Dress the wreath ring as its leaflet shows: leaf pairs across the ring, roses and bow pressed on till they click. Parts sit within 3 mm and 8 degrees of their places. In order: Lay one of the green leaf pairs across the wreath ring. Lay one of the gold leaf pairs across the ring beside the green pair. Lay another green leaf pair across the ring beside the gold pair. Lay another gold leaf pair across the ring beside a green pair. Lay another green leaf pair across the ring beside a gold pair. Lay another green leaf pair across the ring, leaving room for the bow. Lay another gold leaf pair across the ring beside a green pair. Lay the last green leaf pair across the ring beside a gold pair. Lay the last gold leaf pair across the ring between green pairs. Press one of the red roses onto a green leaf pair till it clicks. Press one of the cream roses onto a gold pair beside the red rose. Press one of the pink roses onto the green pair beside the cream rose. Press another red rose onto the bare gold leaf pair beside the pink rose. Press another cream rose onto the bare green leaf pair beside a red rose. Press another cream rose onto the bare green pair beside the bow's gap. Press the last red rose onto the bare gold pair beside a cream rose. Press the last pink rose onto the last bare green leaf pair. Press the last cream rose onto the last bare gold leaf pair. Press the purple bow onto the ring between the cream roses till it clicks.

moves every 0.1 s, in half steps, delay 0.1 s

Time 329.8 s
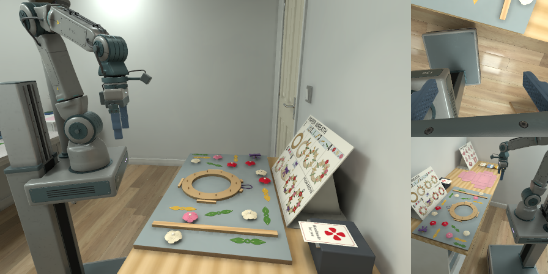C516 R440540414500600499519499402110e368452458

hold
B503500495
B511500481
B523499461
B533498443
B538498434
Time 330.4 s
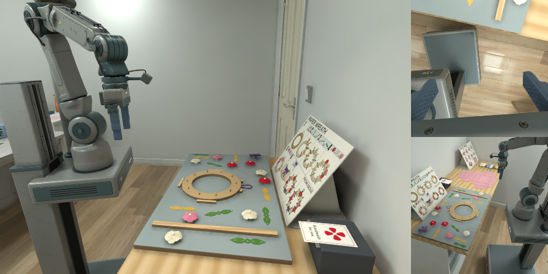C516 R442540410500600499512499401110e372452459

R500500498 B539498433
B537498438
B531498448
B521499465
B509500485
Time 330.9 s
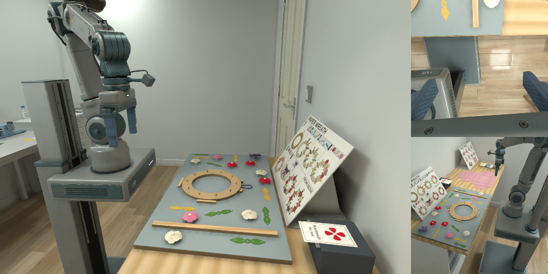C516 R448540397500600499491499400110e389452459

R498500501
hold
R501500502
hold
hold
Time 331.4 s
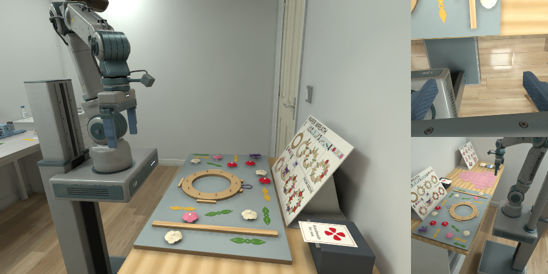C516 R448540396500600499489499401110e392452459

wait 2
R503500501
R516496502497500499500
R544492505495502498500
R576486513490502498500
R605484524489502496500e549494502
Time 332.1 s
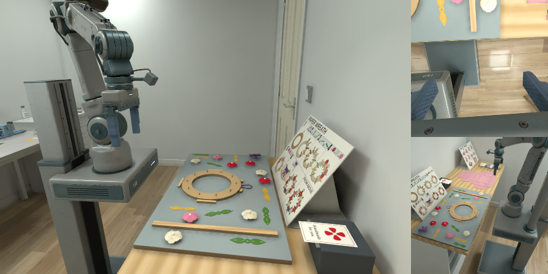C516 R451539397501600497489498401110e393452459

R632486540488502492500e561494504
R649490559491504489500e567496503
R658496581494502487500e568498500
R657500599498502486500e568502500
R651506614502500484500
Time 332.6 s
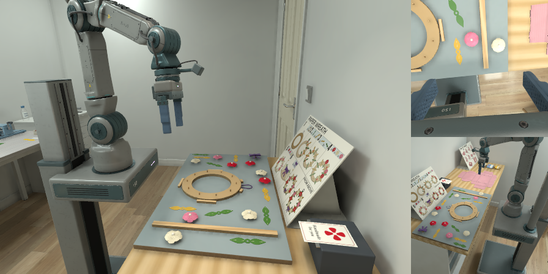C516 R484536409507599489486490401110e408451459

R632510621506500484500
R609512618509500485500
R582510601510502489500e539504500
R556508578509500491500e527504497
R531504545507500495500e514502496
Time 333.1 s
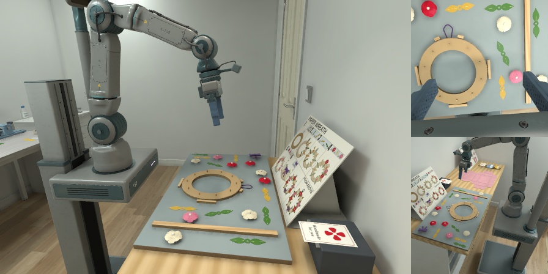C516 R516539438518598493485496401110e423452460

R512502521
hold
R499498498502500499500
hold
R500500500
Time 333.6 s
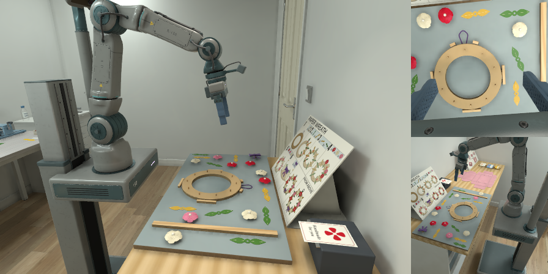C516 R520539444520598497485500401110e425453460

R500506500e500506500
R500518500e500518500
R500530500e498532501
R500542500e500542500
R500552500e502546499
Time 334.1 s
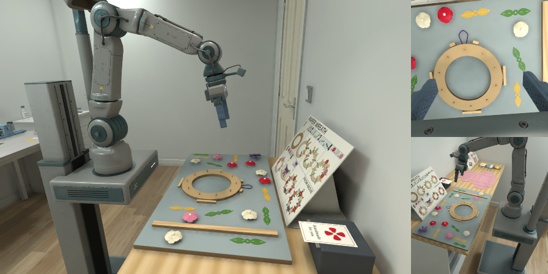C516 R520543443520598497485500401110e425456460

R500558500e504546498
R500552500e502544499
R500542500e498544501
R499542498e498544501
R500542500e498544501
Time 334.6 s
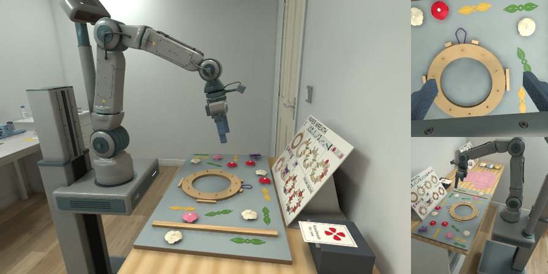C516 R520556444520598497485500401110e425467460

R500544500e500544500
R500542500e498544501
R500544500e498544501
R500544500e500544500
R500544500e500544500
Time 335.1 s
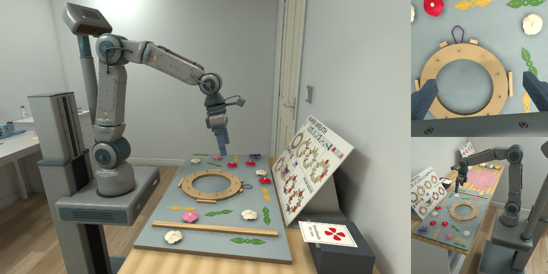C516 R520567443520598497485500401110e425479460

R500544500e500544500
R500544500e500544500
R500542500e497544499
R500534500e496544500
R500522500e494536501
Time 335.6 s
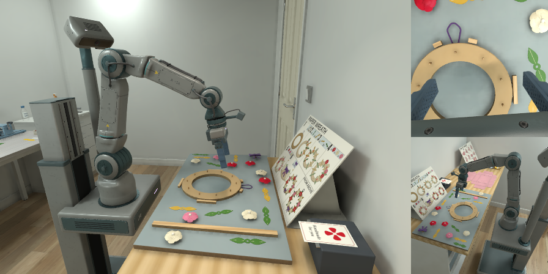C516 R520578444520598497485500401110e425490460

hold
hold
hold
R500504500
hold
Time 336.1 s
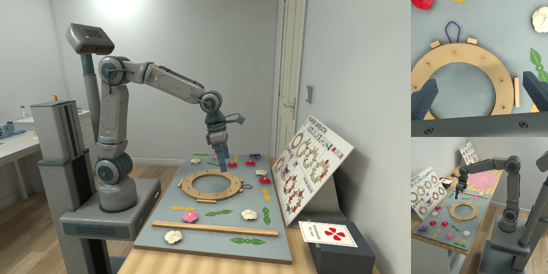C516 R520581444520598497485500401110e425495460

R499502503500500500460
R499500513498504501460
R496502530497506503460
R494514560497512508460
R492526586498516510460
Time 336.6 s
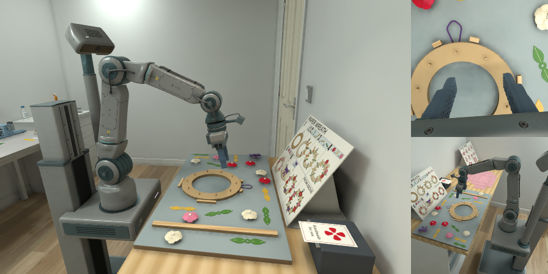C516 R520581446519598496482499402059e425494460

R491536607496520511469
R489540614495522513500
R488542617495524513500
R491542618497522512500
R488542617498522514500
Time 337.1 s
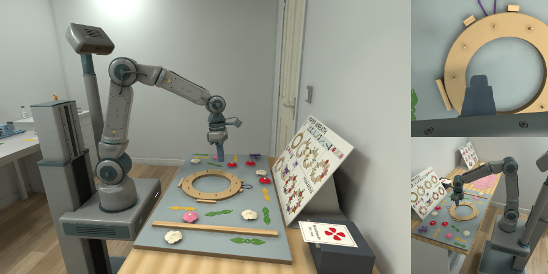C516 R517590472508599490466493406000e432496465

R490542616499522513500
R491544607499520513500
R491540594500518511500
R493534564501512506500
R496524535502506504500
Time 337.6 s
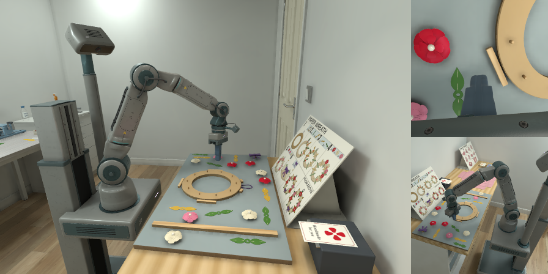C516 R514601501495599488451487414000e446502473

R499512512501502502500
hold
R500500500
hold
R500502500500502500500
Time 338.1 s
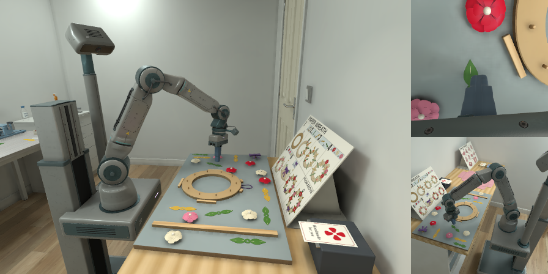C516 R514604505493599488449486415000e449503475

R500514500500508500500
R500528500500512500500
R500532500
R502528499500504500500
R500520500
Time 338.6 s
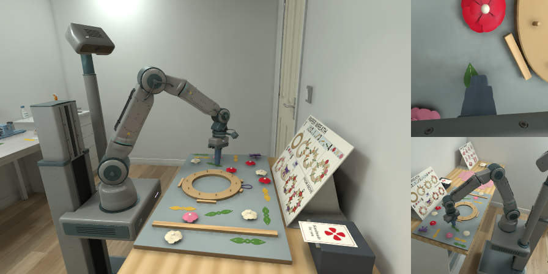C516 R514609505492599488444486418000e451504476

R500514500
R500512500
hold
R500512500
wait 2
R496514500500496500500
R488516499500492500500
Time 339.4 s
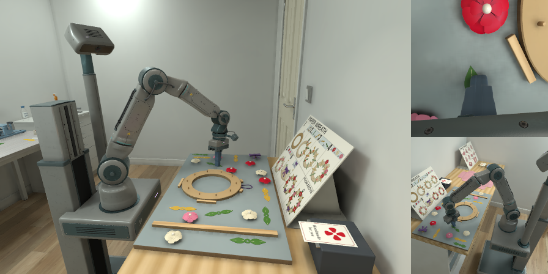C516 R514610505492599488443486419000e452505477

R475516498501486502500
R462516497499480503500
R450518496497476503500
R450518496498474505500
R448518497498476505500
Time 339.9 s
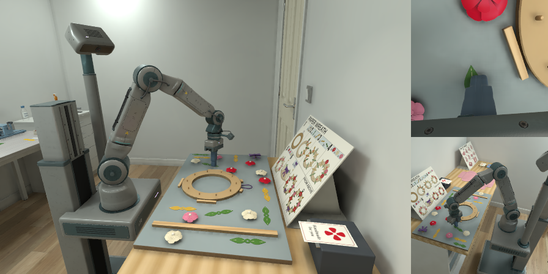C516 R508610505496599488455488411000e447502475

R449518499498478505500
R445518500498480505500
R446518502498480505500
R445518505498484505500
R446520506498486505500
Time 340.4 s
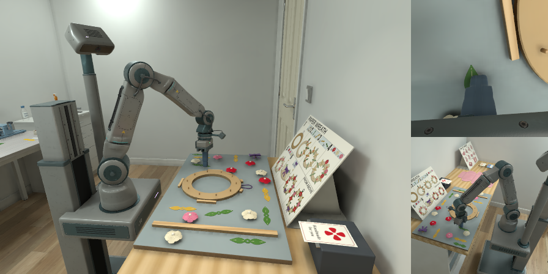C516 R498610505499599487472487405000e439499474

R447520508498486505500
R445520509499486507500
R504498500500500500510
R505498502499500498505
hold
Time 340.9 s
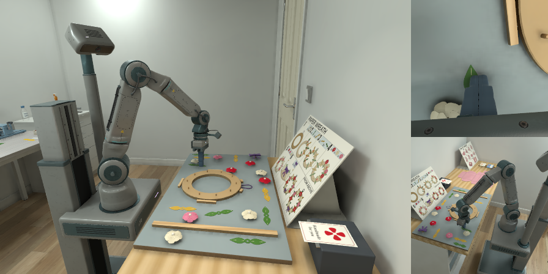C516 R495609506499599487474487404010e436498474

hold
R501500497
R501494497
R499480498
R498466501
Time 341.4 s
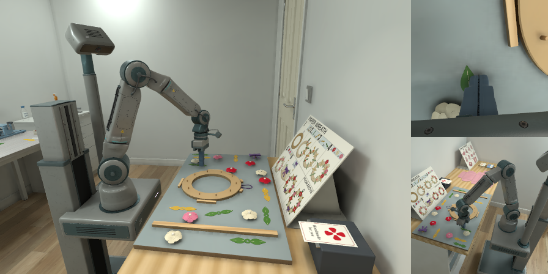C516 R495609506499599486475487404000e436498474

R499452503501500502500
R500458504
R500480504500500504500
R497506503500500504500
R499522503
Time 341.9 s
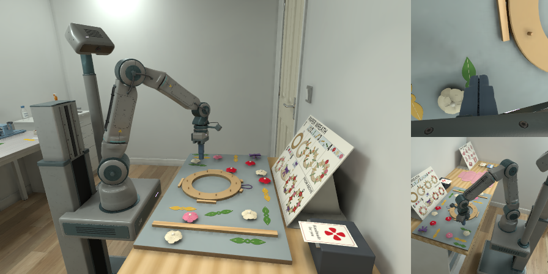C516 R495601507497599487475486404000e432497473

R500524500
R500514500
hold
hold
hold
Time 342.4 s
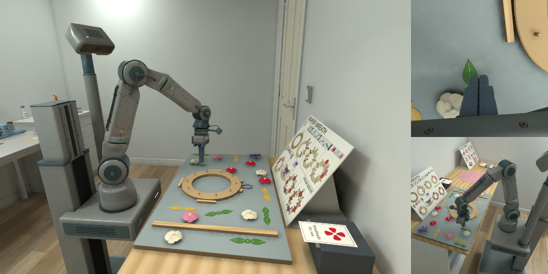C516 R495604507497599487475486404000e434497473

R501514502500502500500
R501526502
R503530501
R503524501
R500520500
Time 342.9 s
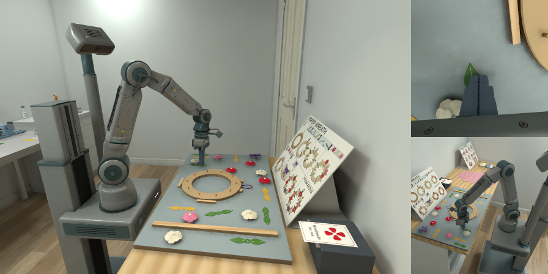C516 R495609507496599487474486404000e437498474

R500516500
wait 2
R496514500
R491516500501498502500
R480516500501494502500
R467516499499492503500
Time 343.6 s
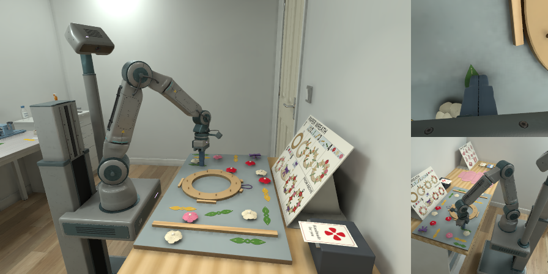C516 R495610507497599488474487404000e438498474

R454516501497492503500
R452518501497492503500
R451518502497492503500
R449518503498490505500
R451518504498490505500
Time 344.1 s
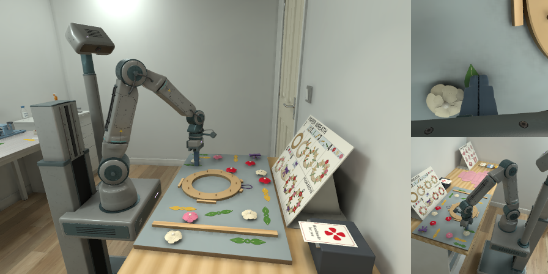C516 R488610508499599487480488403000e432497474

R458518503498492505500
R464518503
R472516501498496505500
R480512500
R482506499
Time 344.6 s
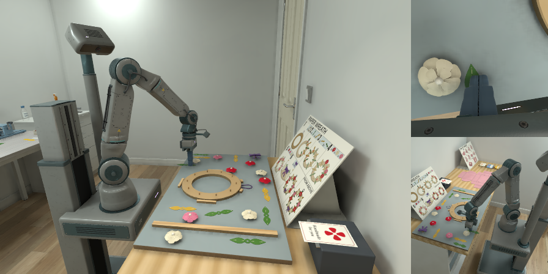C516 R481610509500599487485487402000e427495473

hold
R495506498
hold
hold
R497488497
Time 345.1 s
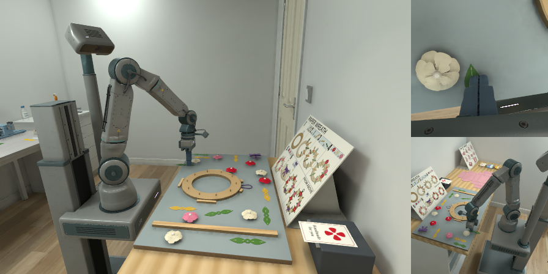C516 R479610509499599487486487402000e427495473

R495472498
R494468501
R490478502500500500528
R481490506504500500500
R469500509511500500500
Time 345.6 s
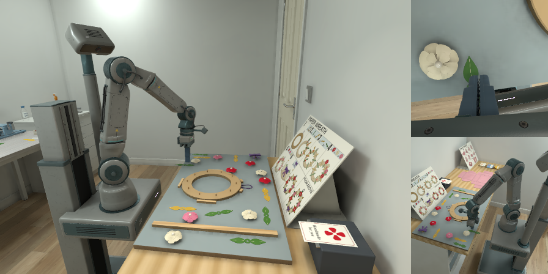C516 R477605509498599487486487402017e423494472

R453512517516502497500
R445524520519502498500
R456532515514500498500
R479534507508500499497
R493524503
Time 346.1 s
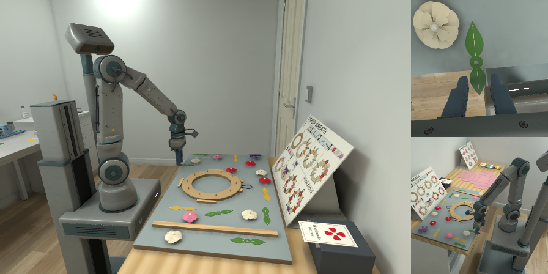C516 R467609513500600499485499401028e415493469

hold
R500500500500500500497
hold
R500500500500500500497
hold
hold
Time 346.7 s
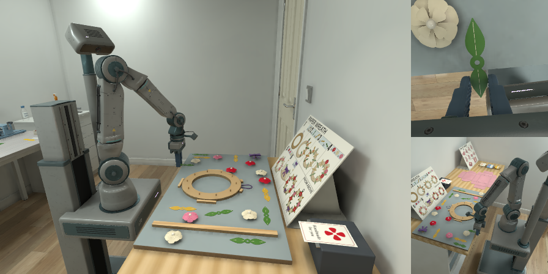C516 R466611513500600500485500401021e416493470

R500498500
R502486499
R503472497
R514454483
R531446467
R554458445501500502500
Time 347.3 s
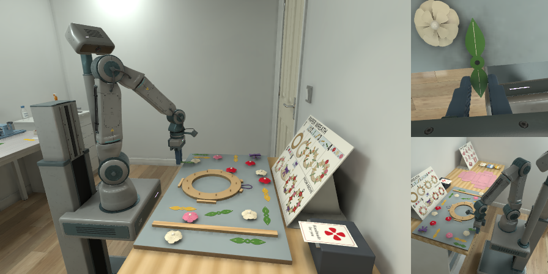C516 R468606512500600500485500401021e412493468

R573478428
R585492416
R588498413
R589500410
R589500410
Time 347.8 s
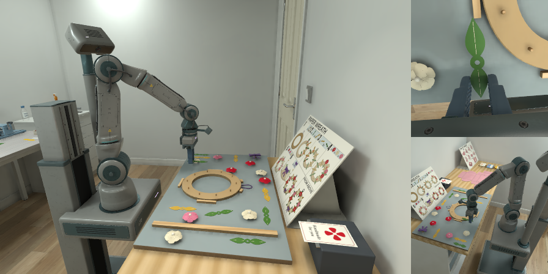C516 R486600494499600501485500401021e416493467

R589500410502500499500
R588500413
R590500412
R586500414
R581506420
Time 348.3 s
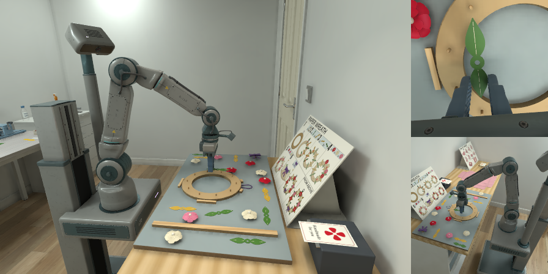C516 R508600471499600501485501401021e432496464

R569512432
R548522455
R525526473
R509518490
hold
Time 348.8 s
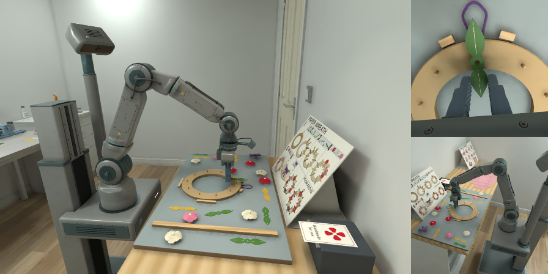C516 R523604456499600501485501401021e446501460

hold
R501500502
hold
hold
R499502503
R499506503
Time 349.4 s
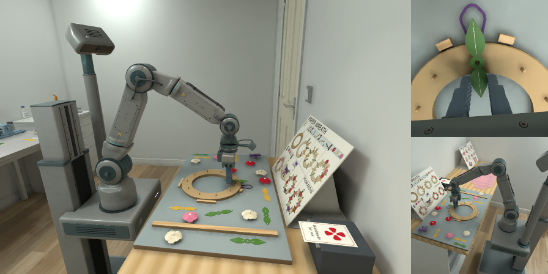C516 R524605456500600500485500401021e447501460

R501510502
R502510499
R500510500
hold
R500504500
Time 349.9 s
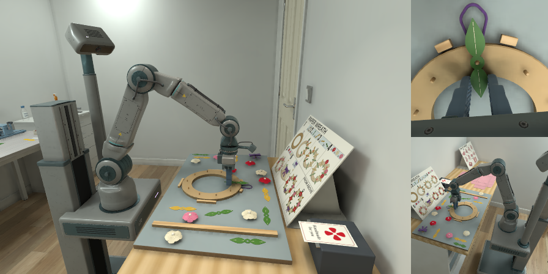C516 R524607456500600500485500401021e448502460

hold
hold
R500500500500500500507
hold
hold
hold
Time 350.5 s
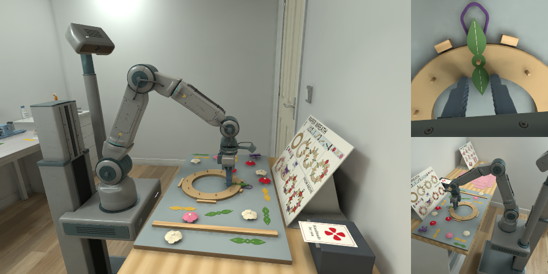C516 R524607456500600500485500401028e448502460

R499498498
R495486493
R485472487502500499472
R464464468504500498500
R441468445506500499500
R423480425508500499500
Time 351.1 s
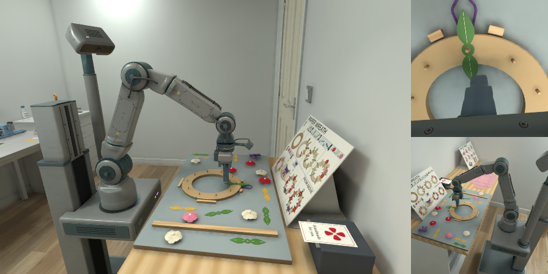C516 R519602452500600502485502401000e443500459

R413492416511500500500
R407500414511500500500
R409502413510500498500
R414506420508500499500
R425510428508500499500
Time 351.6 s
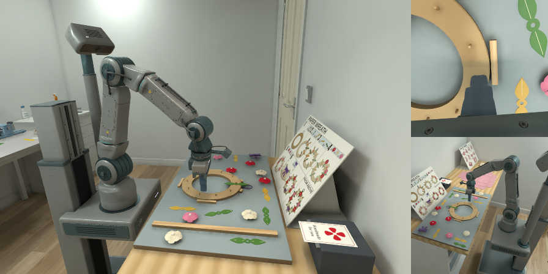C516 R497600430502599511485511402000e427495456

R448520451
R472526471503500501500
R489520490
hold
hold
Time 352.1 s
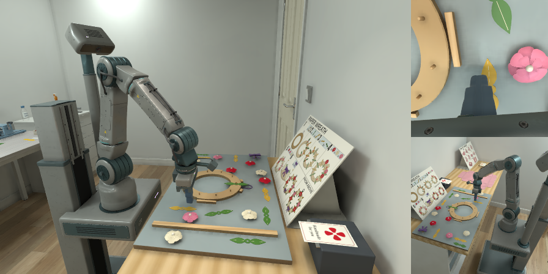C516 R487605421502599514485514402000e425495453

hold
R504512500500498500500
R504524500500494500500
R503528501
R500524500
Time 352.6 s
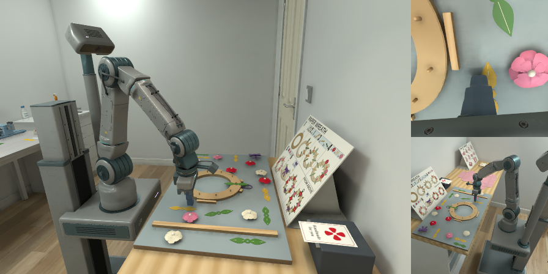C516 R487608421502599514488514402000e427496452

R500520500
R500516500
R500516500
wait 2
R495518498
R488520499
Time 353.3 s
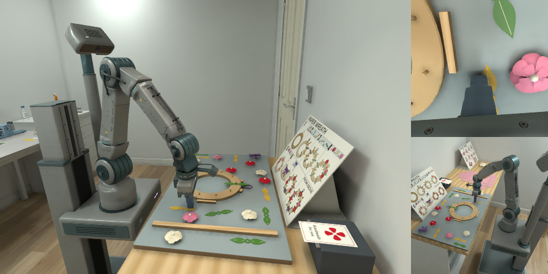C516 R487610421502599514488514402000e429496451

R476520495
R462520493
R445520489502502504500
R443522490
R444522492502504505500
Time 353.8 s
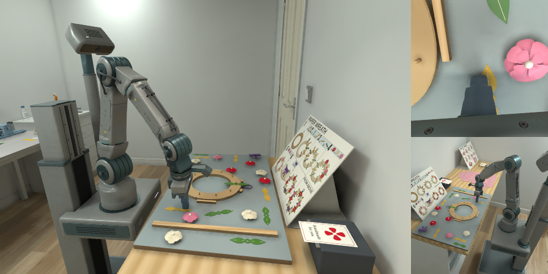C516 R482610420504599514488514402000e425495452

R444522492
R445522494
R445522494500502504500
R447522495
R447522495502502505500
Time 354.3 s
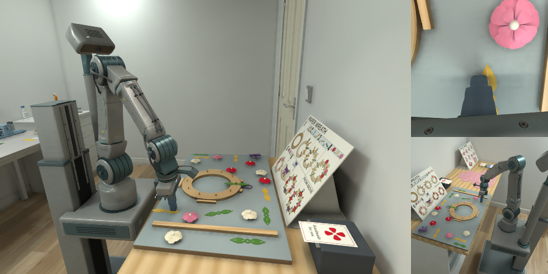C516 R472610418505599513486514402000e419494454

R457522497
R464520498
R471516500
R480510500501502506500
hold
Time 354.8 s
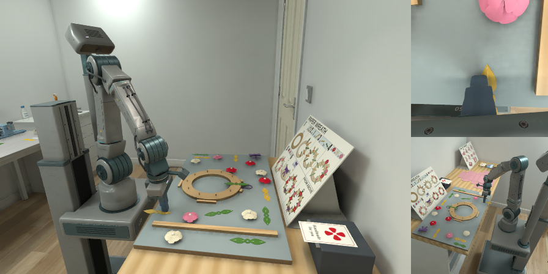C516 R466610417505599514485515402000e415494456

hold
hold
R495498502
R490490502499500503528
R480490500495500502500
R466496498490500502500
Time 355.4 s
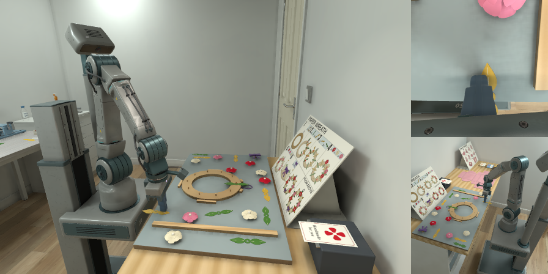C516 R464609417503599514484514402009e414493456

R447502495485500505500
R437508495480502504500
R450514496484502503500
R472520497492500501497
R490516498
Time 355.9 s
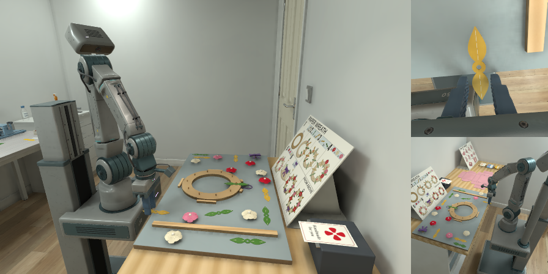C516 R452609416501600501483502401028e404493462

R498508501500500500497
hold
R500500500500500500497
hold
R500498500
R507486501500502500500
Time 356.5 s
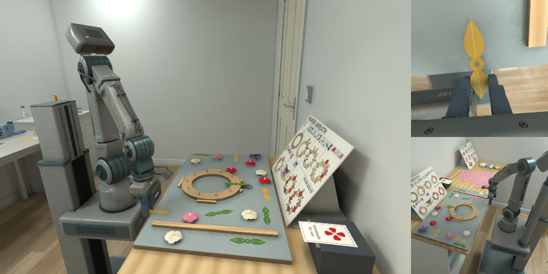C516 R451611416500600501484501401021e405493462

R516472506500504500500
R541454519500512500500
R568446531500518500500
R593458542501524502500
R604478548501528502500
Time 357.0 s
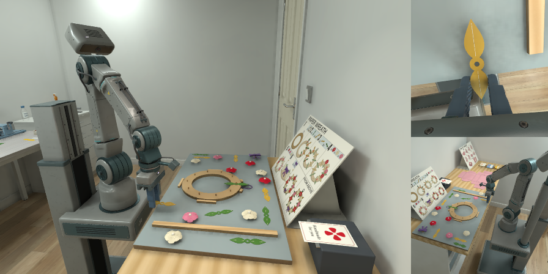C516 R459603419501600500476500403021e402493464

R612494551500530500500
R615498552500530500500
R615500552500530500500
R617500551500530500500
R615500552501530497500
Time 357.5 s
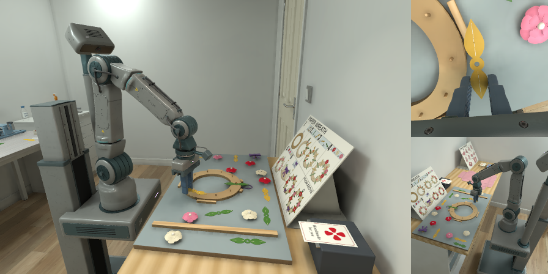C516 R487600432499600500453500412021e418494459

R614500550501530497500
R604504546499528498500
R588510540500522500500
R560520526502514499500
R532524512502508499500
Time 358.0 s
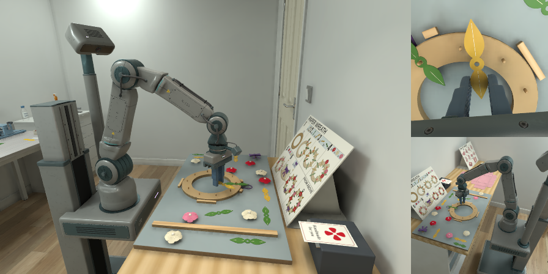C516 R514601445499600500433500426021e438498456

R512518503499504498500
R503506501499502498500
R500502500
hold
hold
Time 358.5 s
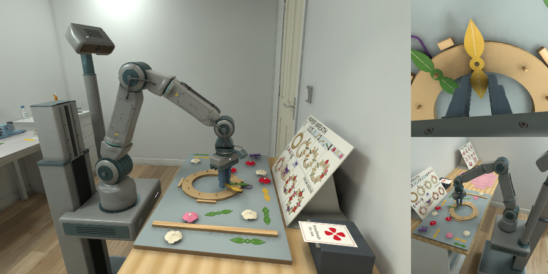C516 R519605446500600500430500429021e443500455

R498502501500504500500
R496506502500508500500
R498508501
R501510497
R503510497
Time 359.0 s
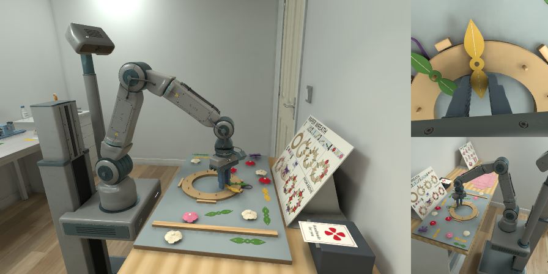C516 R518606446500600500427500431021e443500455

R502508499
R500504500
R498502501
hold
hold
R500500500500500500507
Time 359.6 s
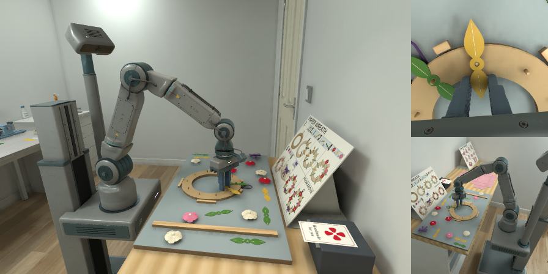C516 R519607446500600500427500431021e444501455

hold
hold
hold
R499492498500498500500
R499478494502494499500
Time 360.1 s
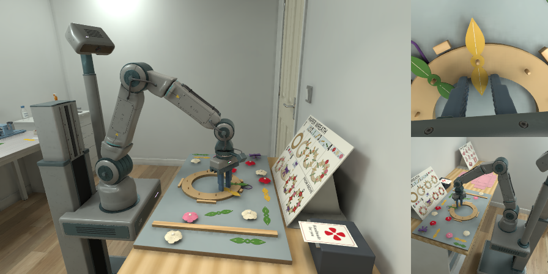C516 R518607446500600500428500431028e444501455

R498466481504480498472
R498464461505462496500
R496474443505444496500
R497486429507432495500
R495498425509426496500
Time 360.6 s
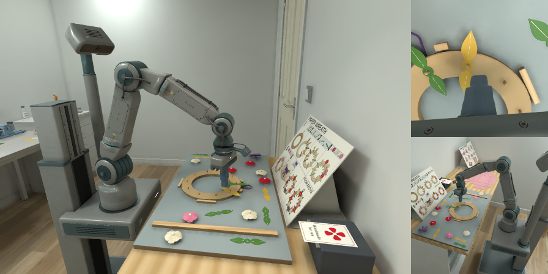C516 R518600437502600504452504413000e440499453

R494500422512424497500
R495502425510426498500
R495506430508430499500e513518446
R496514447506446499500
R495522465504466500500
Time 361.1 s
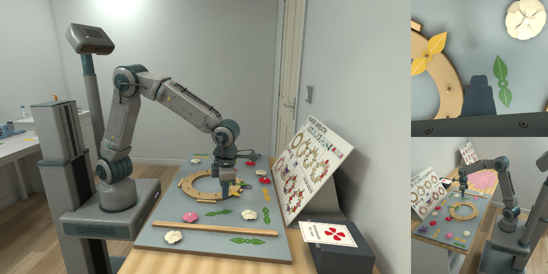C516 R517601419498599513513513402000e443502441

R498524486502482499500
hold
hold
hold
R500500500
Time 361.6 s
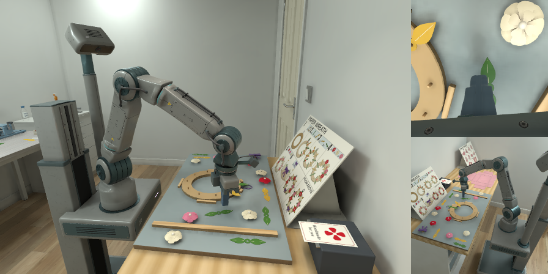C516 R516605416497599514524514404000e445505436

R502508499
R505520502500502500500
R506530504
R505530502501502502500
R502524499
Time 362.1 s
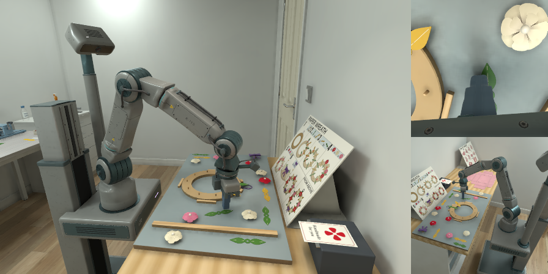C516 R517609416497599514523514404000e446506436

R500518500
R500514500
R500514500500500500500
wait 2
R496518500500502500500
R487520501500504500500
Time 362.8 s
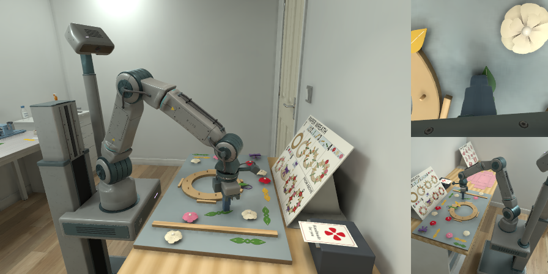C516 R517610416497599514522514404000e448506435

R474520501503508501500
R460520503503510503500
R447520504502514505500
R445522505502514505500
R445522505502514505500
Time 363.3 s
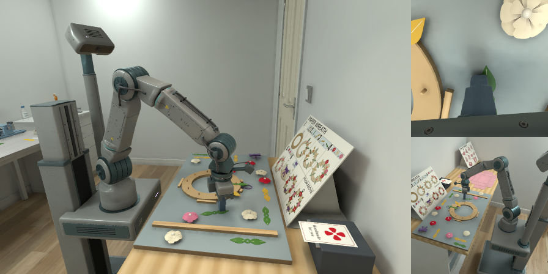C516 R513610416500599513517513402000e443504437

R443522504502514505500
R444522503502512505500
R445522505503512507500
R444522503503510507500
R444522503502510505500
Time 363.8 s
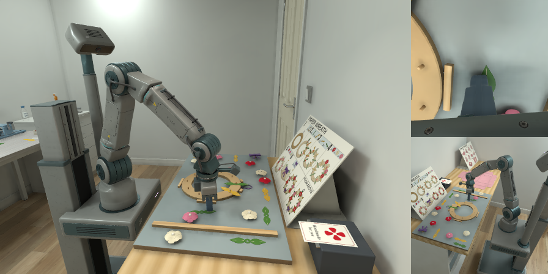C516 R502610417502599514506513401000e436500441

R442522502502510505500
R442522502502510505500
R444524503503510507500
R444524503503510507500
R444524503502508505500
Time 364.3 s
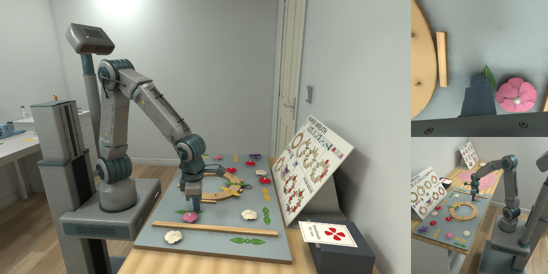C516 R492610417503599513498514401000e429497445

R440524503502508505500
R440524503502508505500
R440524503503510507500
R442524502503508507500
R440524503503508507500
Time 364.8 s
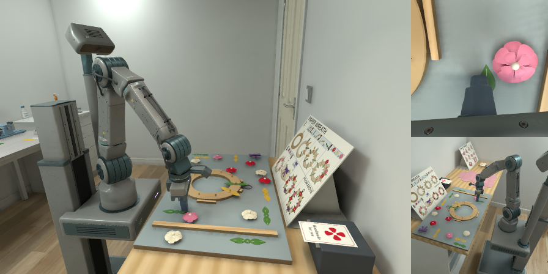C516 R481610416504599513492513401000e423495449

R443524504502508505500
R443524504502508505500
R444524503502508505500
R447524504503508507500
R453524503503506507500
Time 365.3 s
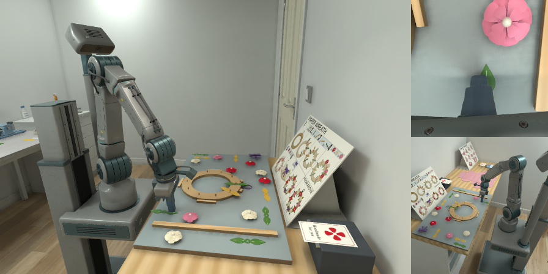C516 R471610416505599513486513402000e417494453

R465524505
R471518504
R474514505
R485512505
hold
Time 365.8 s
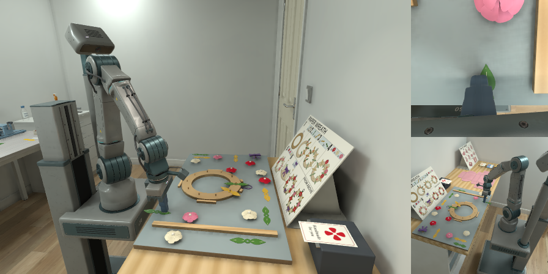C516 R466610416504599513483514402000e415494455

hold
hold
R495500502
R492492501501502502528
R481492502496502502500
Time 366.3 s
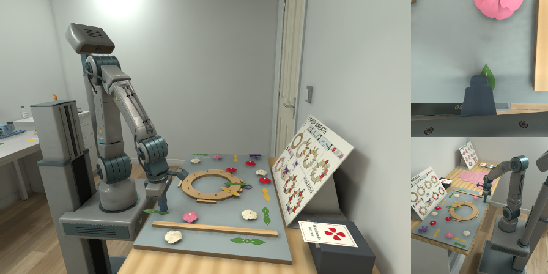C516 R465610416503599514483514402000e415493456

R467496499490502502500
R447502499485502505500
R434508499480502504500
R449516499485502505500
R473520499492500501497
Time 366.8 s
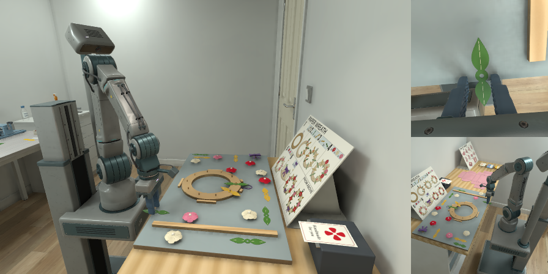C516 R455609416501600504481504402028e408493463

R493516499498500501500
hold
R500500500498500501497
hold
R500500500500500500497
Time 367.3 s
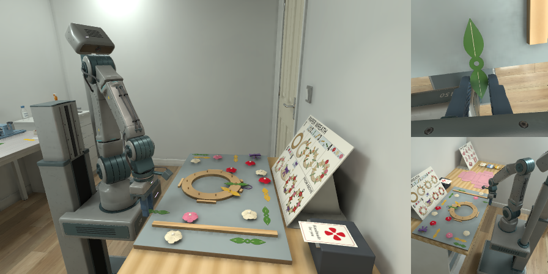C516 R451612416500600500481500402022e407493464

hold
hold
R503498501
R506486504500504500500
R516472506500510500500
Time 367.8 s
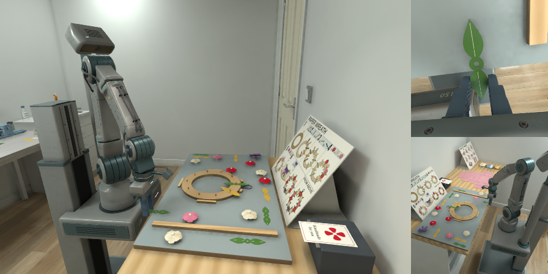C516 R451611417500600501480501402021e407493465

R542454516500526500500
R570446530500542500500
R597458540500558500500
R609478548501568502500
R618492548501572502500
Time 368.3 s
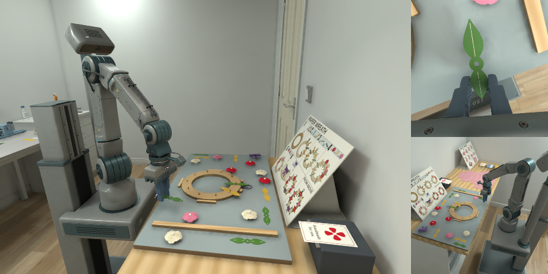C516 R467601423500600500449500414021e406493467

R619498550500572500500
R619500550499572498500
R616500549499572498500
R607504544499566498500
R594512539499556498500
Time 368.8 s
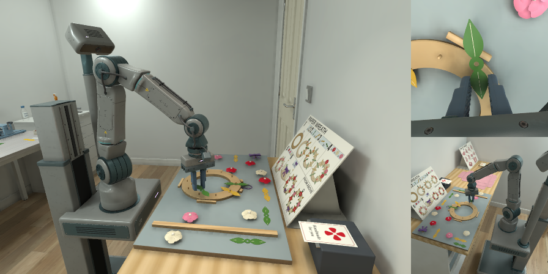C516 R497600436499600500408500460021e422494456

R564522526502540499500
R534526513502522499500
R511518504
R503506501499502498500
hold
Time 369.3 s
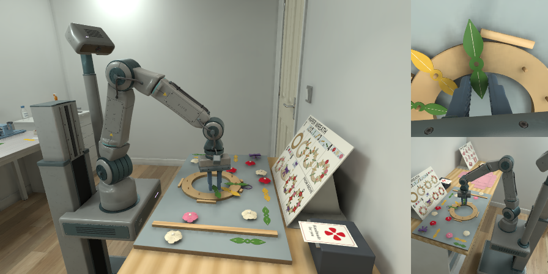C516 R509605441500600501401500483021e434498450

R499500498
hold
hold
R499502503500508500500
R499504503500514500500
R500508500
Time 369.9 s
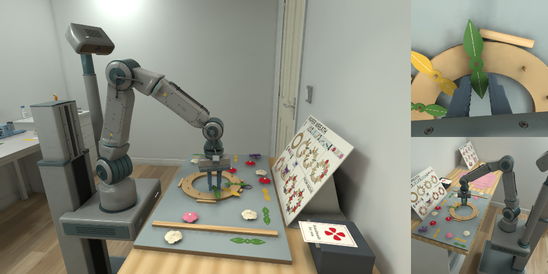C516 R509605441500600501401500487021e434498450

R501510497
R500510500
R500508500
hold
R500502500
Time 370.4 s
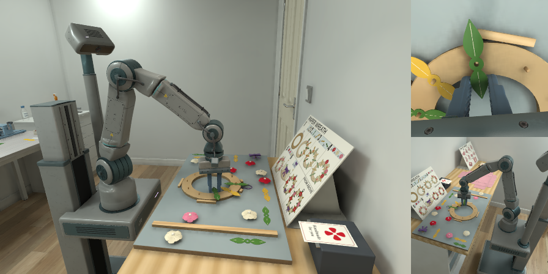C516 R509607441500600500401500490021e435498450

hold
hold
R501500502500500500507
hold
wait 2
R502494499
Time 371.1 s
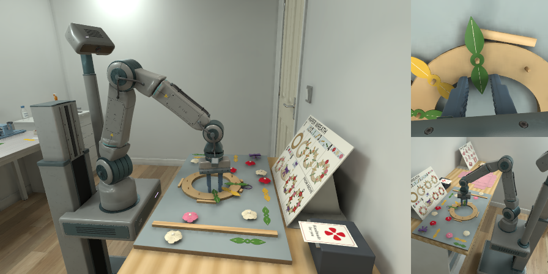C516 R509607441500600500401500489028e436498450

R507480497
R526468495499502503472
R554464489500506504500
R585472484501508508500e566530466
R605484480500508509500e591546458
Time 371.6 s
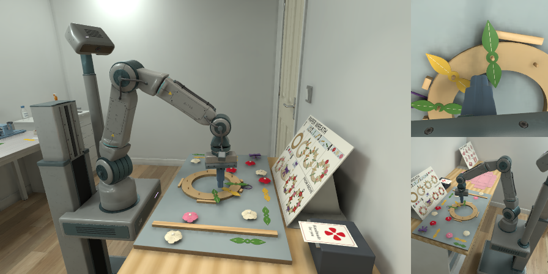C516 R516601440498600500400498492000e438499449

R617496479500508509500
R620500480500510509500
R613502478500510509500
R603506481500508509500
R579514485501506506500
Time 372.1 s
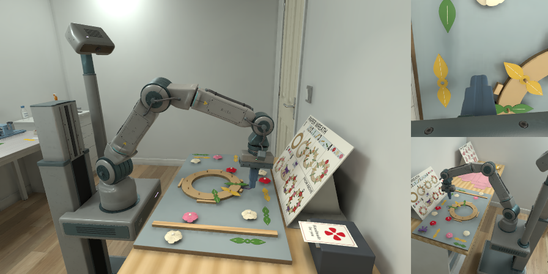C516 R545601435489599500401489500000e464515441

R551524491
R524520496500502500500
R508510499
R502502499
hold
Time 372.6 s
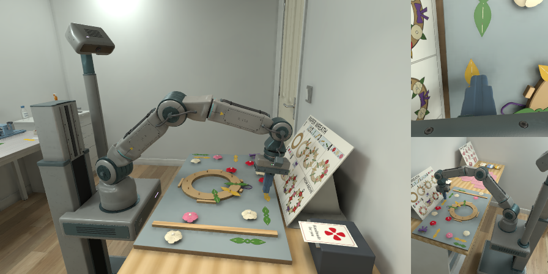C516 R554605433486599501401486502000e476526439

hold
R499514498500506500500
R498528496500510500500
R498534496500508500500
R499526498
R500518500
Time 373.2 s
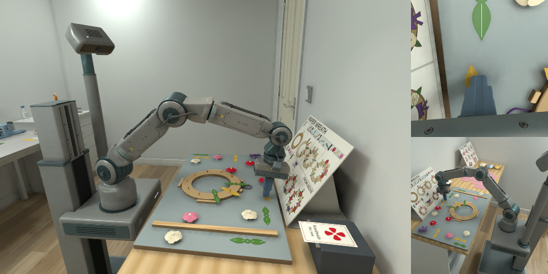C516 R554609433486599501401486507000e476527439

R500514500
R500512500
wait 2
R500516500
R500518500
R500520504501498502500
R499520512501496502500
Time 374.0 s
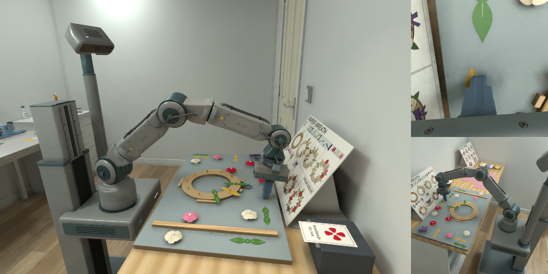C516 R554611433487599501401487507000e477527439

R498518525501492502500
R496518539501490502500
R494518551503486503500
R492520556503486503500
R494520555503486503500e502500510
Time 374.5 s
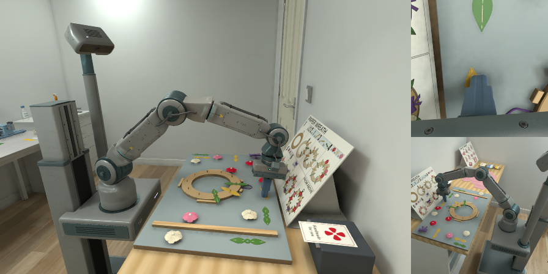C516 R553611437487599499401487502000e476526441

R493520558503486503500e503500512
R495520557503488503500e506502513
R494520555502488504500
R496520554502490504500
R495520553
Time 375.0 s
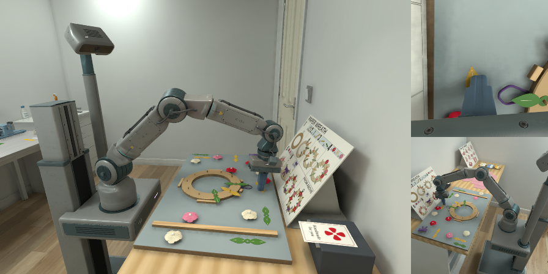C516 R552611448487599498401487492000e476524445

R493520553503496503500
R489520553
R487520554
R487520554
R484520553
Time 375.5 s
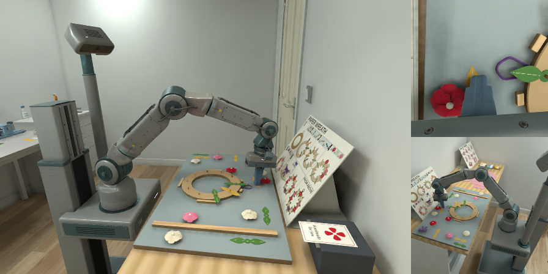C516 R551611458488599497401487489000e475523450

R484518553503500503500
R484518553
R486518552504502505500
R487518554
R487518554502504504500
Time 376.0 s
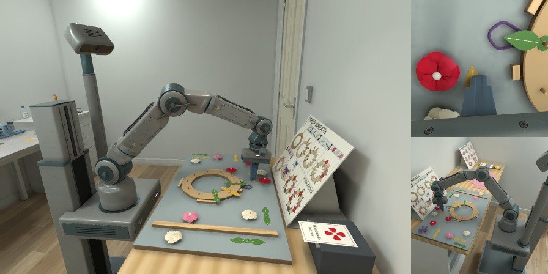C516 R548611469488599498401487490000e474521454

R485518555502504504500
R487518554502504504500
R489518553503504503500e505504511
R489518553503506501500e505504511
R489518553502506504500
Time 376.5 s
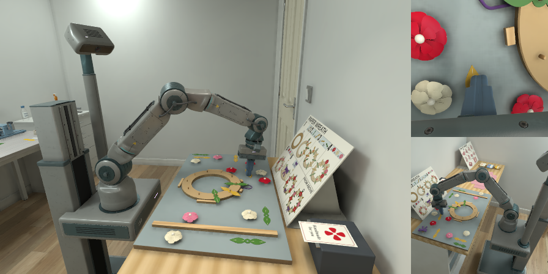C516 R546611480487599499401487495000e474520458

R488518556502504504500
R489518553503504503500
R489518553503506503500
R491518554503506503500
R491518554502506504500
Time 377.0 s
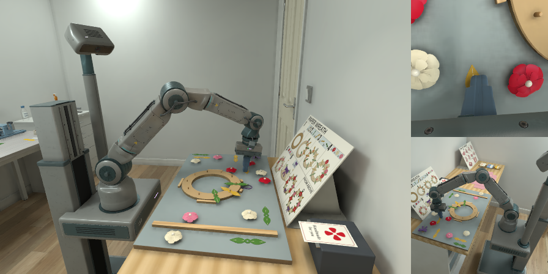C516 R544611490487599500401487501000e474520463

R493516553501506502500
R492516552503506501500
R494516551503504503500
R495516548503504503500
R498516549502504504500
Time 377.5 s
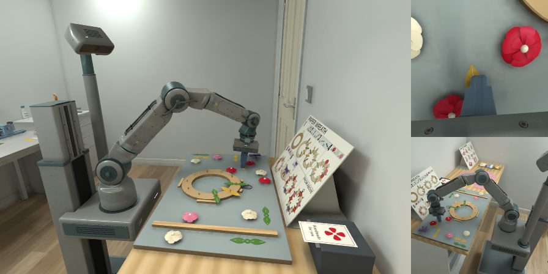C516 R543611501487599501401487506000e474520468

R498516549501506502500
R500516548
R499516547503504501500
R501514546503504503500
R502514545
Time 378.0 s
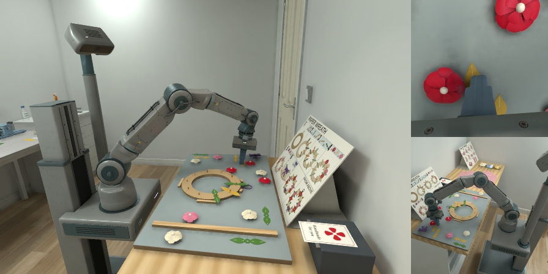C516 R543611511487599501401487511000e475522473

R502514545501502502500
R502514543503502501500
R503514540503502501500
R503514540503502501500e515518513
R503514542501502502500
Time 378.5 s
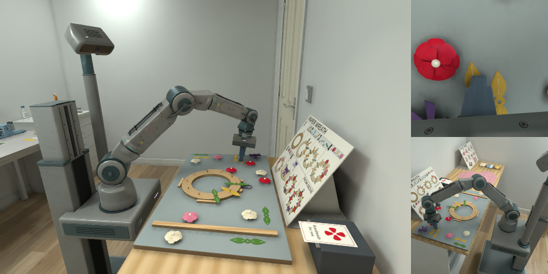C516 R544611520487599502402487514000e477525478

R503514542
R503514540503502501500
R503514540
R502512539
R501512537501500502500
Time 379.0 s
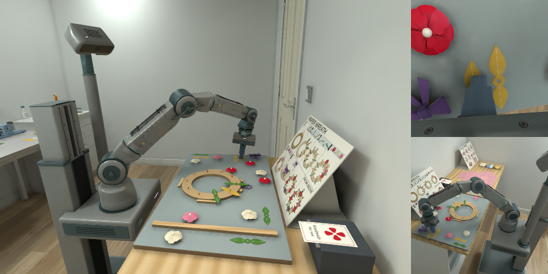C516 R545611528487599502402487516000e479529482

R501512528
R502512519
R501508513
R500502509
hold
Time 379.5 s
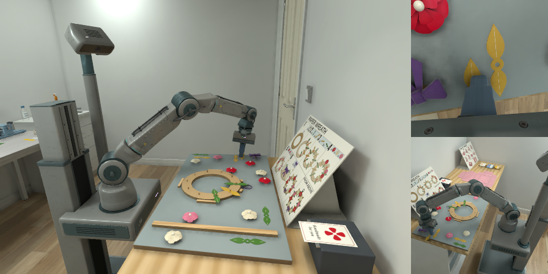C516 R545611533487599502402487516000e480531485

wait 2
R499502498
hold
R499496498
R499488498
R502486505501502497528
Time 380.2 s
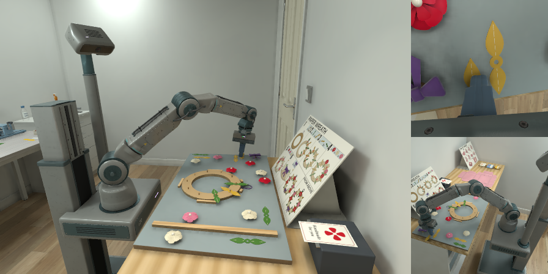C516 R545611534486599502402486516000e480531485

R508490518499502494500
R516498537497502488500
R520504555496502482500
R519510553496502482500
R513518534499502487500
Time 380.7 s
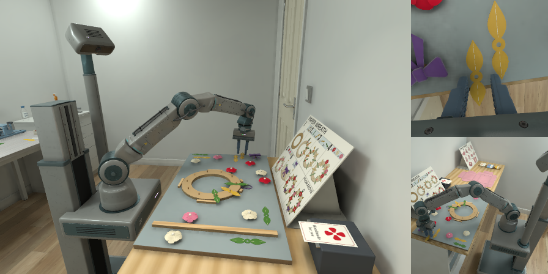C516 R548609540494600501402494517028e480532490

R506520513499500494497
hold
R498502501500500500497
R500500500
R500500500500500500497
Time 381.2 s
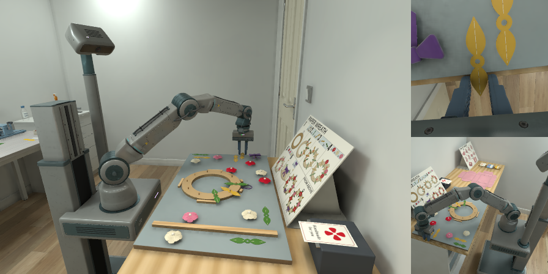C516 R549612545500600500402500518022e479534493

hold
hold
hold
R501492497
R499476498
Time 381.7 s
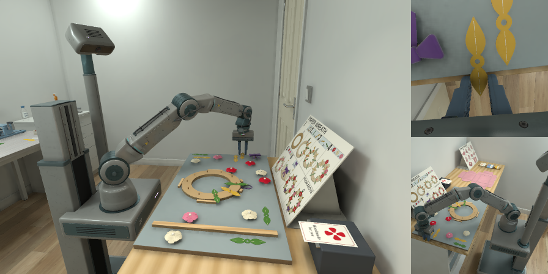C516 R549612545500600500402500518021e479534493

R494458485500502500500
R481442467
R467446436500506500500e463434446
R453464409500508500500
R442486390500508500500
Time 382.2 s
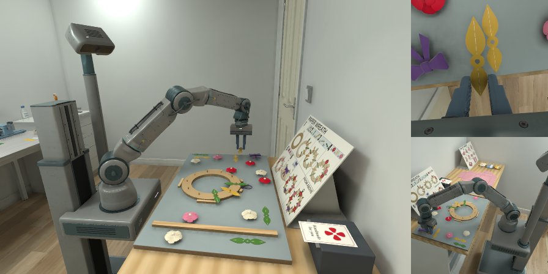C516 R545601536500600500402500520021e474525488

R437496383500508500500
R437500382500510500500
R438502381498510501500
R439502383498510501500
R439502383498510501500
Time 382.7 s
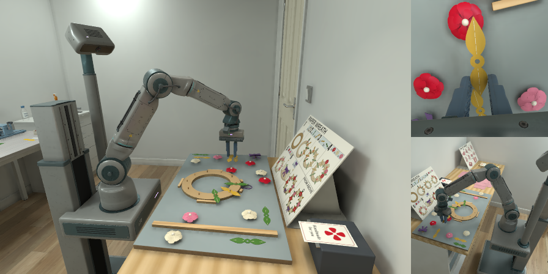C516 R530600506501600500404500528021e457507472

R441502382499510503500
R441502382501510502500
R439502383500510500500
R439502383498510501500
R440502384498510501500
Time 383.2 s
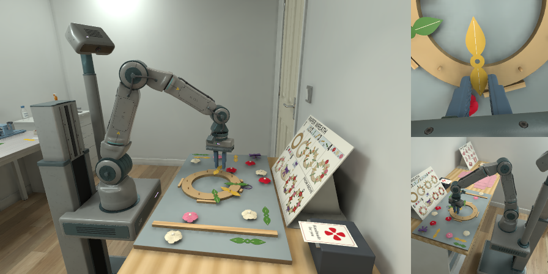C516 R514600476501600501407500537021e439498463

R442502384501510502500
R442502388501510502500
R448506396500508500500
R460516419498506501500
R475524450498504501500
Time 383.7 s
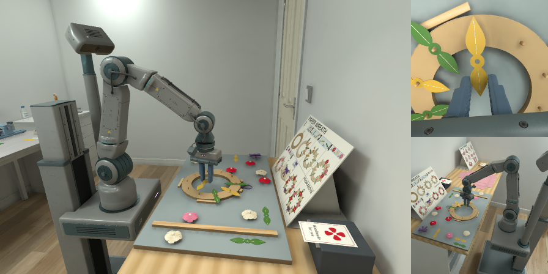C516 R500601447501600501410500544021e426495459

R489524476
R497514493
hold
hold
hold
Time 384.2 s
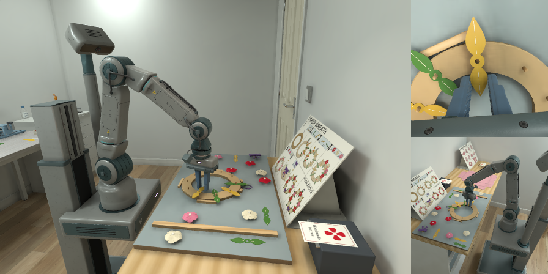C516 R498605443500600500411500545021e427495458

R501500502
R501502502
R500506500
R497510499
R497510499
R499508498
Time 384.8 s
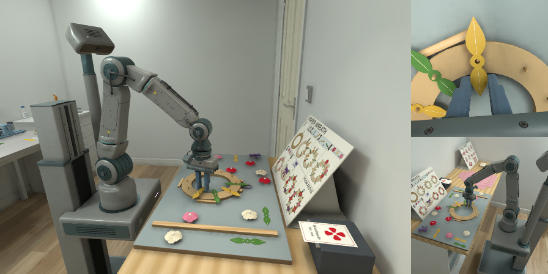C516 R498606443500600500411500545021e427495458

hold
R500502500
hold
hold
hold
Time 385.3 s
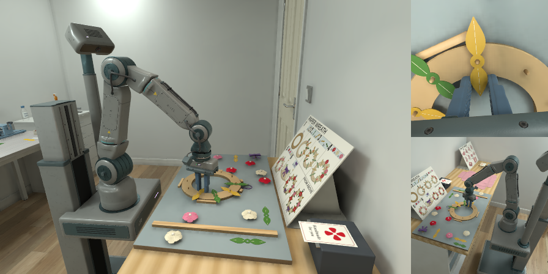C516 R498607443500600500411500545021e428495457

hold
R500500500500500500507
hold
hold
hold
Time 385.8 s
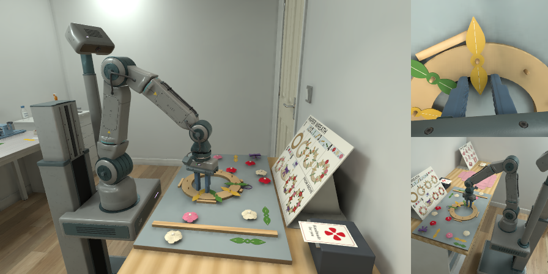C516 R498607443500600500411500545028e428495457

R502492499
R504480498500498500500
R513470490500490500500
R529466476500476500500
R552474459500458500472
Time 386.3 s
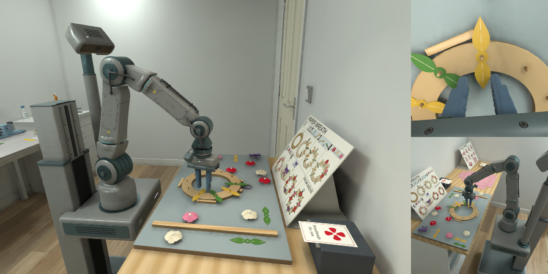C516 R499603442500600500409500541028e427495458

R570486445502442499500e553518461
R576500440502438499500
R573510442500442500500
R558518457500452500500
R536526473499470498500
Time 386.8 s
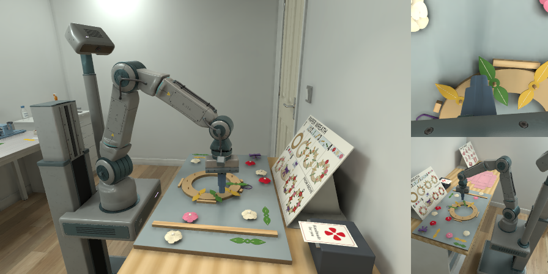C516 R516602428499600501400500494000e439500449

R516522486499486498500
R505510496
R502502499
hold
hold
R496506502
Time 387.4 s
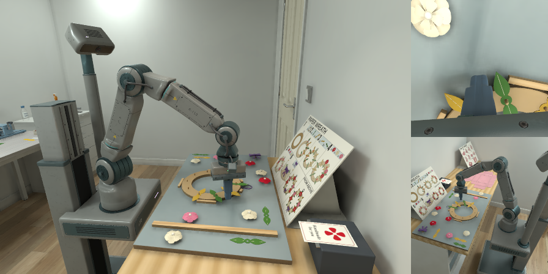C516 R520605426500600500401500484000e445502446

R494514501
R496518500
R497516499
R493508499
R488502499
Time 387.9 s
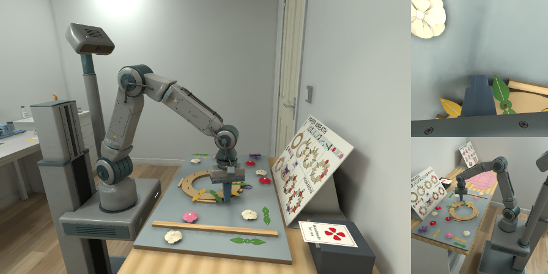C516 R519609426500600500401500484000e446503445

R488500497
R490500498
R493500499
hold
R497500499
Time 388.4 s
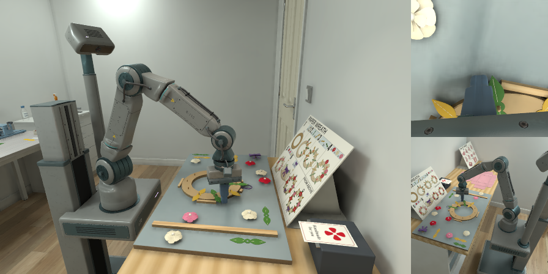C516 R516609425500600500401500485000e444502446

hold
hold
hold
R498500501
R496500500
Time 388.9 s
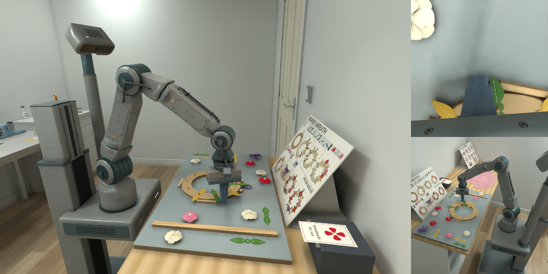C516 R516609425500600500401500485000e444502446

hold
hold
hold
R503496501
R507490501
R514478498
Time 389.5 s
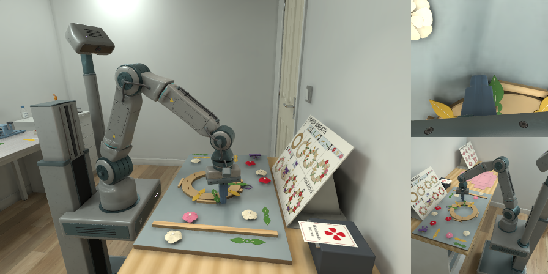C516 R516608425500600500401500485000e443502446

R522468490501504497500
R544464472502512495500
R572468451500520491500
R598480435501526488500
R609494430501528487500
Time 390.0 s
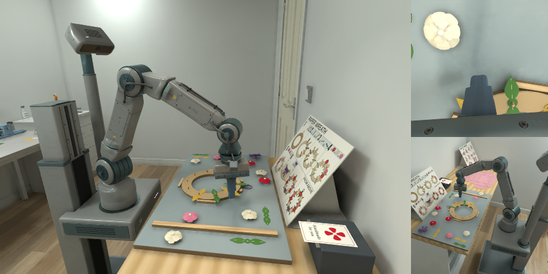C516 R525601420503600501400503492000e447504444

R606504429501528487500
R597512437500524489500e564554461
R567522455499518492500e547544468
R539528474498510495500
R516520491498504496500
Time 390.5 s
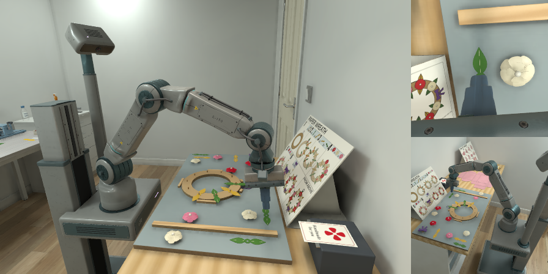C516 R549603404512599499402512513000e463516434

R505508498
hold
hold
R500512491
R499524483
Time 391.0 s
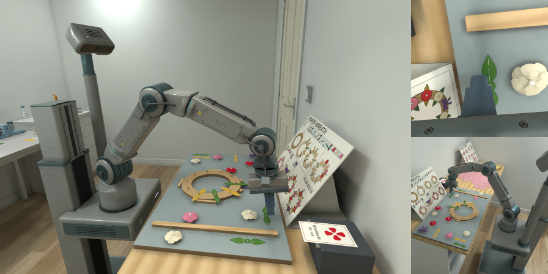C516 R551606403514599498402514515000e464518434

R500532485
R499526494
R500520500
R500516500
R500518500
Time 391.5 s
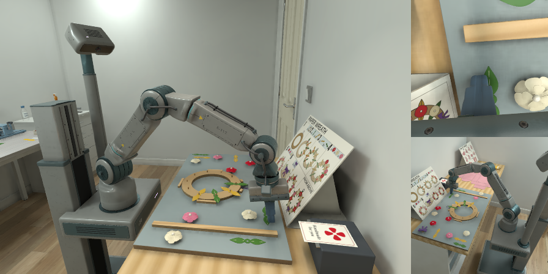C516 R551611400514599498402514515000e466520432

hold
hold
R497518503503494501500
R497520508503488501500
R493520518501478502500
R490520526501470502500
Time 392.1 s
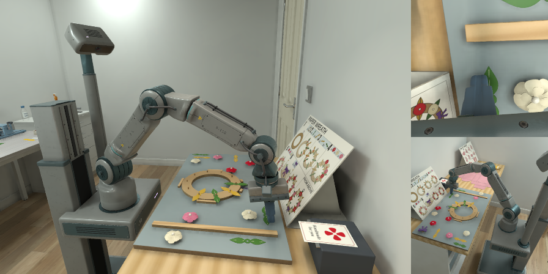C516 R551611401515599498402515510000e466520431

R485520535503464501500
R486520537503462503500
R487520539502460504500
R487520541502460504500
R486520541503460503500
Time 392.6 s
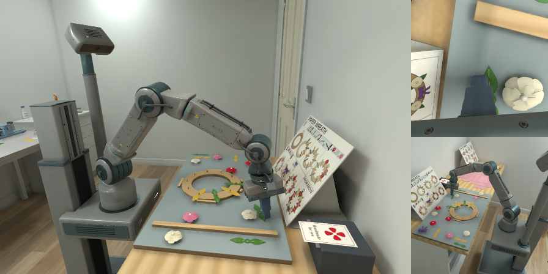C516 R549611406515599501403515479000e463517431

R483520540503460503500
R481520537503460503500
R477520537503460503500
R473520534503462503500
R470520531503462503500
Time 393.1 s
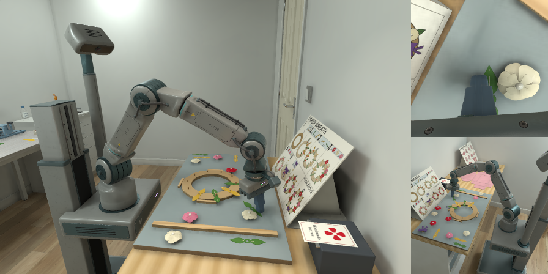C516 R545611413514599506416515448000e459515431

R465520529504462505500
R462520523502462505500
R460520518502464504500e482496484
R457520510502464504500
R452520501502464505500
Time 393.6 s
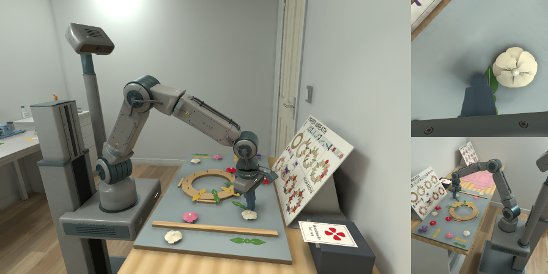C516 R538611418511599510436515425000e454512430

R450520496502466505500
R450520491502468504500
R449520489502468504500
R448520490501472506500
R446520491501476506500
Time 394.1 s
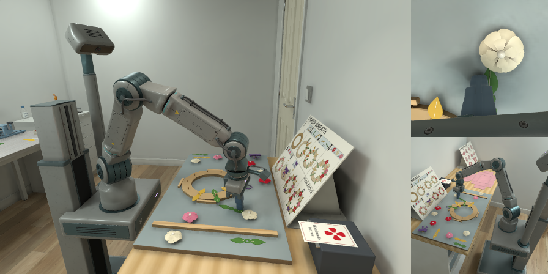C516 R528610417508599513460515409000e448510427

R443520495500478504500
R442520497502480504500
R504500500500500500510
R504498498500500500505
hold
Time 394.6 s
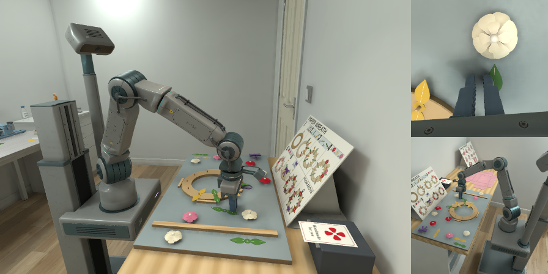C516 R524610416506599513467514407009e445508427

R499502503
hold
R501498502
R500484500
R500470500
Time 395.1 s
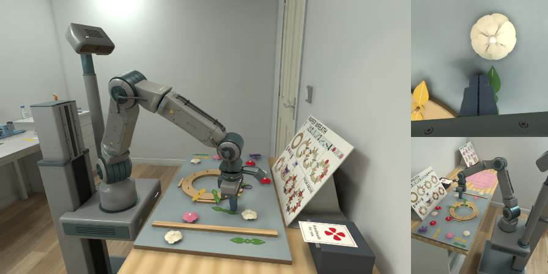C516 R524610416506599513467514407000e445508427

R496454500500502500500
R495450498500506500500
R494468496498508501500
R494496496499508503500
R494520496501506502500
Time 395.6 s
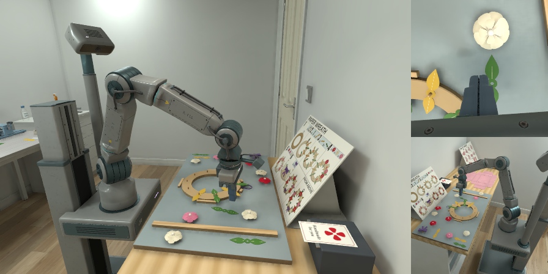C516 R523601416506599512463514408000e441505430

R497526497501504502500
R499518498
hold
R499500498
hold
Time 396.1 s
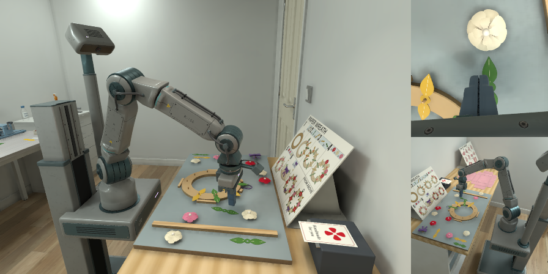C516 R522604415505599513460514409000e442506430

R499504498
R504516498
R507528497
R507530497
R504526498
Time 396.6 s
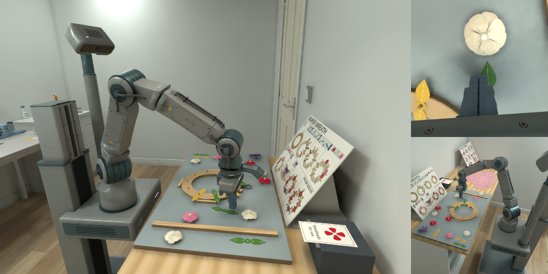C516 R523608415505599513460514409000e444507428

R500520500
R500516500
hold
hold
R494514501500498500500
R487516501500496500500
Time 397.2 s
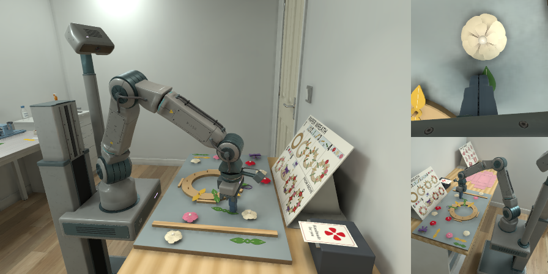C516 R523611415506599512460513409000e445508427

R473516503501494502500
R458518503502490504500
R447518504502488504500
R445518505502488504500
R443518504502490504500
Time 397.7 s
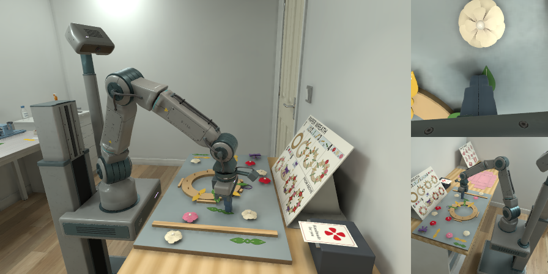C516 R519610415507599512467513407000e441506429

R443518505502490505500
R443518505502490505500
R444518507502490505500
R443520505502492505500
R443520505502492505500e477492502
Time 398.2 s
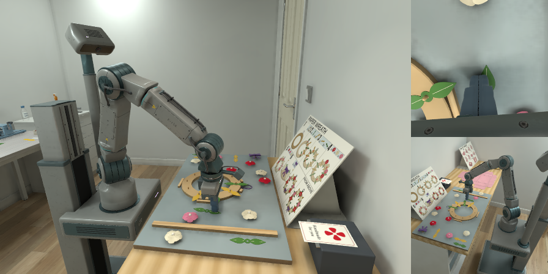C516 R507610416506599512475513404000e434502433

R443518505502492505500
R442520506502494505500
R444520507502494505500
R444520507502494505500
R442520506
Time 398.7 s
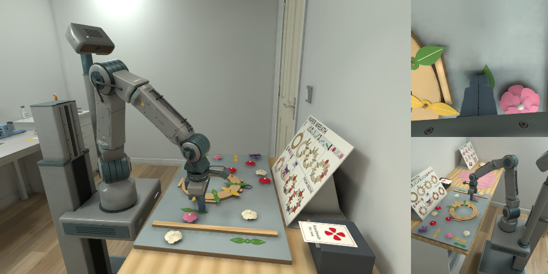C516 R496610416505599512481513403000e427499436

R443520505504496505500
R443520504
R441520500502498505500
R441520500502498505500
R443522499502498505500
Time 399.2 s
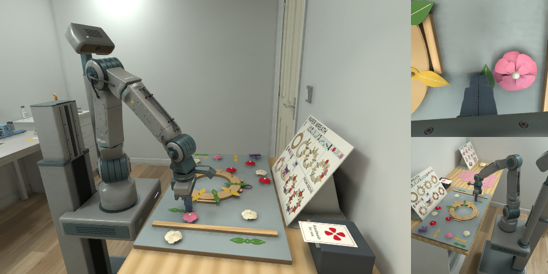C516 R485610416505599512485513402000e421496443

R442520497
R442522497502498505500
R442522497
R443522499
R443522499
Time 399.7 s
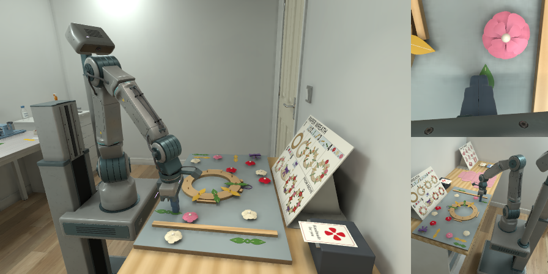C516 R474610415504599512487513402000e417494449

R447522499
R454522501
R466522502
R477516502
R479510503
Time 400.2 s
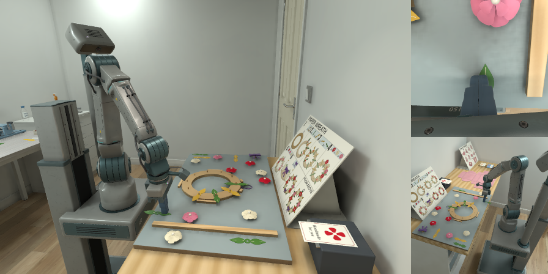C516 R466610414505599512487513402000e415493454

R482508504502500505500
hold
hold
hold
R497498503
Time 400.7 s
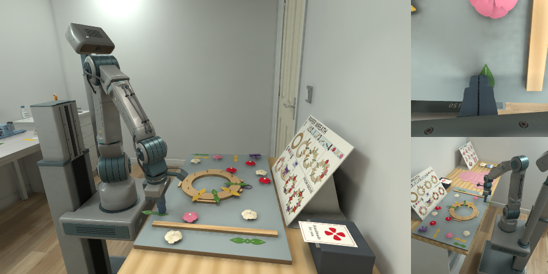C516 R464610414503599513487513402000e414493454

R493490503501500502528
R481490502496502502500
R466496502492504501500
R448502501484506503500
R436508500480506504500
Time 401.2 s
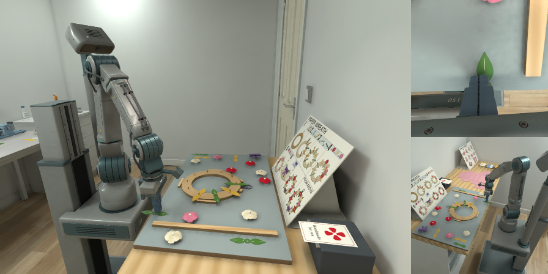C516 R459608415502600509485509402014e413493459

R450514500484504503500
R473520499492502501497
R491516500
R498508501501500502497
R500500500
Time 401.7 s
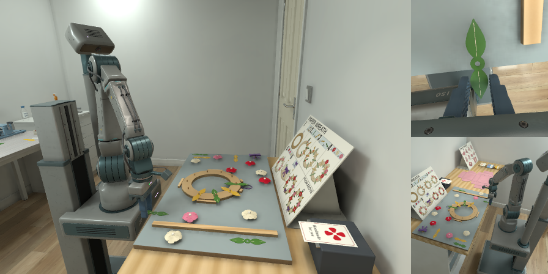C516 R451611415500600500482500402023e411493467

R500500500500500500497
hold
R500498500500500500497
R506486504500496500500e503502521
R513468514500490500500
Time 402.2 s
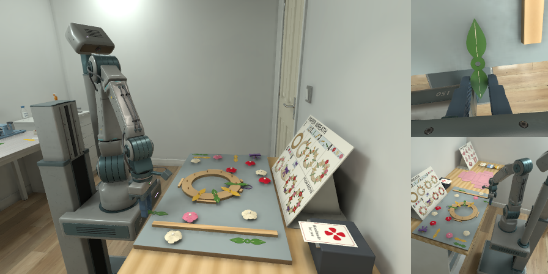C516 R451611415500600500483500402021e411493467

R532452538500476500500
R556446563500460500500
R576460582500446500500
R583482592500440500500
R579500590501440502500
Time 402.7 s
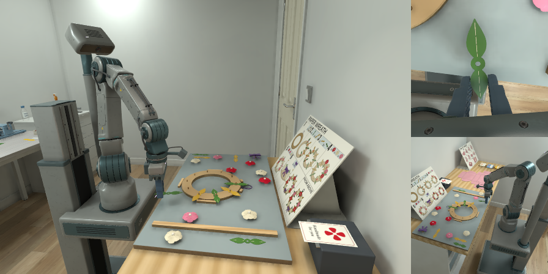C516 R463600429500600499514499401021e408494479

R571510580501448502500
R550520554502464499500
R528526529501480497500
R511520510502492499500
hold
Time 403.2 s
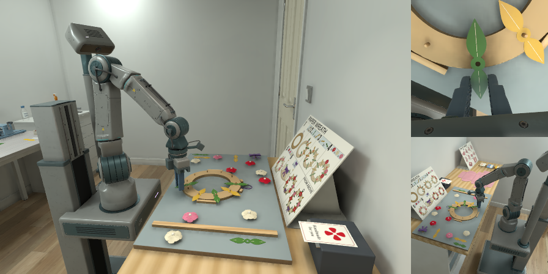C516 R476604444500600499546499411021e410493473

hold
hold
R500502500500498500500
R501506502500496500500
R503508501500496500500
R503508501
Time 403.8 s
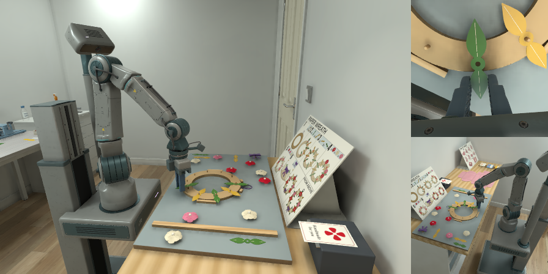C516 R477605444500600500547500412021e411493471

R503508501
R501506502
R500504500
hold
hold
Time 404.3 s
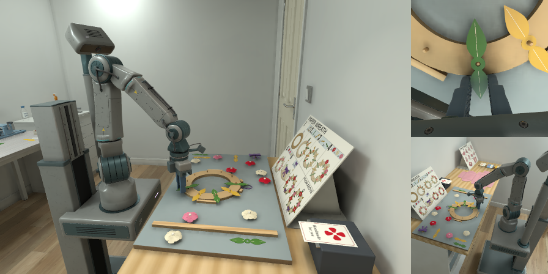C516 R477607444500600500548500412021e412493469

R500500500500500500507
hold
R500498500
R501486502
R501470506
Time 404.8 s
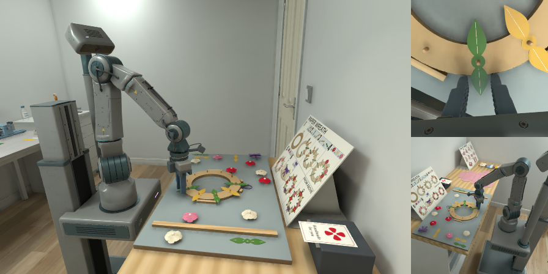C516 R477606444500600500548500412028e412493469

R506448528500504500500e475504557
R511436554500510500472e465508570
R517438587500516500500e465512568
R520450609500520500500e469512553
R525470620500524500500e483508536
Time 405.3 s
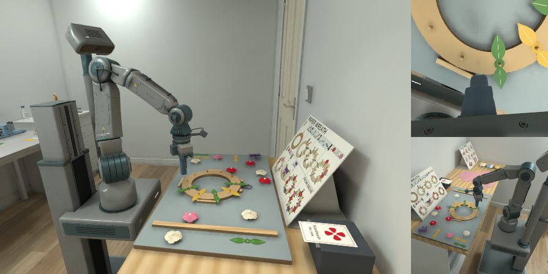C516 R480593457500600500541500409000e405495482

R526490624500524500500e498504521
R527502626500524500500e511502510
R525504627500524500500e520502506
R527502626500524500500e527504512
R526504624500524500500e529510535
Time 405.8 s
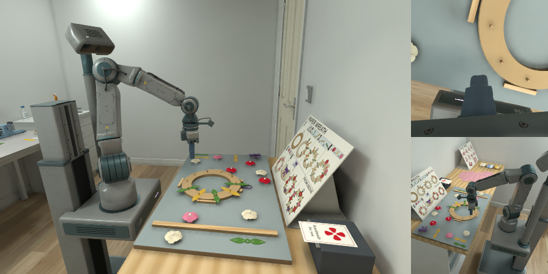C516 R486590489500600499521499402000e405496488

R527504626502524499500e526522567
R528506628502524499500e520534590
R528504628502524499500
R529504625500524500500
R527504619500524500500
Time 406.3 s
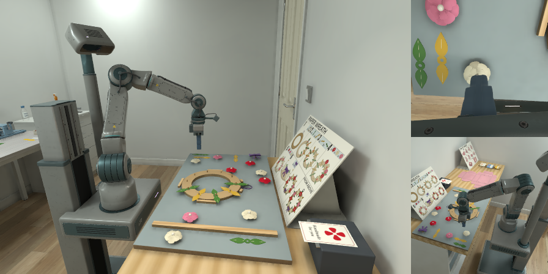C516 R493590522500600499500499400000e410503506

R525504611502522499500
R519502583502516499500
R513500553502510499500
R507500525502506499500
R503500507
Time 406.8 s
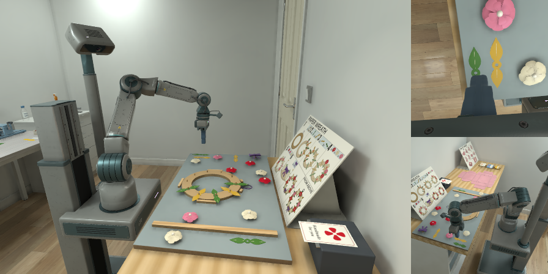C516 R497590544500600499486499401000e414514523

R502500499
hold
hold
R500496500
R498490501502500499500
R496482502504500498500
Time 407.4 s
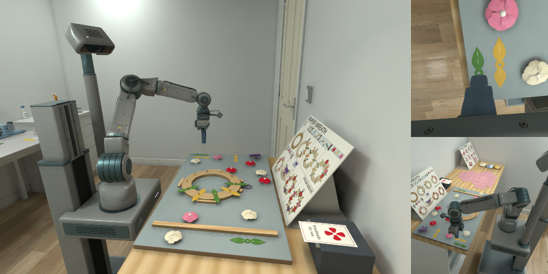C516 R497590544500600500485500401000e414514523

R492472501506500499500
R487462501508500499500
R486454502510502498500e476482476
R483446501512502497500e473480473
R480440500514502498500e470478467
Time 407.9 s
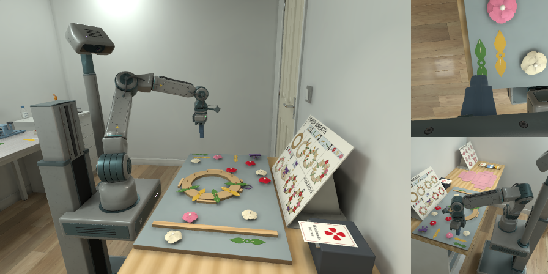C516 R495581544502600507484507401000e411511518

R477432497519502498500e471472458
R475428493521502502500e472470451
R472426491521500504500e476470445
R474428485523500503500e478470440
R475432483522500501500
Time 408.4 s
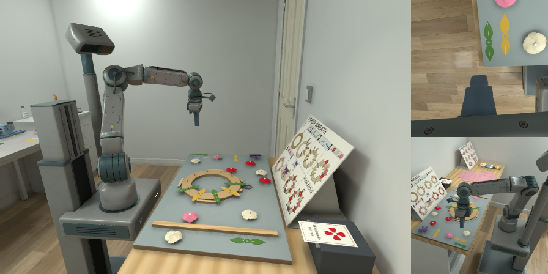C516 R489564543501597524483523404000e404504508

R478438481518500501500
R483446481513500499500e487478440
R487456482508500499500e491480440
R492462482505500498500e496482441
R496468482505500496500e499484444
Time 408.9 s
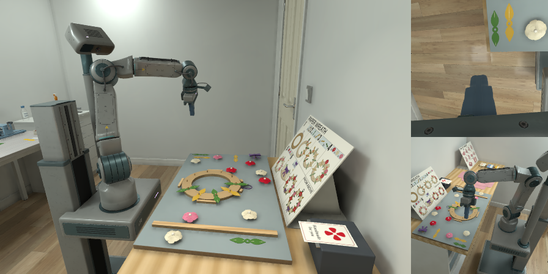C516 R484550538502593536483536408000e399498492

R499474483505500496500e504486444
R503482481e511488445
R510488483502502499500e519490448
R513494485e525492452
R514502487501502502500e530492458
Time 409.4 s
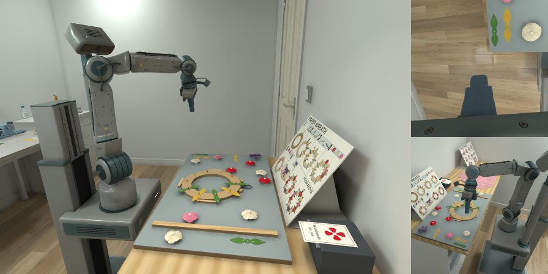C516 R485546533504592538483538409000e401494478

R517512490500500504500e536494462
R521520493498500505500e541496469
R523526497497502503500e543500474
R522532499495502504500
R519538504493500505500
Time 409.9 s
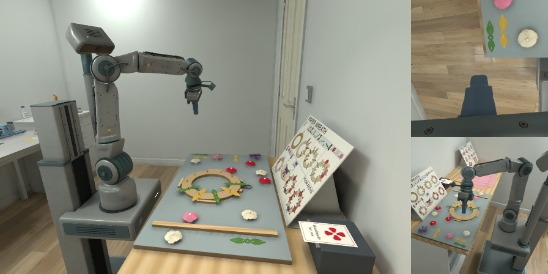C516 R490551532501593537481536409000e410493469

R523542507491500504500
R520548511489500505500e546506506
R516550512488500503500
R515556515486498504500
R516558517486498502500e541508523
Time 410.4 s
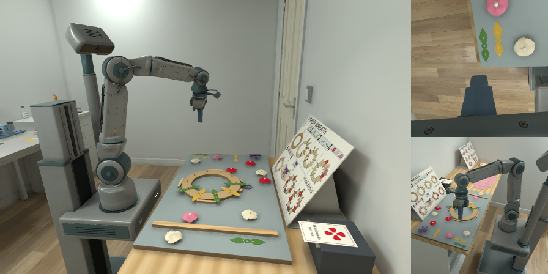C516 R495563534497596528480527406000e422494469

R513552514487500501500e532508527
R505550517487498499500e526510530
R507550516487498499500e526510530
R507546516486498498500e523510532
R505542515486498498500e518510531
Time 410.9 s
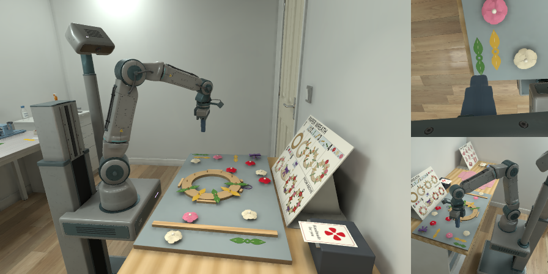C516 R498576539496599516481515403000e431497475

R504538514488498497500e514510531
R503534512488498499500e511508530
R500530511490498498500e510508526
R500528509490498498500e506508524
R499524507492498497500e504508520
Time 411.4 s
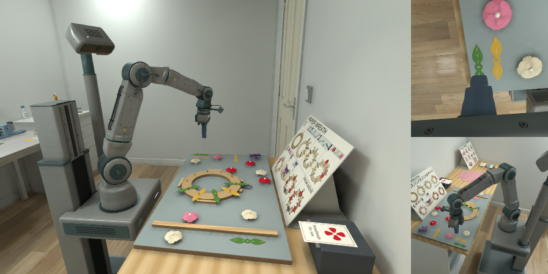C516 R498586542498600505483505402000e435499483

R501518506494498496500e503506516
R501512506495498498500e501504513
R502508504e500502511
R499506503497500499500
hold
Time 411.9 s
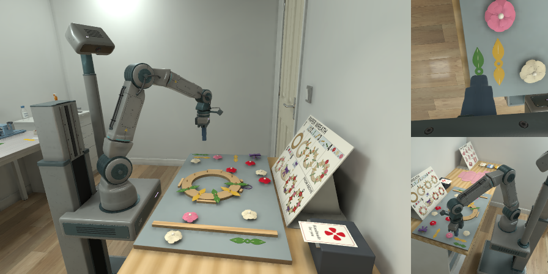C516 R498589544499600500485500401000e436501487

hold
hold
R501514497496500502500
R499530494492500501500
R500552491486500502500
R499562487481500502500
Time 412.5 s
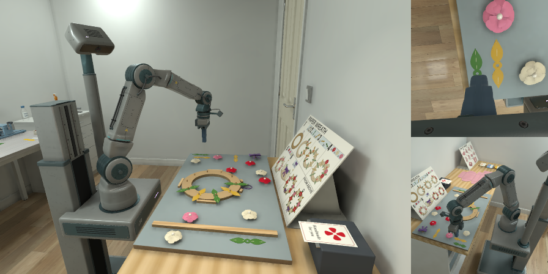C516 R498593543499600497484497401000e437501489

R499558492484500503500
R498544495490500502500
R498522496
hold
hold
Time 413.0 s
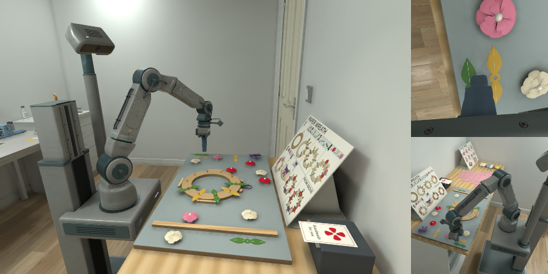C516 R498605541498599486485486402000e441505495

R503512501500502500500
R504524505
R503530503500502500500
R501524502
R500518500
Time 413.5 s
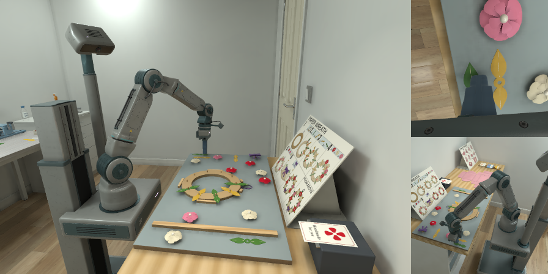C516 R498609542497599486484486402000e443506497

R500514500
R500512500
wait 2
R496514500
R492514501
R482514504
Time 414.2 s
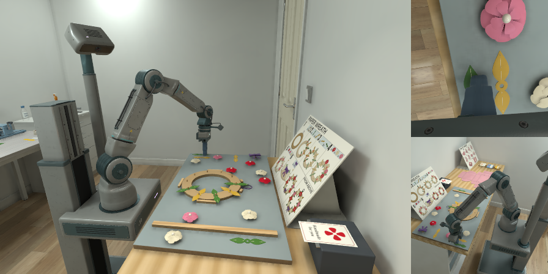C516 R498610542498599487483487402000e443507497

R471514504
R459516505499498503500
R457516506
R455516507
R457516506498498505500
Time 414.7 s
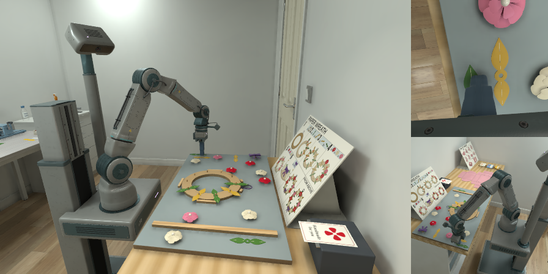C516 R494610542500599487483487402000e440505496

R457516506
R461516506
R469516505499498503500
R477516503
R483510501
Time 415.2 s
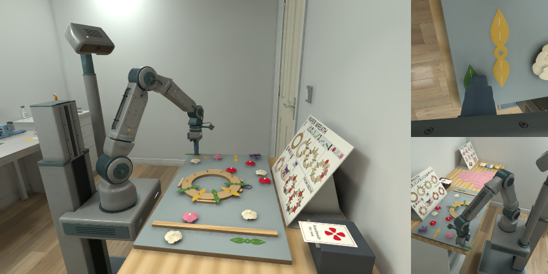C516 R486610544500599487484487402000e437504496

R483504501498498505500
hold
hold
R497504499
hold
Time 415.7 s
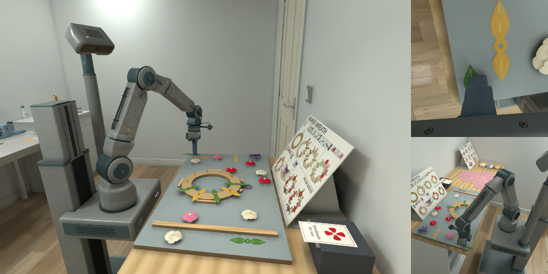C516 R484610544499599486485486402000e436503495

R497502499
R497494499
R496486500500500500528
R485486505504500500500
R468494512510500498500
R447502519516500497500
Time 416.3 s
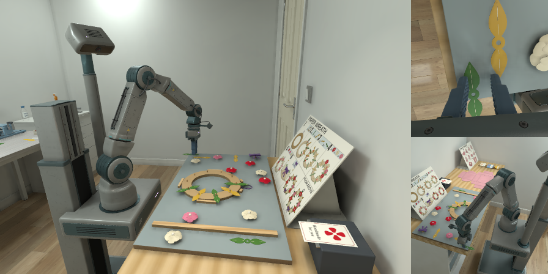C516 R483608544498599487485487402028e435502494

R435506522519500498500
R450514516514500498500
R475520509508500499500
R491516504
hold
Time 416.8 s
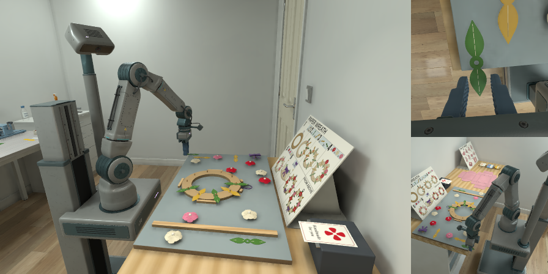C516 R472611548500600499485499401028e429499490

hold
R501500502500500500497
hold
R500500500
R499500498500500500497
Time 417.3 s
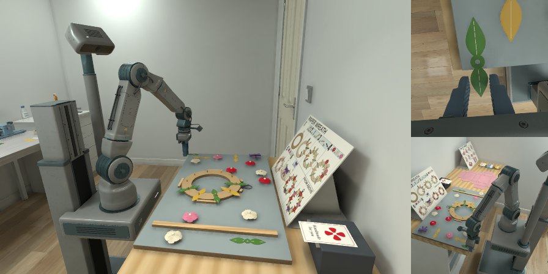C516 R472611549500600500485500401025e430500490

hold
R500500500500500500497
hold
hold
R500498500
R502488495
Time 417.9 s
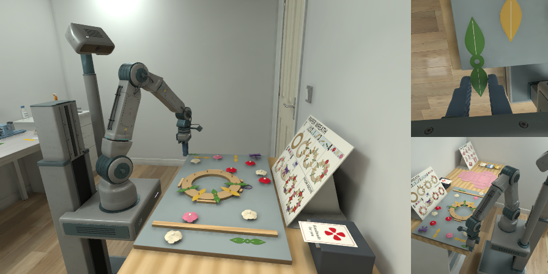C516 R471611548500600500485500401021e430500490

R502474486500504500500
R506456460500510500500
R510446434500518500500
R515454406500524500500
R517474390500530500500
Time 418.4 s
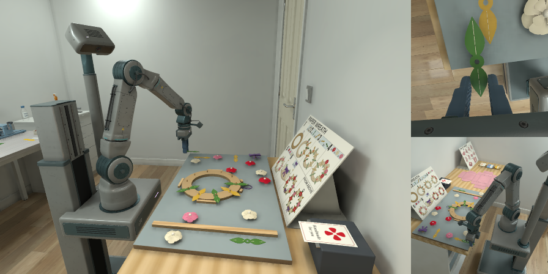C516 R473604541500600500478500402021e425497483

R519490384500532500500
R519498384500532500500
R519500384498530501500
R518502383498530501500
R519500384498532501500
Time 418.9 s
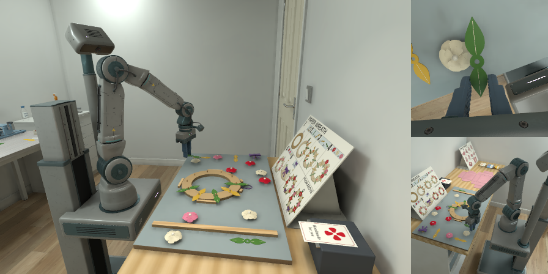C516 R477600513500600501453500412021e416493469

R518502387500532500500
R516506399500528500500
R515512415500522500500
R511518445497514499500
R505522472497508499500
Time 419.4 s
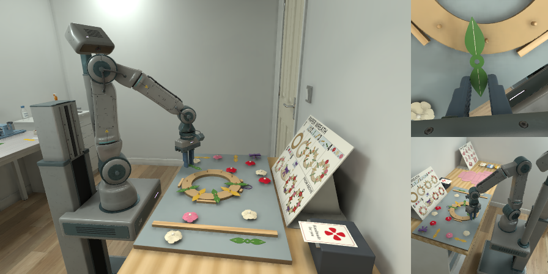C516 R482601485500600501432501426021e411493463

R501518488
hold
R500500500500500500500
hold
hold
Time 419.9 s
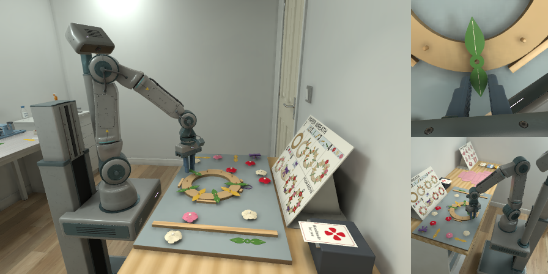C516 R482604481500600500430500429021e413493464

R500502504500502500500
R501504506
R502508504500502500500
R503510501
R502510499
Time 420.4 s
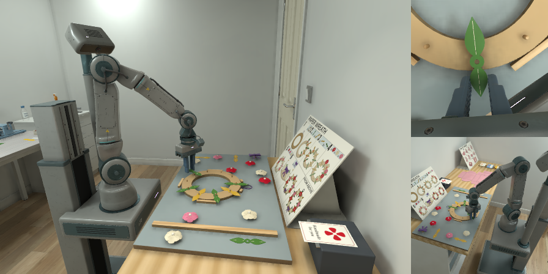C516 R483605482500600500429500430021e414493464

R500508500
hold
hold
hold
R497496499509500511500
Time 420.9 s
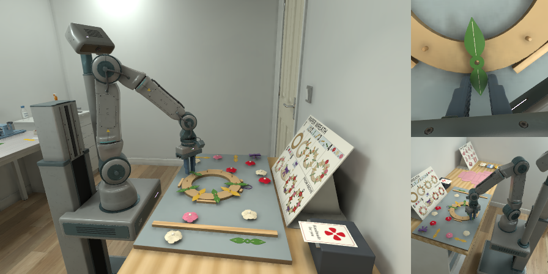C516 R483607482500600500429500430021e415493465

R498490501519500518500
R502494499515500515500
R500502500
R501508502
R500508500
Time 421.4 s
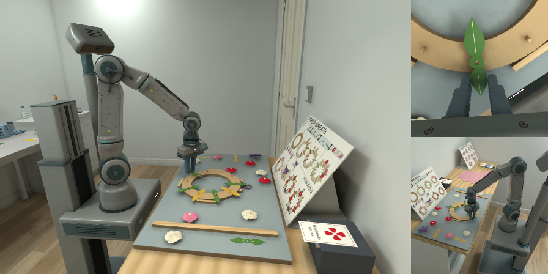C516 R483606482491599508429500430021e418493465

hold
hold
hold
R500488500
R500480500
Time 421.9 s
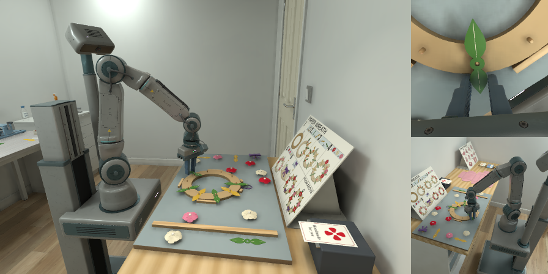C516 R483607482491599508429500430021e419493466

hold
R500500500
hold
hold
hold
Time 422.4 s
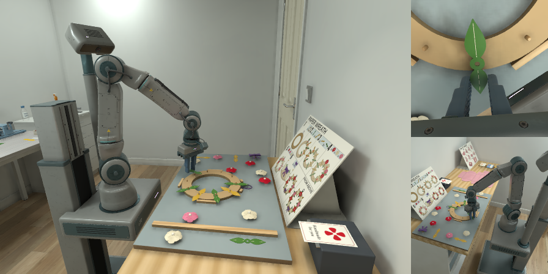C516 R483605482491599508429500430021e417493465

R500494500503500503500
R498488501507500506500
R500488500511498510500
R500494500515498513500
R502502499512498512500
R499506498508500508500
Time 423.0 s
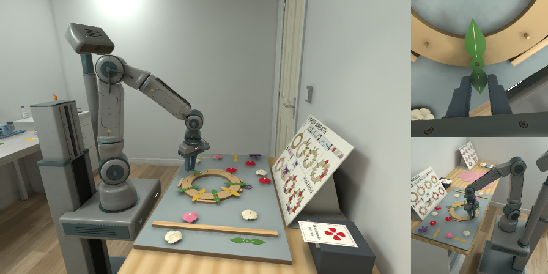C516 R483603482485598515429500429021e420494466

R498506501
hold
hold
hold
R500502500
R500504500
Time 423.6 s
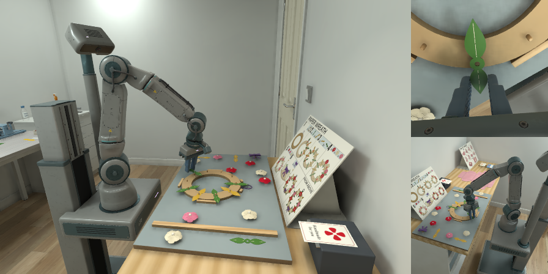C516 R482604482482597518429500429021e422494466

R499508498
R501510497
R499510498
R500508500500498500500
hold
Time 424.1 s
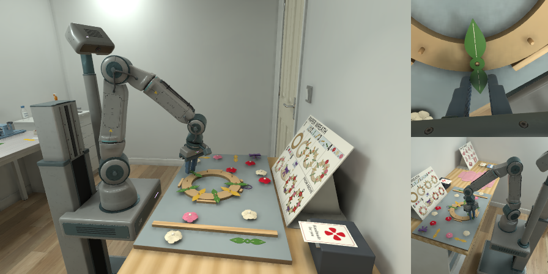C516 R483606482482597518429500429021e423494467

hold
hold
R500500500500500500507
hold
hold
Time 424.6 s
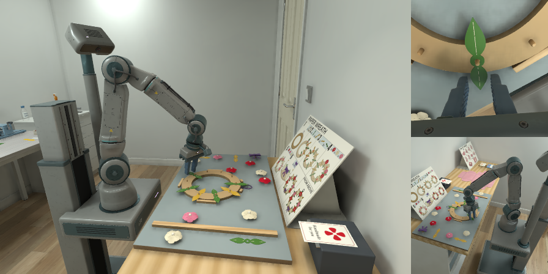C516 R482606482482597518430500429028e424494467

hold
R500496500
R501484506499498498500
R504470518497494499472
R515468548492482497500
R528474577487470495500
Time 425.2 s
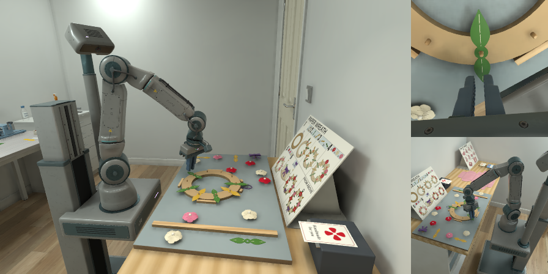C516 R483602484482597516432500427000e422494466

R535486603483460492500
R538494615483456490500
R541498622484456489500
R542500624484456488500e543524573
R540504616485458487500e538526575
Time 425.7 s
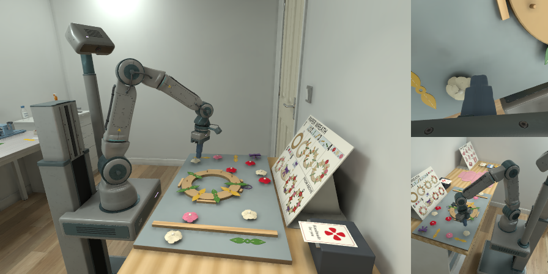C516 R492600512487599496462492408000e430497477

R535510605488462488500
R527520571493474490500
R516528541497486493500
R506520515
hold
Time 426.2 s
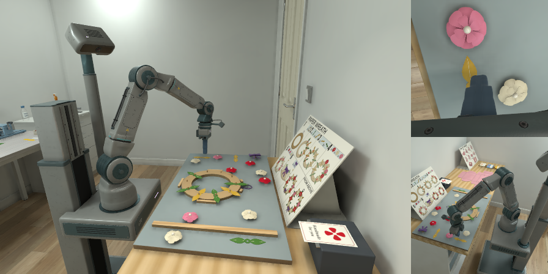C516 R499604532498599486484486402000e438503492

hold
hold
R503512497500498500500
R507524495
R505530498
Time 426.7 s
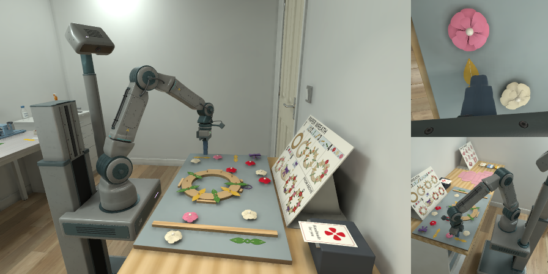C516 R500606532498599486485486402000e439503493

R502526499
R498520501
R500514500
R500512500
hold
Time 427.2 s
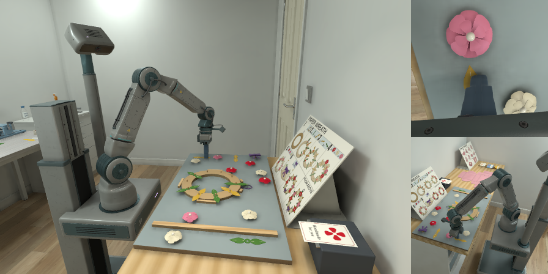C516 R500610531498599486485486402000e441505494

hold
R496514500
R487516501
R477516502
R462516504
R452516506
R450516507
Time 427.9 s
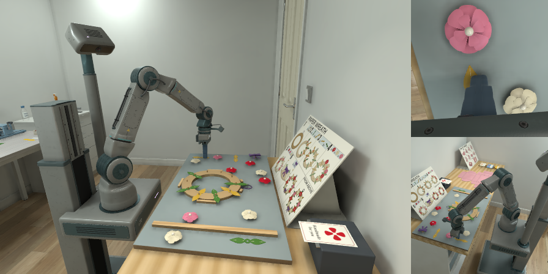C516 R498610532499599487484487402000e439503493

R450516507
R450518505
R451516504
R453516503
R462516504
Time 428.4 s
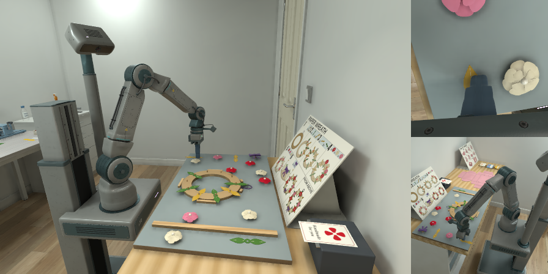C516 R488610533500599487484487402000e434501492

R472516501
R481510502
R485504500
hold
R497504497
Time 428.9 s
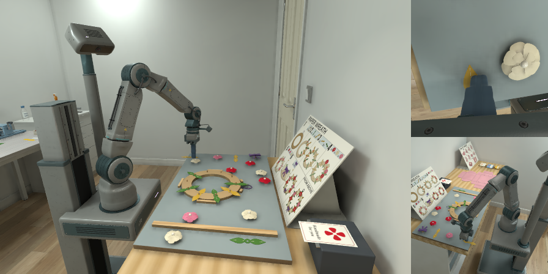C516 R483610534499599487485487402000e432500491

hold
hold
R497494499
R496486500500502500528
R485486505504500500500
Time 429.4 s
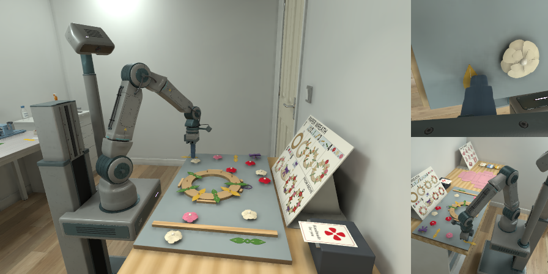C516 R483609534498599486485486402000e432500491

R467494510510500498500
R447502519516500497500
R436506524519500498500
R451514517514500498500
R474520510508500499497
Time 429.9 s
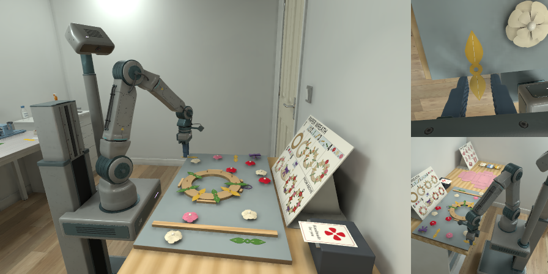C516 R472609538500600498485498401028e426497485

R491516504
hold
hold
R500500500
hold
hold
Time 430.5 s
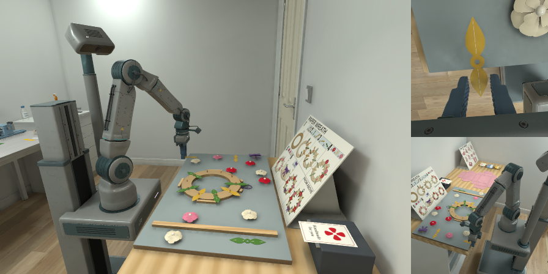C516 R470611538500600500484500401025e425497485

R500500500500500500497
hold
R500500500500500500497
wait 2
R499498498
R502486495500504500500
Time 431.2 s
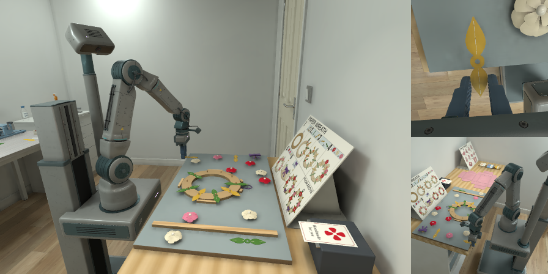C516 R470611539500600500484500401021e425497485

R509470485500510500500
R523454463500526500500
R538446442500544500500
R552458420500560500500
R560478408500570500500
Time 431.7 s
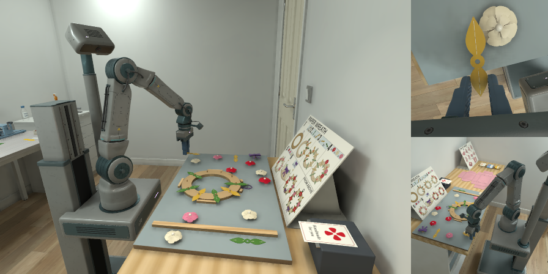C516 R475602530500600500463500407021e422495479

R562494403500574500500
R562498403500574500500
R562500403498574501500
R562502407498574501500
R558506413500568500500
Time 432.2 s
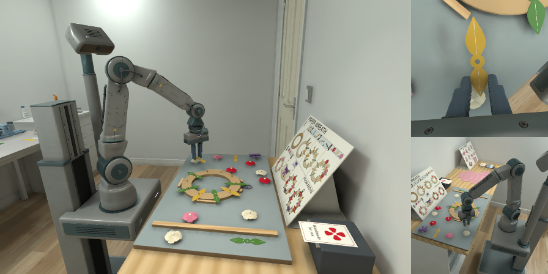C516 R491600505500600500414500449021e422494473

R550510425500558500500
R534518448500538500500
R519524474497520499500
R505518491497508499500
R501508497
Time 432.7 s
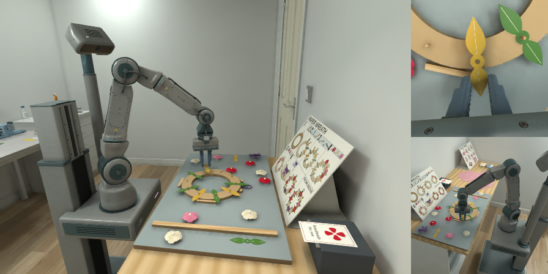C516 R500604491500600500401500484021e428496474

hold
hold
R501502502
R502506504
R501510502
R502510499
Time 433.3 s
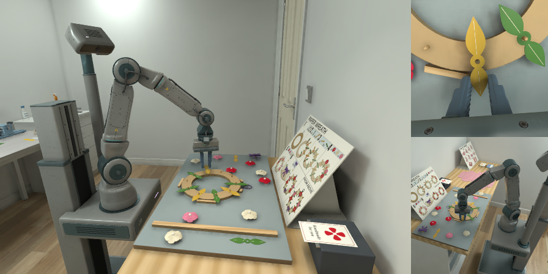C516 R501605491500600500401500484021e429496474

R501508497
R500508500
hold
R500502500
hold
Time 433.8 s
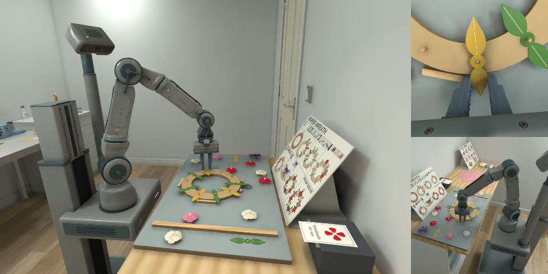C516 R501607491500600500401500484021e430496475

hold
R500500500502500499507
hold
R500500500500500500500
hold
R501492497
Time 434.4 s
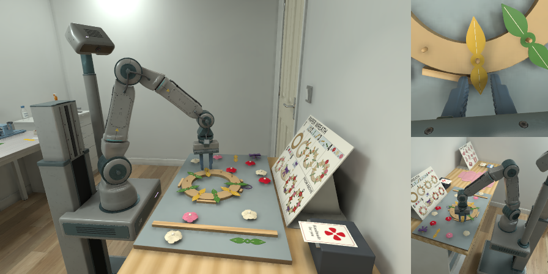C516 R501607491500600500401500484028e430496475

R502478490500496500500
R510466467501490502472
R518466437501480502500
R527474407499472503500
R533486387499464503500
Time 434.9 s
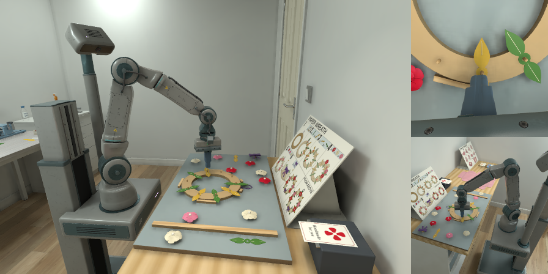C516 R503601483499600500403499475000e429496472

R535498377498462505500
R536502375500460504500
R537500376497460503500
R537500376496458502500
R537500376496458502500
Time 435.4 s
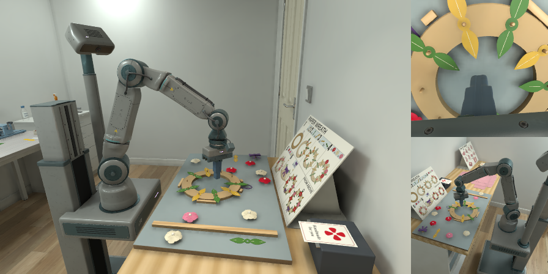C516 R512600451496600497417495444000e437498468

R536500375497460503500e556522478
R538500374496460502500
R539500376496460502500
R538500374496460502500
R538500374496460502500
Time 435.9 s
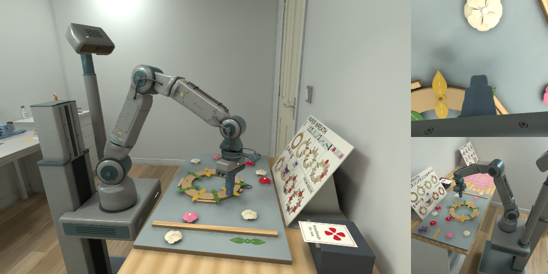C516 R522600419495600493442491419000e451504461

R538500374496460500500
R537498372496460500500
R536502379496462500500
R534508389496464500500
R526518412496472500500
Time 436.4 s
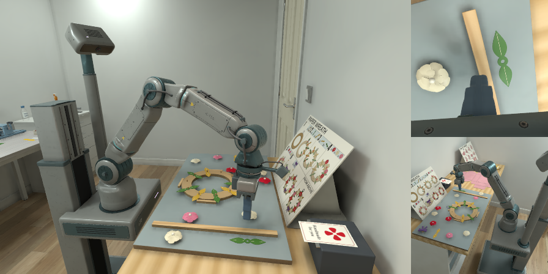C516 R531600388496599488473488404000e464514445

R517526444497482499500
R508524474497492499500
R503512492499496498500
hold
R500500500
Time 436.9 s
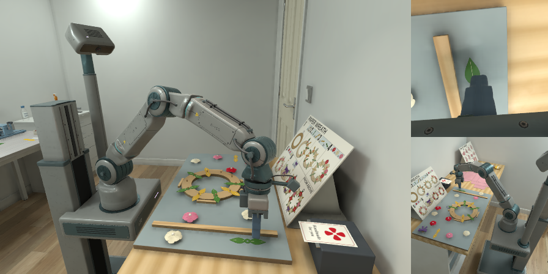C516 R534605377498599487485486402000e469520437

hold
R502506499500498500500
R505518496500494500500
R504526494500492500500
R503526497
R500522500
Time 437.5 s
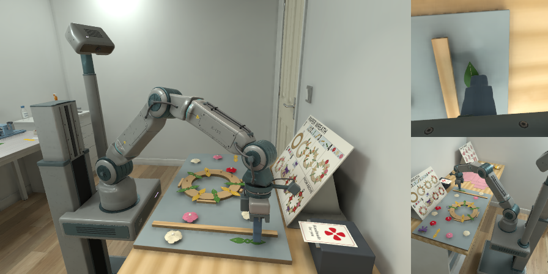C516 R535608376498599487488486402000e470521436

R501518502
R500512500
hold
R500512500
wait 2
R500514500500496500500
R498514501500490500500
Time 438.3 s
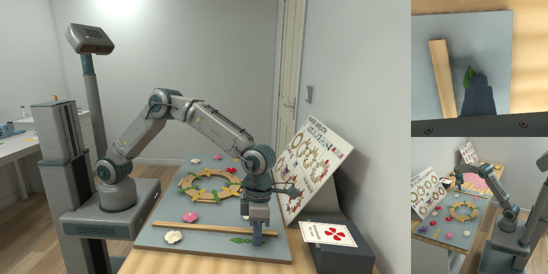C516 R535610376499599486489486402000e470522436

R494516501500482500500
R489516500501476502500
R484516498499470503500
R481516497499468503500
R481514497501468502500
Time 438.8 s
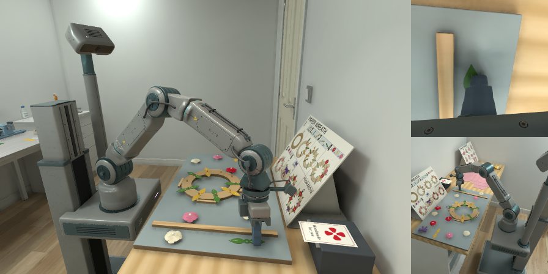C516 R535610377502599486505486401000e468520435

R481516497502468504500
R483514497502466504500
R481514497499466503500
R483516497499468503500
R481514497499468503500
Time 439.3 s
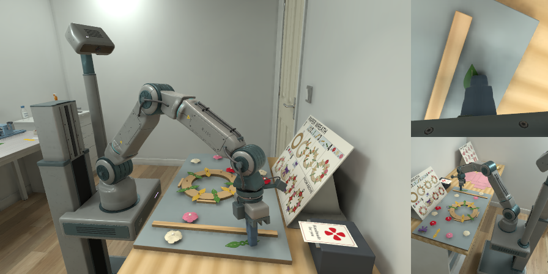C516 R532610376506599487532486407000e463517433

R484514498501468502500
R481514497501466502500
R484514498499466503500
R483514497500468504500
R483514497500468504500
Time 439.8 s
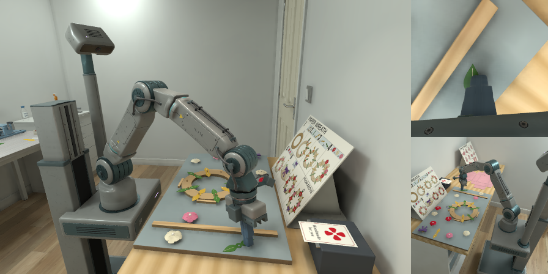C516 R529610376510599488557485419000e459515431

R484514498501468502500
R484514498501466502500
R484514498501466502500
R484514498499468503500
R482512499499468503500
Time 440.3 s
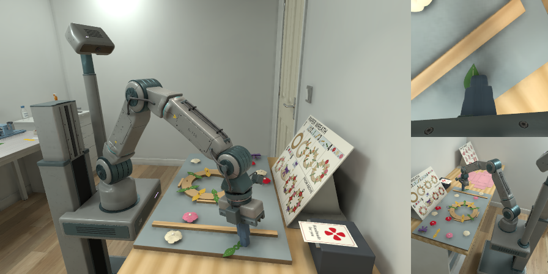C516 R527610376512599491578485439000e455513428

R482512499501468502500
R483512497501466502500
R483512497499466503500
R483512497499468503500
R484512498501468502500
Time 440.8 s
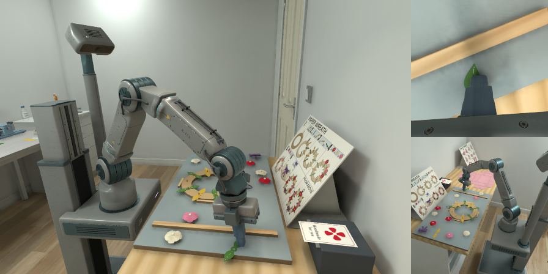C516 R524610376514599494592485463000e451512426

R484512498501468502500
R486512498499468503500
R486512498499470503500
R488512497501478502500
R488510499501484502500
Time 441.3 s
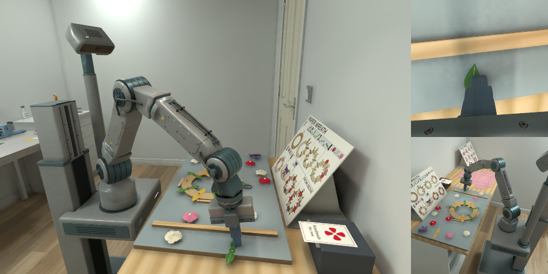C516 R522610376515599498598485489000e448512423

R493506499
R493500499
hold
hold
hold
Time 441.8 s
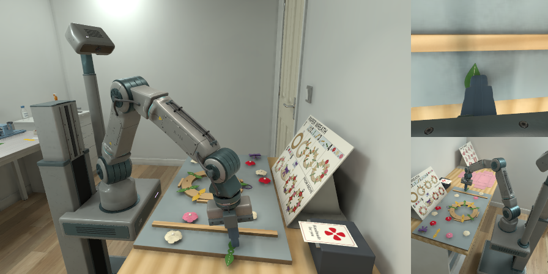C516 R520610376515599499599485495000e447512422

hold
R500492500
R499484498501502502528
R494486485501508506500
R486494469500516511500
R476502447503526516500
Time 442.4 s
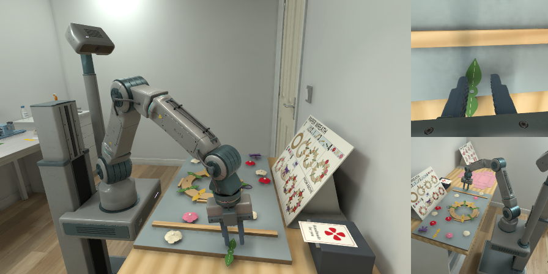C516 R520608374512599499599488492028e447512423

R472506436504532518500
R477514449502524514500
R489520474501512508497
R497516493
R499506498501502502497
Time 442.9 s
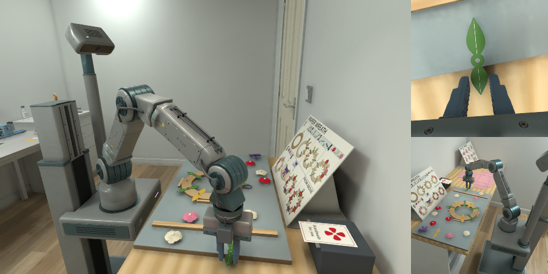C516 R515611364500600500597500474025e452517417

hold
R500500500500500500497
hold
R500500500
R501488506
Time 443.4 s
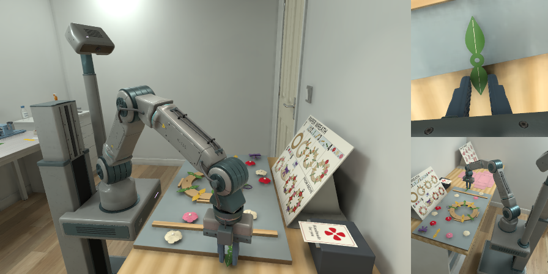C516 R515611363500600500596500474021e452518417

R498472516
R498452545498502501500
R498444575498504501500
R501454605500506500500
R500476618500506500500
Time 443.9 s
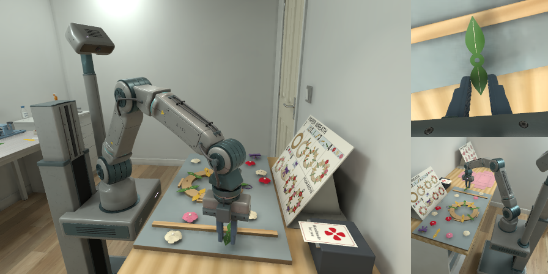C516 R515602374500600500596500472021e449512423

R500492624500506500500
R499498625501506502500
R498500623501506502500
R498502623500506500500
R499500625500508500500
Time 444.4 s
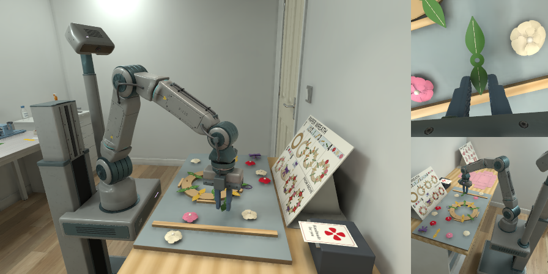C516 R514600406500600500594500466021e443503440

R498500623500508500500
R498500623501506502500
R499500625501506502500
R499500625500506500500
R498500623500506500500
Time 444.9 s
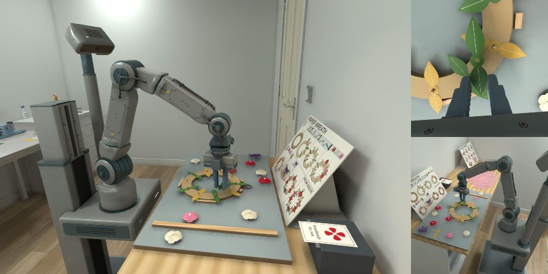C516 R514600438500600499592500461021e438499452

R498500623502506499500
R499502621503506501500
R499506612500506500500
R500512594500506500500
R501520565
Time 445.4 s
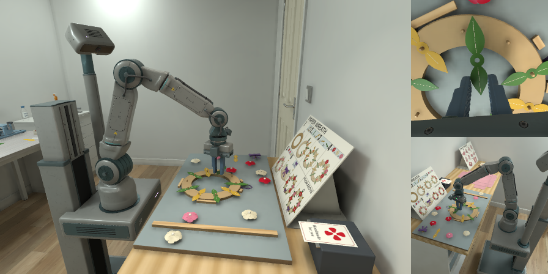C516 R514601468500600499590500456021e436497459

R500524535
R499518512
hold
hold
hold
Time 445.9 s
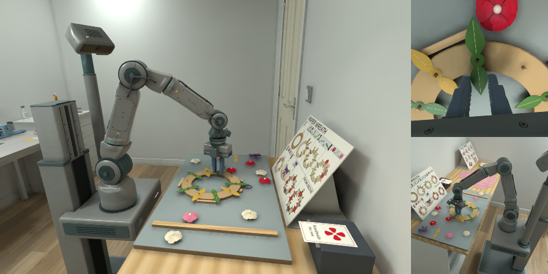C516 R514605475500600500589500455021e439498461

R500502500
R500504500
R500508500
R501510502
R501512502
R501510502
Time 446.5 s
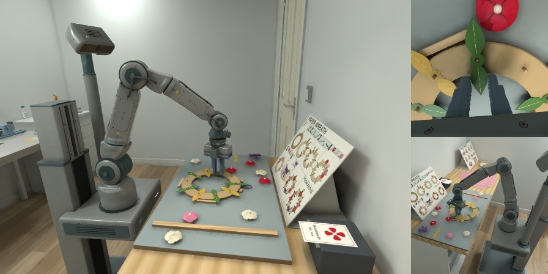C516 R514606475500600500589500455021e440499461

R500508500
hold
hold
hold
hold
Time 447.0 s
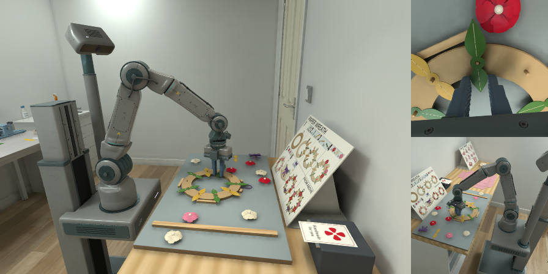C516 R514607475500600500589500455021e441499461

R500490500479500512500
R499482498461500520500
R503490501466500517500
R501502497
R498508496
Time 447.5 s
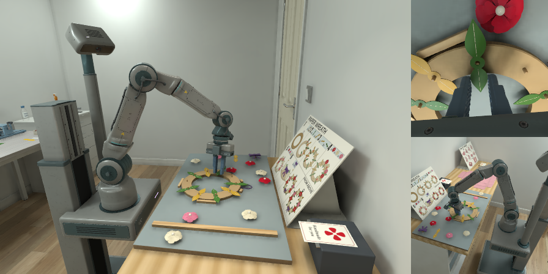C516 R514606475490598481589500455021e446501465

R500506500
R500504500
hold
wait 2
R500500500500500500507
hold
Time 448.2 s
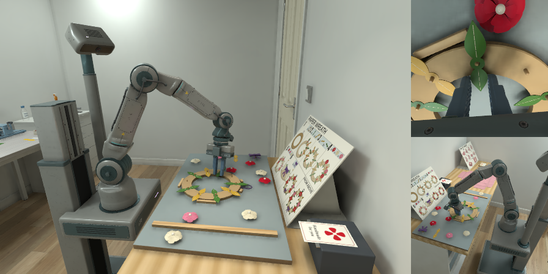C516 R514607475490598481589500455021e447502465

hold
hold
R502492504
R505478511502498499500
R514466531504494500472
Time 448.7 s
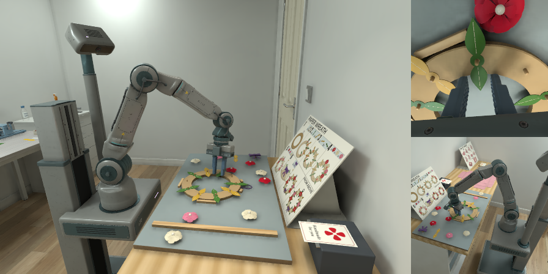C516 R514606475490598481589500455028e447502465

R527464560509490500500
R542474589514484502500
R550488609517482503500
R555498618518478505500
R556500622518478505500
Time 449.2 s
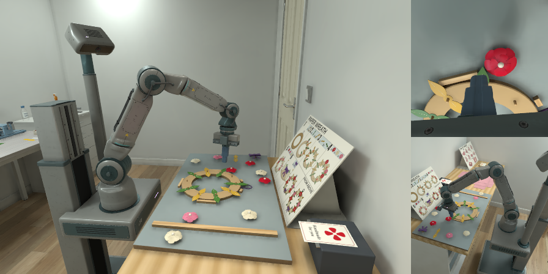C516 R523600495490599490594506466000e452504468

R553502614518478505500e565546537
R548506608517480503500
R537516584514484502500
R523526553510490502500
R512524523
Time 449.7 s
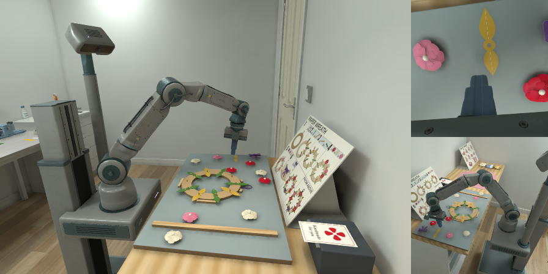C516 R534602521487599501598513484000e468516476

R505512507
hold
hold
hold
R500514504500494500500
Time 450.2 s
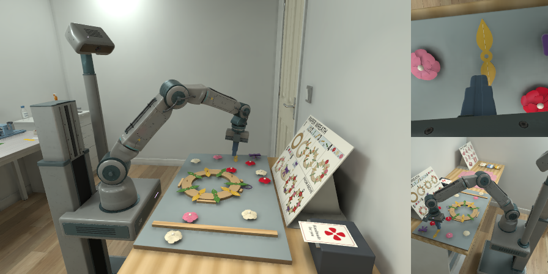C516 R535605523486599502598514485000e471519477

R500526504500490500500
R500532504
R501526502
R500520500
R500514500
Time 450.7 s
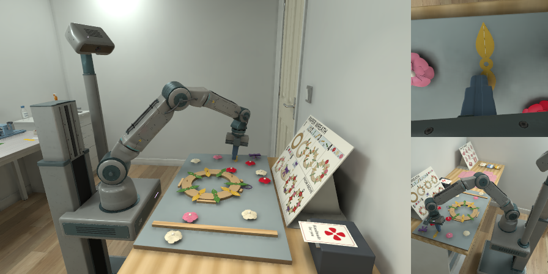C516 R535611524486599501598514489000e473520478

R500510500
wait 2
R501510502
R502512505
R504512514501502502500
R505512522
R507514530
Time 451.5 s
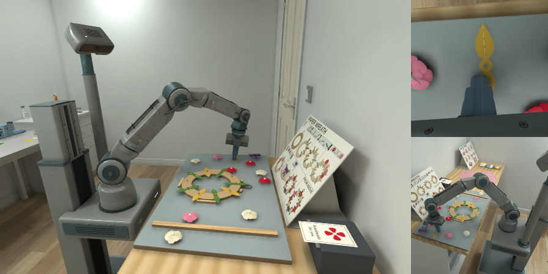C516 R536611524486599501598514488000e474521479

R506514532502502499500
R504514533
R504514533501504502500
R503514531
R504514529
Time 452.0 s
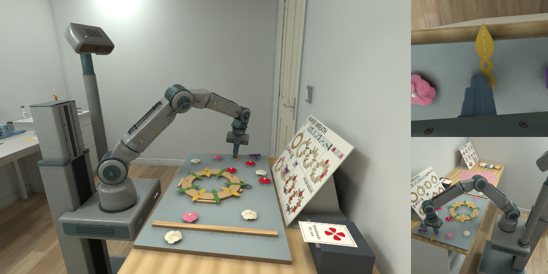C516 R537611531486599501598514486000e475524482

R502514523
R503514516503502501500
R500508511
R501504506
R500502504
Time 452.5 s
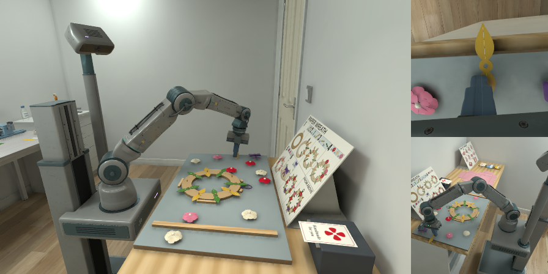C516 R538611534486599502598514485000e476526485

hold
R500504500
hold
R500502500
R500494500
R501486502500500500528
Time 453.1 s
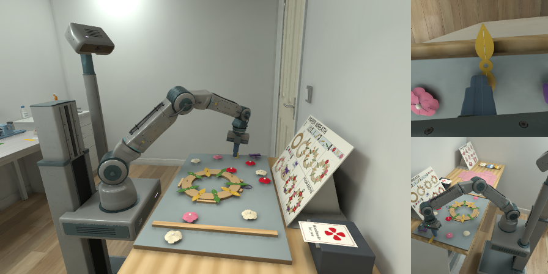C516 R538611535486599502598514485000e476526485

R504488514499500494500
R511494530498500490500
R519502553497500484500
R523506562498502481500
R516514550497502484500
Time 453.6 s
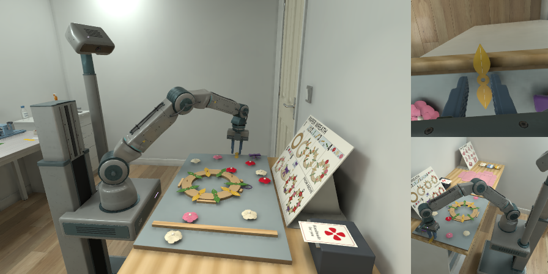C516 R541609542494600501599506485028e476527488

R510520526499500492497
hold
R502506499500500500497
hold
R498500501500500500497
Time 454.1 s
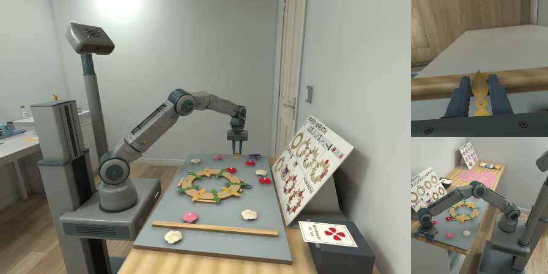C516 R542612547500600500599500484023e476529493

hold
R498498501502500499497
R499486494500502500500
R499472483500506500500
R495452454500516500500
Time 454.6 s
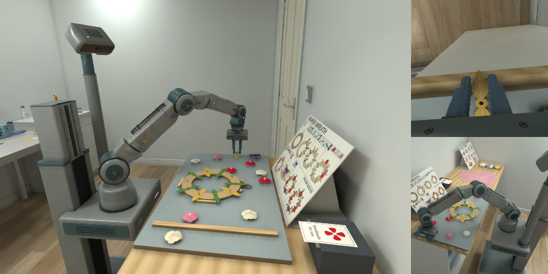C516 R542610547500600500599500484021e475528493

R491442425500528500500
R487450396500538500500
R488474383500542500500
R486490375498546501500
R486496375498546501500
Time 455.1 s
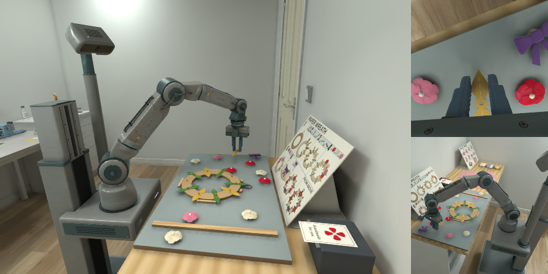C516 R540600524500600500590500456021e467516482

R487500377500546500500
R486502375500546500500
R486500375500546500500
R488502379498544501500
R488506389498540501500
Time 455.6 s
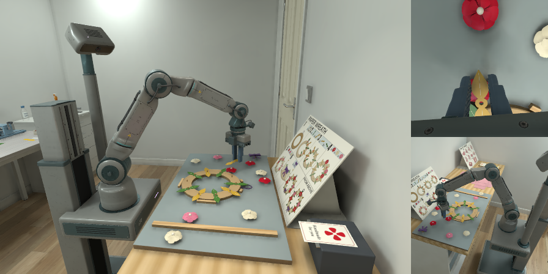C516 R536600492500600500565500424021e458507470

R490514404498536501500
R492520433500524500500
R497526464500514500500
R499518487
hold
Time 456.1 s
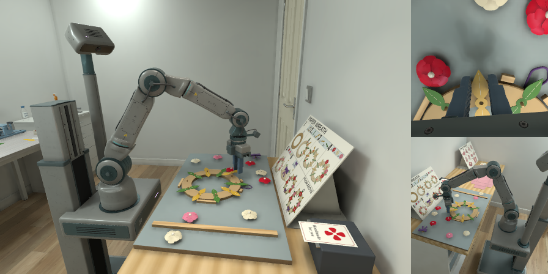C516 R535604474500600500545500411021e455505464

R500500500
hold
hold
hold
R499504498500498500500
R499508498
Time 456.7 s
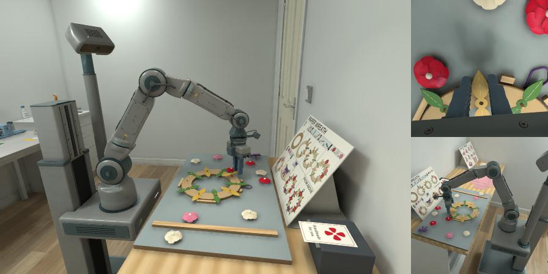C516 R535605474500600500546500411021e455506464

R499510498
R502510499
R502510499
R500510500
hold
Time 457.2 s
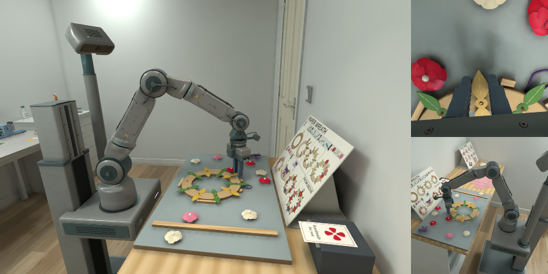C516 R535607474500600500546500411021e456506464

hold
hold
R500500500500498500507
hold
hold
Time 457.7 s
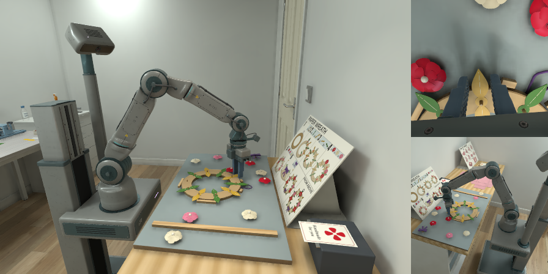C516 R535608474500600500547500412028e457506464

hold
R499492503
R499480507
R493468523500500500528
R484460547
R476470565
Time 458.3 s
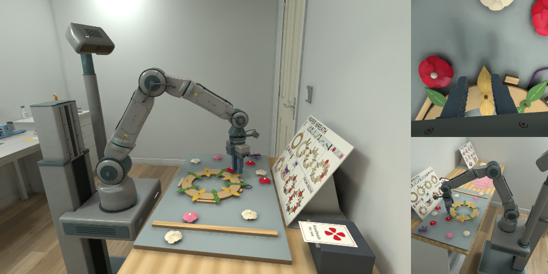C516 R534603477500600500547500412046e455505465

R474494570
R479518557
R489528535
R496524515
hold
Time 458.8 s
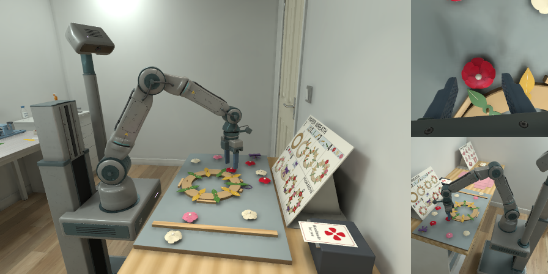C516 R529604490500600500547500412056e452504469

R500502500
hold
hold
R502518499
R502534499
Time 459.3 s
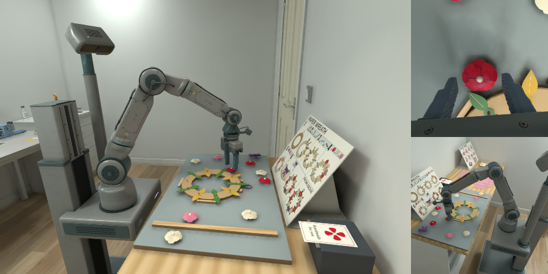C516 R529605490500600500547500412056e453505470

R502532499
R500514500500500500497
hold
hold
R500500500500500500497
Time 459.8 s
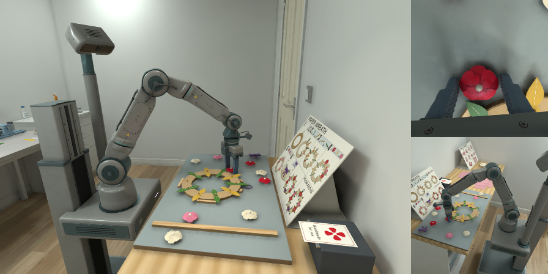C516 R529610490500600500547500412053e455506470

hold
R500500500500500500497
hold
R500500500500500500497
hold
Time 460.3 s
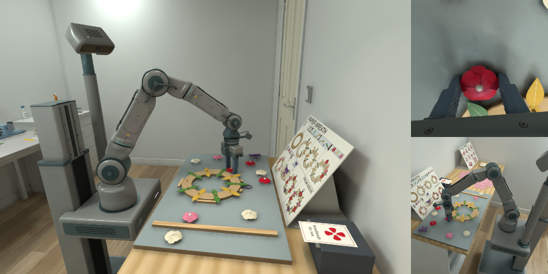C516 R529610490500600500547500412046e455506470

hold
R500500500500500500497
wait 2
R504496500500500500497
R507492501
R507482501
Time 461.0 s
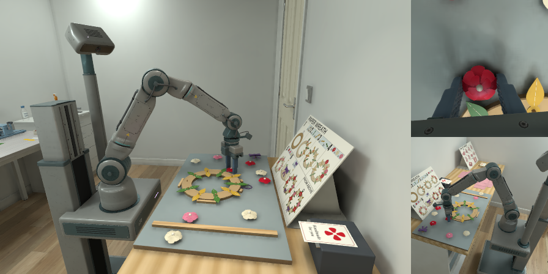C516 R530610490500600500547500412042e456506470

R504474498500500500497
R501462482500494500500
R498458461500484500500
R498470431500472500497
R500486406500462500500
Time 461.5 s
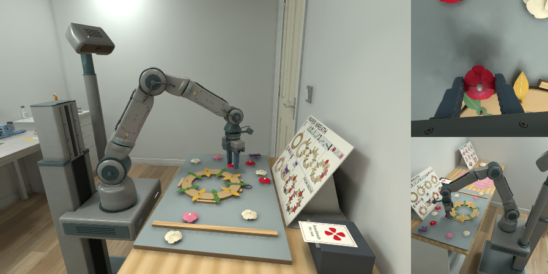C516 R531603487500600500551500414039e453504468

R501500388500456500500
R500500386500454500500
R500500402500458500497
R502504425500466500500
R500510456500480500500
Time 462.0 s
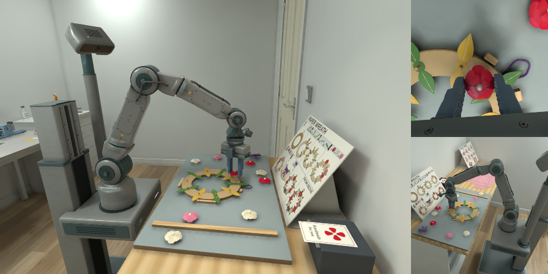C516 R530601461500600500578500438037e450503458

R499514478500490500500
R499510494
R499504498500500500497
R500500500
hold
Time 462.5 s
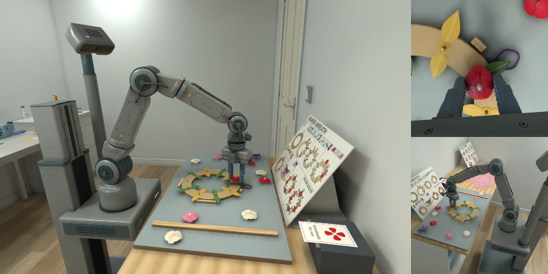C516 R531603455500600500584500446035e451504455

hold
R497502499
R497506499
R499508498
R501510502
R501510502
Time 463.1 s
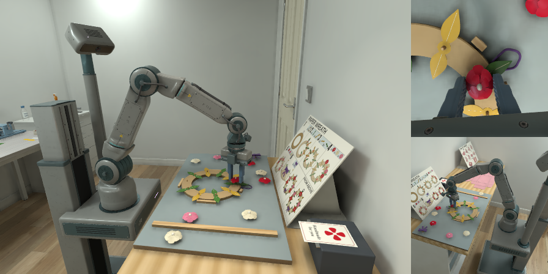C516 R530604455500600500584500446034e451504455

R500510500
hold
hold
R500498500500500500497
hold
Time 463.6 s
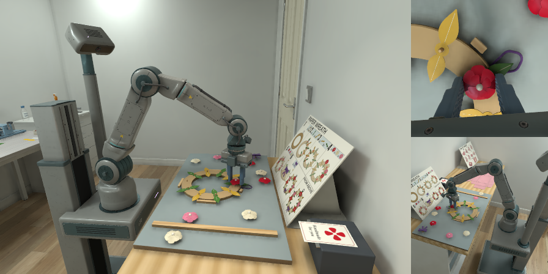C516 R530606455500600500584500446041e452504455

R500500500500500500497
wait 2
R500500500500500500497
R500500500500500500508
hold
R500500500500500500510
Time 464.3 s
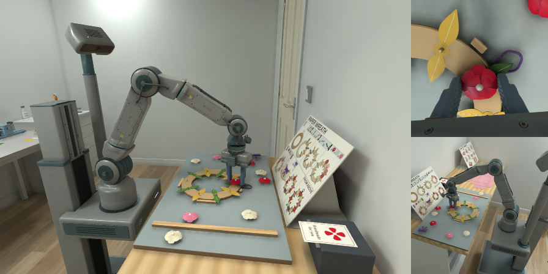C516 R530606455500600500584500446045e452504455

hold
hold
hold
R500488500
R500470500
R500464500500500500460
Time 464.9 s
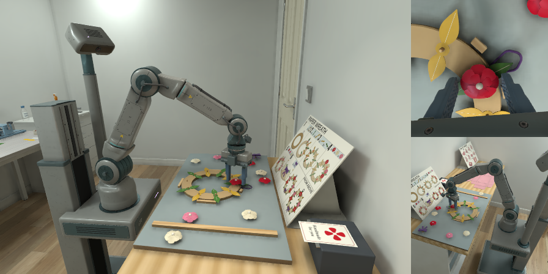C516 R530605455500600500584500446055e452504455

R500480500500500500460
R500494500500500500460
R500500500500500500484
hold
hold
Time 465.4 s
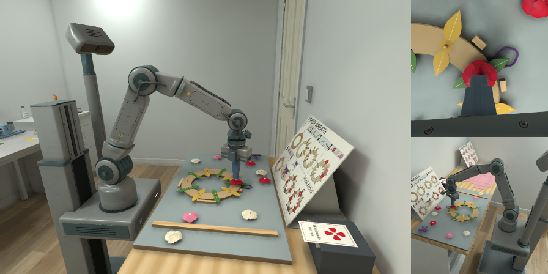C516 R530601455500600500584500446000e450503456

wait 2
R500504500
R500512500
R500518500
R500520500
R500522500
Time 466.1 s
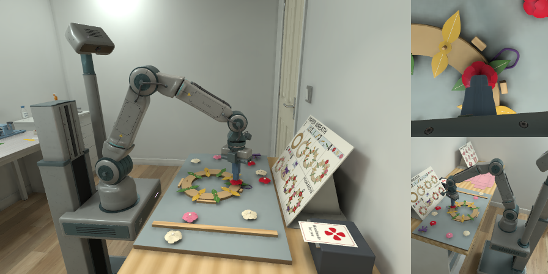C516 R531603455500600500584500446000e451504455

R499526498
R499528498
hold
hold
R500512496
R500496489
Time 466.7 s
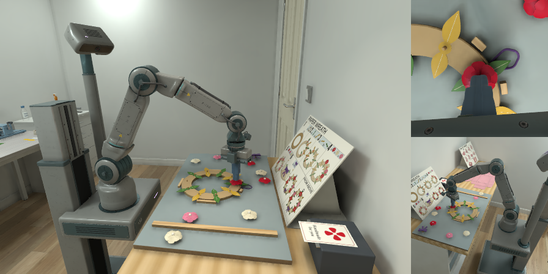C516 R530603455501600500584499446000e451504455

R502478466499502503500
R507462436500504500540
R512468403499508498540
R515486380500510500540
R517500370500510500516
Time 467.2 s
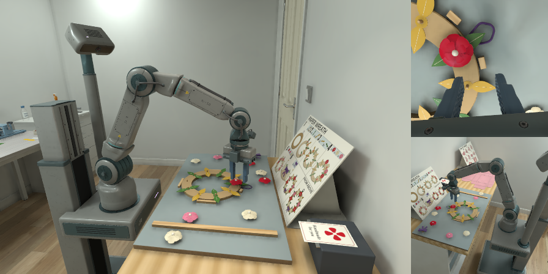C516 R532597440500600500582500443051e450504452

R517504370500510500500
R514514382500510500500
R511528397500508500500
R509540431500506500500
R506538464
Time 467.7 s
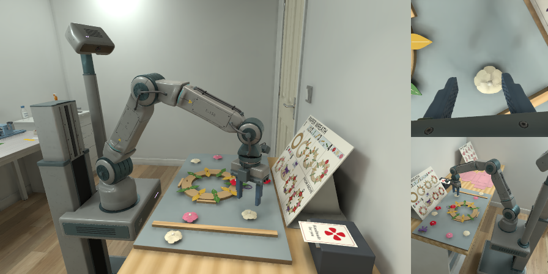C516 R536601410499600500577501436056e457510440

R502524490
hold
hold
hold
R498504496
R495508493
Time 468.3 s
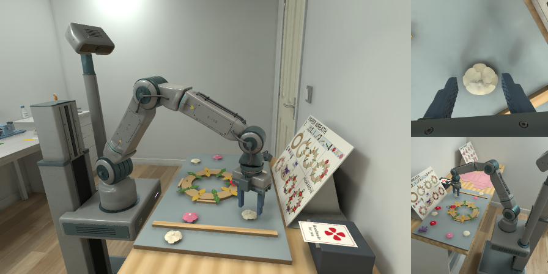C516 R536605408500600500576500436056e459512438

R495520493
R498528496
R499524498
R499512498500500500497
hold
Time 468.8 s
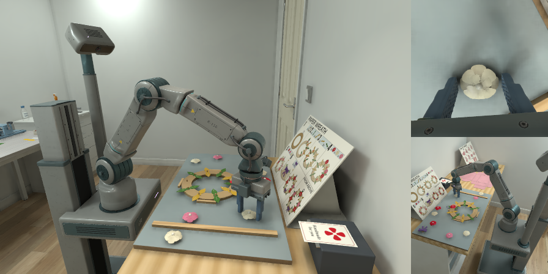C516 R535610407499600500576501436056e460513437

R500500500500500500497
R500500500
R500500500499500498497
hold
R501500502500500500497
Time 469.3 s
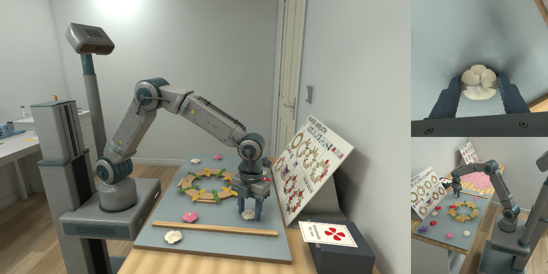C516 R535611407500600500576500436048e460513436

hold
R499498503
R497484508500500500497
R493466518500502500500
R482450549500504500500
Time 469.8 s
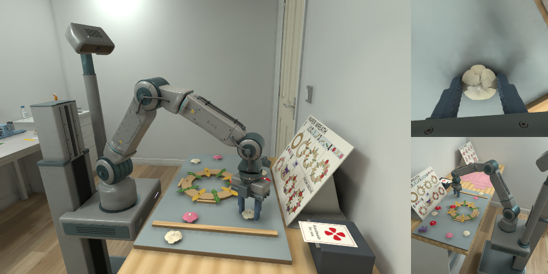C516 R535610407500600500576500436044e460513437

R470444581500506500497
R464458610500506500500
R461480618500506500500
R463500608501506502497
R469508588501506502500
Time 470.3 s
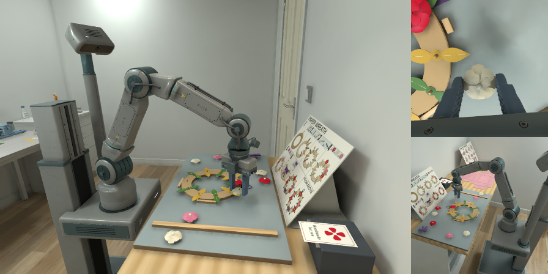C516 R528599428500600500573500432041e449504448

R480520555
R491526524500502500497
R498520505
hold
R500500500500500500497
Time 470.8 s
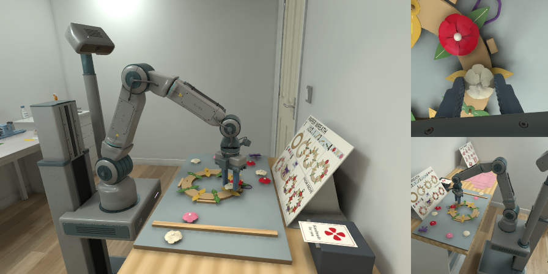C516 R523603441500600500571500430038e446502453

hold
hold
R500502500
R498504501500500500497
R498508501
R501508502
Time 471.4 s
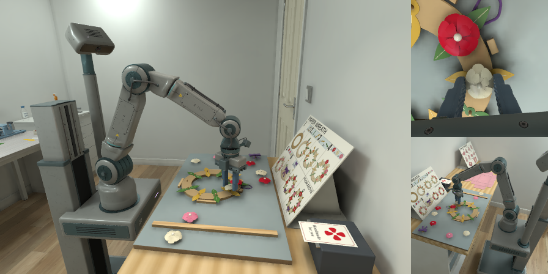C516 R523604441500600500571500430035e446502453

R503510501
R500510500
R500510500
hold
hold
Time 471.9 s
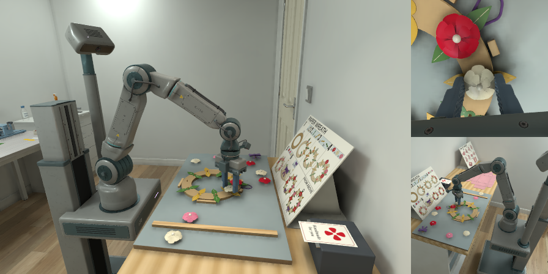C516 R523606441500600500571500430039e447502452

R500498500500500500497
R500500500500500500514
hold
R500496500
R500480500
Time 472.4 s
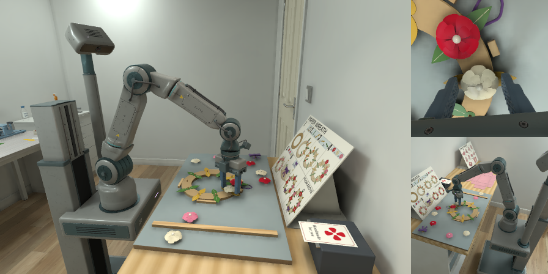C516 R523606441500600500571500430055e447502452

R500464500
R499470498
hold
hold
R500500500500500500460
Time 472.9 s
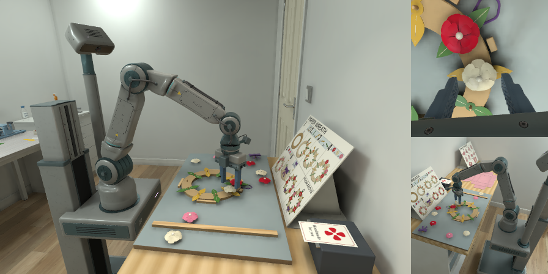C516 R523601441500600500571500430055e445501453

R500500500500500500460
R500500500500500500460
R500500500500500500481
hold
hold
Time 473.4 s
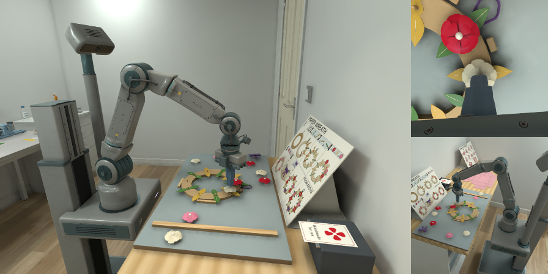C516 R523601441500600500571500430000e445501453

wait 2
R500502500
R500508500
R500516500
R500520500
R500520500
R500524500
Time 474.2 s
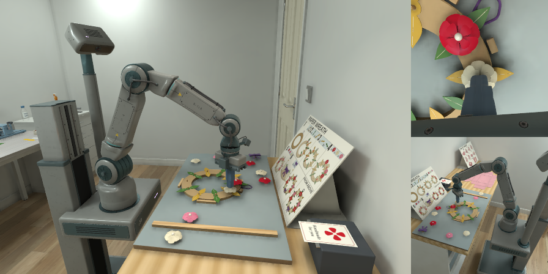C516 R523603441501600500571499430000e446501453

R500528500
hold
hold
R499516498
R496502495
R484482483501496502500
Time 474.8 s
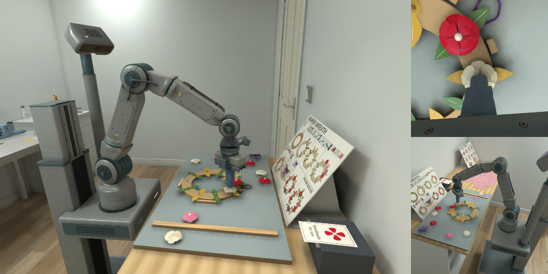C516 R523603441501600500571499430000e446501453

R466466467500492500540
R446466447500490500540
R430484430500486500540
R420496419500484500523
R415500417500482500500
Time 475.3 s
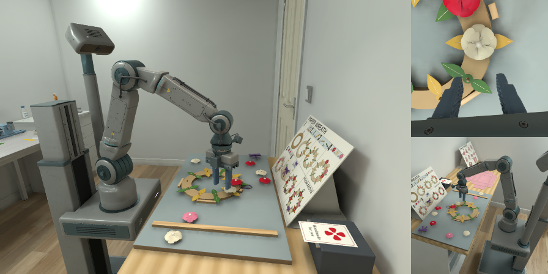C516 R513598431500600500576500435043e437498452

R416500419500482500500
R420504419500482500500
R430516430500484500500
R443532445498488501500
R465538465498492501500
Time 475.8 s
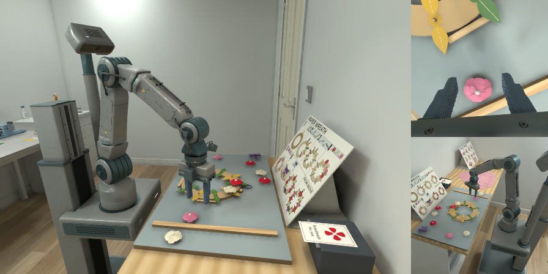C516 R493598411501600500585500447057e426495451

R483532481
R495518493
hold
R500502500
hold
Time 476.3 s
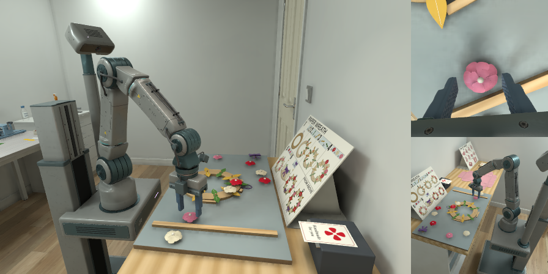C516 R488605406500600500587500450057e427496448

R500504500
R501518497
R501532497
R501528497
R500514500500500500497
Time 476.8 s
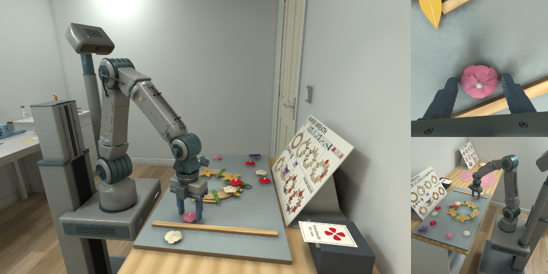C516 R488609405500600500587500450057e429497447

hold
R502502499500500500497
hold
R500500500500500500497
hold
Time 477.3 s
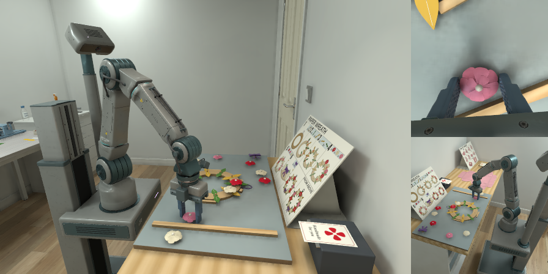C516 R488610405500600500587500450049e430497446

R500496500500500500497
R500486500
R502472504500502500500
R511456515500510500497
R523448532500522500500
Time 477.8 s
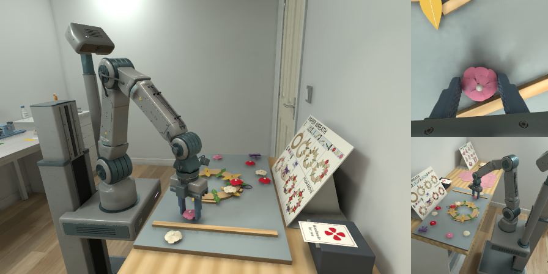C516 R488606406500600500586500449046e429497447

R543458558500538500500
R558476577501552502497
R568492590501562502500
R567498591500564500500
R557504580500556500497
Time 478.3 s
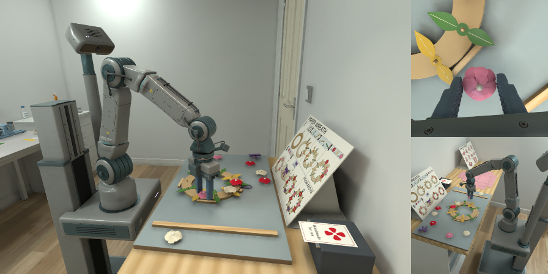C516 R501599423500600500559500419043e429496452

R544512559500542500500
R528520534502524499500
R513522514502512499500
R501516502
hold
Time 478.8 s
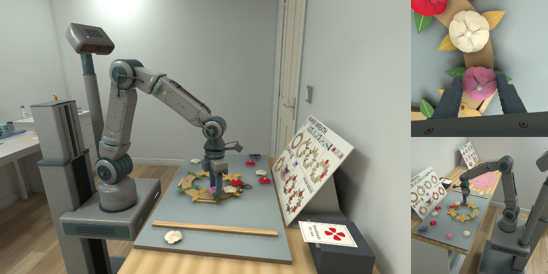C516 R510603434500600500536500407044e436498454

R500500500
hold
R501500502500500500497
hold
R500500500499500498508
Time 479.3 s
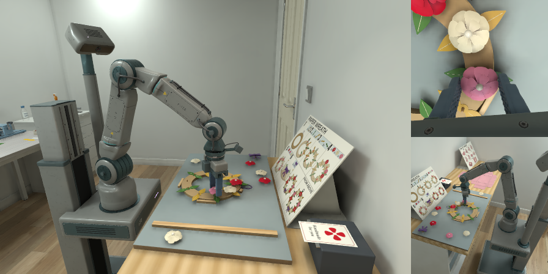C516 R509603434500600500536500407048e436498454

R497502499
R497506499
R500508500
R503510501501500502508
R500510500
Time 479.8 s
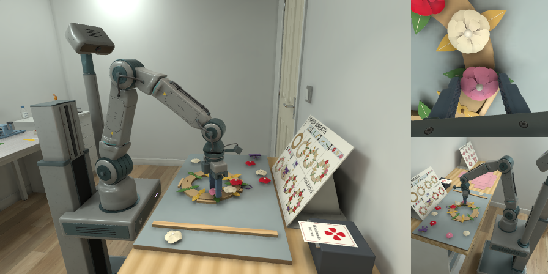C516 R509604434500600500536500407049e436498454

R500510500
hold
hold
hold
R500498500500500500510
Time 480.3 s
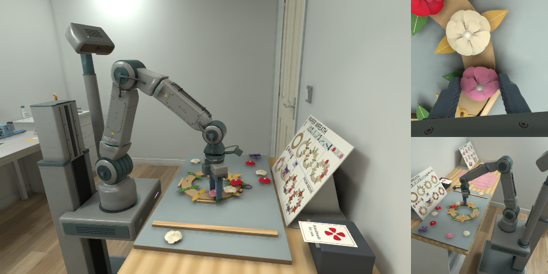C516 R509606434500600500536500407049e438498453

R500498500500500500506
R500496500
R500482500
R500466500
R497470499
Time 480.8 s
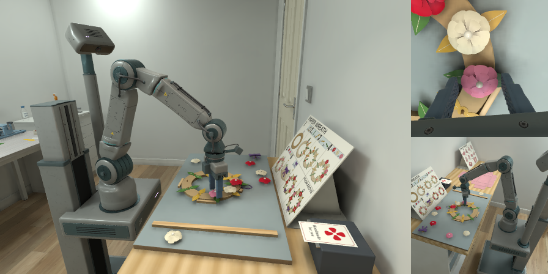C516 R509604434500600500536500407055e437498453

hold
hold
R500500500500500500460
R500500500500500500460
R500500500500500500460
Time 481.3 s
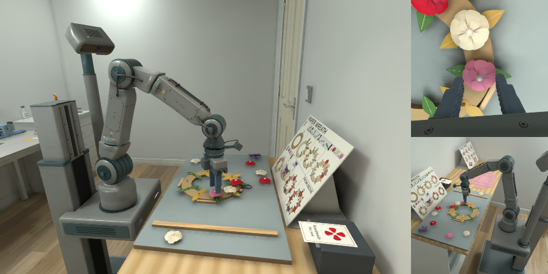C516 R509601434500600500536500407025e435497454

hold
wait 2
R500502500
R500508500
R500516500
R500520500
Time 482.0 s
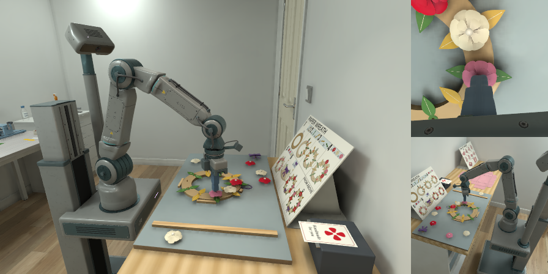C516 R509602434500600500536500407000e435497454

R500520500
R500524500
R500528500
hold
hold
R503512501
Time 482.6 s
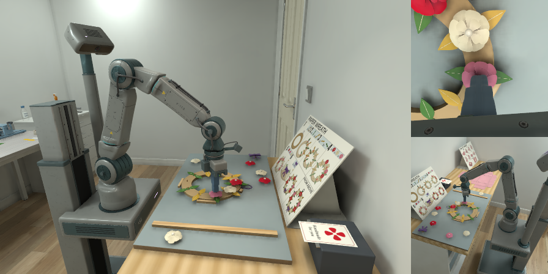C516 R509603434501600500536500407000e436497454

R506496504
R526478515500504500500
R551464530500510500540
R581470545500518500540
R601488556500522500540
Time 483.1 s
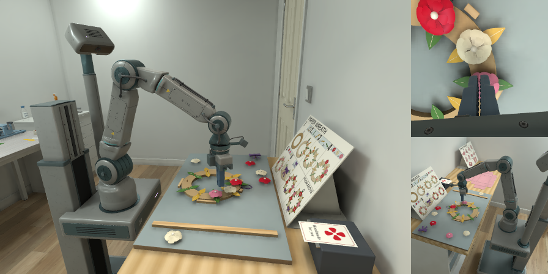C516 R516598438500600500531500405018e438498454

R613498563500526500523
R614500565500526500500
R615500563500526500500
R613502562500524500500
R602516558500522500500
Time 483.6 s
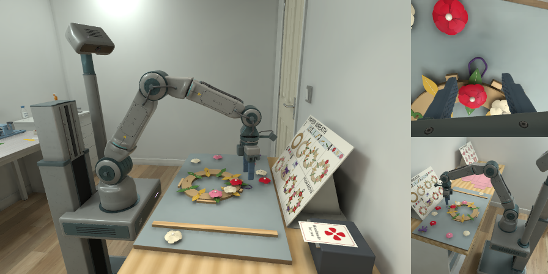C516 R545597454499600500510500400057e459508457

R587532549501520497500
R557540530501512497500
R528536514501506497500
R510522502
hold
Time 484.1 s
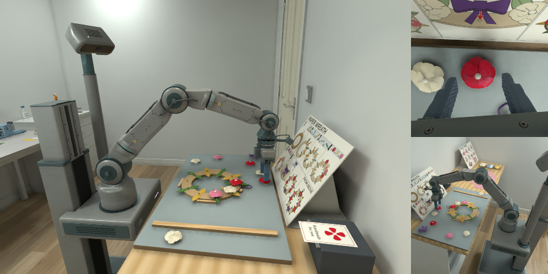C516 R560605463500600500498500400057e475521461

R499500498500500500500
hold
R500504500
R502518504
R502532505
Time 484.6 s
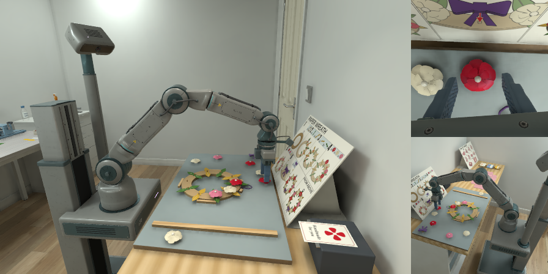C516 R561606463500600500498500400057e475521461

R502528504
R500514500
R500502500
hold
R500500500500500500497
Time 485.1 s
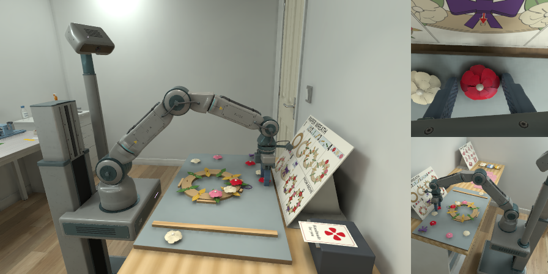C516 R561611464500600500498500400057e477523461

hold
R500500500500500500497
hold
R500500500500500500497
hold
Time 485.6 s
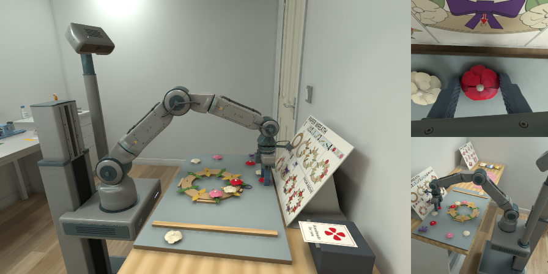C516 R561611464500600500498500400048e477523461

R500498500500500500497
hold
R500498500
R500488500500500500497
R497474497
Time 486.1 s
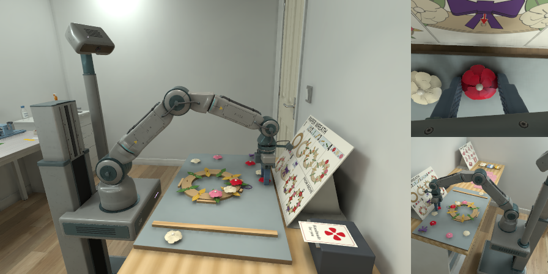C516 R561610464500600500498500400045e477523461

R482454493500504500500
R460446485500508500497
R433454473500512500500
R409474464500516500500
R396490458500520500497
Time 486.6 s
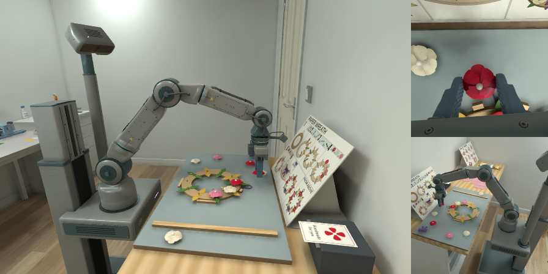C516 R551600460500600500491500400041e469515461

R389496457498522501500
R388500455499522503500
R388500455501520502497
R388502455500520500500
R388500454498520501500
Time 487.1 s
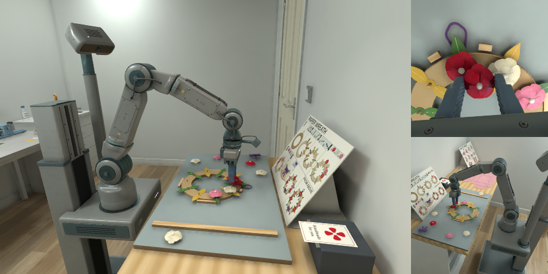C516 R523599448500600500473500404038e447501459

R389500457499522503497
R395502457501520502500
R412506465500516500500
R432510471500512500500
R462518484499508503497
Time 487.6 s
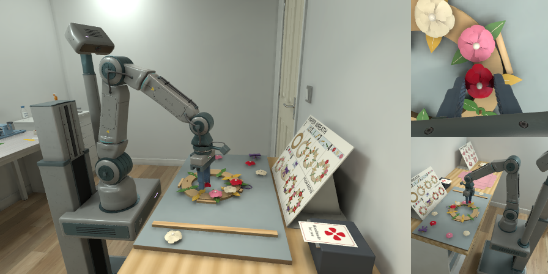C516 R498600438501600500457501410036e426495459

R483522492
R497516499501502502508
R500506500500500500508
R500500500499500498508
R500500500500500500508
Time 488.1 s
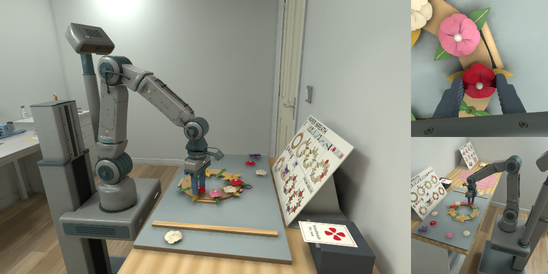C516 R494603436500600500455500411042e424494459

R500500500500500500508
hold
R500500500500500500508
R500498500
hold
R500500500
R498502501500500500508
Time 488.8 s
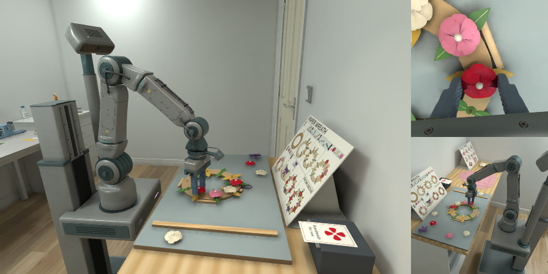C516 R494603436500600500455500411046e424494459

R496504502
R498506501
R502510499
R502512499
R500510500
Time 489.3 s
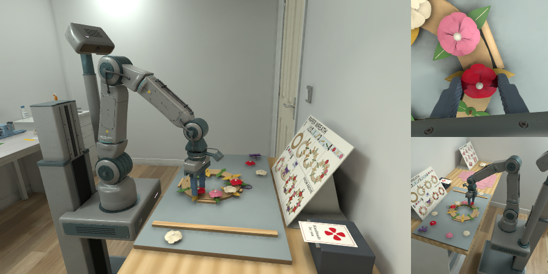C516 R494604436500600500455500411046e425494459

hold
hold
hold
R500500500500500500510
R500500500500500500509
hold
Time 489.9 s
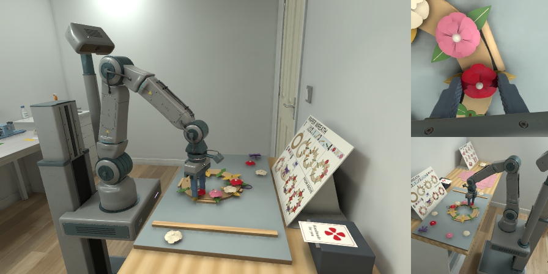C516 R494606436500600500455500411054e425495458

hold
R500490500
R500472500
R499466498500500500460
R499478498500500500460
R501494497500500500475
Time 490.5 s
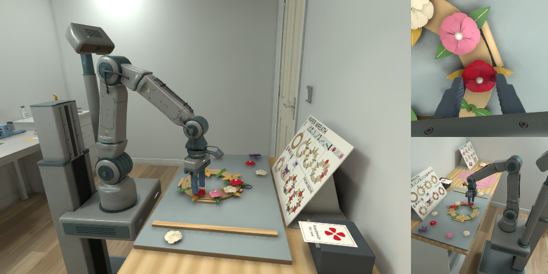C516 R494601436500600500455500411026e423494459

R500500500
hold
hold
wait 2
R500506500
R500512500
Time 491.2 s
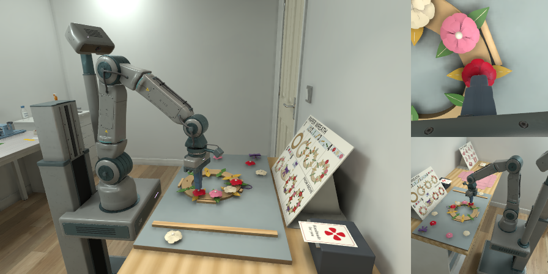C516 R494600436500600500455500411000e422494459

R500518500
R500520500
R500522500
R502526499
R502528499
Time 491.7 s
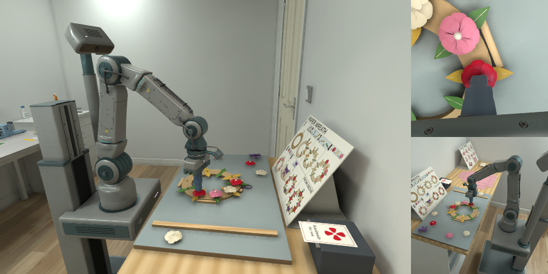C516 R494602436501600500455500411000e424494459

hold
hold
R502514499
R499500494
R493482475500506500500
R484466448500514500540
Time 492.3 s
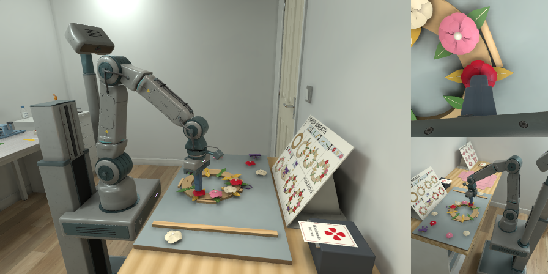C516 R494602436500600500455500411000e423494459

R475470419500524500540
R470486397500530500540
R467498386500534500517
R463500383500534500500
R465500382500534500500
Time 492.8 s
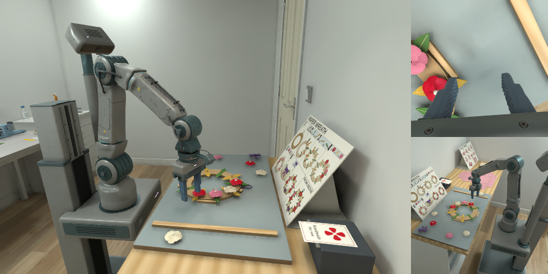C516 R488597415500600500437500422056e422494456

R465504382500534500500
R469516396500532500500
R473530414498526501500
R485536446498516501500
R492534473
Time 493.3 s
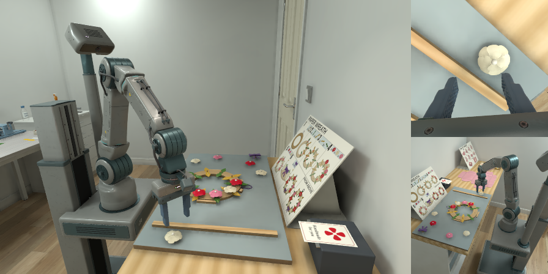C516 R479600388500600501418500442056e430497447

R498522490499502498500
hold
hold
hold
hold
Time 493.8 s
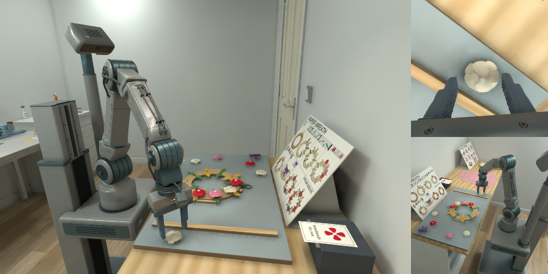C516 R478605384500600500416500445056e433498444

R497502499
R496506495
R496520495
R499530498
R500524500
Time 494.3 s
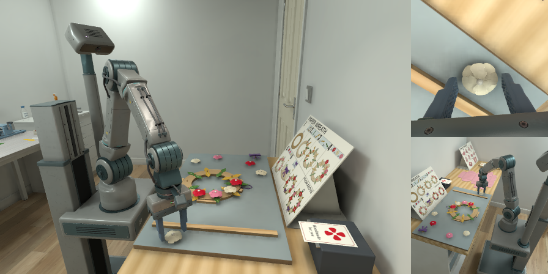C516 R477608383500600500416500445056e434499443

R500512500500500500497
hold
hold
R500500500500500500497
hold
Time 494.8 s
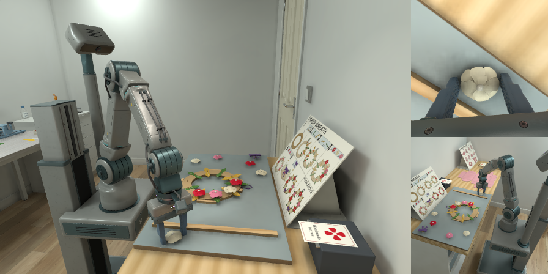C516 R477610383500600500416500445050e435499442

R500500500500500500497
hold
R500500500500500500497
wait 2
R500498500
R500486500500500500497
R502470504
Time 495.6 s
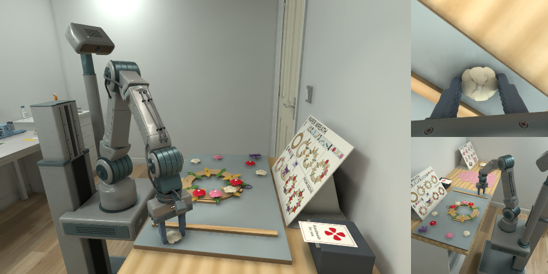C516 R477610383500600500416500445045e435499442

R501452522
R503446547501502502497
R507460580501504502500
R509480605498506501500
R510494620498506501500
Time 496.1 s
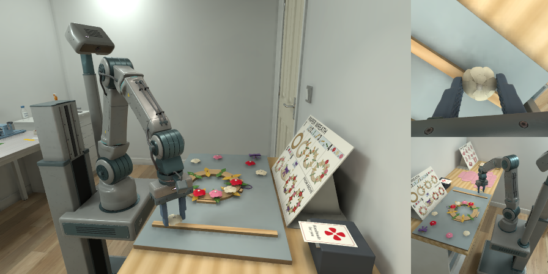C516 R478600392500600500416500446042e428496449

R509498625500506500497
R511500624501506502500
R511500624501506502500
R511500624500506500497
R510502620502506499500
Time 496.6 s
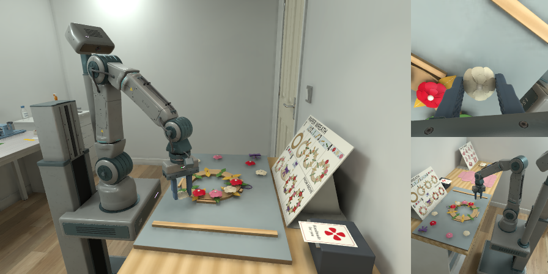C516 R481599423500600499413499451040e415493459

R508504602502504499500
R508508577500504500500
R504516544
R502522519502502499497
R502516504
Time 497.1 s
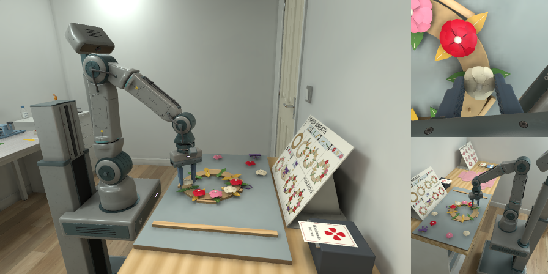C516 R483601447500600499411500454038e411493462

hold
hold
R500500500
R498500501500500500497
R497502503
R496506506
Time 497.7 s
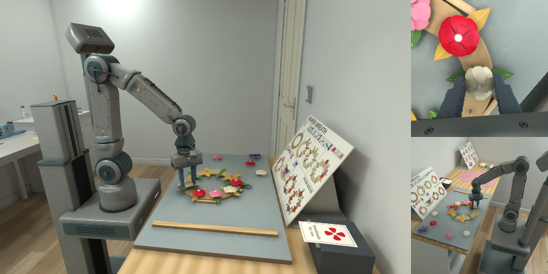C516 R483603447500600500411500455036e412493462

R500508504
R502510499
R501510497
R500510500
hold
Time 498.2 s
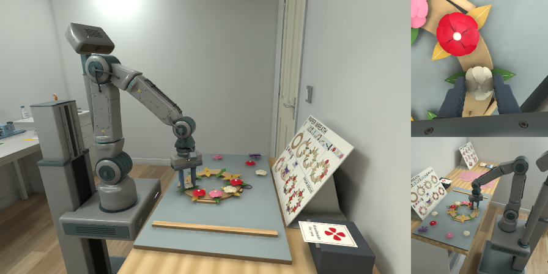C516 R483605448500600500411500455035e413493462

hold
hold
R500504500501500502497
hold
R500500500500500500497
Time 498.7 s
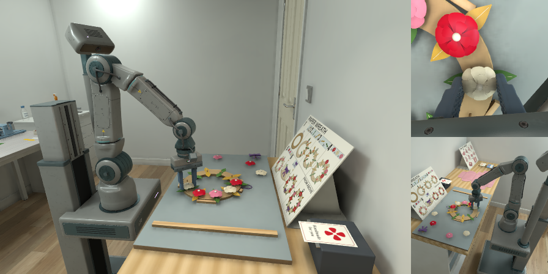C516 R483606448500600500411500455042e414493462

R500500500500500500512
hold
R500496500
R500480500
R500464500499500498460
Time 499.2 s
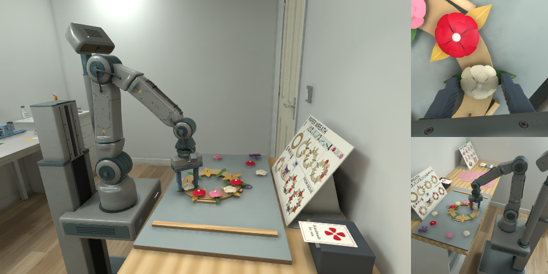C516 R483605448499600500411500455055e414493462

R499470498499500498460
R501488497500500500460
R501500497501500502475
R501502497
R499508498
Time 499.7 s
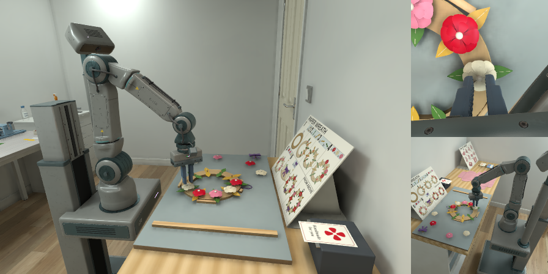C516 R483600448500600500411500455010e410493462

R500516500
R501520502
R501520502
R500522500
R500526500
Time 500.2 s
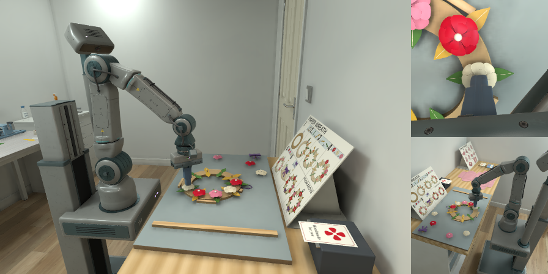C516 R483602447500600500411500455000e412493462

R500528500
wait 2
R499512503
R500498509
R500480530500506500500
R501466556500514500540
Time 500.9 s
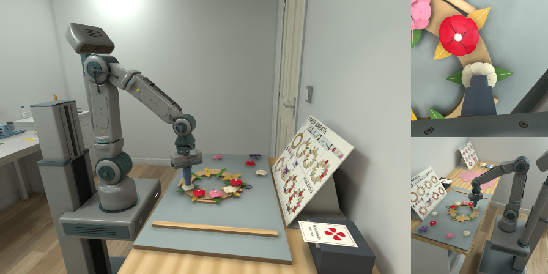C516 R483602448500600500411500455000e411493462

R502472589500524500540
R504488612500530500540
R506498627500534500516
R505500629500534500500
R505500629500536500500
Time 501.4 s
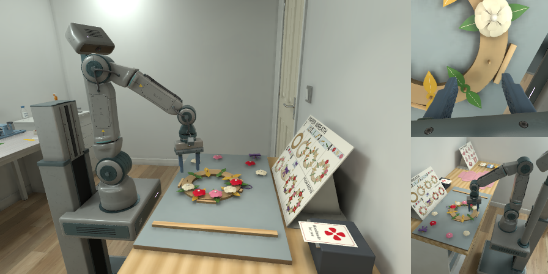C516 R484597471500600500403500474056e408493464

R504500627500536500500
R506500627500534500500
R506504627502534499500
R505514616502532499500
R504526597502526499500
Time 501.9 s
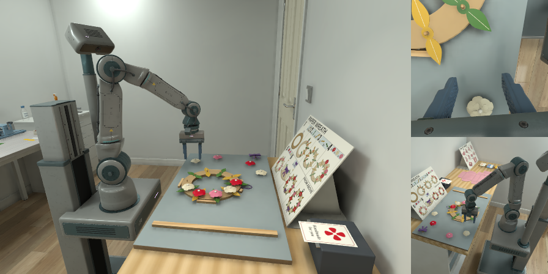C516 R485598504500600500400500504056e418493468

R504536564500516500500
R502536534500508500500
R500522511502504499500
hold
hold
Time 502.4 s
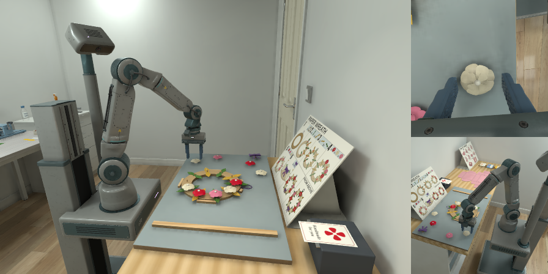C516 R486605519500600500402500518056e429496473

hold
R504504505
R508508508
R507520506
R503528501
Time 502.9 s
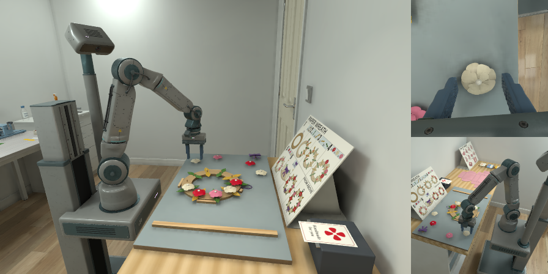C516 R486606519500600500402500518056e430496473

R500524500
R498512501500500500497
R498504501
R500502500500500500497
hold
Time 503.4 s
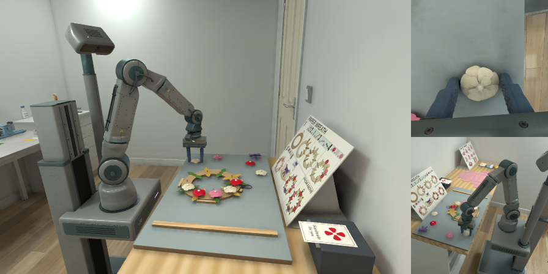C516 R487610520500600500402500518053e433497474

R500500500500500500497
hold
R499498498
R499486494500500500497
R501470482500502500500
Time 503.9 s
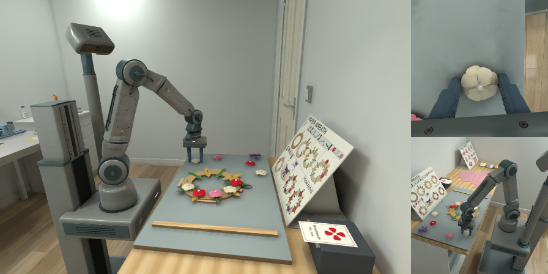C516 R487610520500600500402500518048e433497474

R500454456500506500500
R501446428500510500497
R501458399500512500500
R504478385500514500500
R503494378498516501497
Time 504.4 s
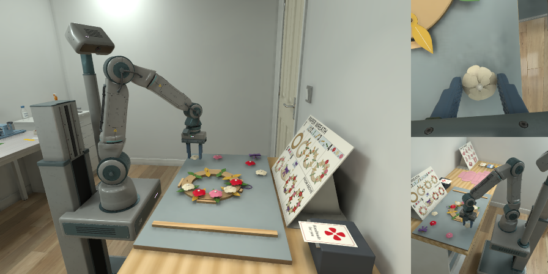C516 R487600506500600500403500524045e421494469

R505500382498514501500
R502504401500512500500
R501510423500510500497
R500516456
R502522479
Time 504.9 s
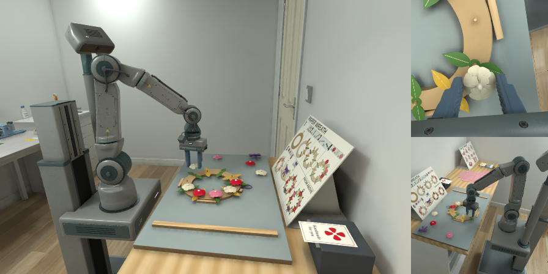C516 R488600479500600501406500535042e414493465

R503516497
R500506500
hold
hold
R502504504500500500497
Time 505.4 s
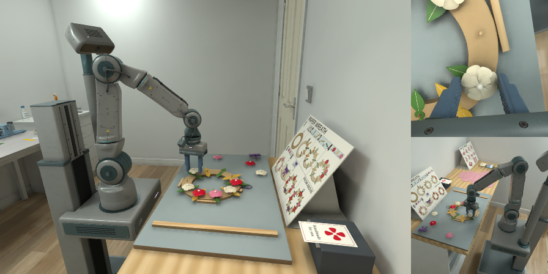C516 R488603477500600500407500536047e416493465

R502506505
R502508504
R500510500500500500508
R499510498
R500510500
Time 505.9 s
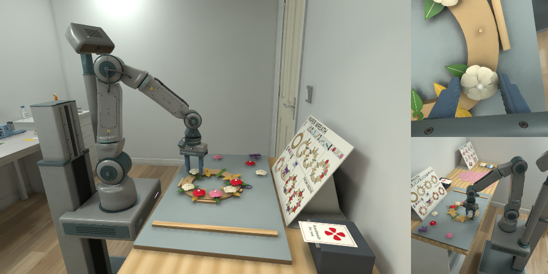C516 R488604477500600500407500536049e417493465

hold
hold
R500500500
R500500500500500500508
R500500500500500500510
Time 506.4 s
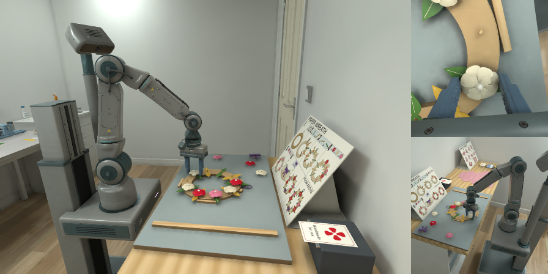C516 R488606477500600500407500536049e418493465

R500500500500500500506
hold
hold
R500496500
R500480500
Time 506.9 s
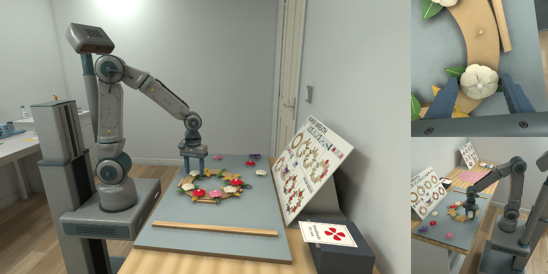C516 R488606477500600500407500536055e418493465

R500464500500500500460
R499470498500500500460
R499488498500500500474
R501500497
hold
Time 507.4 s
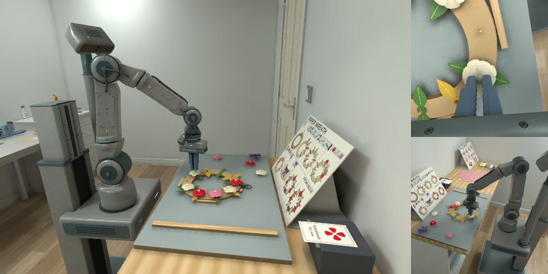C516 R488600477500600500407500536000e415493465

R500508500
R500516500
R500520500
R500520500
R500522500
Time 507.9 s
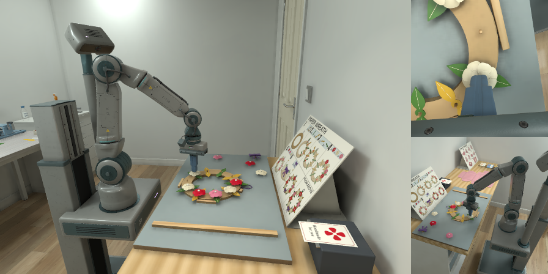C516 R488602477500600500407500536000e416493465

R500526500
R500528500
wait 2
R500512500
R505496502501498502500
R527480512500488500500
R553466525500476500540
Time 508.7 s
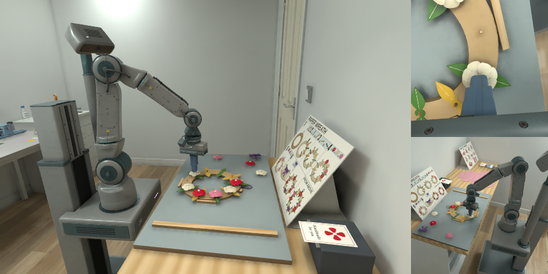C516 R488602477500600500406500535000e416493465

R584472542500462500540
R606486551500452500540
R618498555500446500526
R619500557502446499500
R619498557502446499500
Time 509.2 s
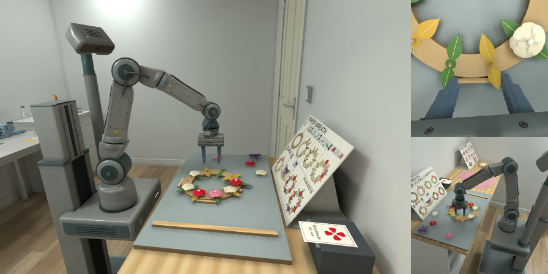C516 R510597487499600500400499502057e434497466

R619498557502446499500
R621498556502446499500
R618502555501446497500
R608516551501450497500
R590530541501458497500
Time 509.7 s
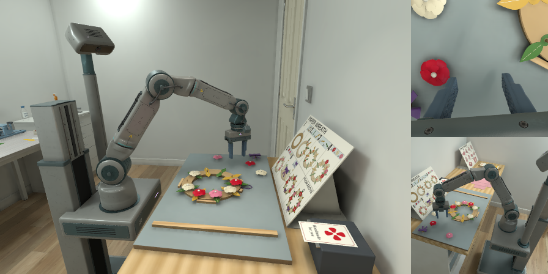C516 R540597502499600500410499456057e462510470

R560540526502474499500
R532536514500486500500
R511522504
R503508501
hold
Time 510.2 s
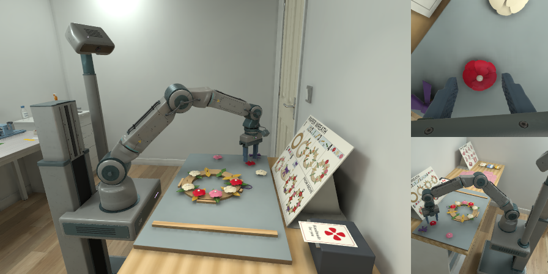C516 R554606508499600500422499437057e476522474

hold
R499518498
R498534496
R501532497
R502514499502500499497
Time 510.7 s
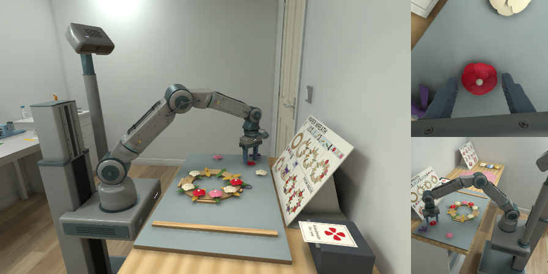C516 R553609508500600500422499437057e476523474

R500502500
R497500499500500500497
hold
R500500500500500500497
hold
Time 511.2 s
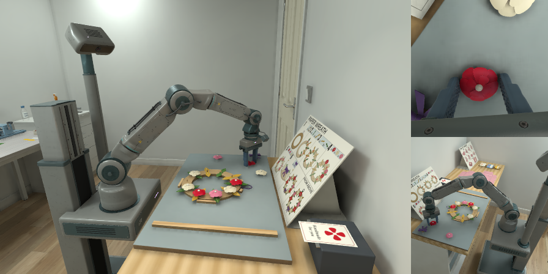C516 R554611508500600500422500437051e476523474

R500500500500500500497
hold
R500498500
R500484500500500500497
R495466498500496500500
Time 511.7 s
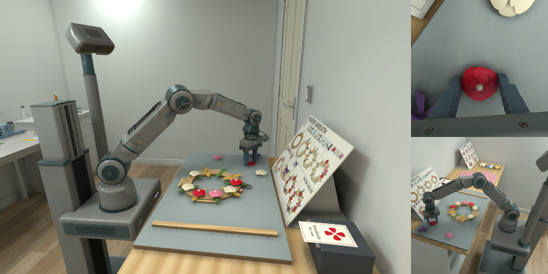C516 R554611508500600500422500437047e476523474

R474448490500486500500
R450442476499472498497
R417458460499452498500
R393478451500438500500
R381496443499432503497
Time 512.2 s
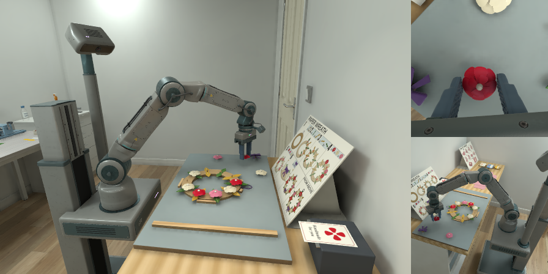C516 R544600504501600500436500423044e466513470

R378500442498430501500
R376502443498428501500
R380502446501430502500
R396506452501438502497
R418510462499452503500
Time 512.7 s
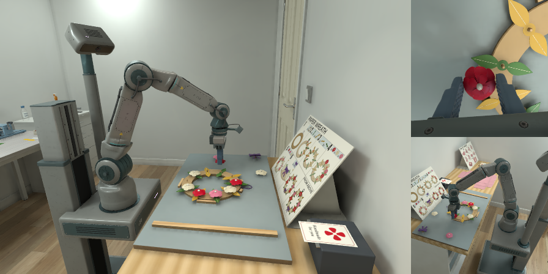C516 R514599489501600500491500400041e440498462

R448518477498470501500
R475524489499486503500
R494518496501496502500
hold
hold
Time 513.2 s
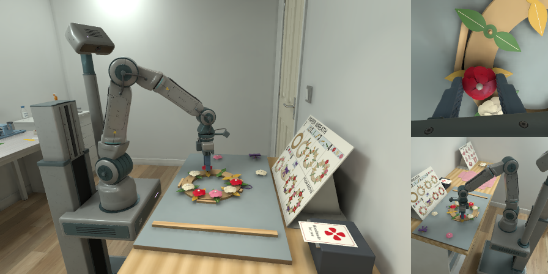C516 R502603484500600500516500401043e431496462

hold
R500502500500500500497
R499506503
R501508502
R503510501500500500508
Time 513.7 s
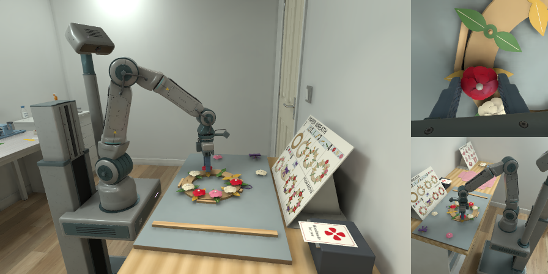C516 R502603484500600500516500401047e431496462

R502510499
R500510500
hold
hold
R500500500500500500508
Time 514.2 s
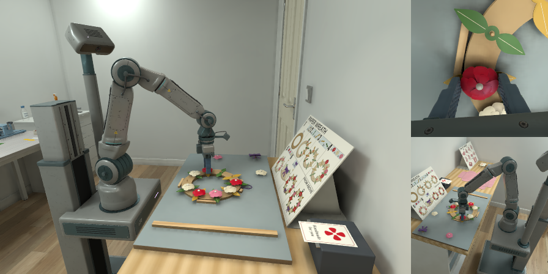C516 R502606484500600500516500401048e433496461

hold
R500500500500500500510
R500500500500500500507
R500496500
R500480500
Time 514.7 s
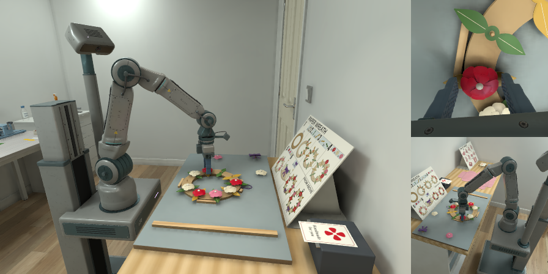C516 R502606484500600500516500401056e433496461

R500464500
R498470501
hold
hold
R500500500500500500460
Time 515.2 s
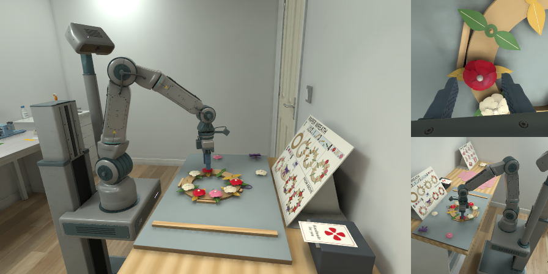C516 R502601484500600500516500401056e429495462

R502500499500500500460
R502500499500500500460
R502500499500500500483
R500500500
hold
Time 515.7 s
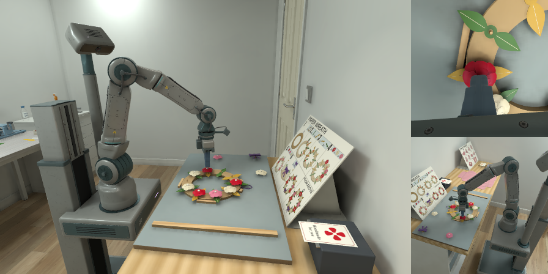C516 R502601484500600500516500401000e430495462

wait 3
R500508500
R500516500
R500520500
R499520498
R499524498
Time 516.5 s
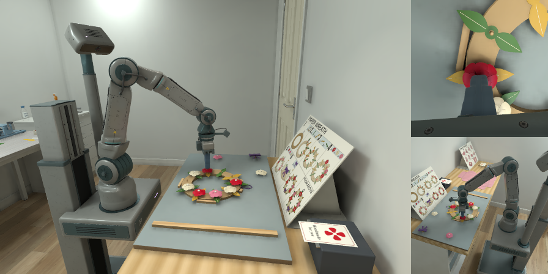C516 R502602484500600500516500401000e431496462

R499528498
hold
hold
R500512500
R501496506501502502500
R507478532500510500500
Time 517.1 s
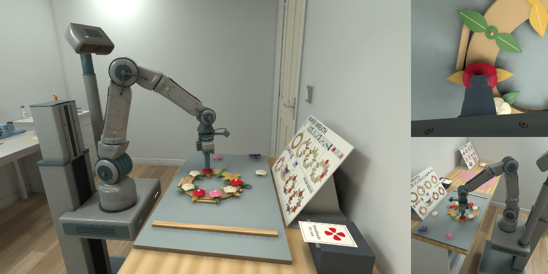C516 R502602484500600500516500401000e431496462

R516464561500520500540
R526470593500530500540
R535488614500538500540e561520514
R537498628500542500520e576528523
R537502628500542500500
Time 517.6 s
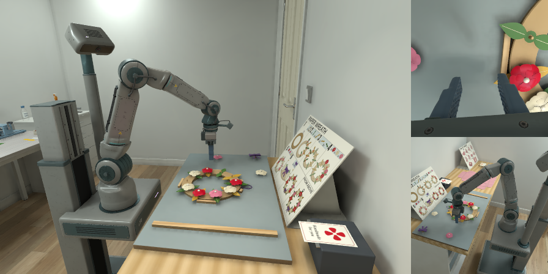C516 R508597505500600500493500400056e437498465

R533512619501538497500
R529528601501534497500
R520538565502524499500
R510538533502512499500
R504524509502504499500
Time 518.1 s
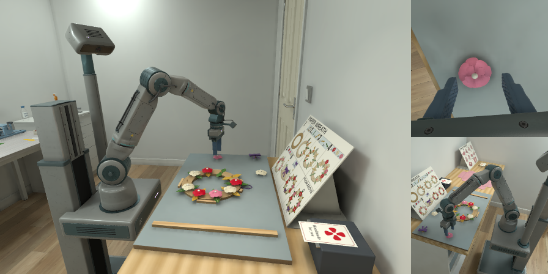C516 R515603530500600500465500406057e454506475

hold
R502500499500500500500
hold
hold
R498518501
R499532503
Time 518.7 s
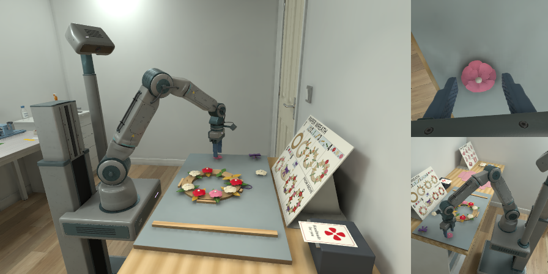C516 R515605530500600500464500407057e456507476

R499530503
R501514502500500500497
R500504500
hold
R499500498500500500497
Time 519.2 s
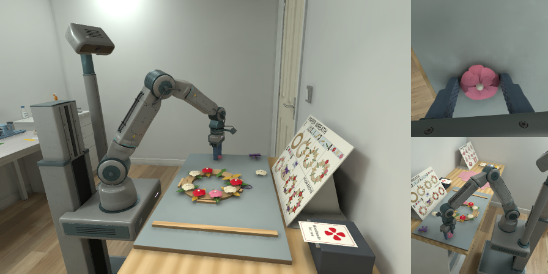C516 R515610531500600500465500406054e458509477

hold
R500500500500500500497
hold
R500500500500500500497
hold
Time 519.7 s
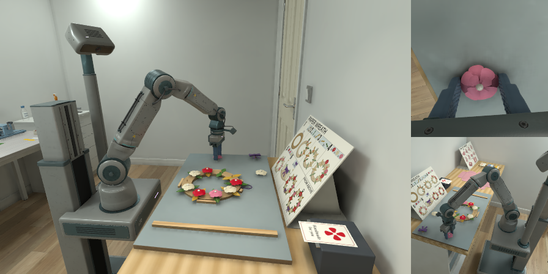C516 R515610531500600500465500406048e458509477

hold
R500500500500500500497
hold
R500498500
R499484494500500500497
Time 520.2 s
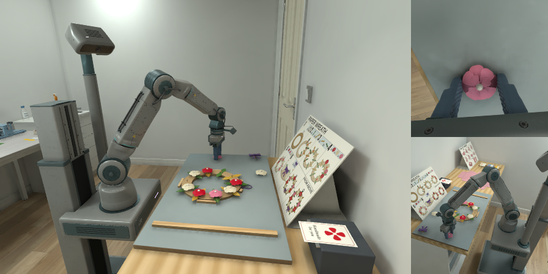C516 R515610531500600500465500406044e458509477

R500468480500502500500
R501450447500504500500
R501444414500506500497
R504458386500508500500
R505482373500508500500
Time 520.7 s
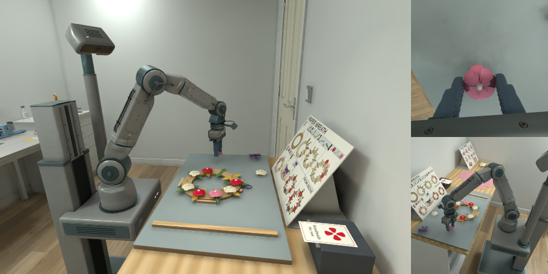C516 R515600518500600500462500408041e451504472

R507496368500508500497
R504500371500508500500
R503504387498508501500
R503510409498506501497
R504518444
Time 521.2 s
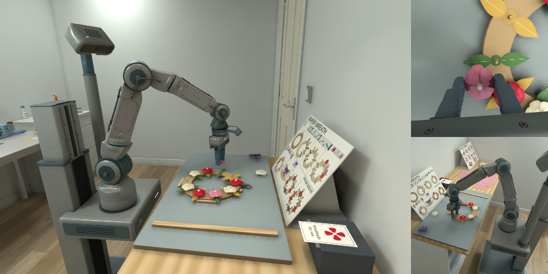C516 R517600487500600500455500411037e442499462

R501524473500502500500
R499520494
hold
hold
R500500500500500500497
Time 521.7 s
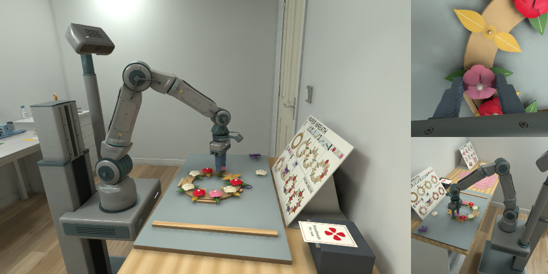C516 R517603481500600500454500411042e443500460

hold
R503502501
R503504503500500500497
R503506501500500500508
R502508499
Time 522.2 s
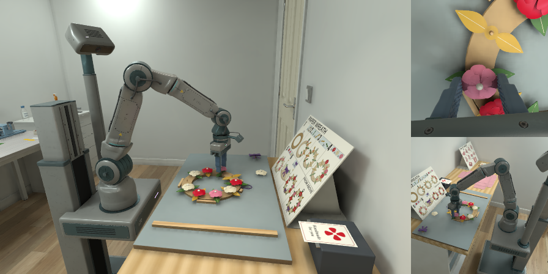C516 R517604482500600500454500411045e443500460

R501510497
R500510500
R500508500500500500508
hold
hold
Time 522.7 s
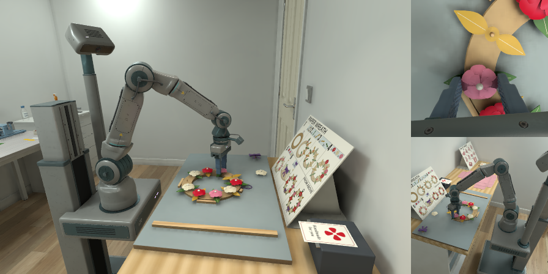C516 R517606482500600500454500411046e444500460

hold
R500500500500500500510
R500500500500500500509
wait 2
R500488500
R500470500
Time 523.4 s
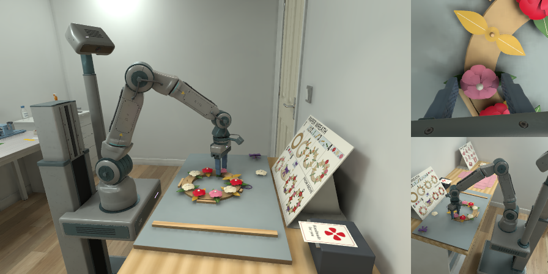C516 R517606482500600500454500411055e444501460

R498466501500500500460
R498480501500500500460
R498494501500500500475
R500500500
hold
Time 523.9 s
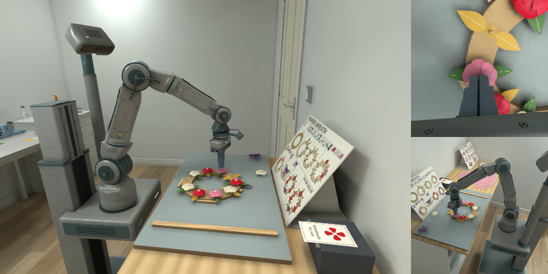C516 R517601482500600500454500411000e442499461

hold
hold
hold
R500504500e505502491
R500512500
R499518498
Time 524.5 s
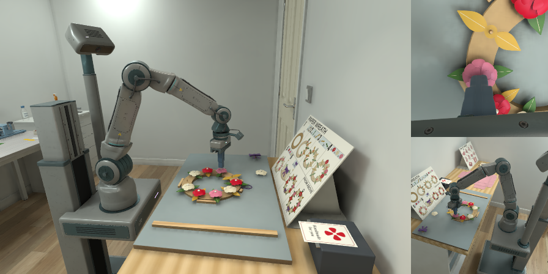C516 R517601482500600500454500411000e442500460

R500520500
R500520500
R500526500
R500528500
hold
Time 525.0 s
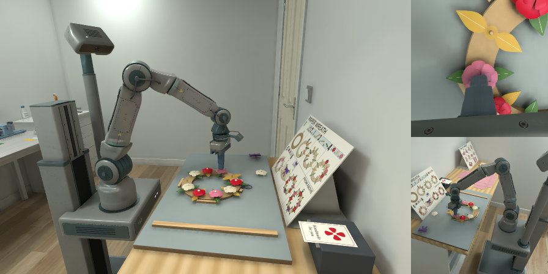C516 R517603482501600500454501411000e443500459

hold
R502512499
R506498499499502503500
R529478500501510502500
R555462502500518500540
R590468502500530500540
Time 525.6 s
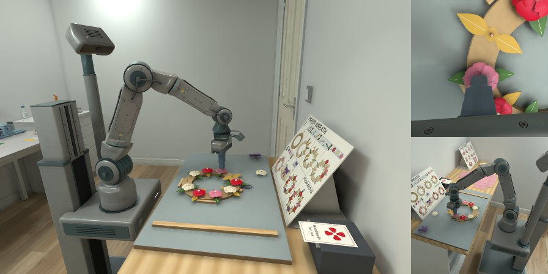C516 R519601482500600500452500412000e444501459

R614486500500538500540
R628498498502544499526
R628502498501544497500
R616516501499540498500
R599534502500532500500
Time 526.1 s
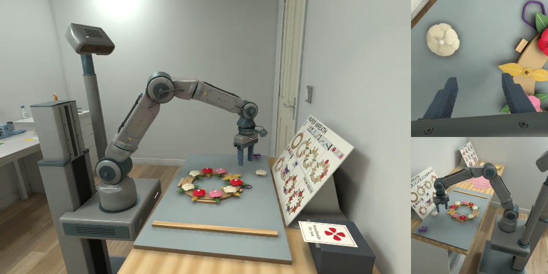C516 R547597482500600500426500432057e464512461

R564540502500522500500
R533536501501512497500
R512522501
hold
R500500500500500500500
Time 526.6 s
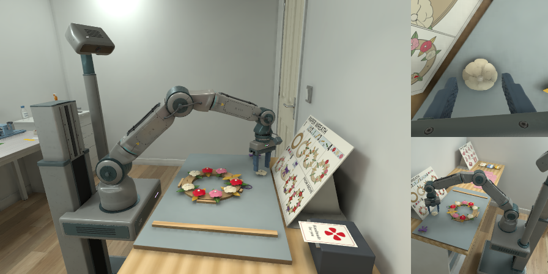C516 R562606482500600500416500446057e478524463

hold
R500500500
R499504498
R499518498
R498532496
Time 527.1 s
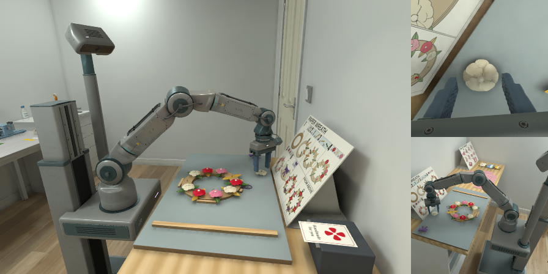C516 R562606482500600500416500446057e478524463

R499530498
R499514498500500500497
R500502500
R500500500500500500497
hold
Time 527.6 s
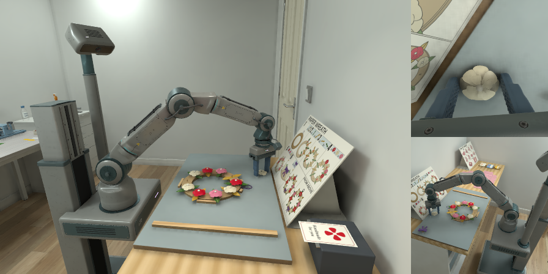C516 R561611482500600500416500446054e479525463

R500498500500500500497
hold
R500500500500500500497
hold
R498498501
R493484499500500500497
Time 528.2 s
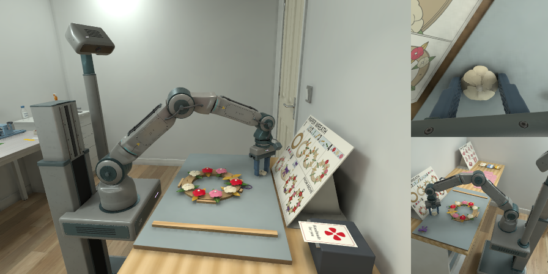C516 R561611482500600500416500446046e479525463

R482468493500502500500
R451450482500504500500
R420444472500506500497
R392456465500510500500
R383478462500512500500e400428481
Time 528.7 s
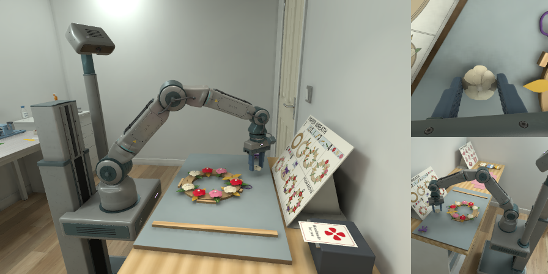C516 R552602479500600500415500448043e469516461

R392500465498510501497e412444484
R412508469498506501500
R446520482501504502500
R474526492501502502497
R495520498
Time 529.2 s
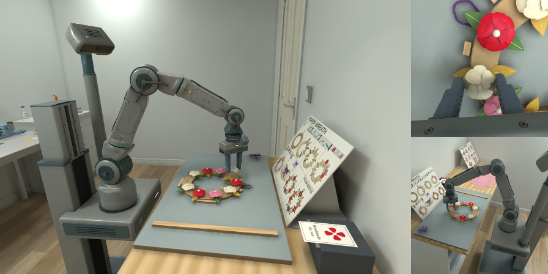C516 R529601471501600500411501455041e449503458

R498508501498500501508
R500500500500500500508
R500500500500500500508
R502500499500500500508
R500500500
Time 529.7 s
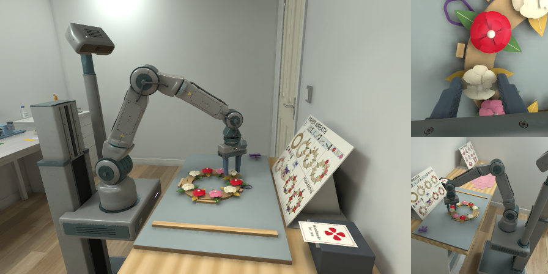C516 R528603470500600500411500455046e450503458

R500500500500500500508
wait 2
R501502502
R501504502500500500508
R501508502
R501508497
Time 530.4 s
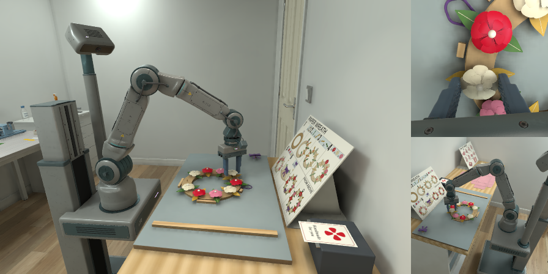C516 R528604471500600500411500455048e450503458

R501510497
R500510500
hold
hold
hold
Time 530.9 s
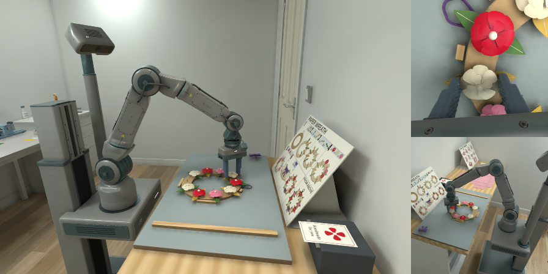C516 R528606470500600500411500455048e451504458

R500500500500500500510
R500500500500500500507
hold
hold
R500496500
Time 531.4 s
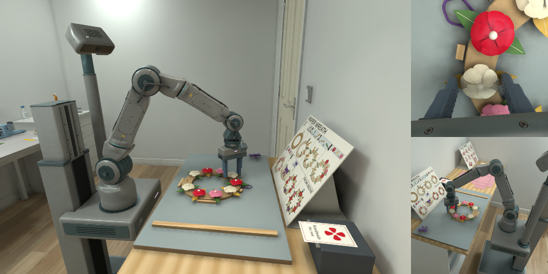C516 R528606471500600500411500455055e451504458

R500480500
R500464500
R500470500
hold
hold
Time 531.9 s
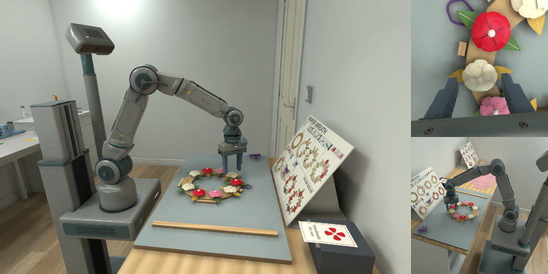C516 R528601471500600500411500455055e449503459

R500500500500500500460
R499500498500500500460
R502500499500500500460
R502500499500500500474
R500500500
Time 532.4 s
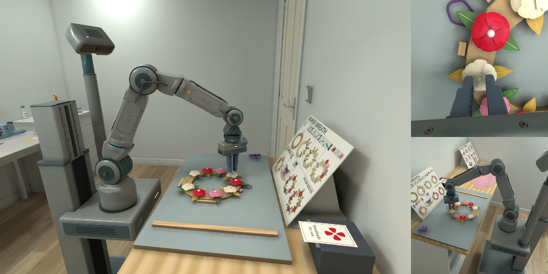C516 R528601470500600500411500455015e449503459

hold
hold
hold
R500502500
R500508500
R500516500
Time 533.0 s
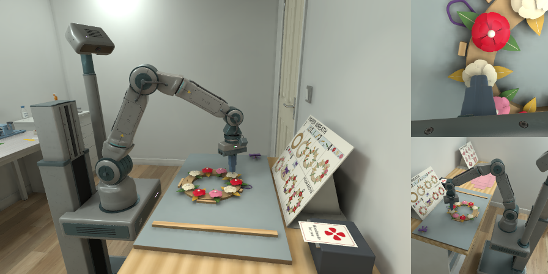C516 R528601470500600500411500455000e449503459

R500520500
R500520500
R500524500
R500528500
hold
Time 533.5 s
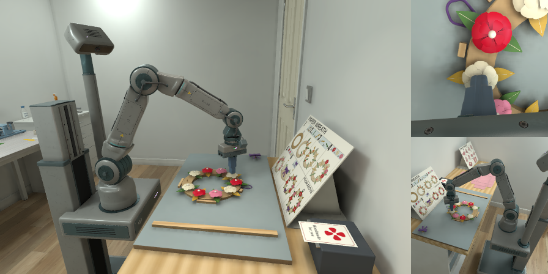C516 R528603470501600500411501455000e450503459

hold
R500514500
R502498505501498502500
R512478523501488502500
R527462547500474500530
R544468575500460500500
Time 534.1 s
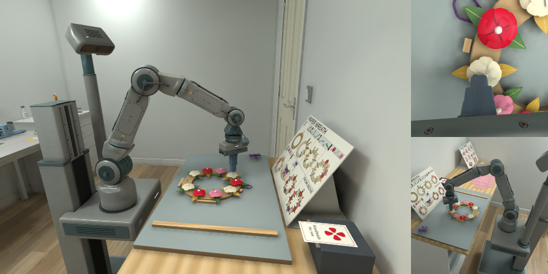C516 R530600473500600500413500450000e450503459

R555486594500448500500
R562498606500442500500
R564498610502440499500
R564498610502440499500
R565500607502442499500
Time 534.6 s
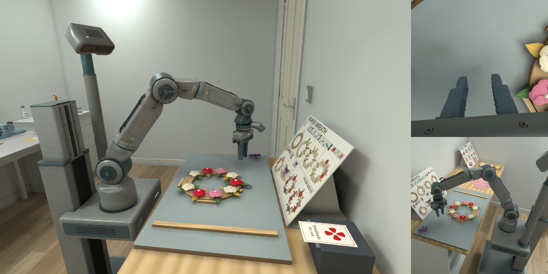C516 R544597498499600500446500416030e464511465

R565500607501442497500
R564502605502442499500
R557516595502448499500
R549532581502456499500
R532538552501472497500
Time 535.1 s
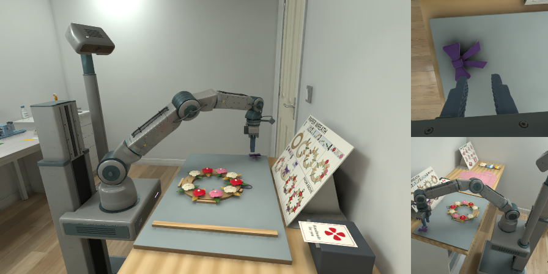C516 R560600525499600500492500400030e482531479

R518534525499486498500
R507520506
hold
hold
hold
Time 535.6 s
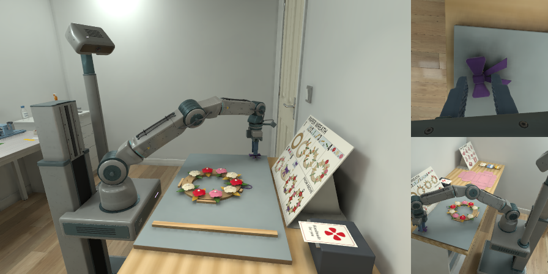C516 R563606530500600499502499400030e487540485

R498500501
hold
R501504502500496500500
R503514501500492500500
R503518503500490500500
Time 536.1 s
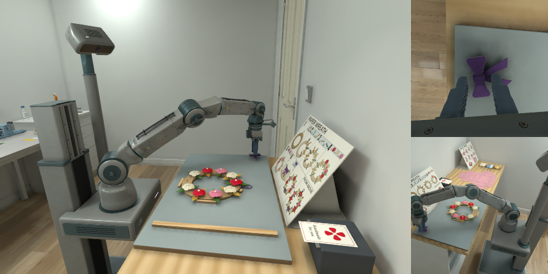C516 R563606530500600500504500400030e486540485

R503512501
R500506500500498500497
hold
R499500498500500500497
hold
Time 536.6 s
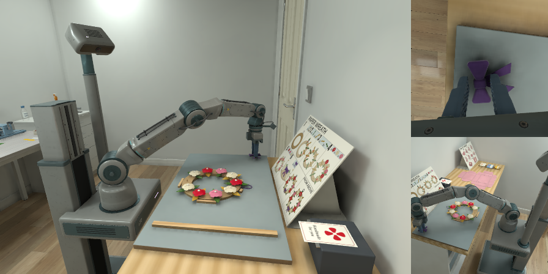C516 R563608531500600500507500400024e487541485

R500500500500500500497
hold
R500500500500500500497
hold
R500500500500500500497
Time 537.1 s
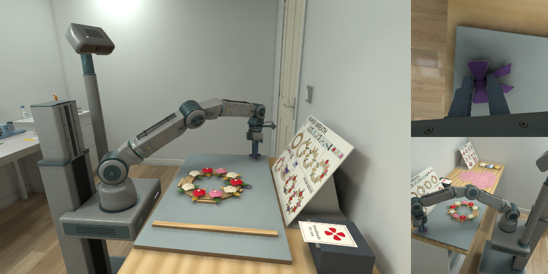C516 R563608530500600500507500400018e487541485

hold
R500500500500500500497
hold
R497492497500502500500e502498490
R493480494500504500500e496488486
R478462481500514500500
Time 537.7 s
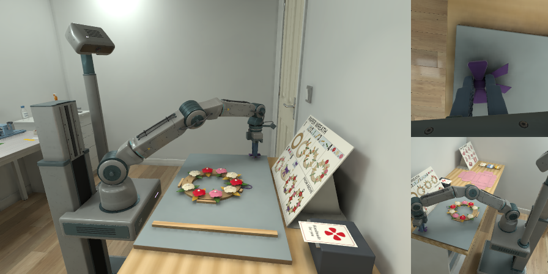C516 R563608530500600499506499400015e487541485

R454444466500528500500
R429444444500542500500
R412462430500552500500
R405484424500558500500
R402496423500562500497
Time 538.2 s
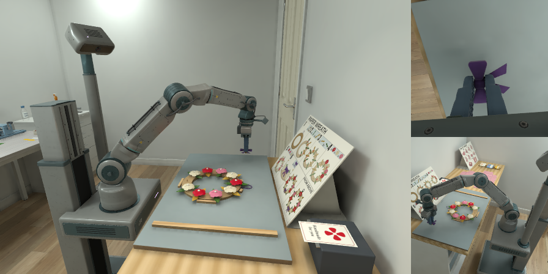C516 R548597518500600500474500403014e475522475

R402500423498562501500
R402502421499560503500
R402502421499560503500
R402502421501560502500
R404502422498560501500
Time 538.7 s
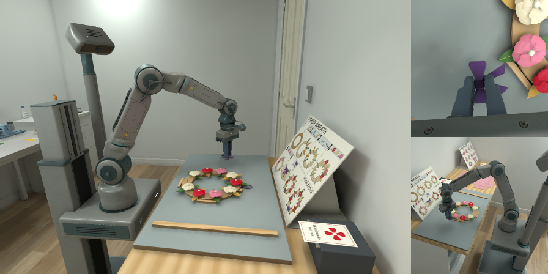C516 R523596498500600500428500431013e450503466

R404502422498560501500
R404502422498560501500
R402502423501560502500
R404502422501560502500
R404500422498560501500
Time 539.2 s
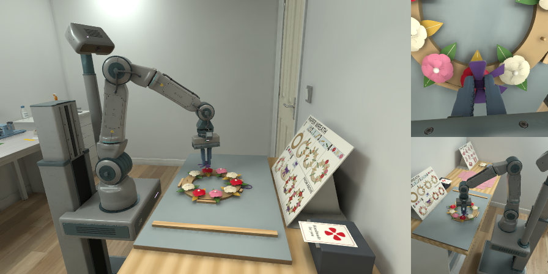C516 R499597478500600500403500477013e425494464

R415502431498554501500
R432506445498542501500
R457514462501528502500
R478520481501514502500
R493518494
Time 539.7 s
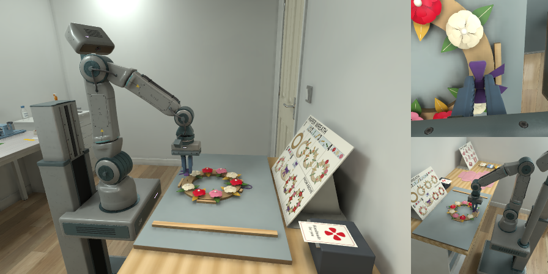C516 R482598463500600501401500515013e406493465

R500510500498500501500
hold
R500500500
R500500500500500500508
R500502500
R499504503
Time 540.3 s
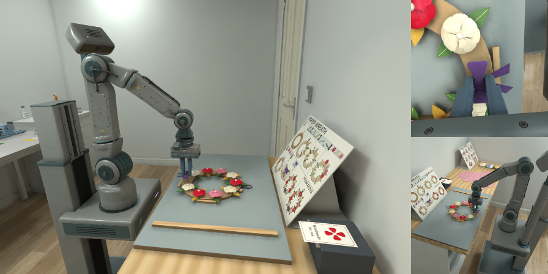C516 R481600463500600500401500516015e407493465

R499506503
R499508498
R501510497
R501512497
R500510500500500500508
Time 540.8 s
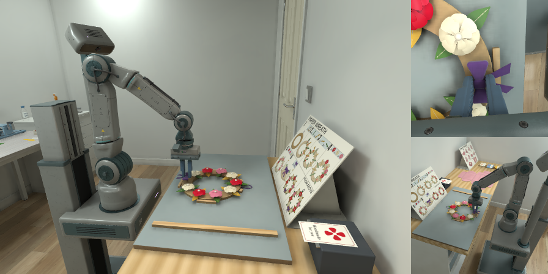C516 R481602463500600500401500516016e408493465

hold
hold
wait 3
R500500500500500500510
hold
hold
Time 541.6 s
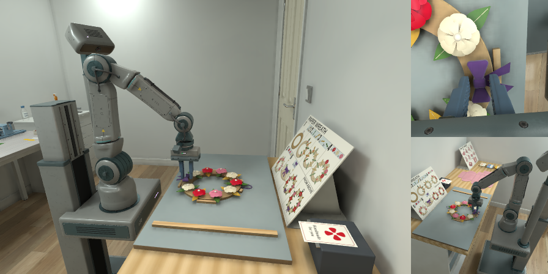C516 R481603463500600500401500516026e409493465

hold
R500494500
R500482500
R500478500500500500474
hold
hold
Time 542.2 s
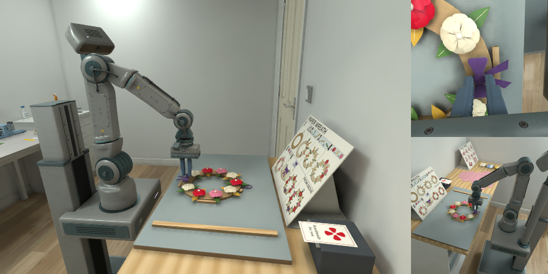C516 R481600463500600500401500516000e407493465

hold
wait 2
R500504500
R500512500
R500518500
R500520500
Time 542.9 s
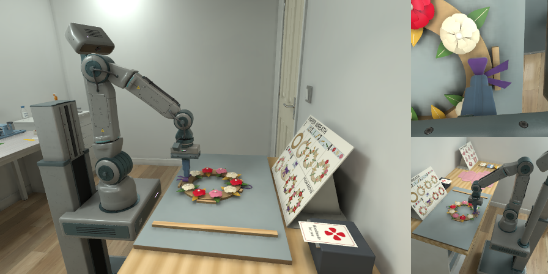C516 R481601463500600500401500516000e408493465

R500520500
R500526500
R500528500
hold
hold
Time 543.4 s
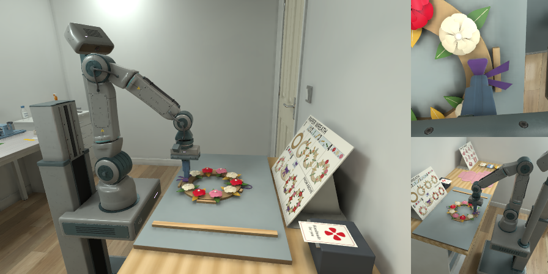C516 R481602463500600500401500516000e408492465

R500516500
R500500500
R502472504500496500500
R504444509500490500540
R505426517500480500540
R510426522500474500540
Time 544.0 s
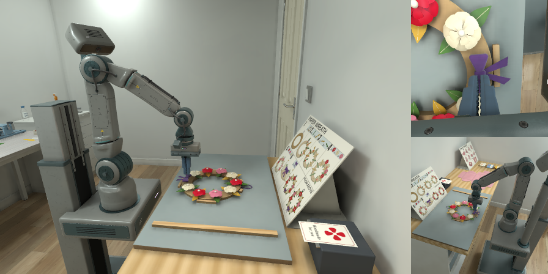C516 R481597464500600500401500513018e405493465

R512428527500468500540
R511428530500466500540
R511428530500464500530
R511428530500464500500
R511428530501466502500
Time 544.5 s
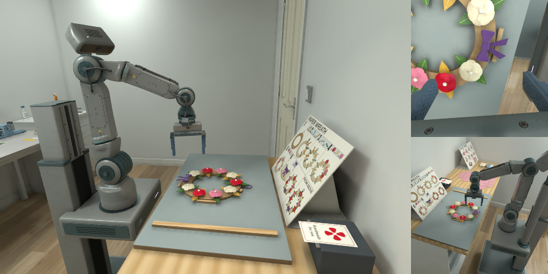C516 R484578471500600500401500486110e399493466

R513428529501466502500
R512428527500466500500
R512428527500466500500
R510428528500466500500
R510432526500470500500
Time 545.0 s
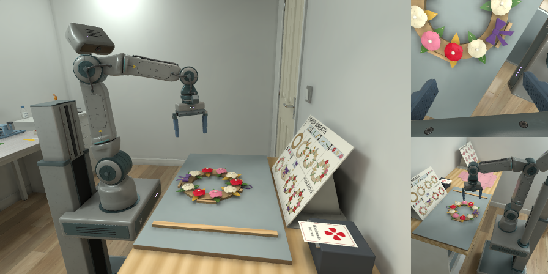C516 R487559478500600500410500456110e399493466

R506444519500478500500
R506460513501486502500
R504480505501492502500
hold
hold
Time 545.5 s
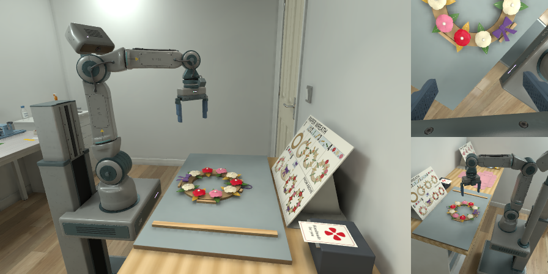C516 R489547483500600500419500441110e402493466

R500500500
R500500500
hold
hold
hold
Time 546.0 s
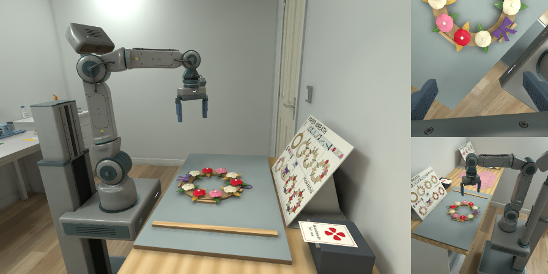C516 R489547483500600500419500441110e402493466

hold
hold
hold
hold
hold
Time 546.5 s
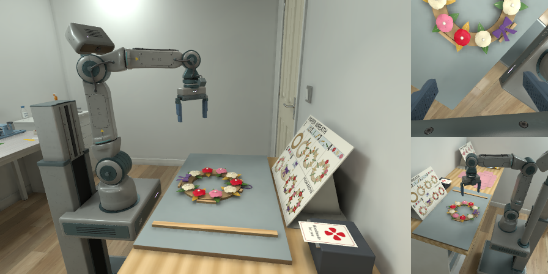C516 R489547483500600500419500441110e402493466

done
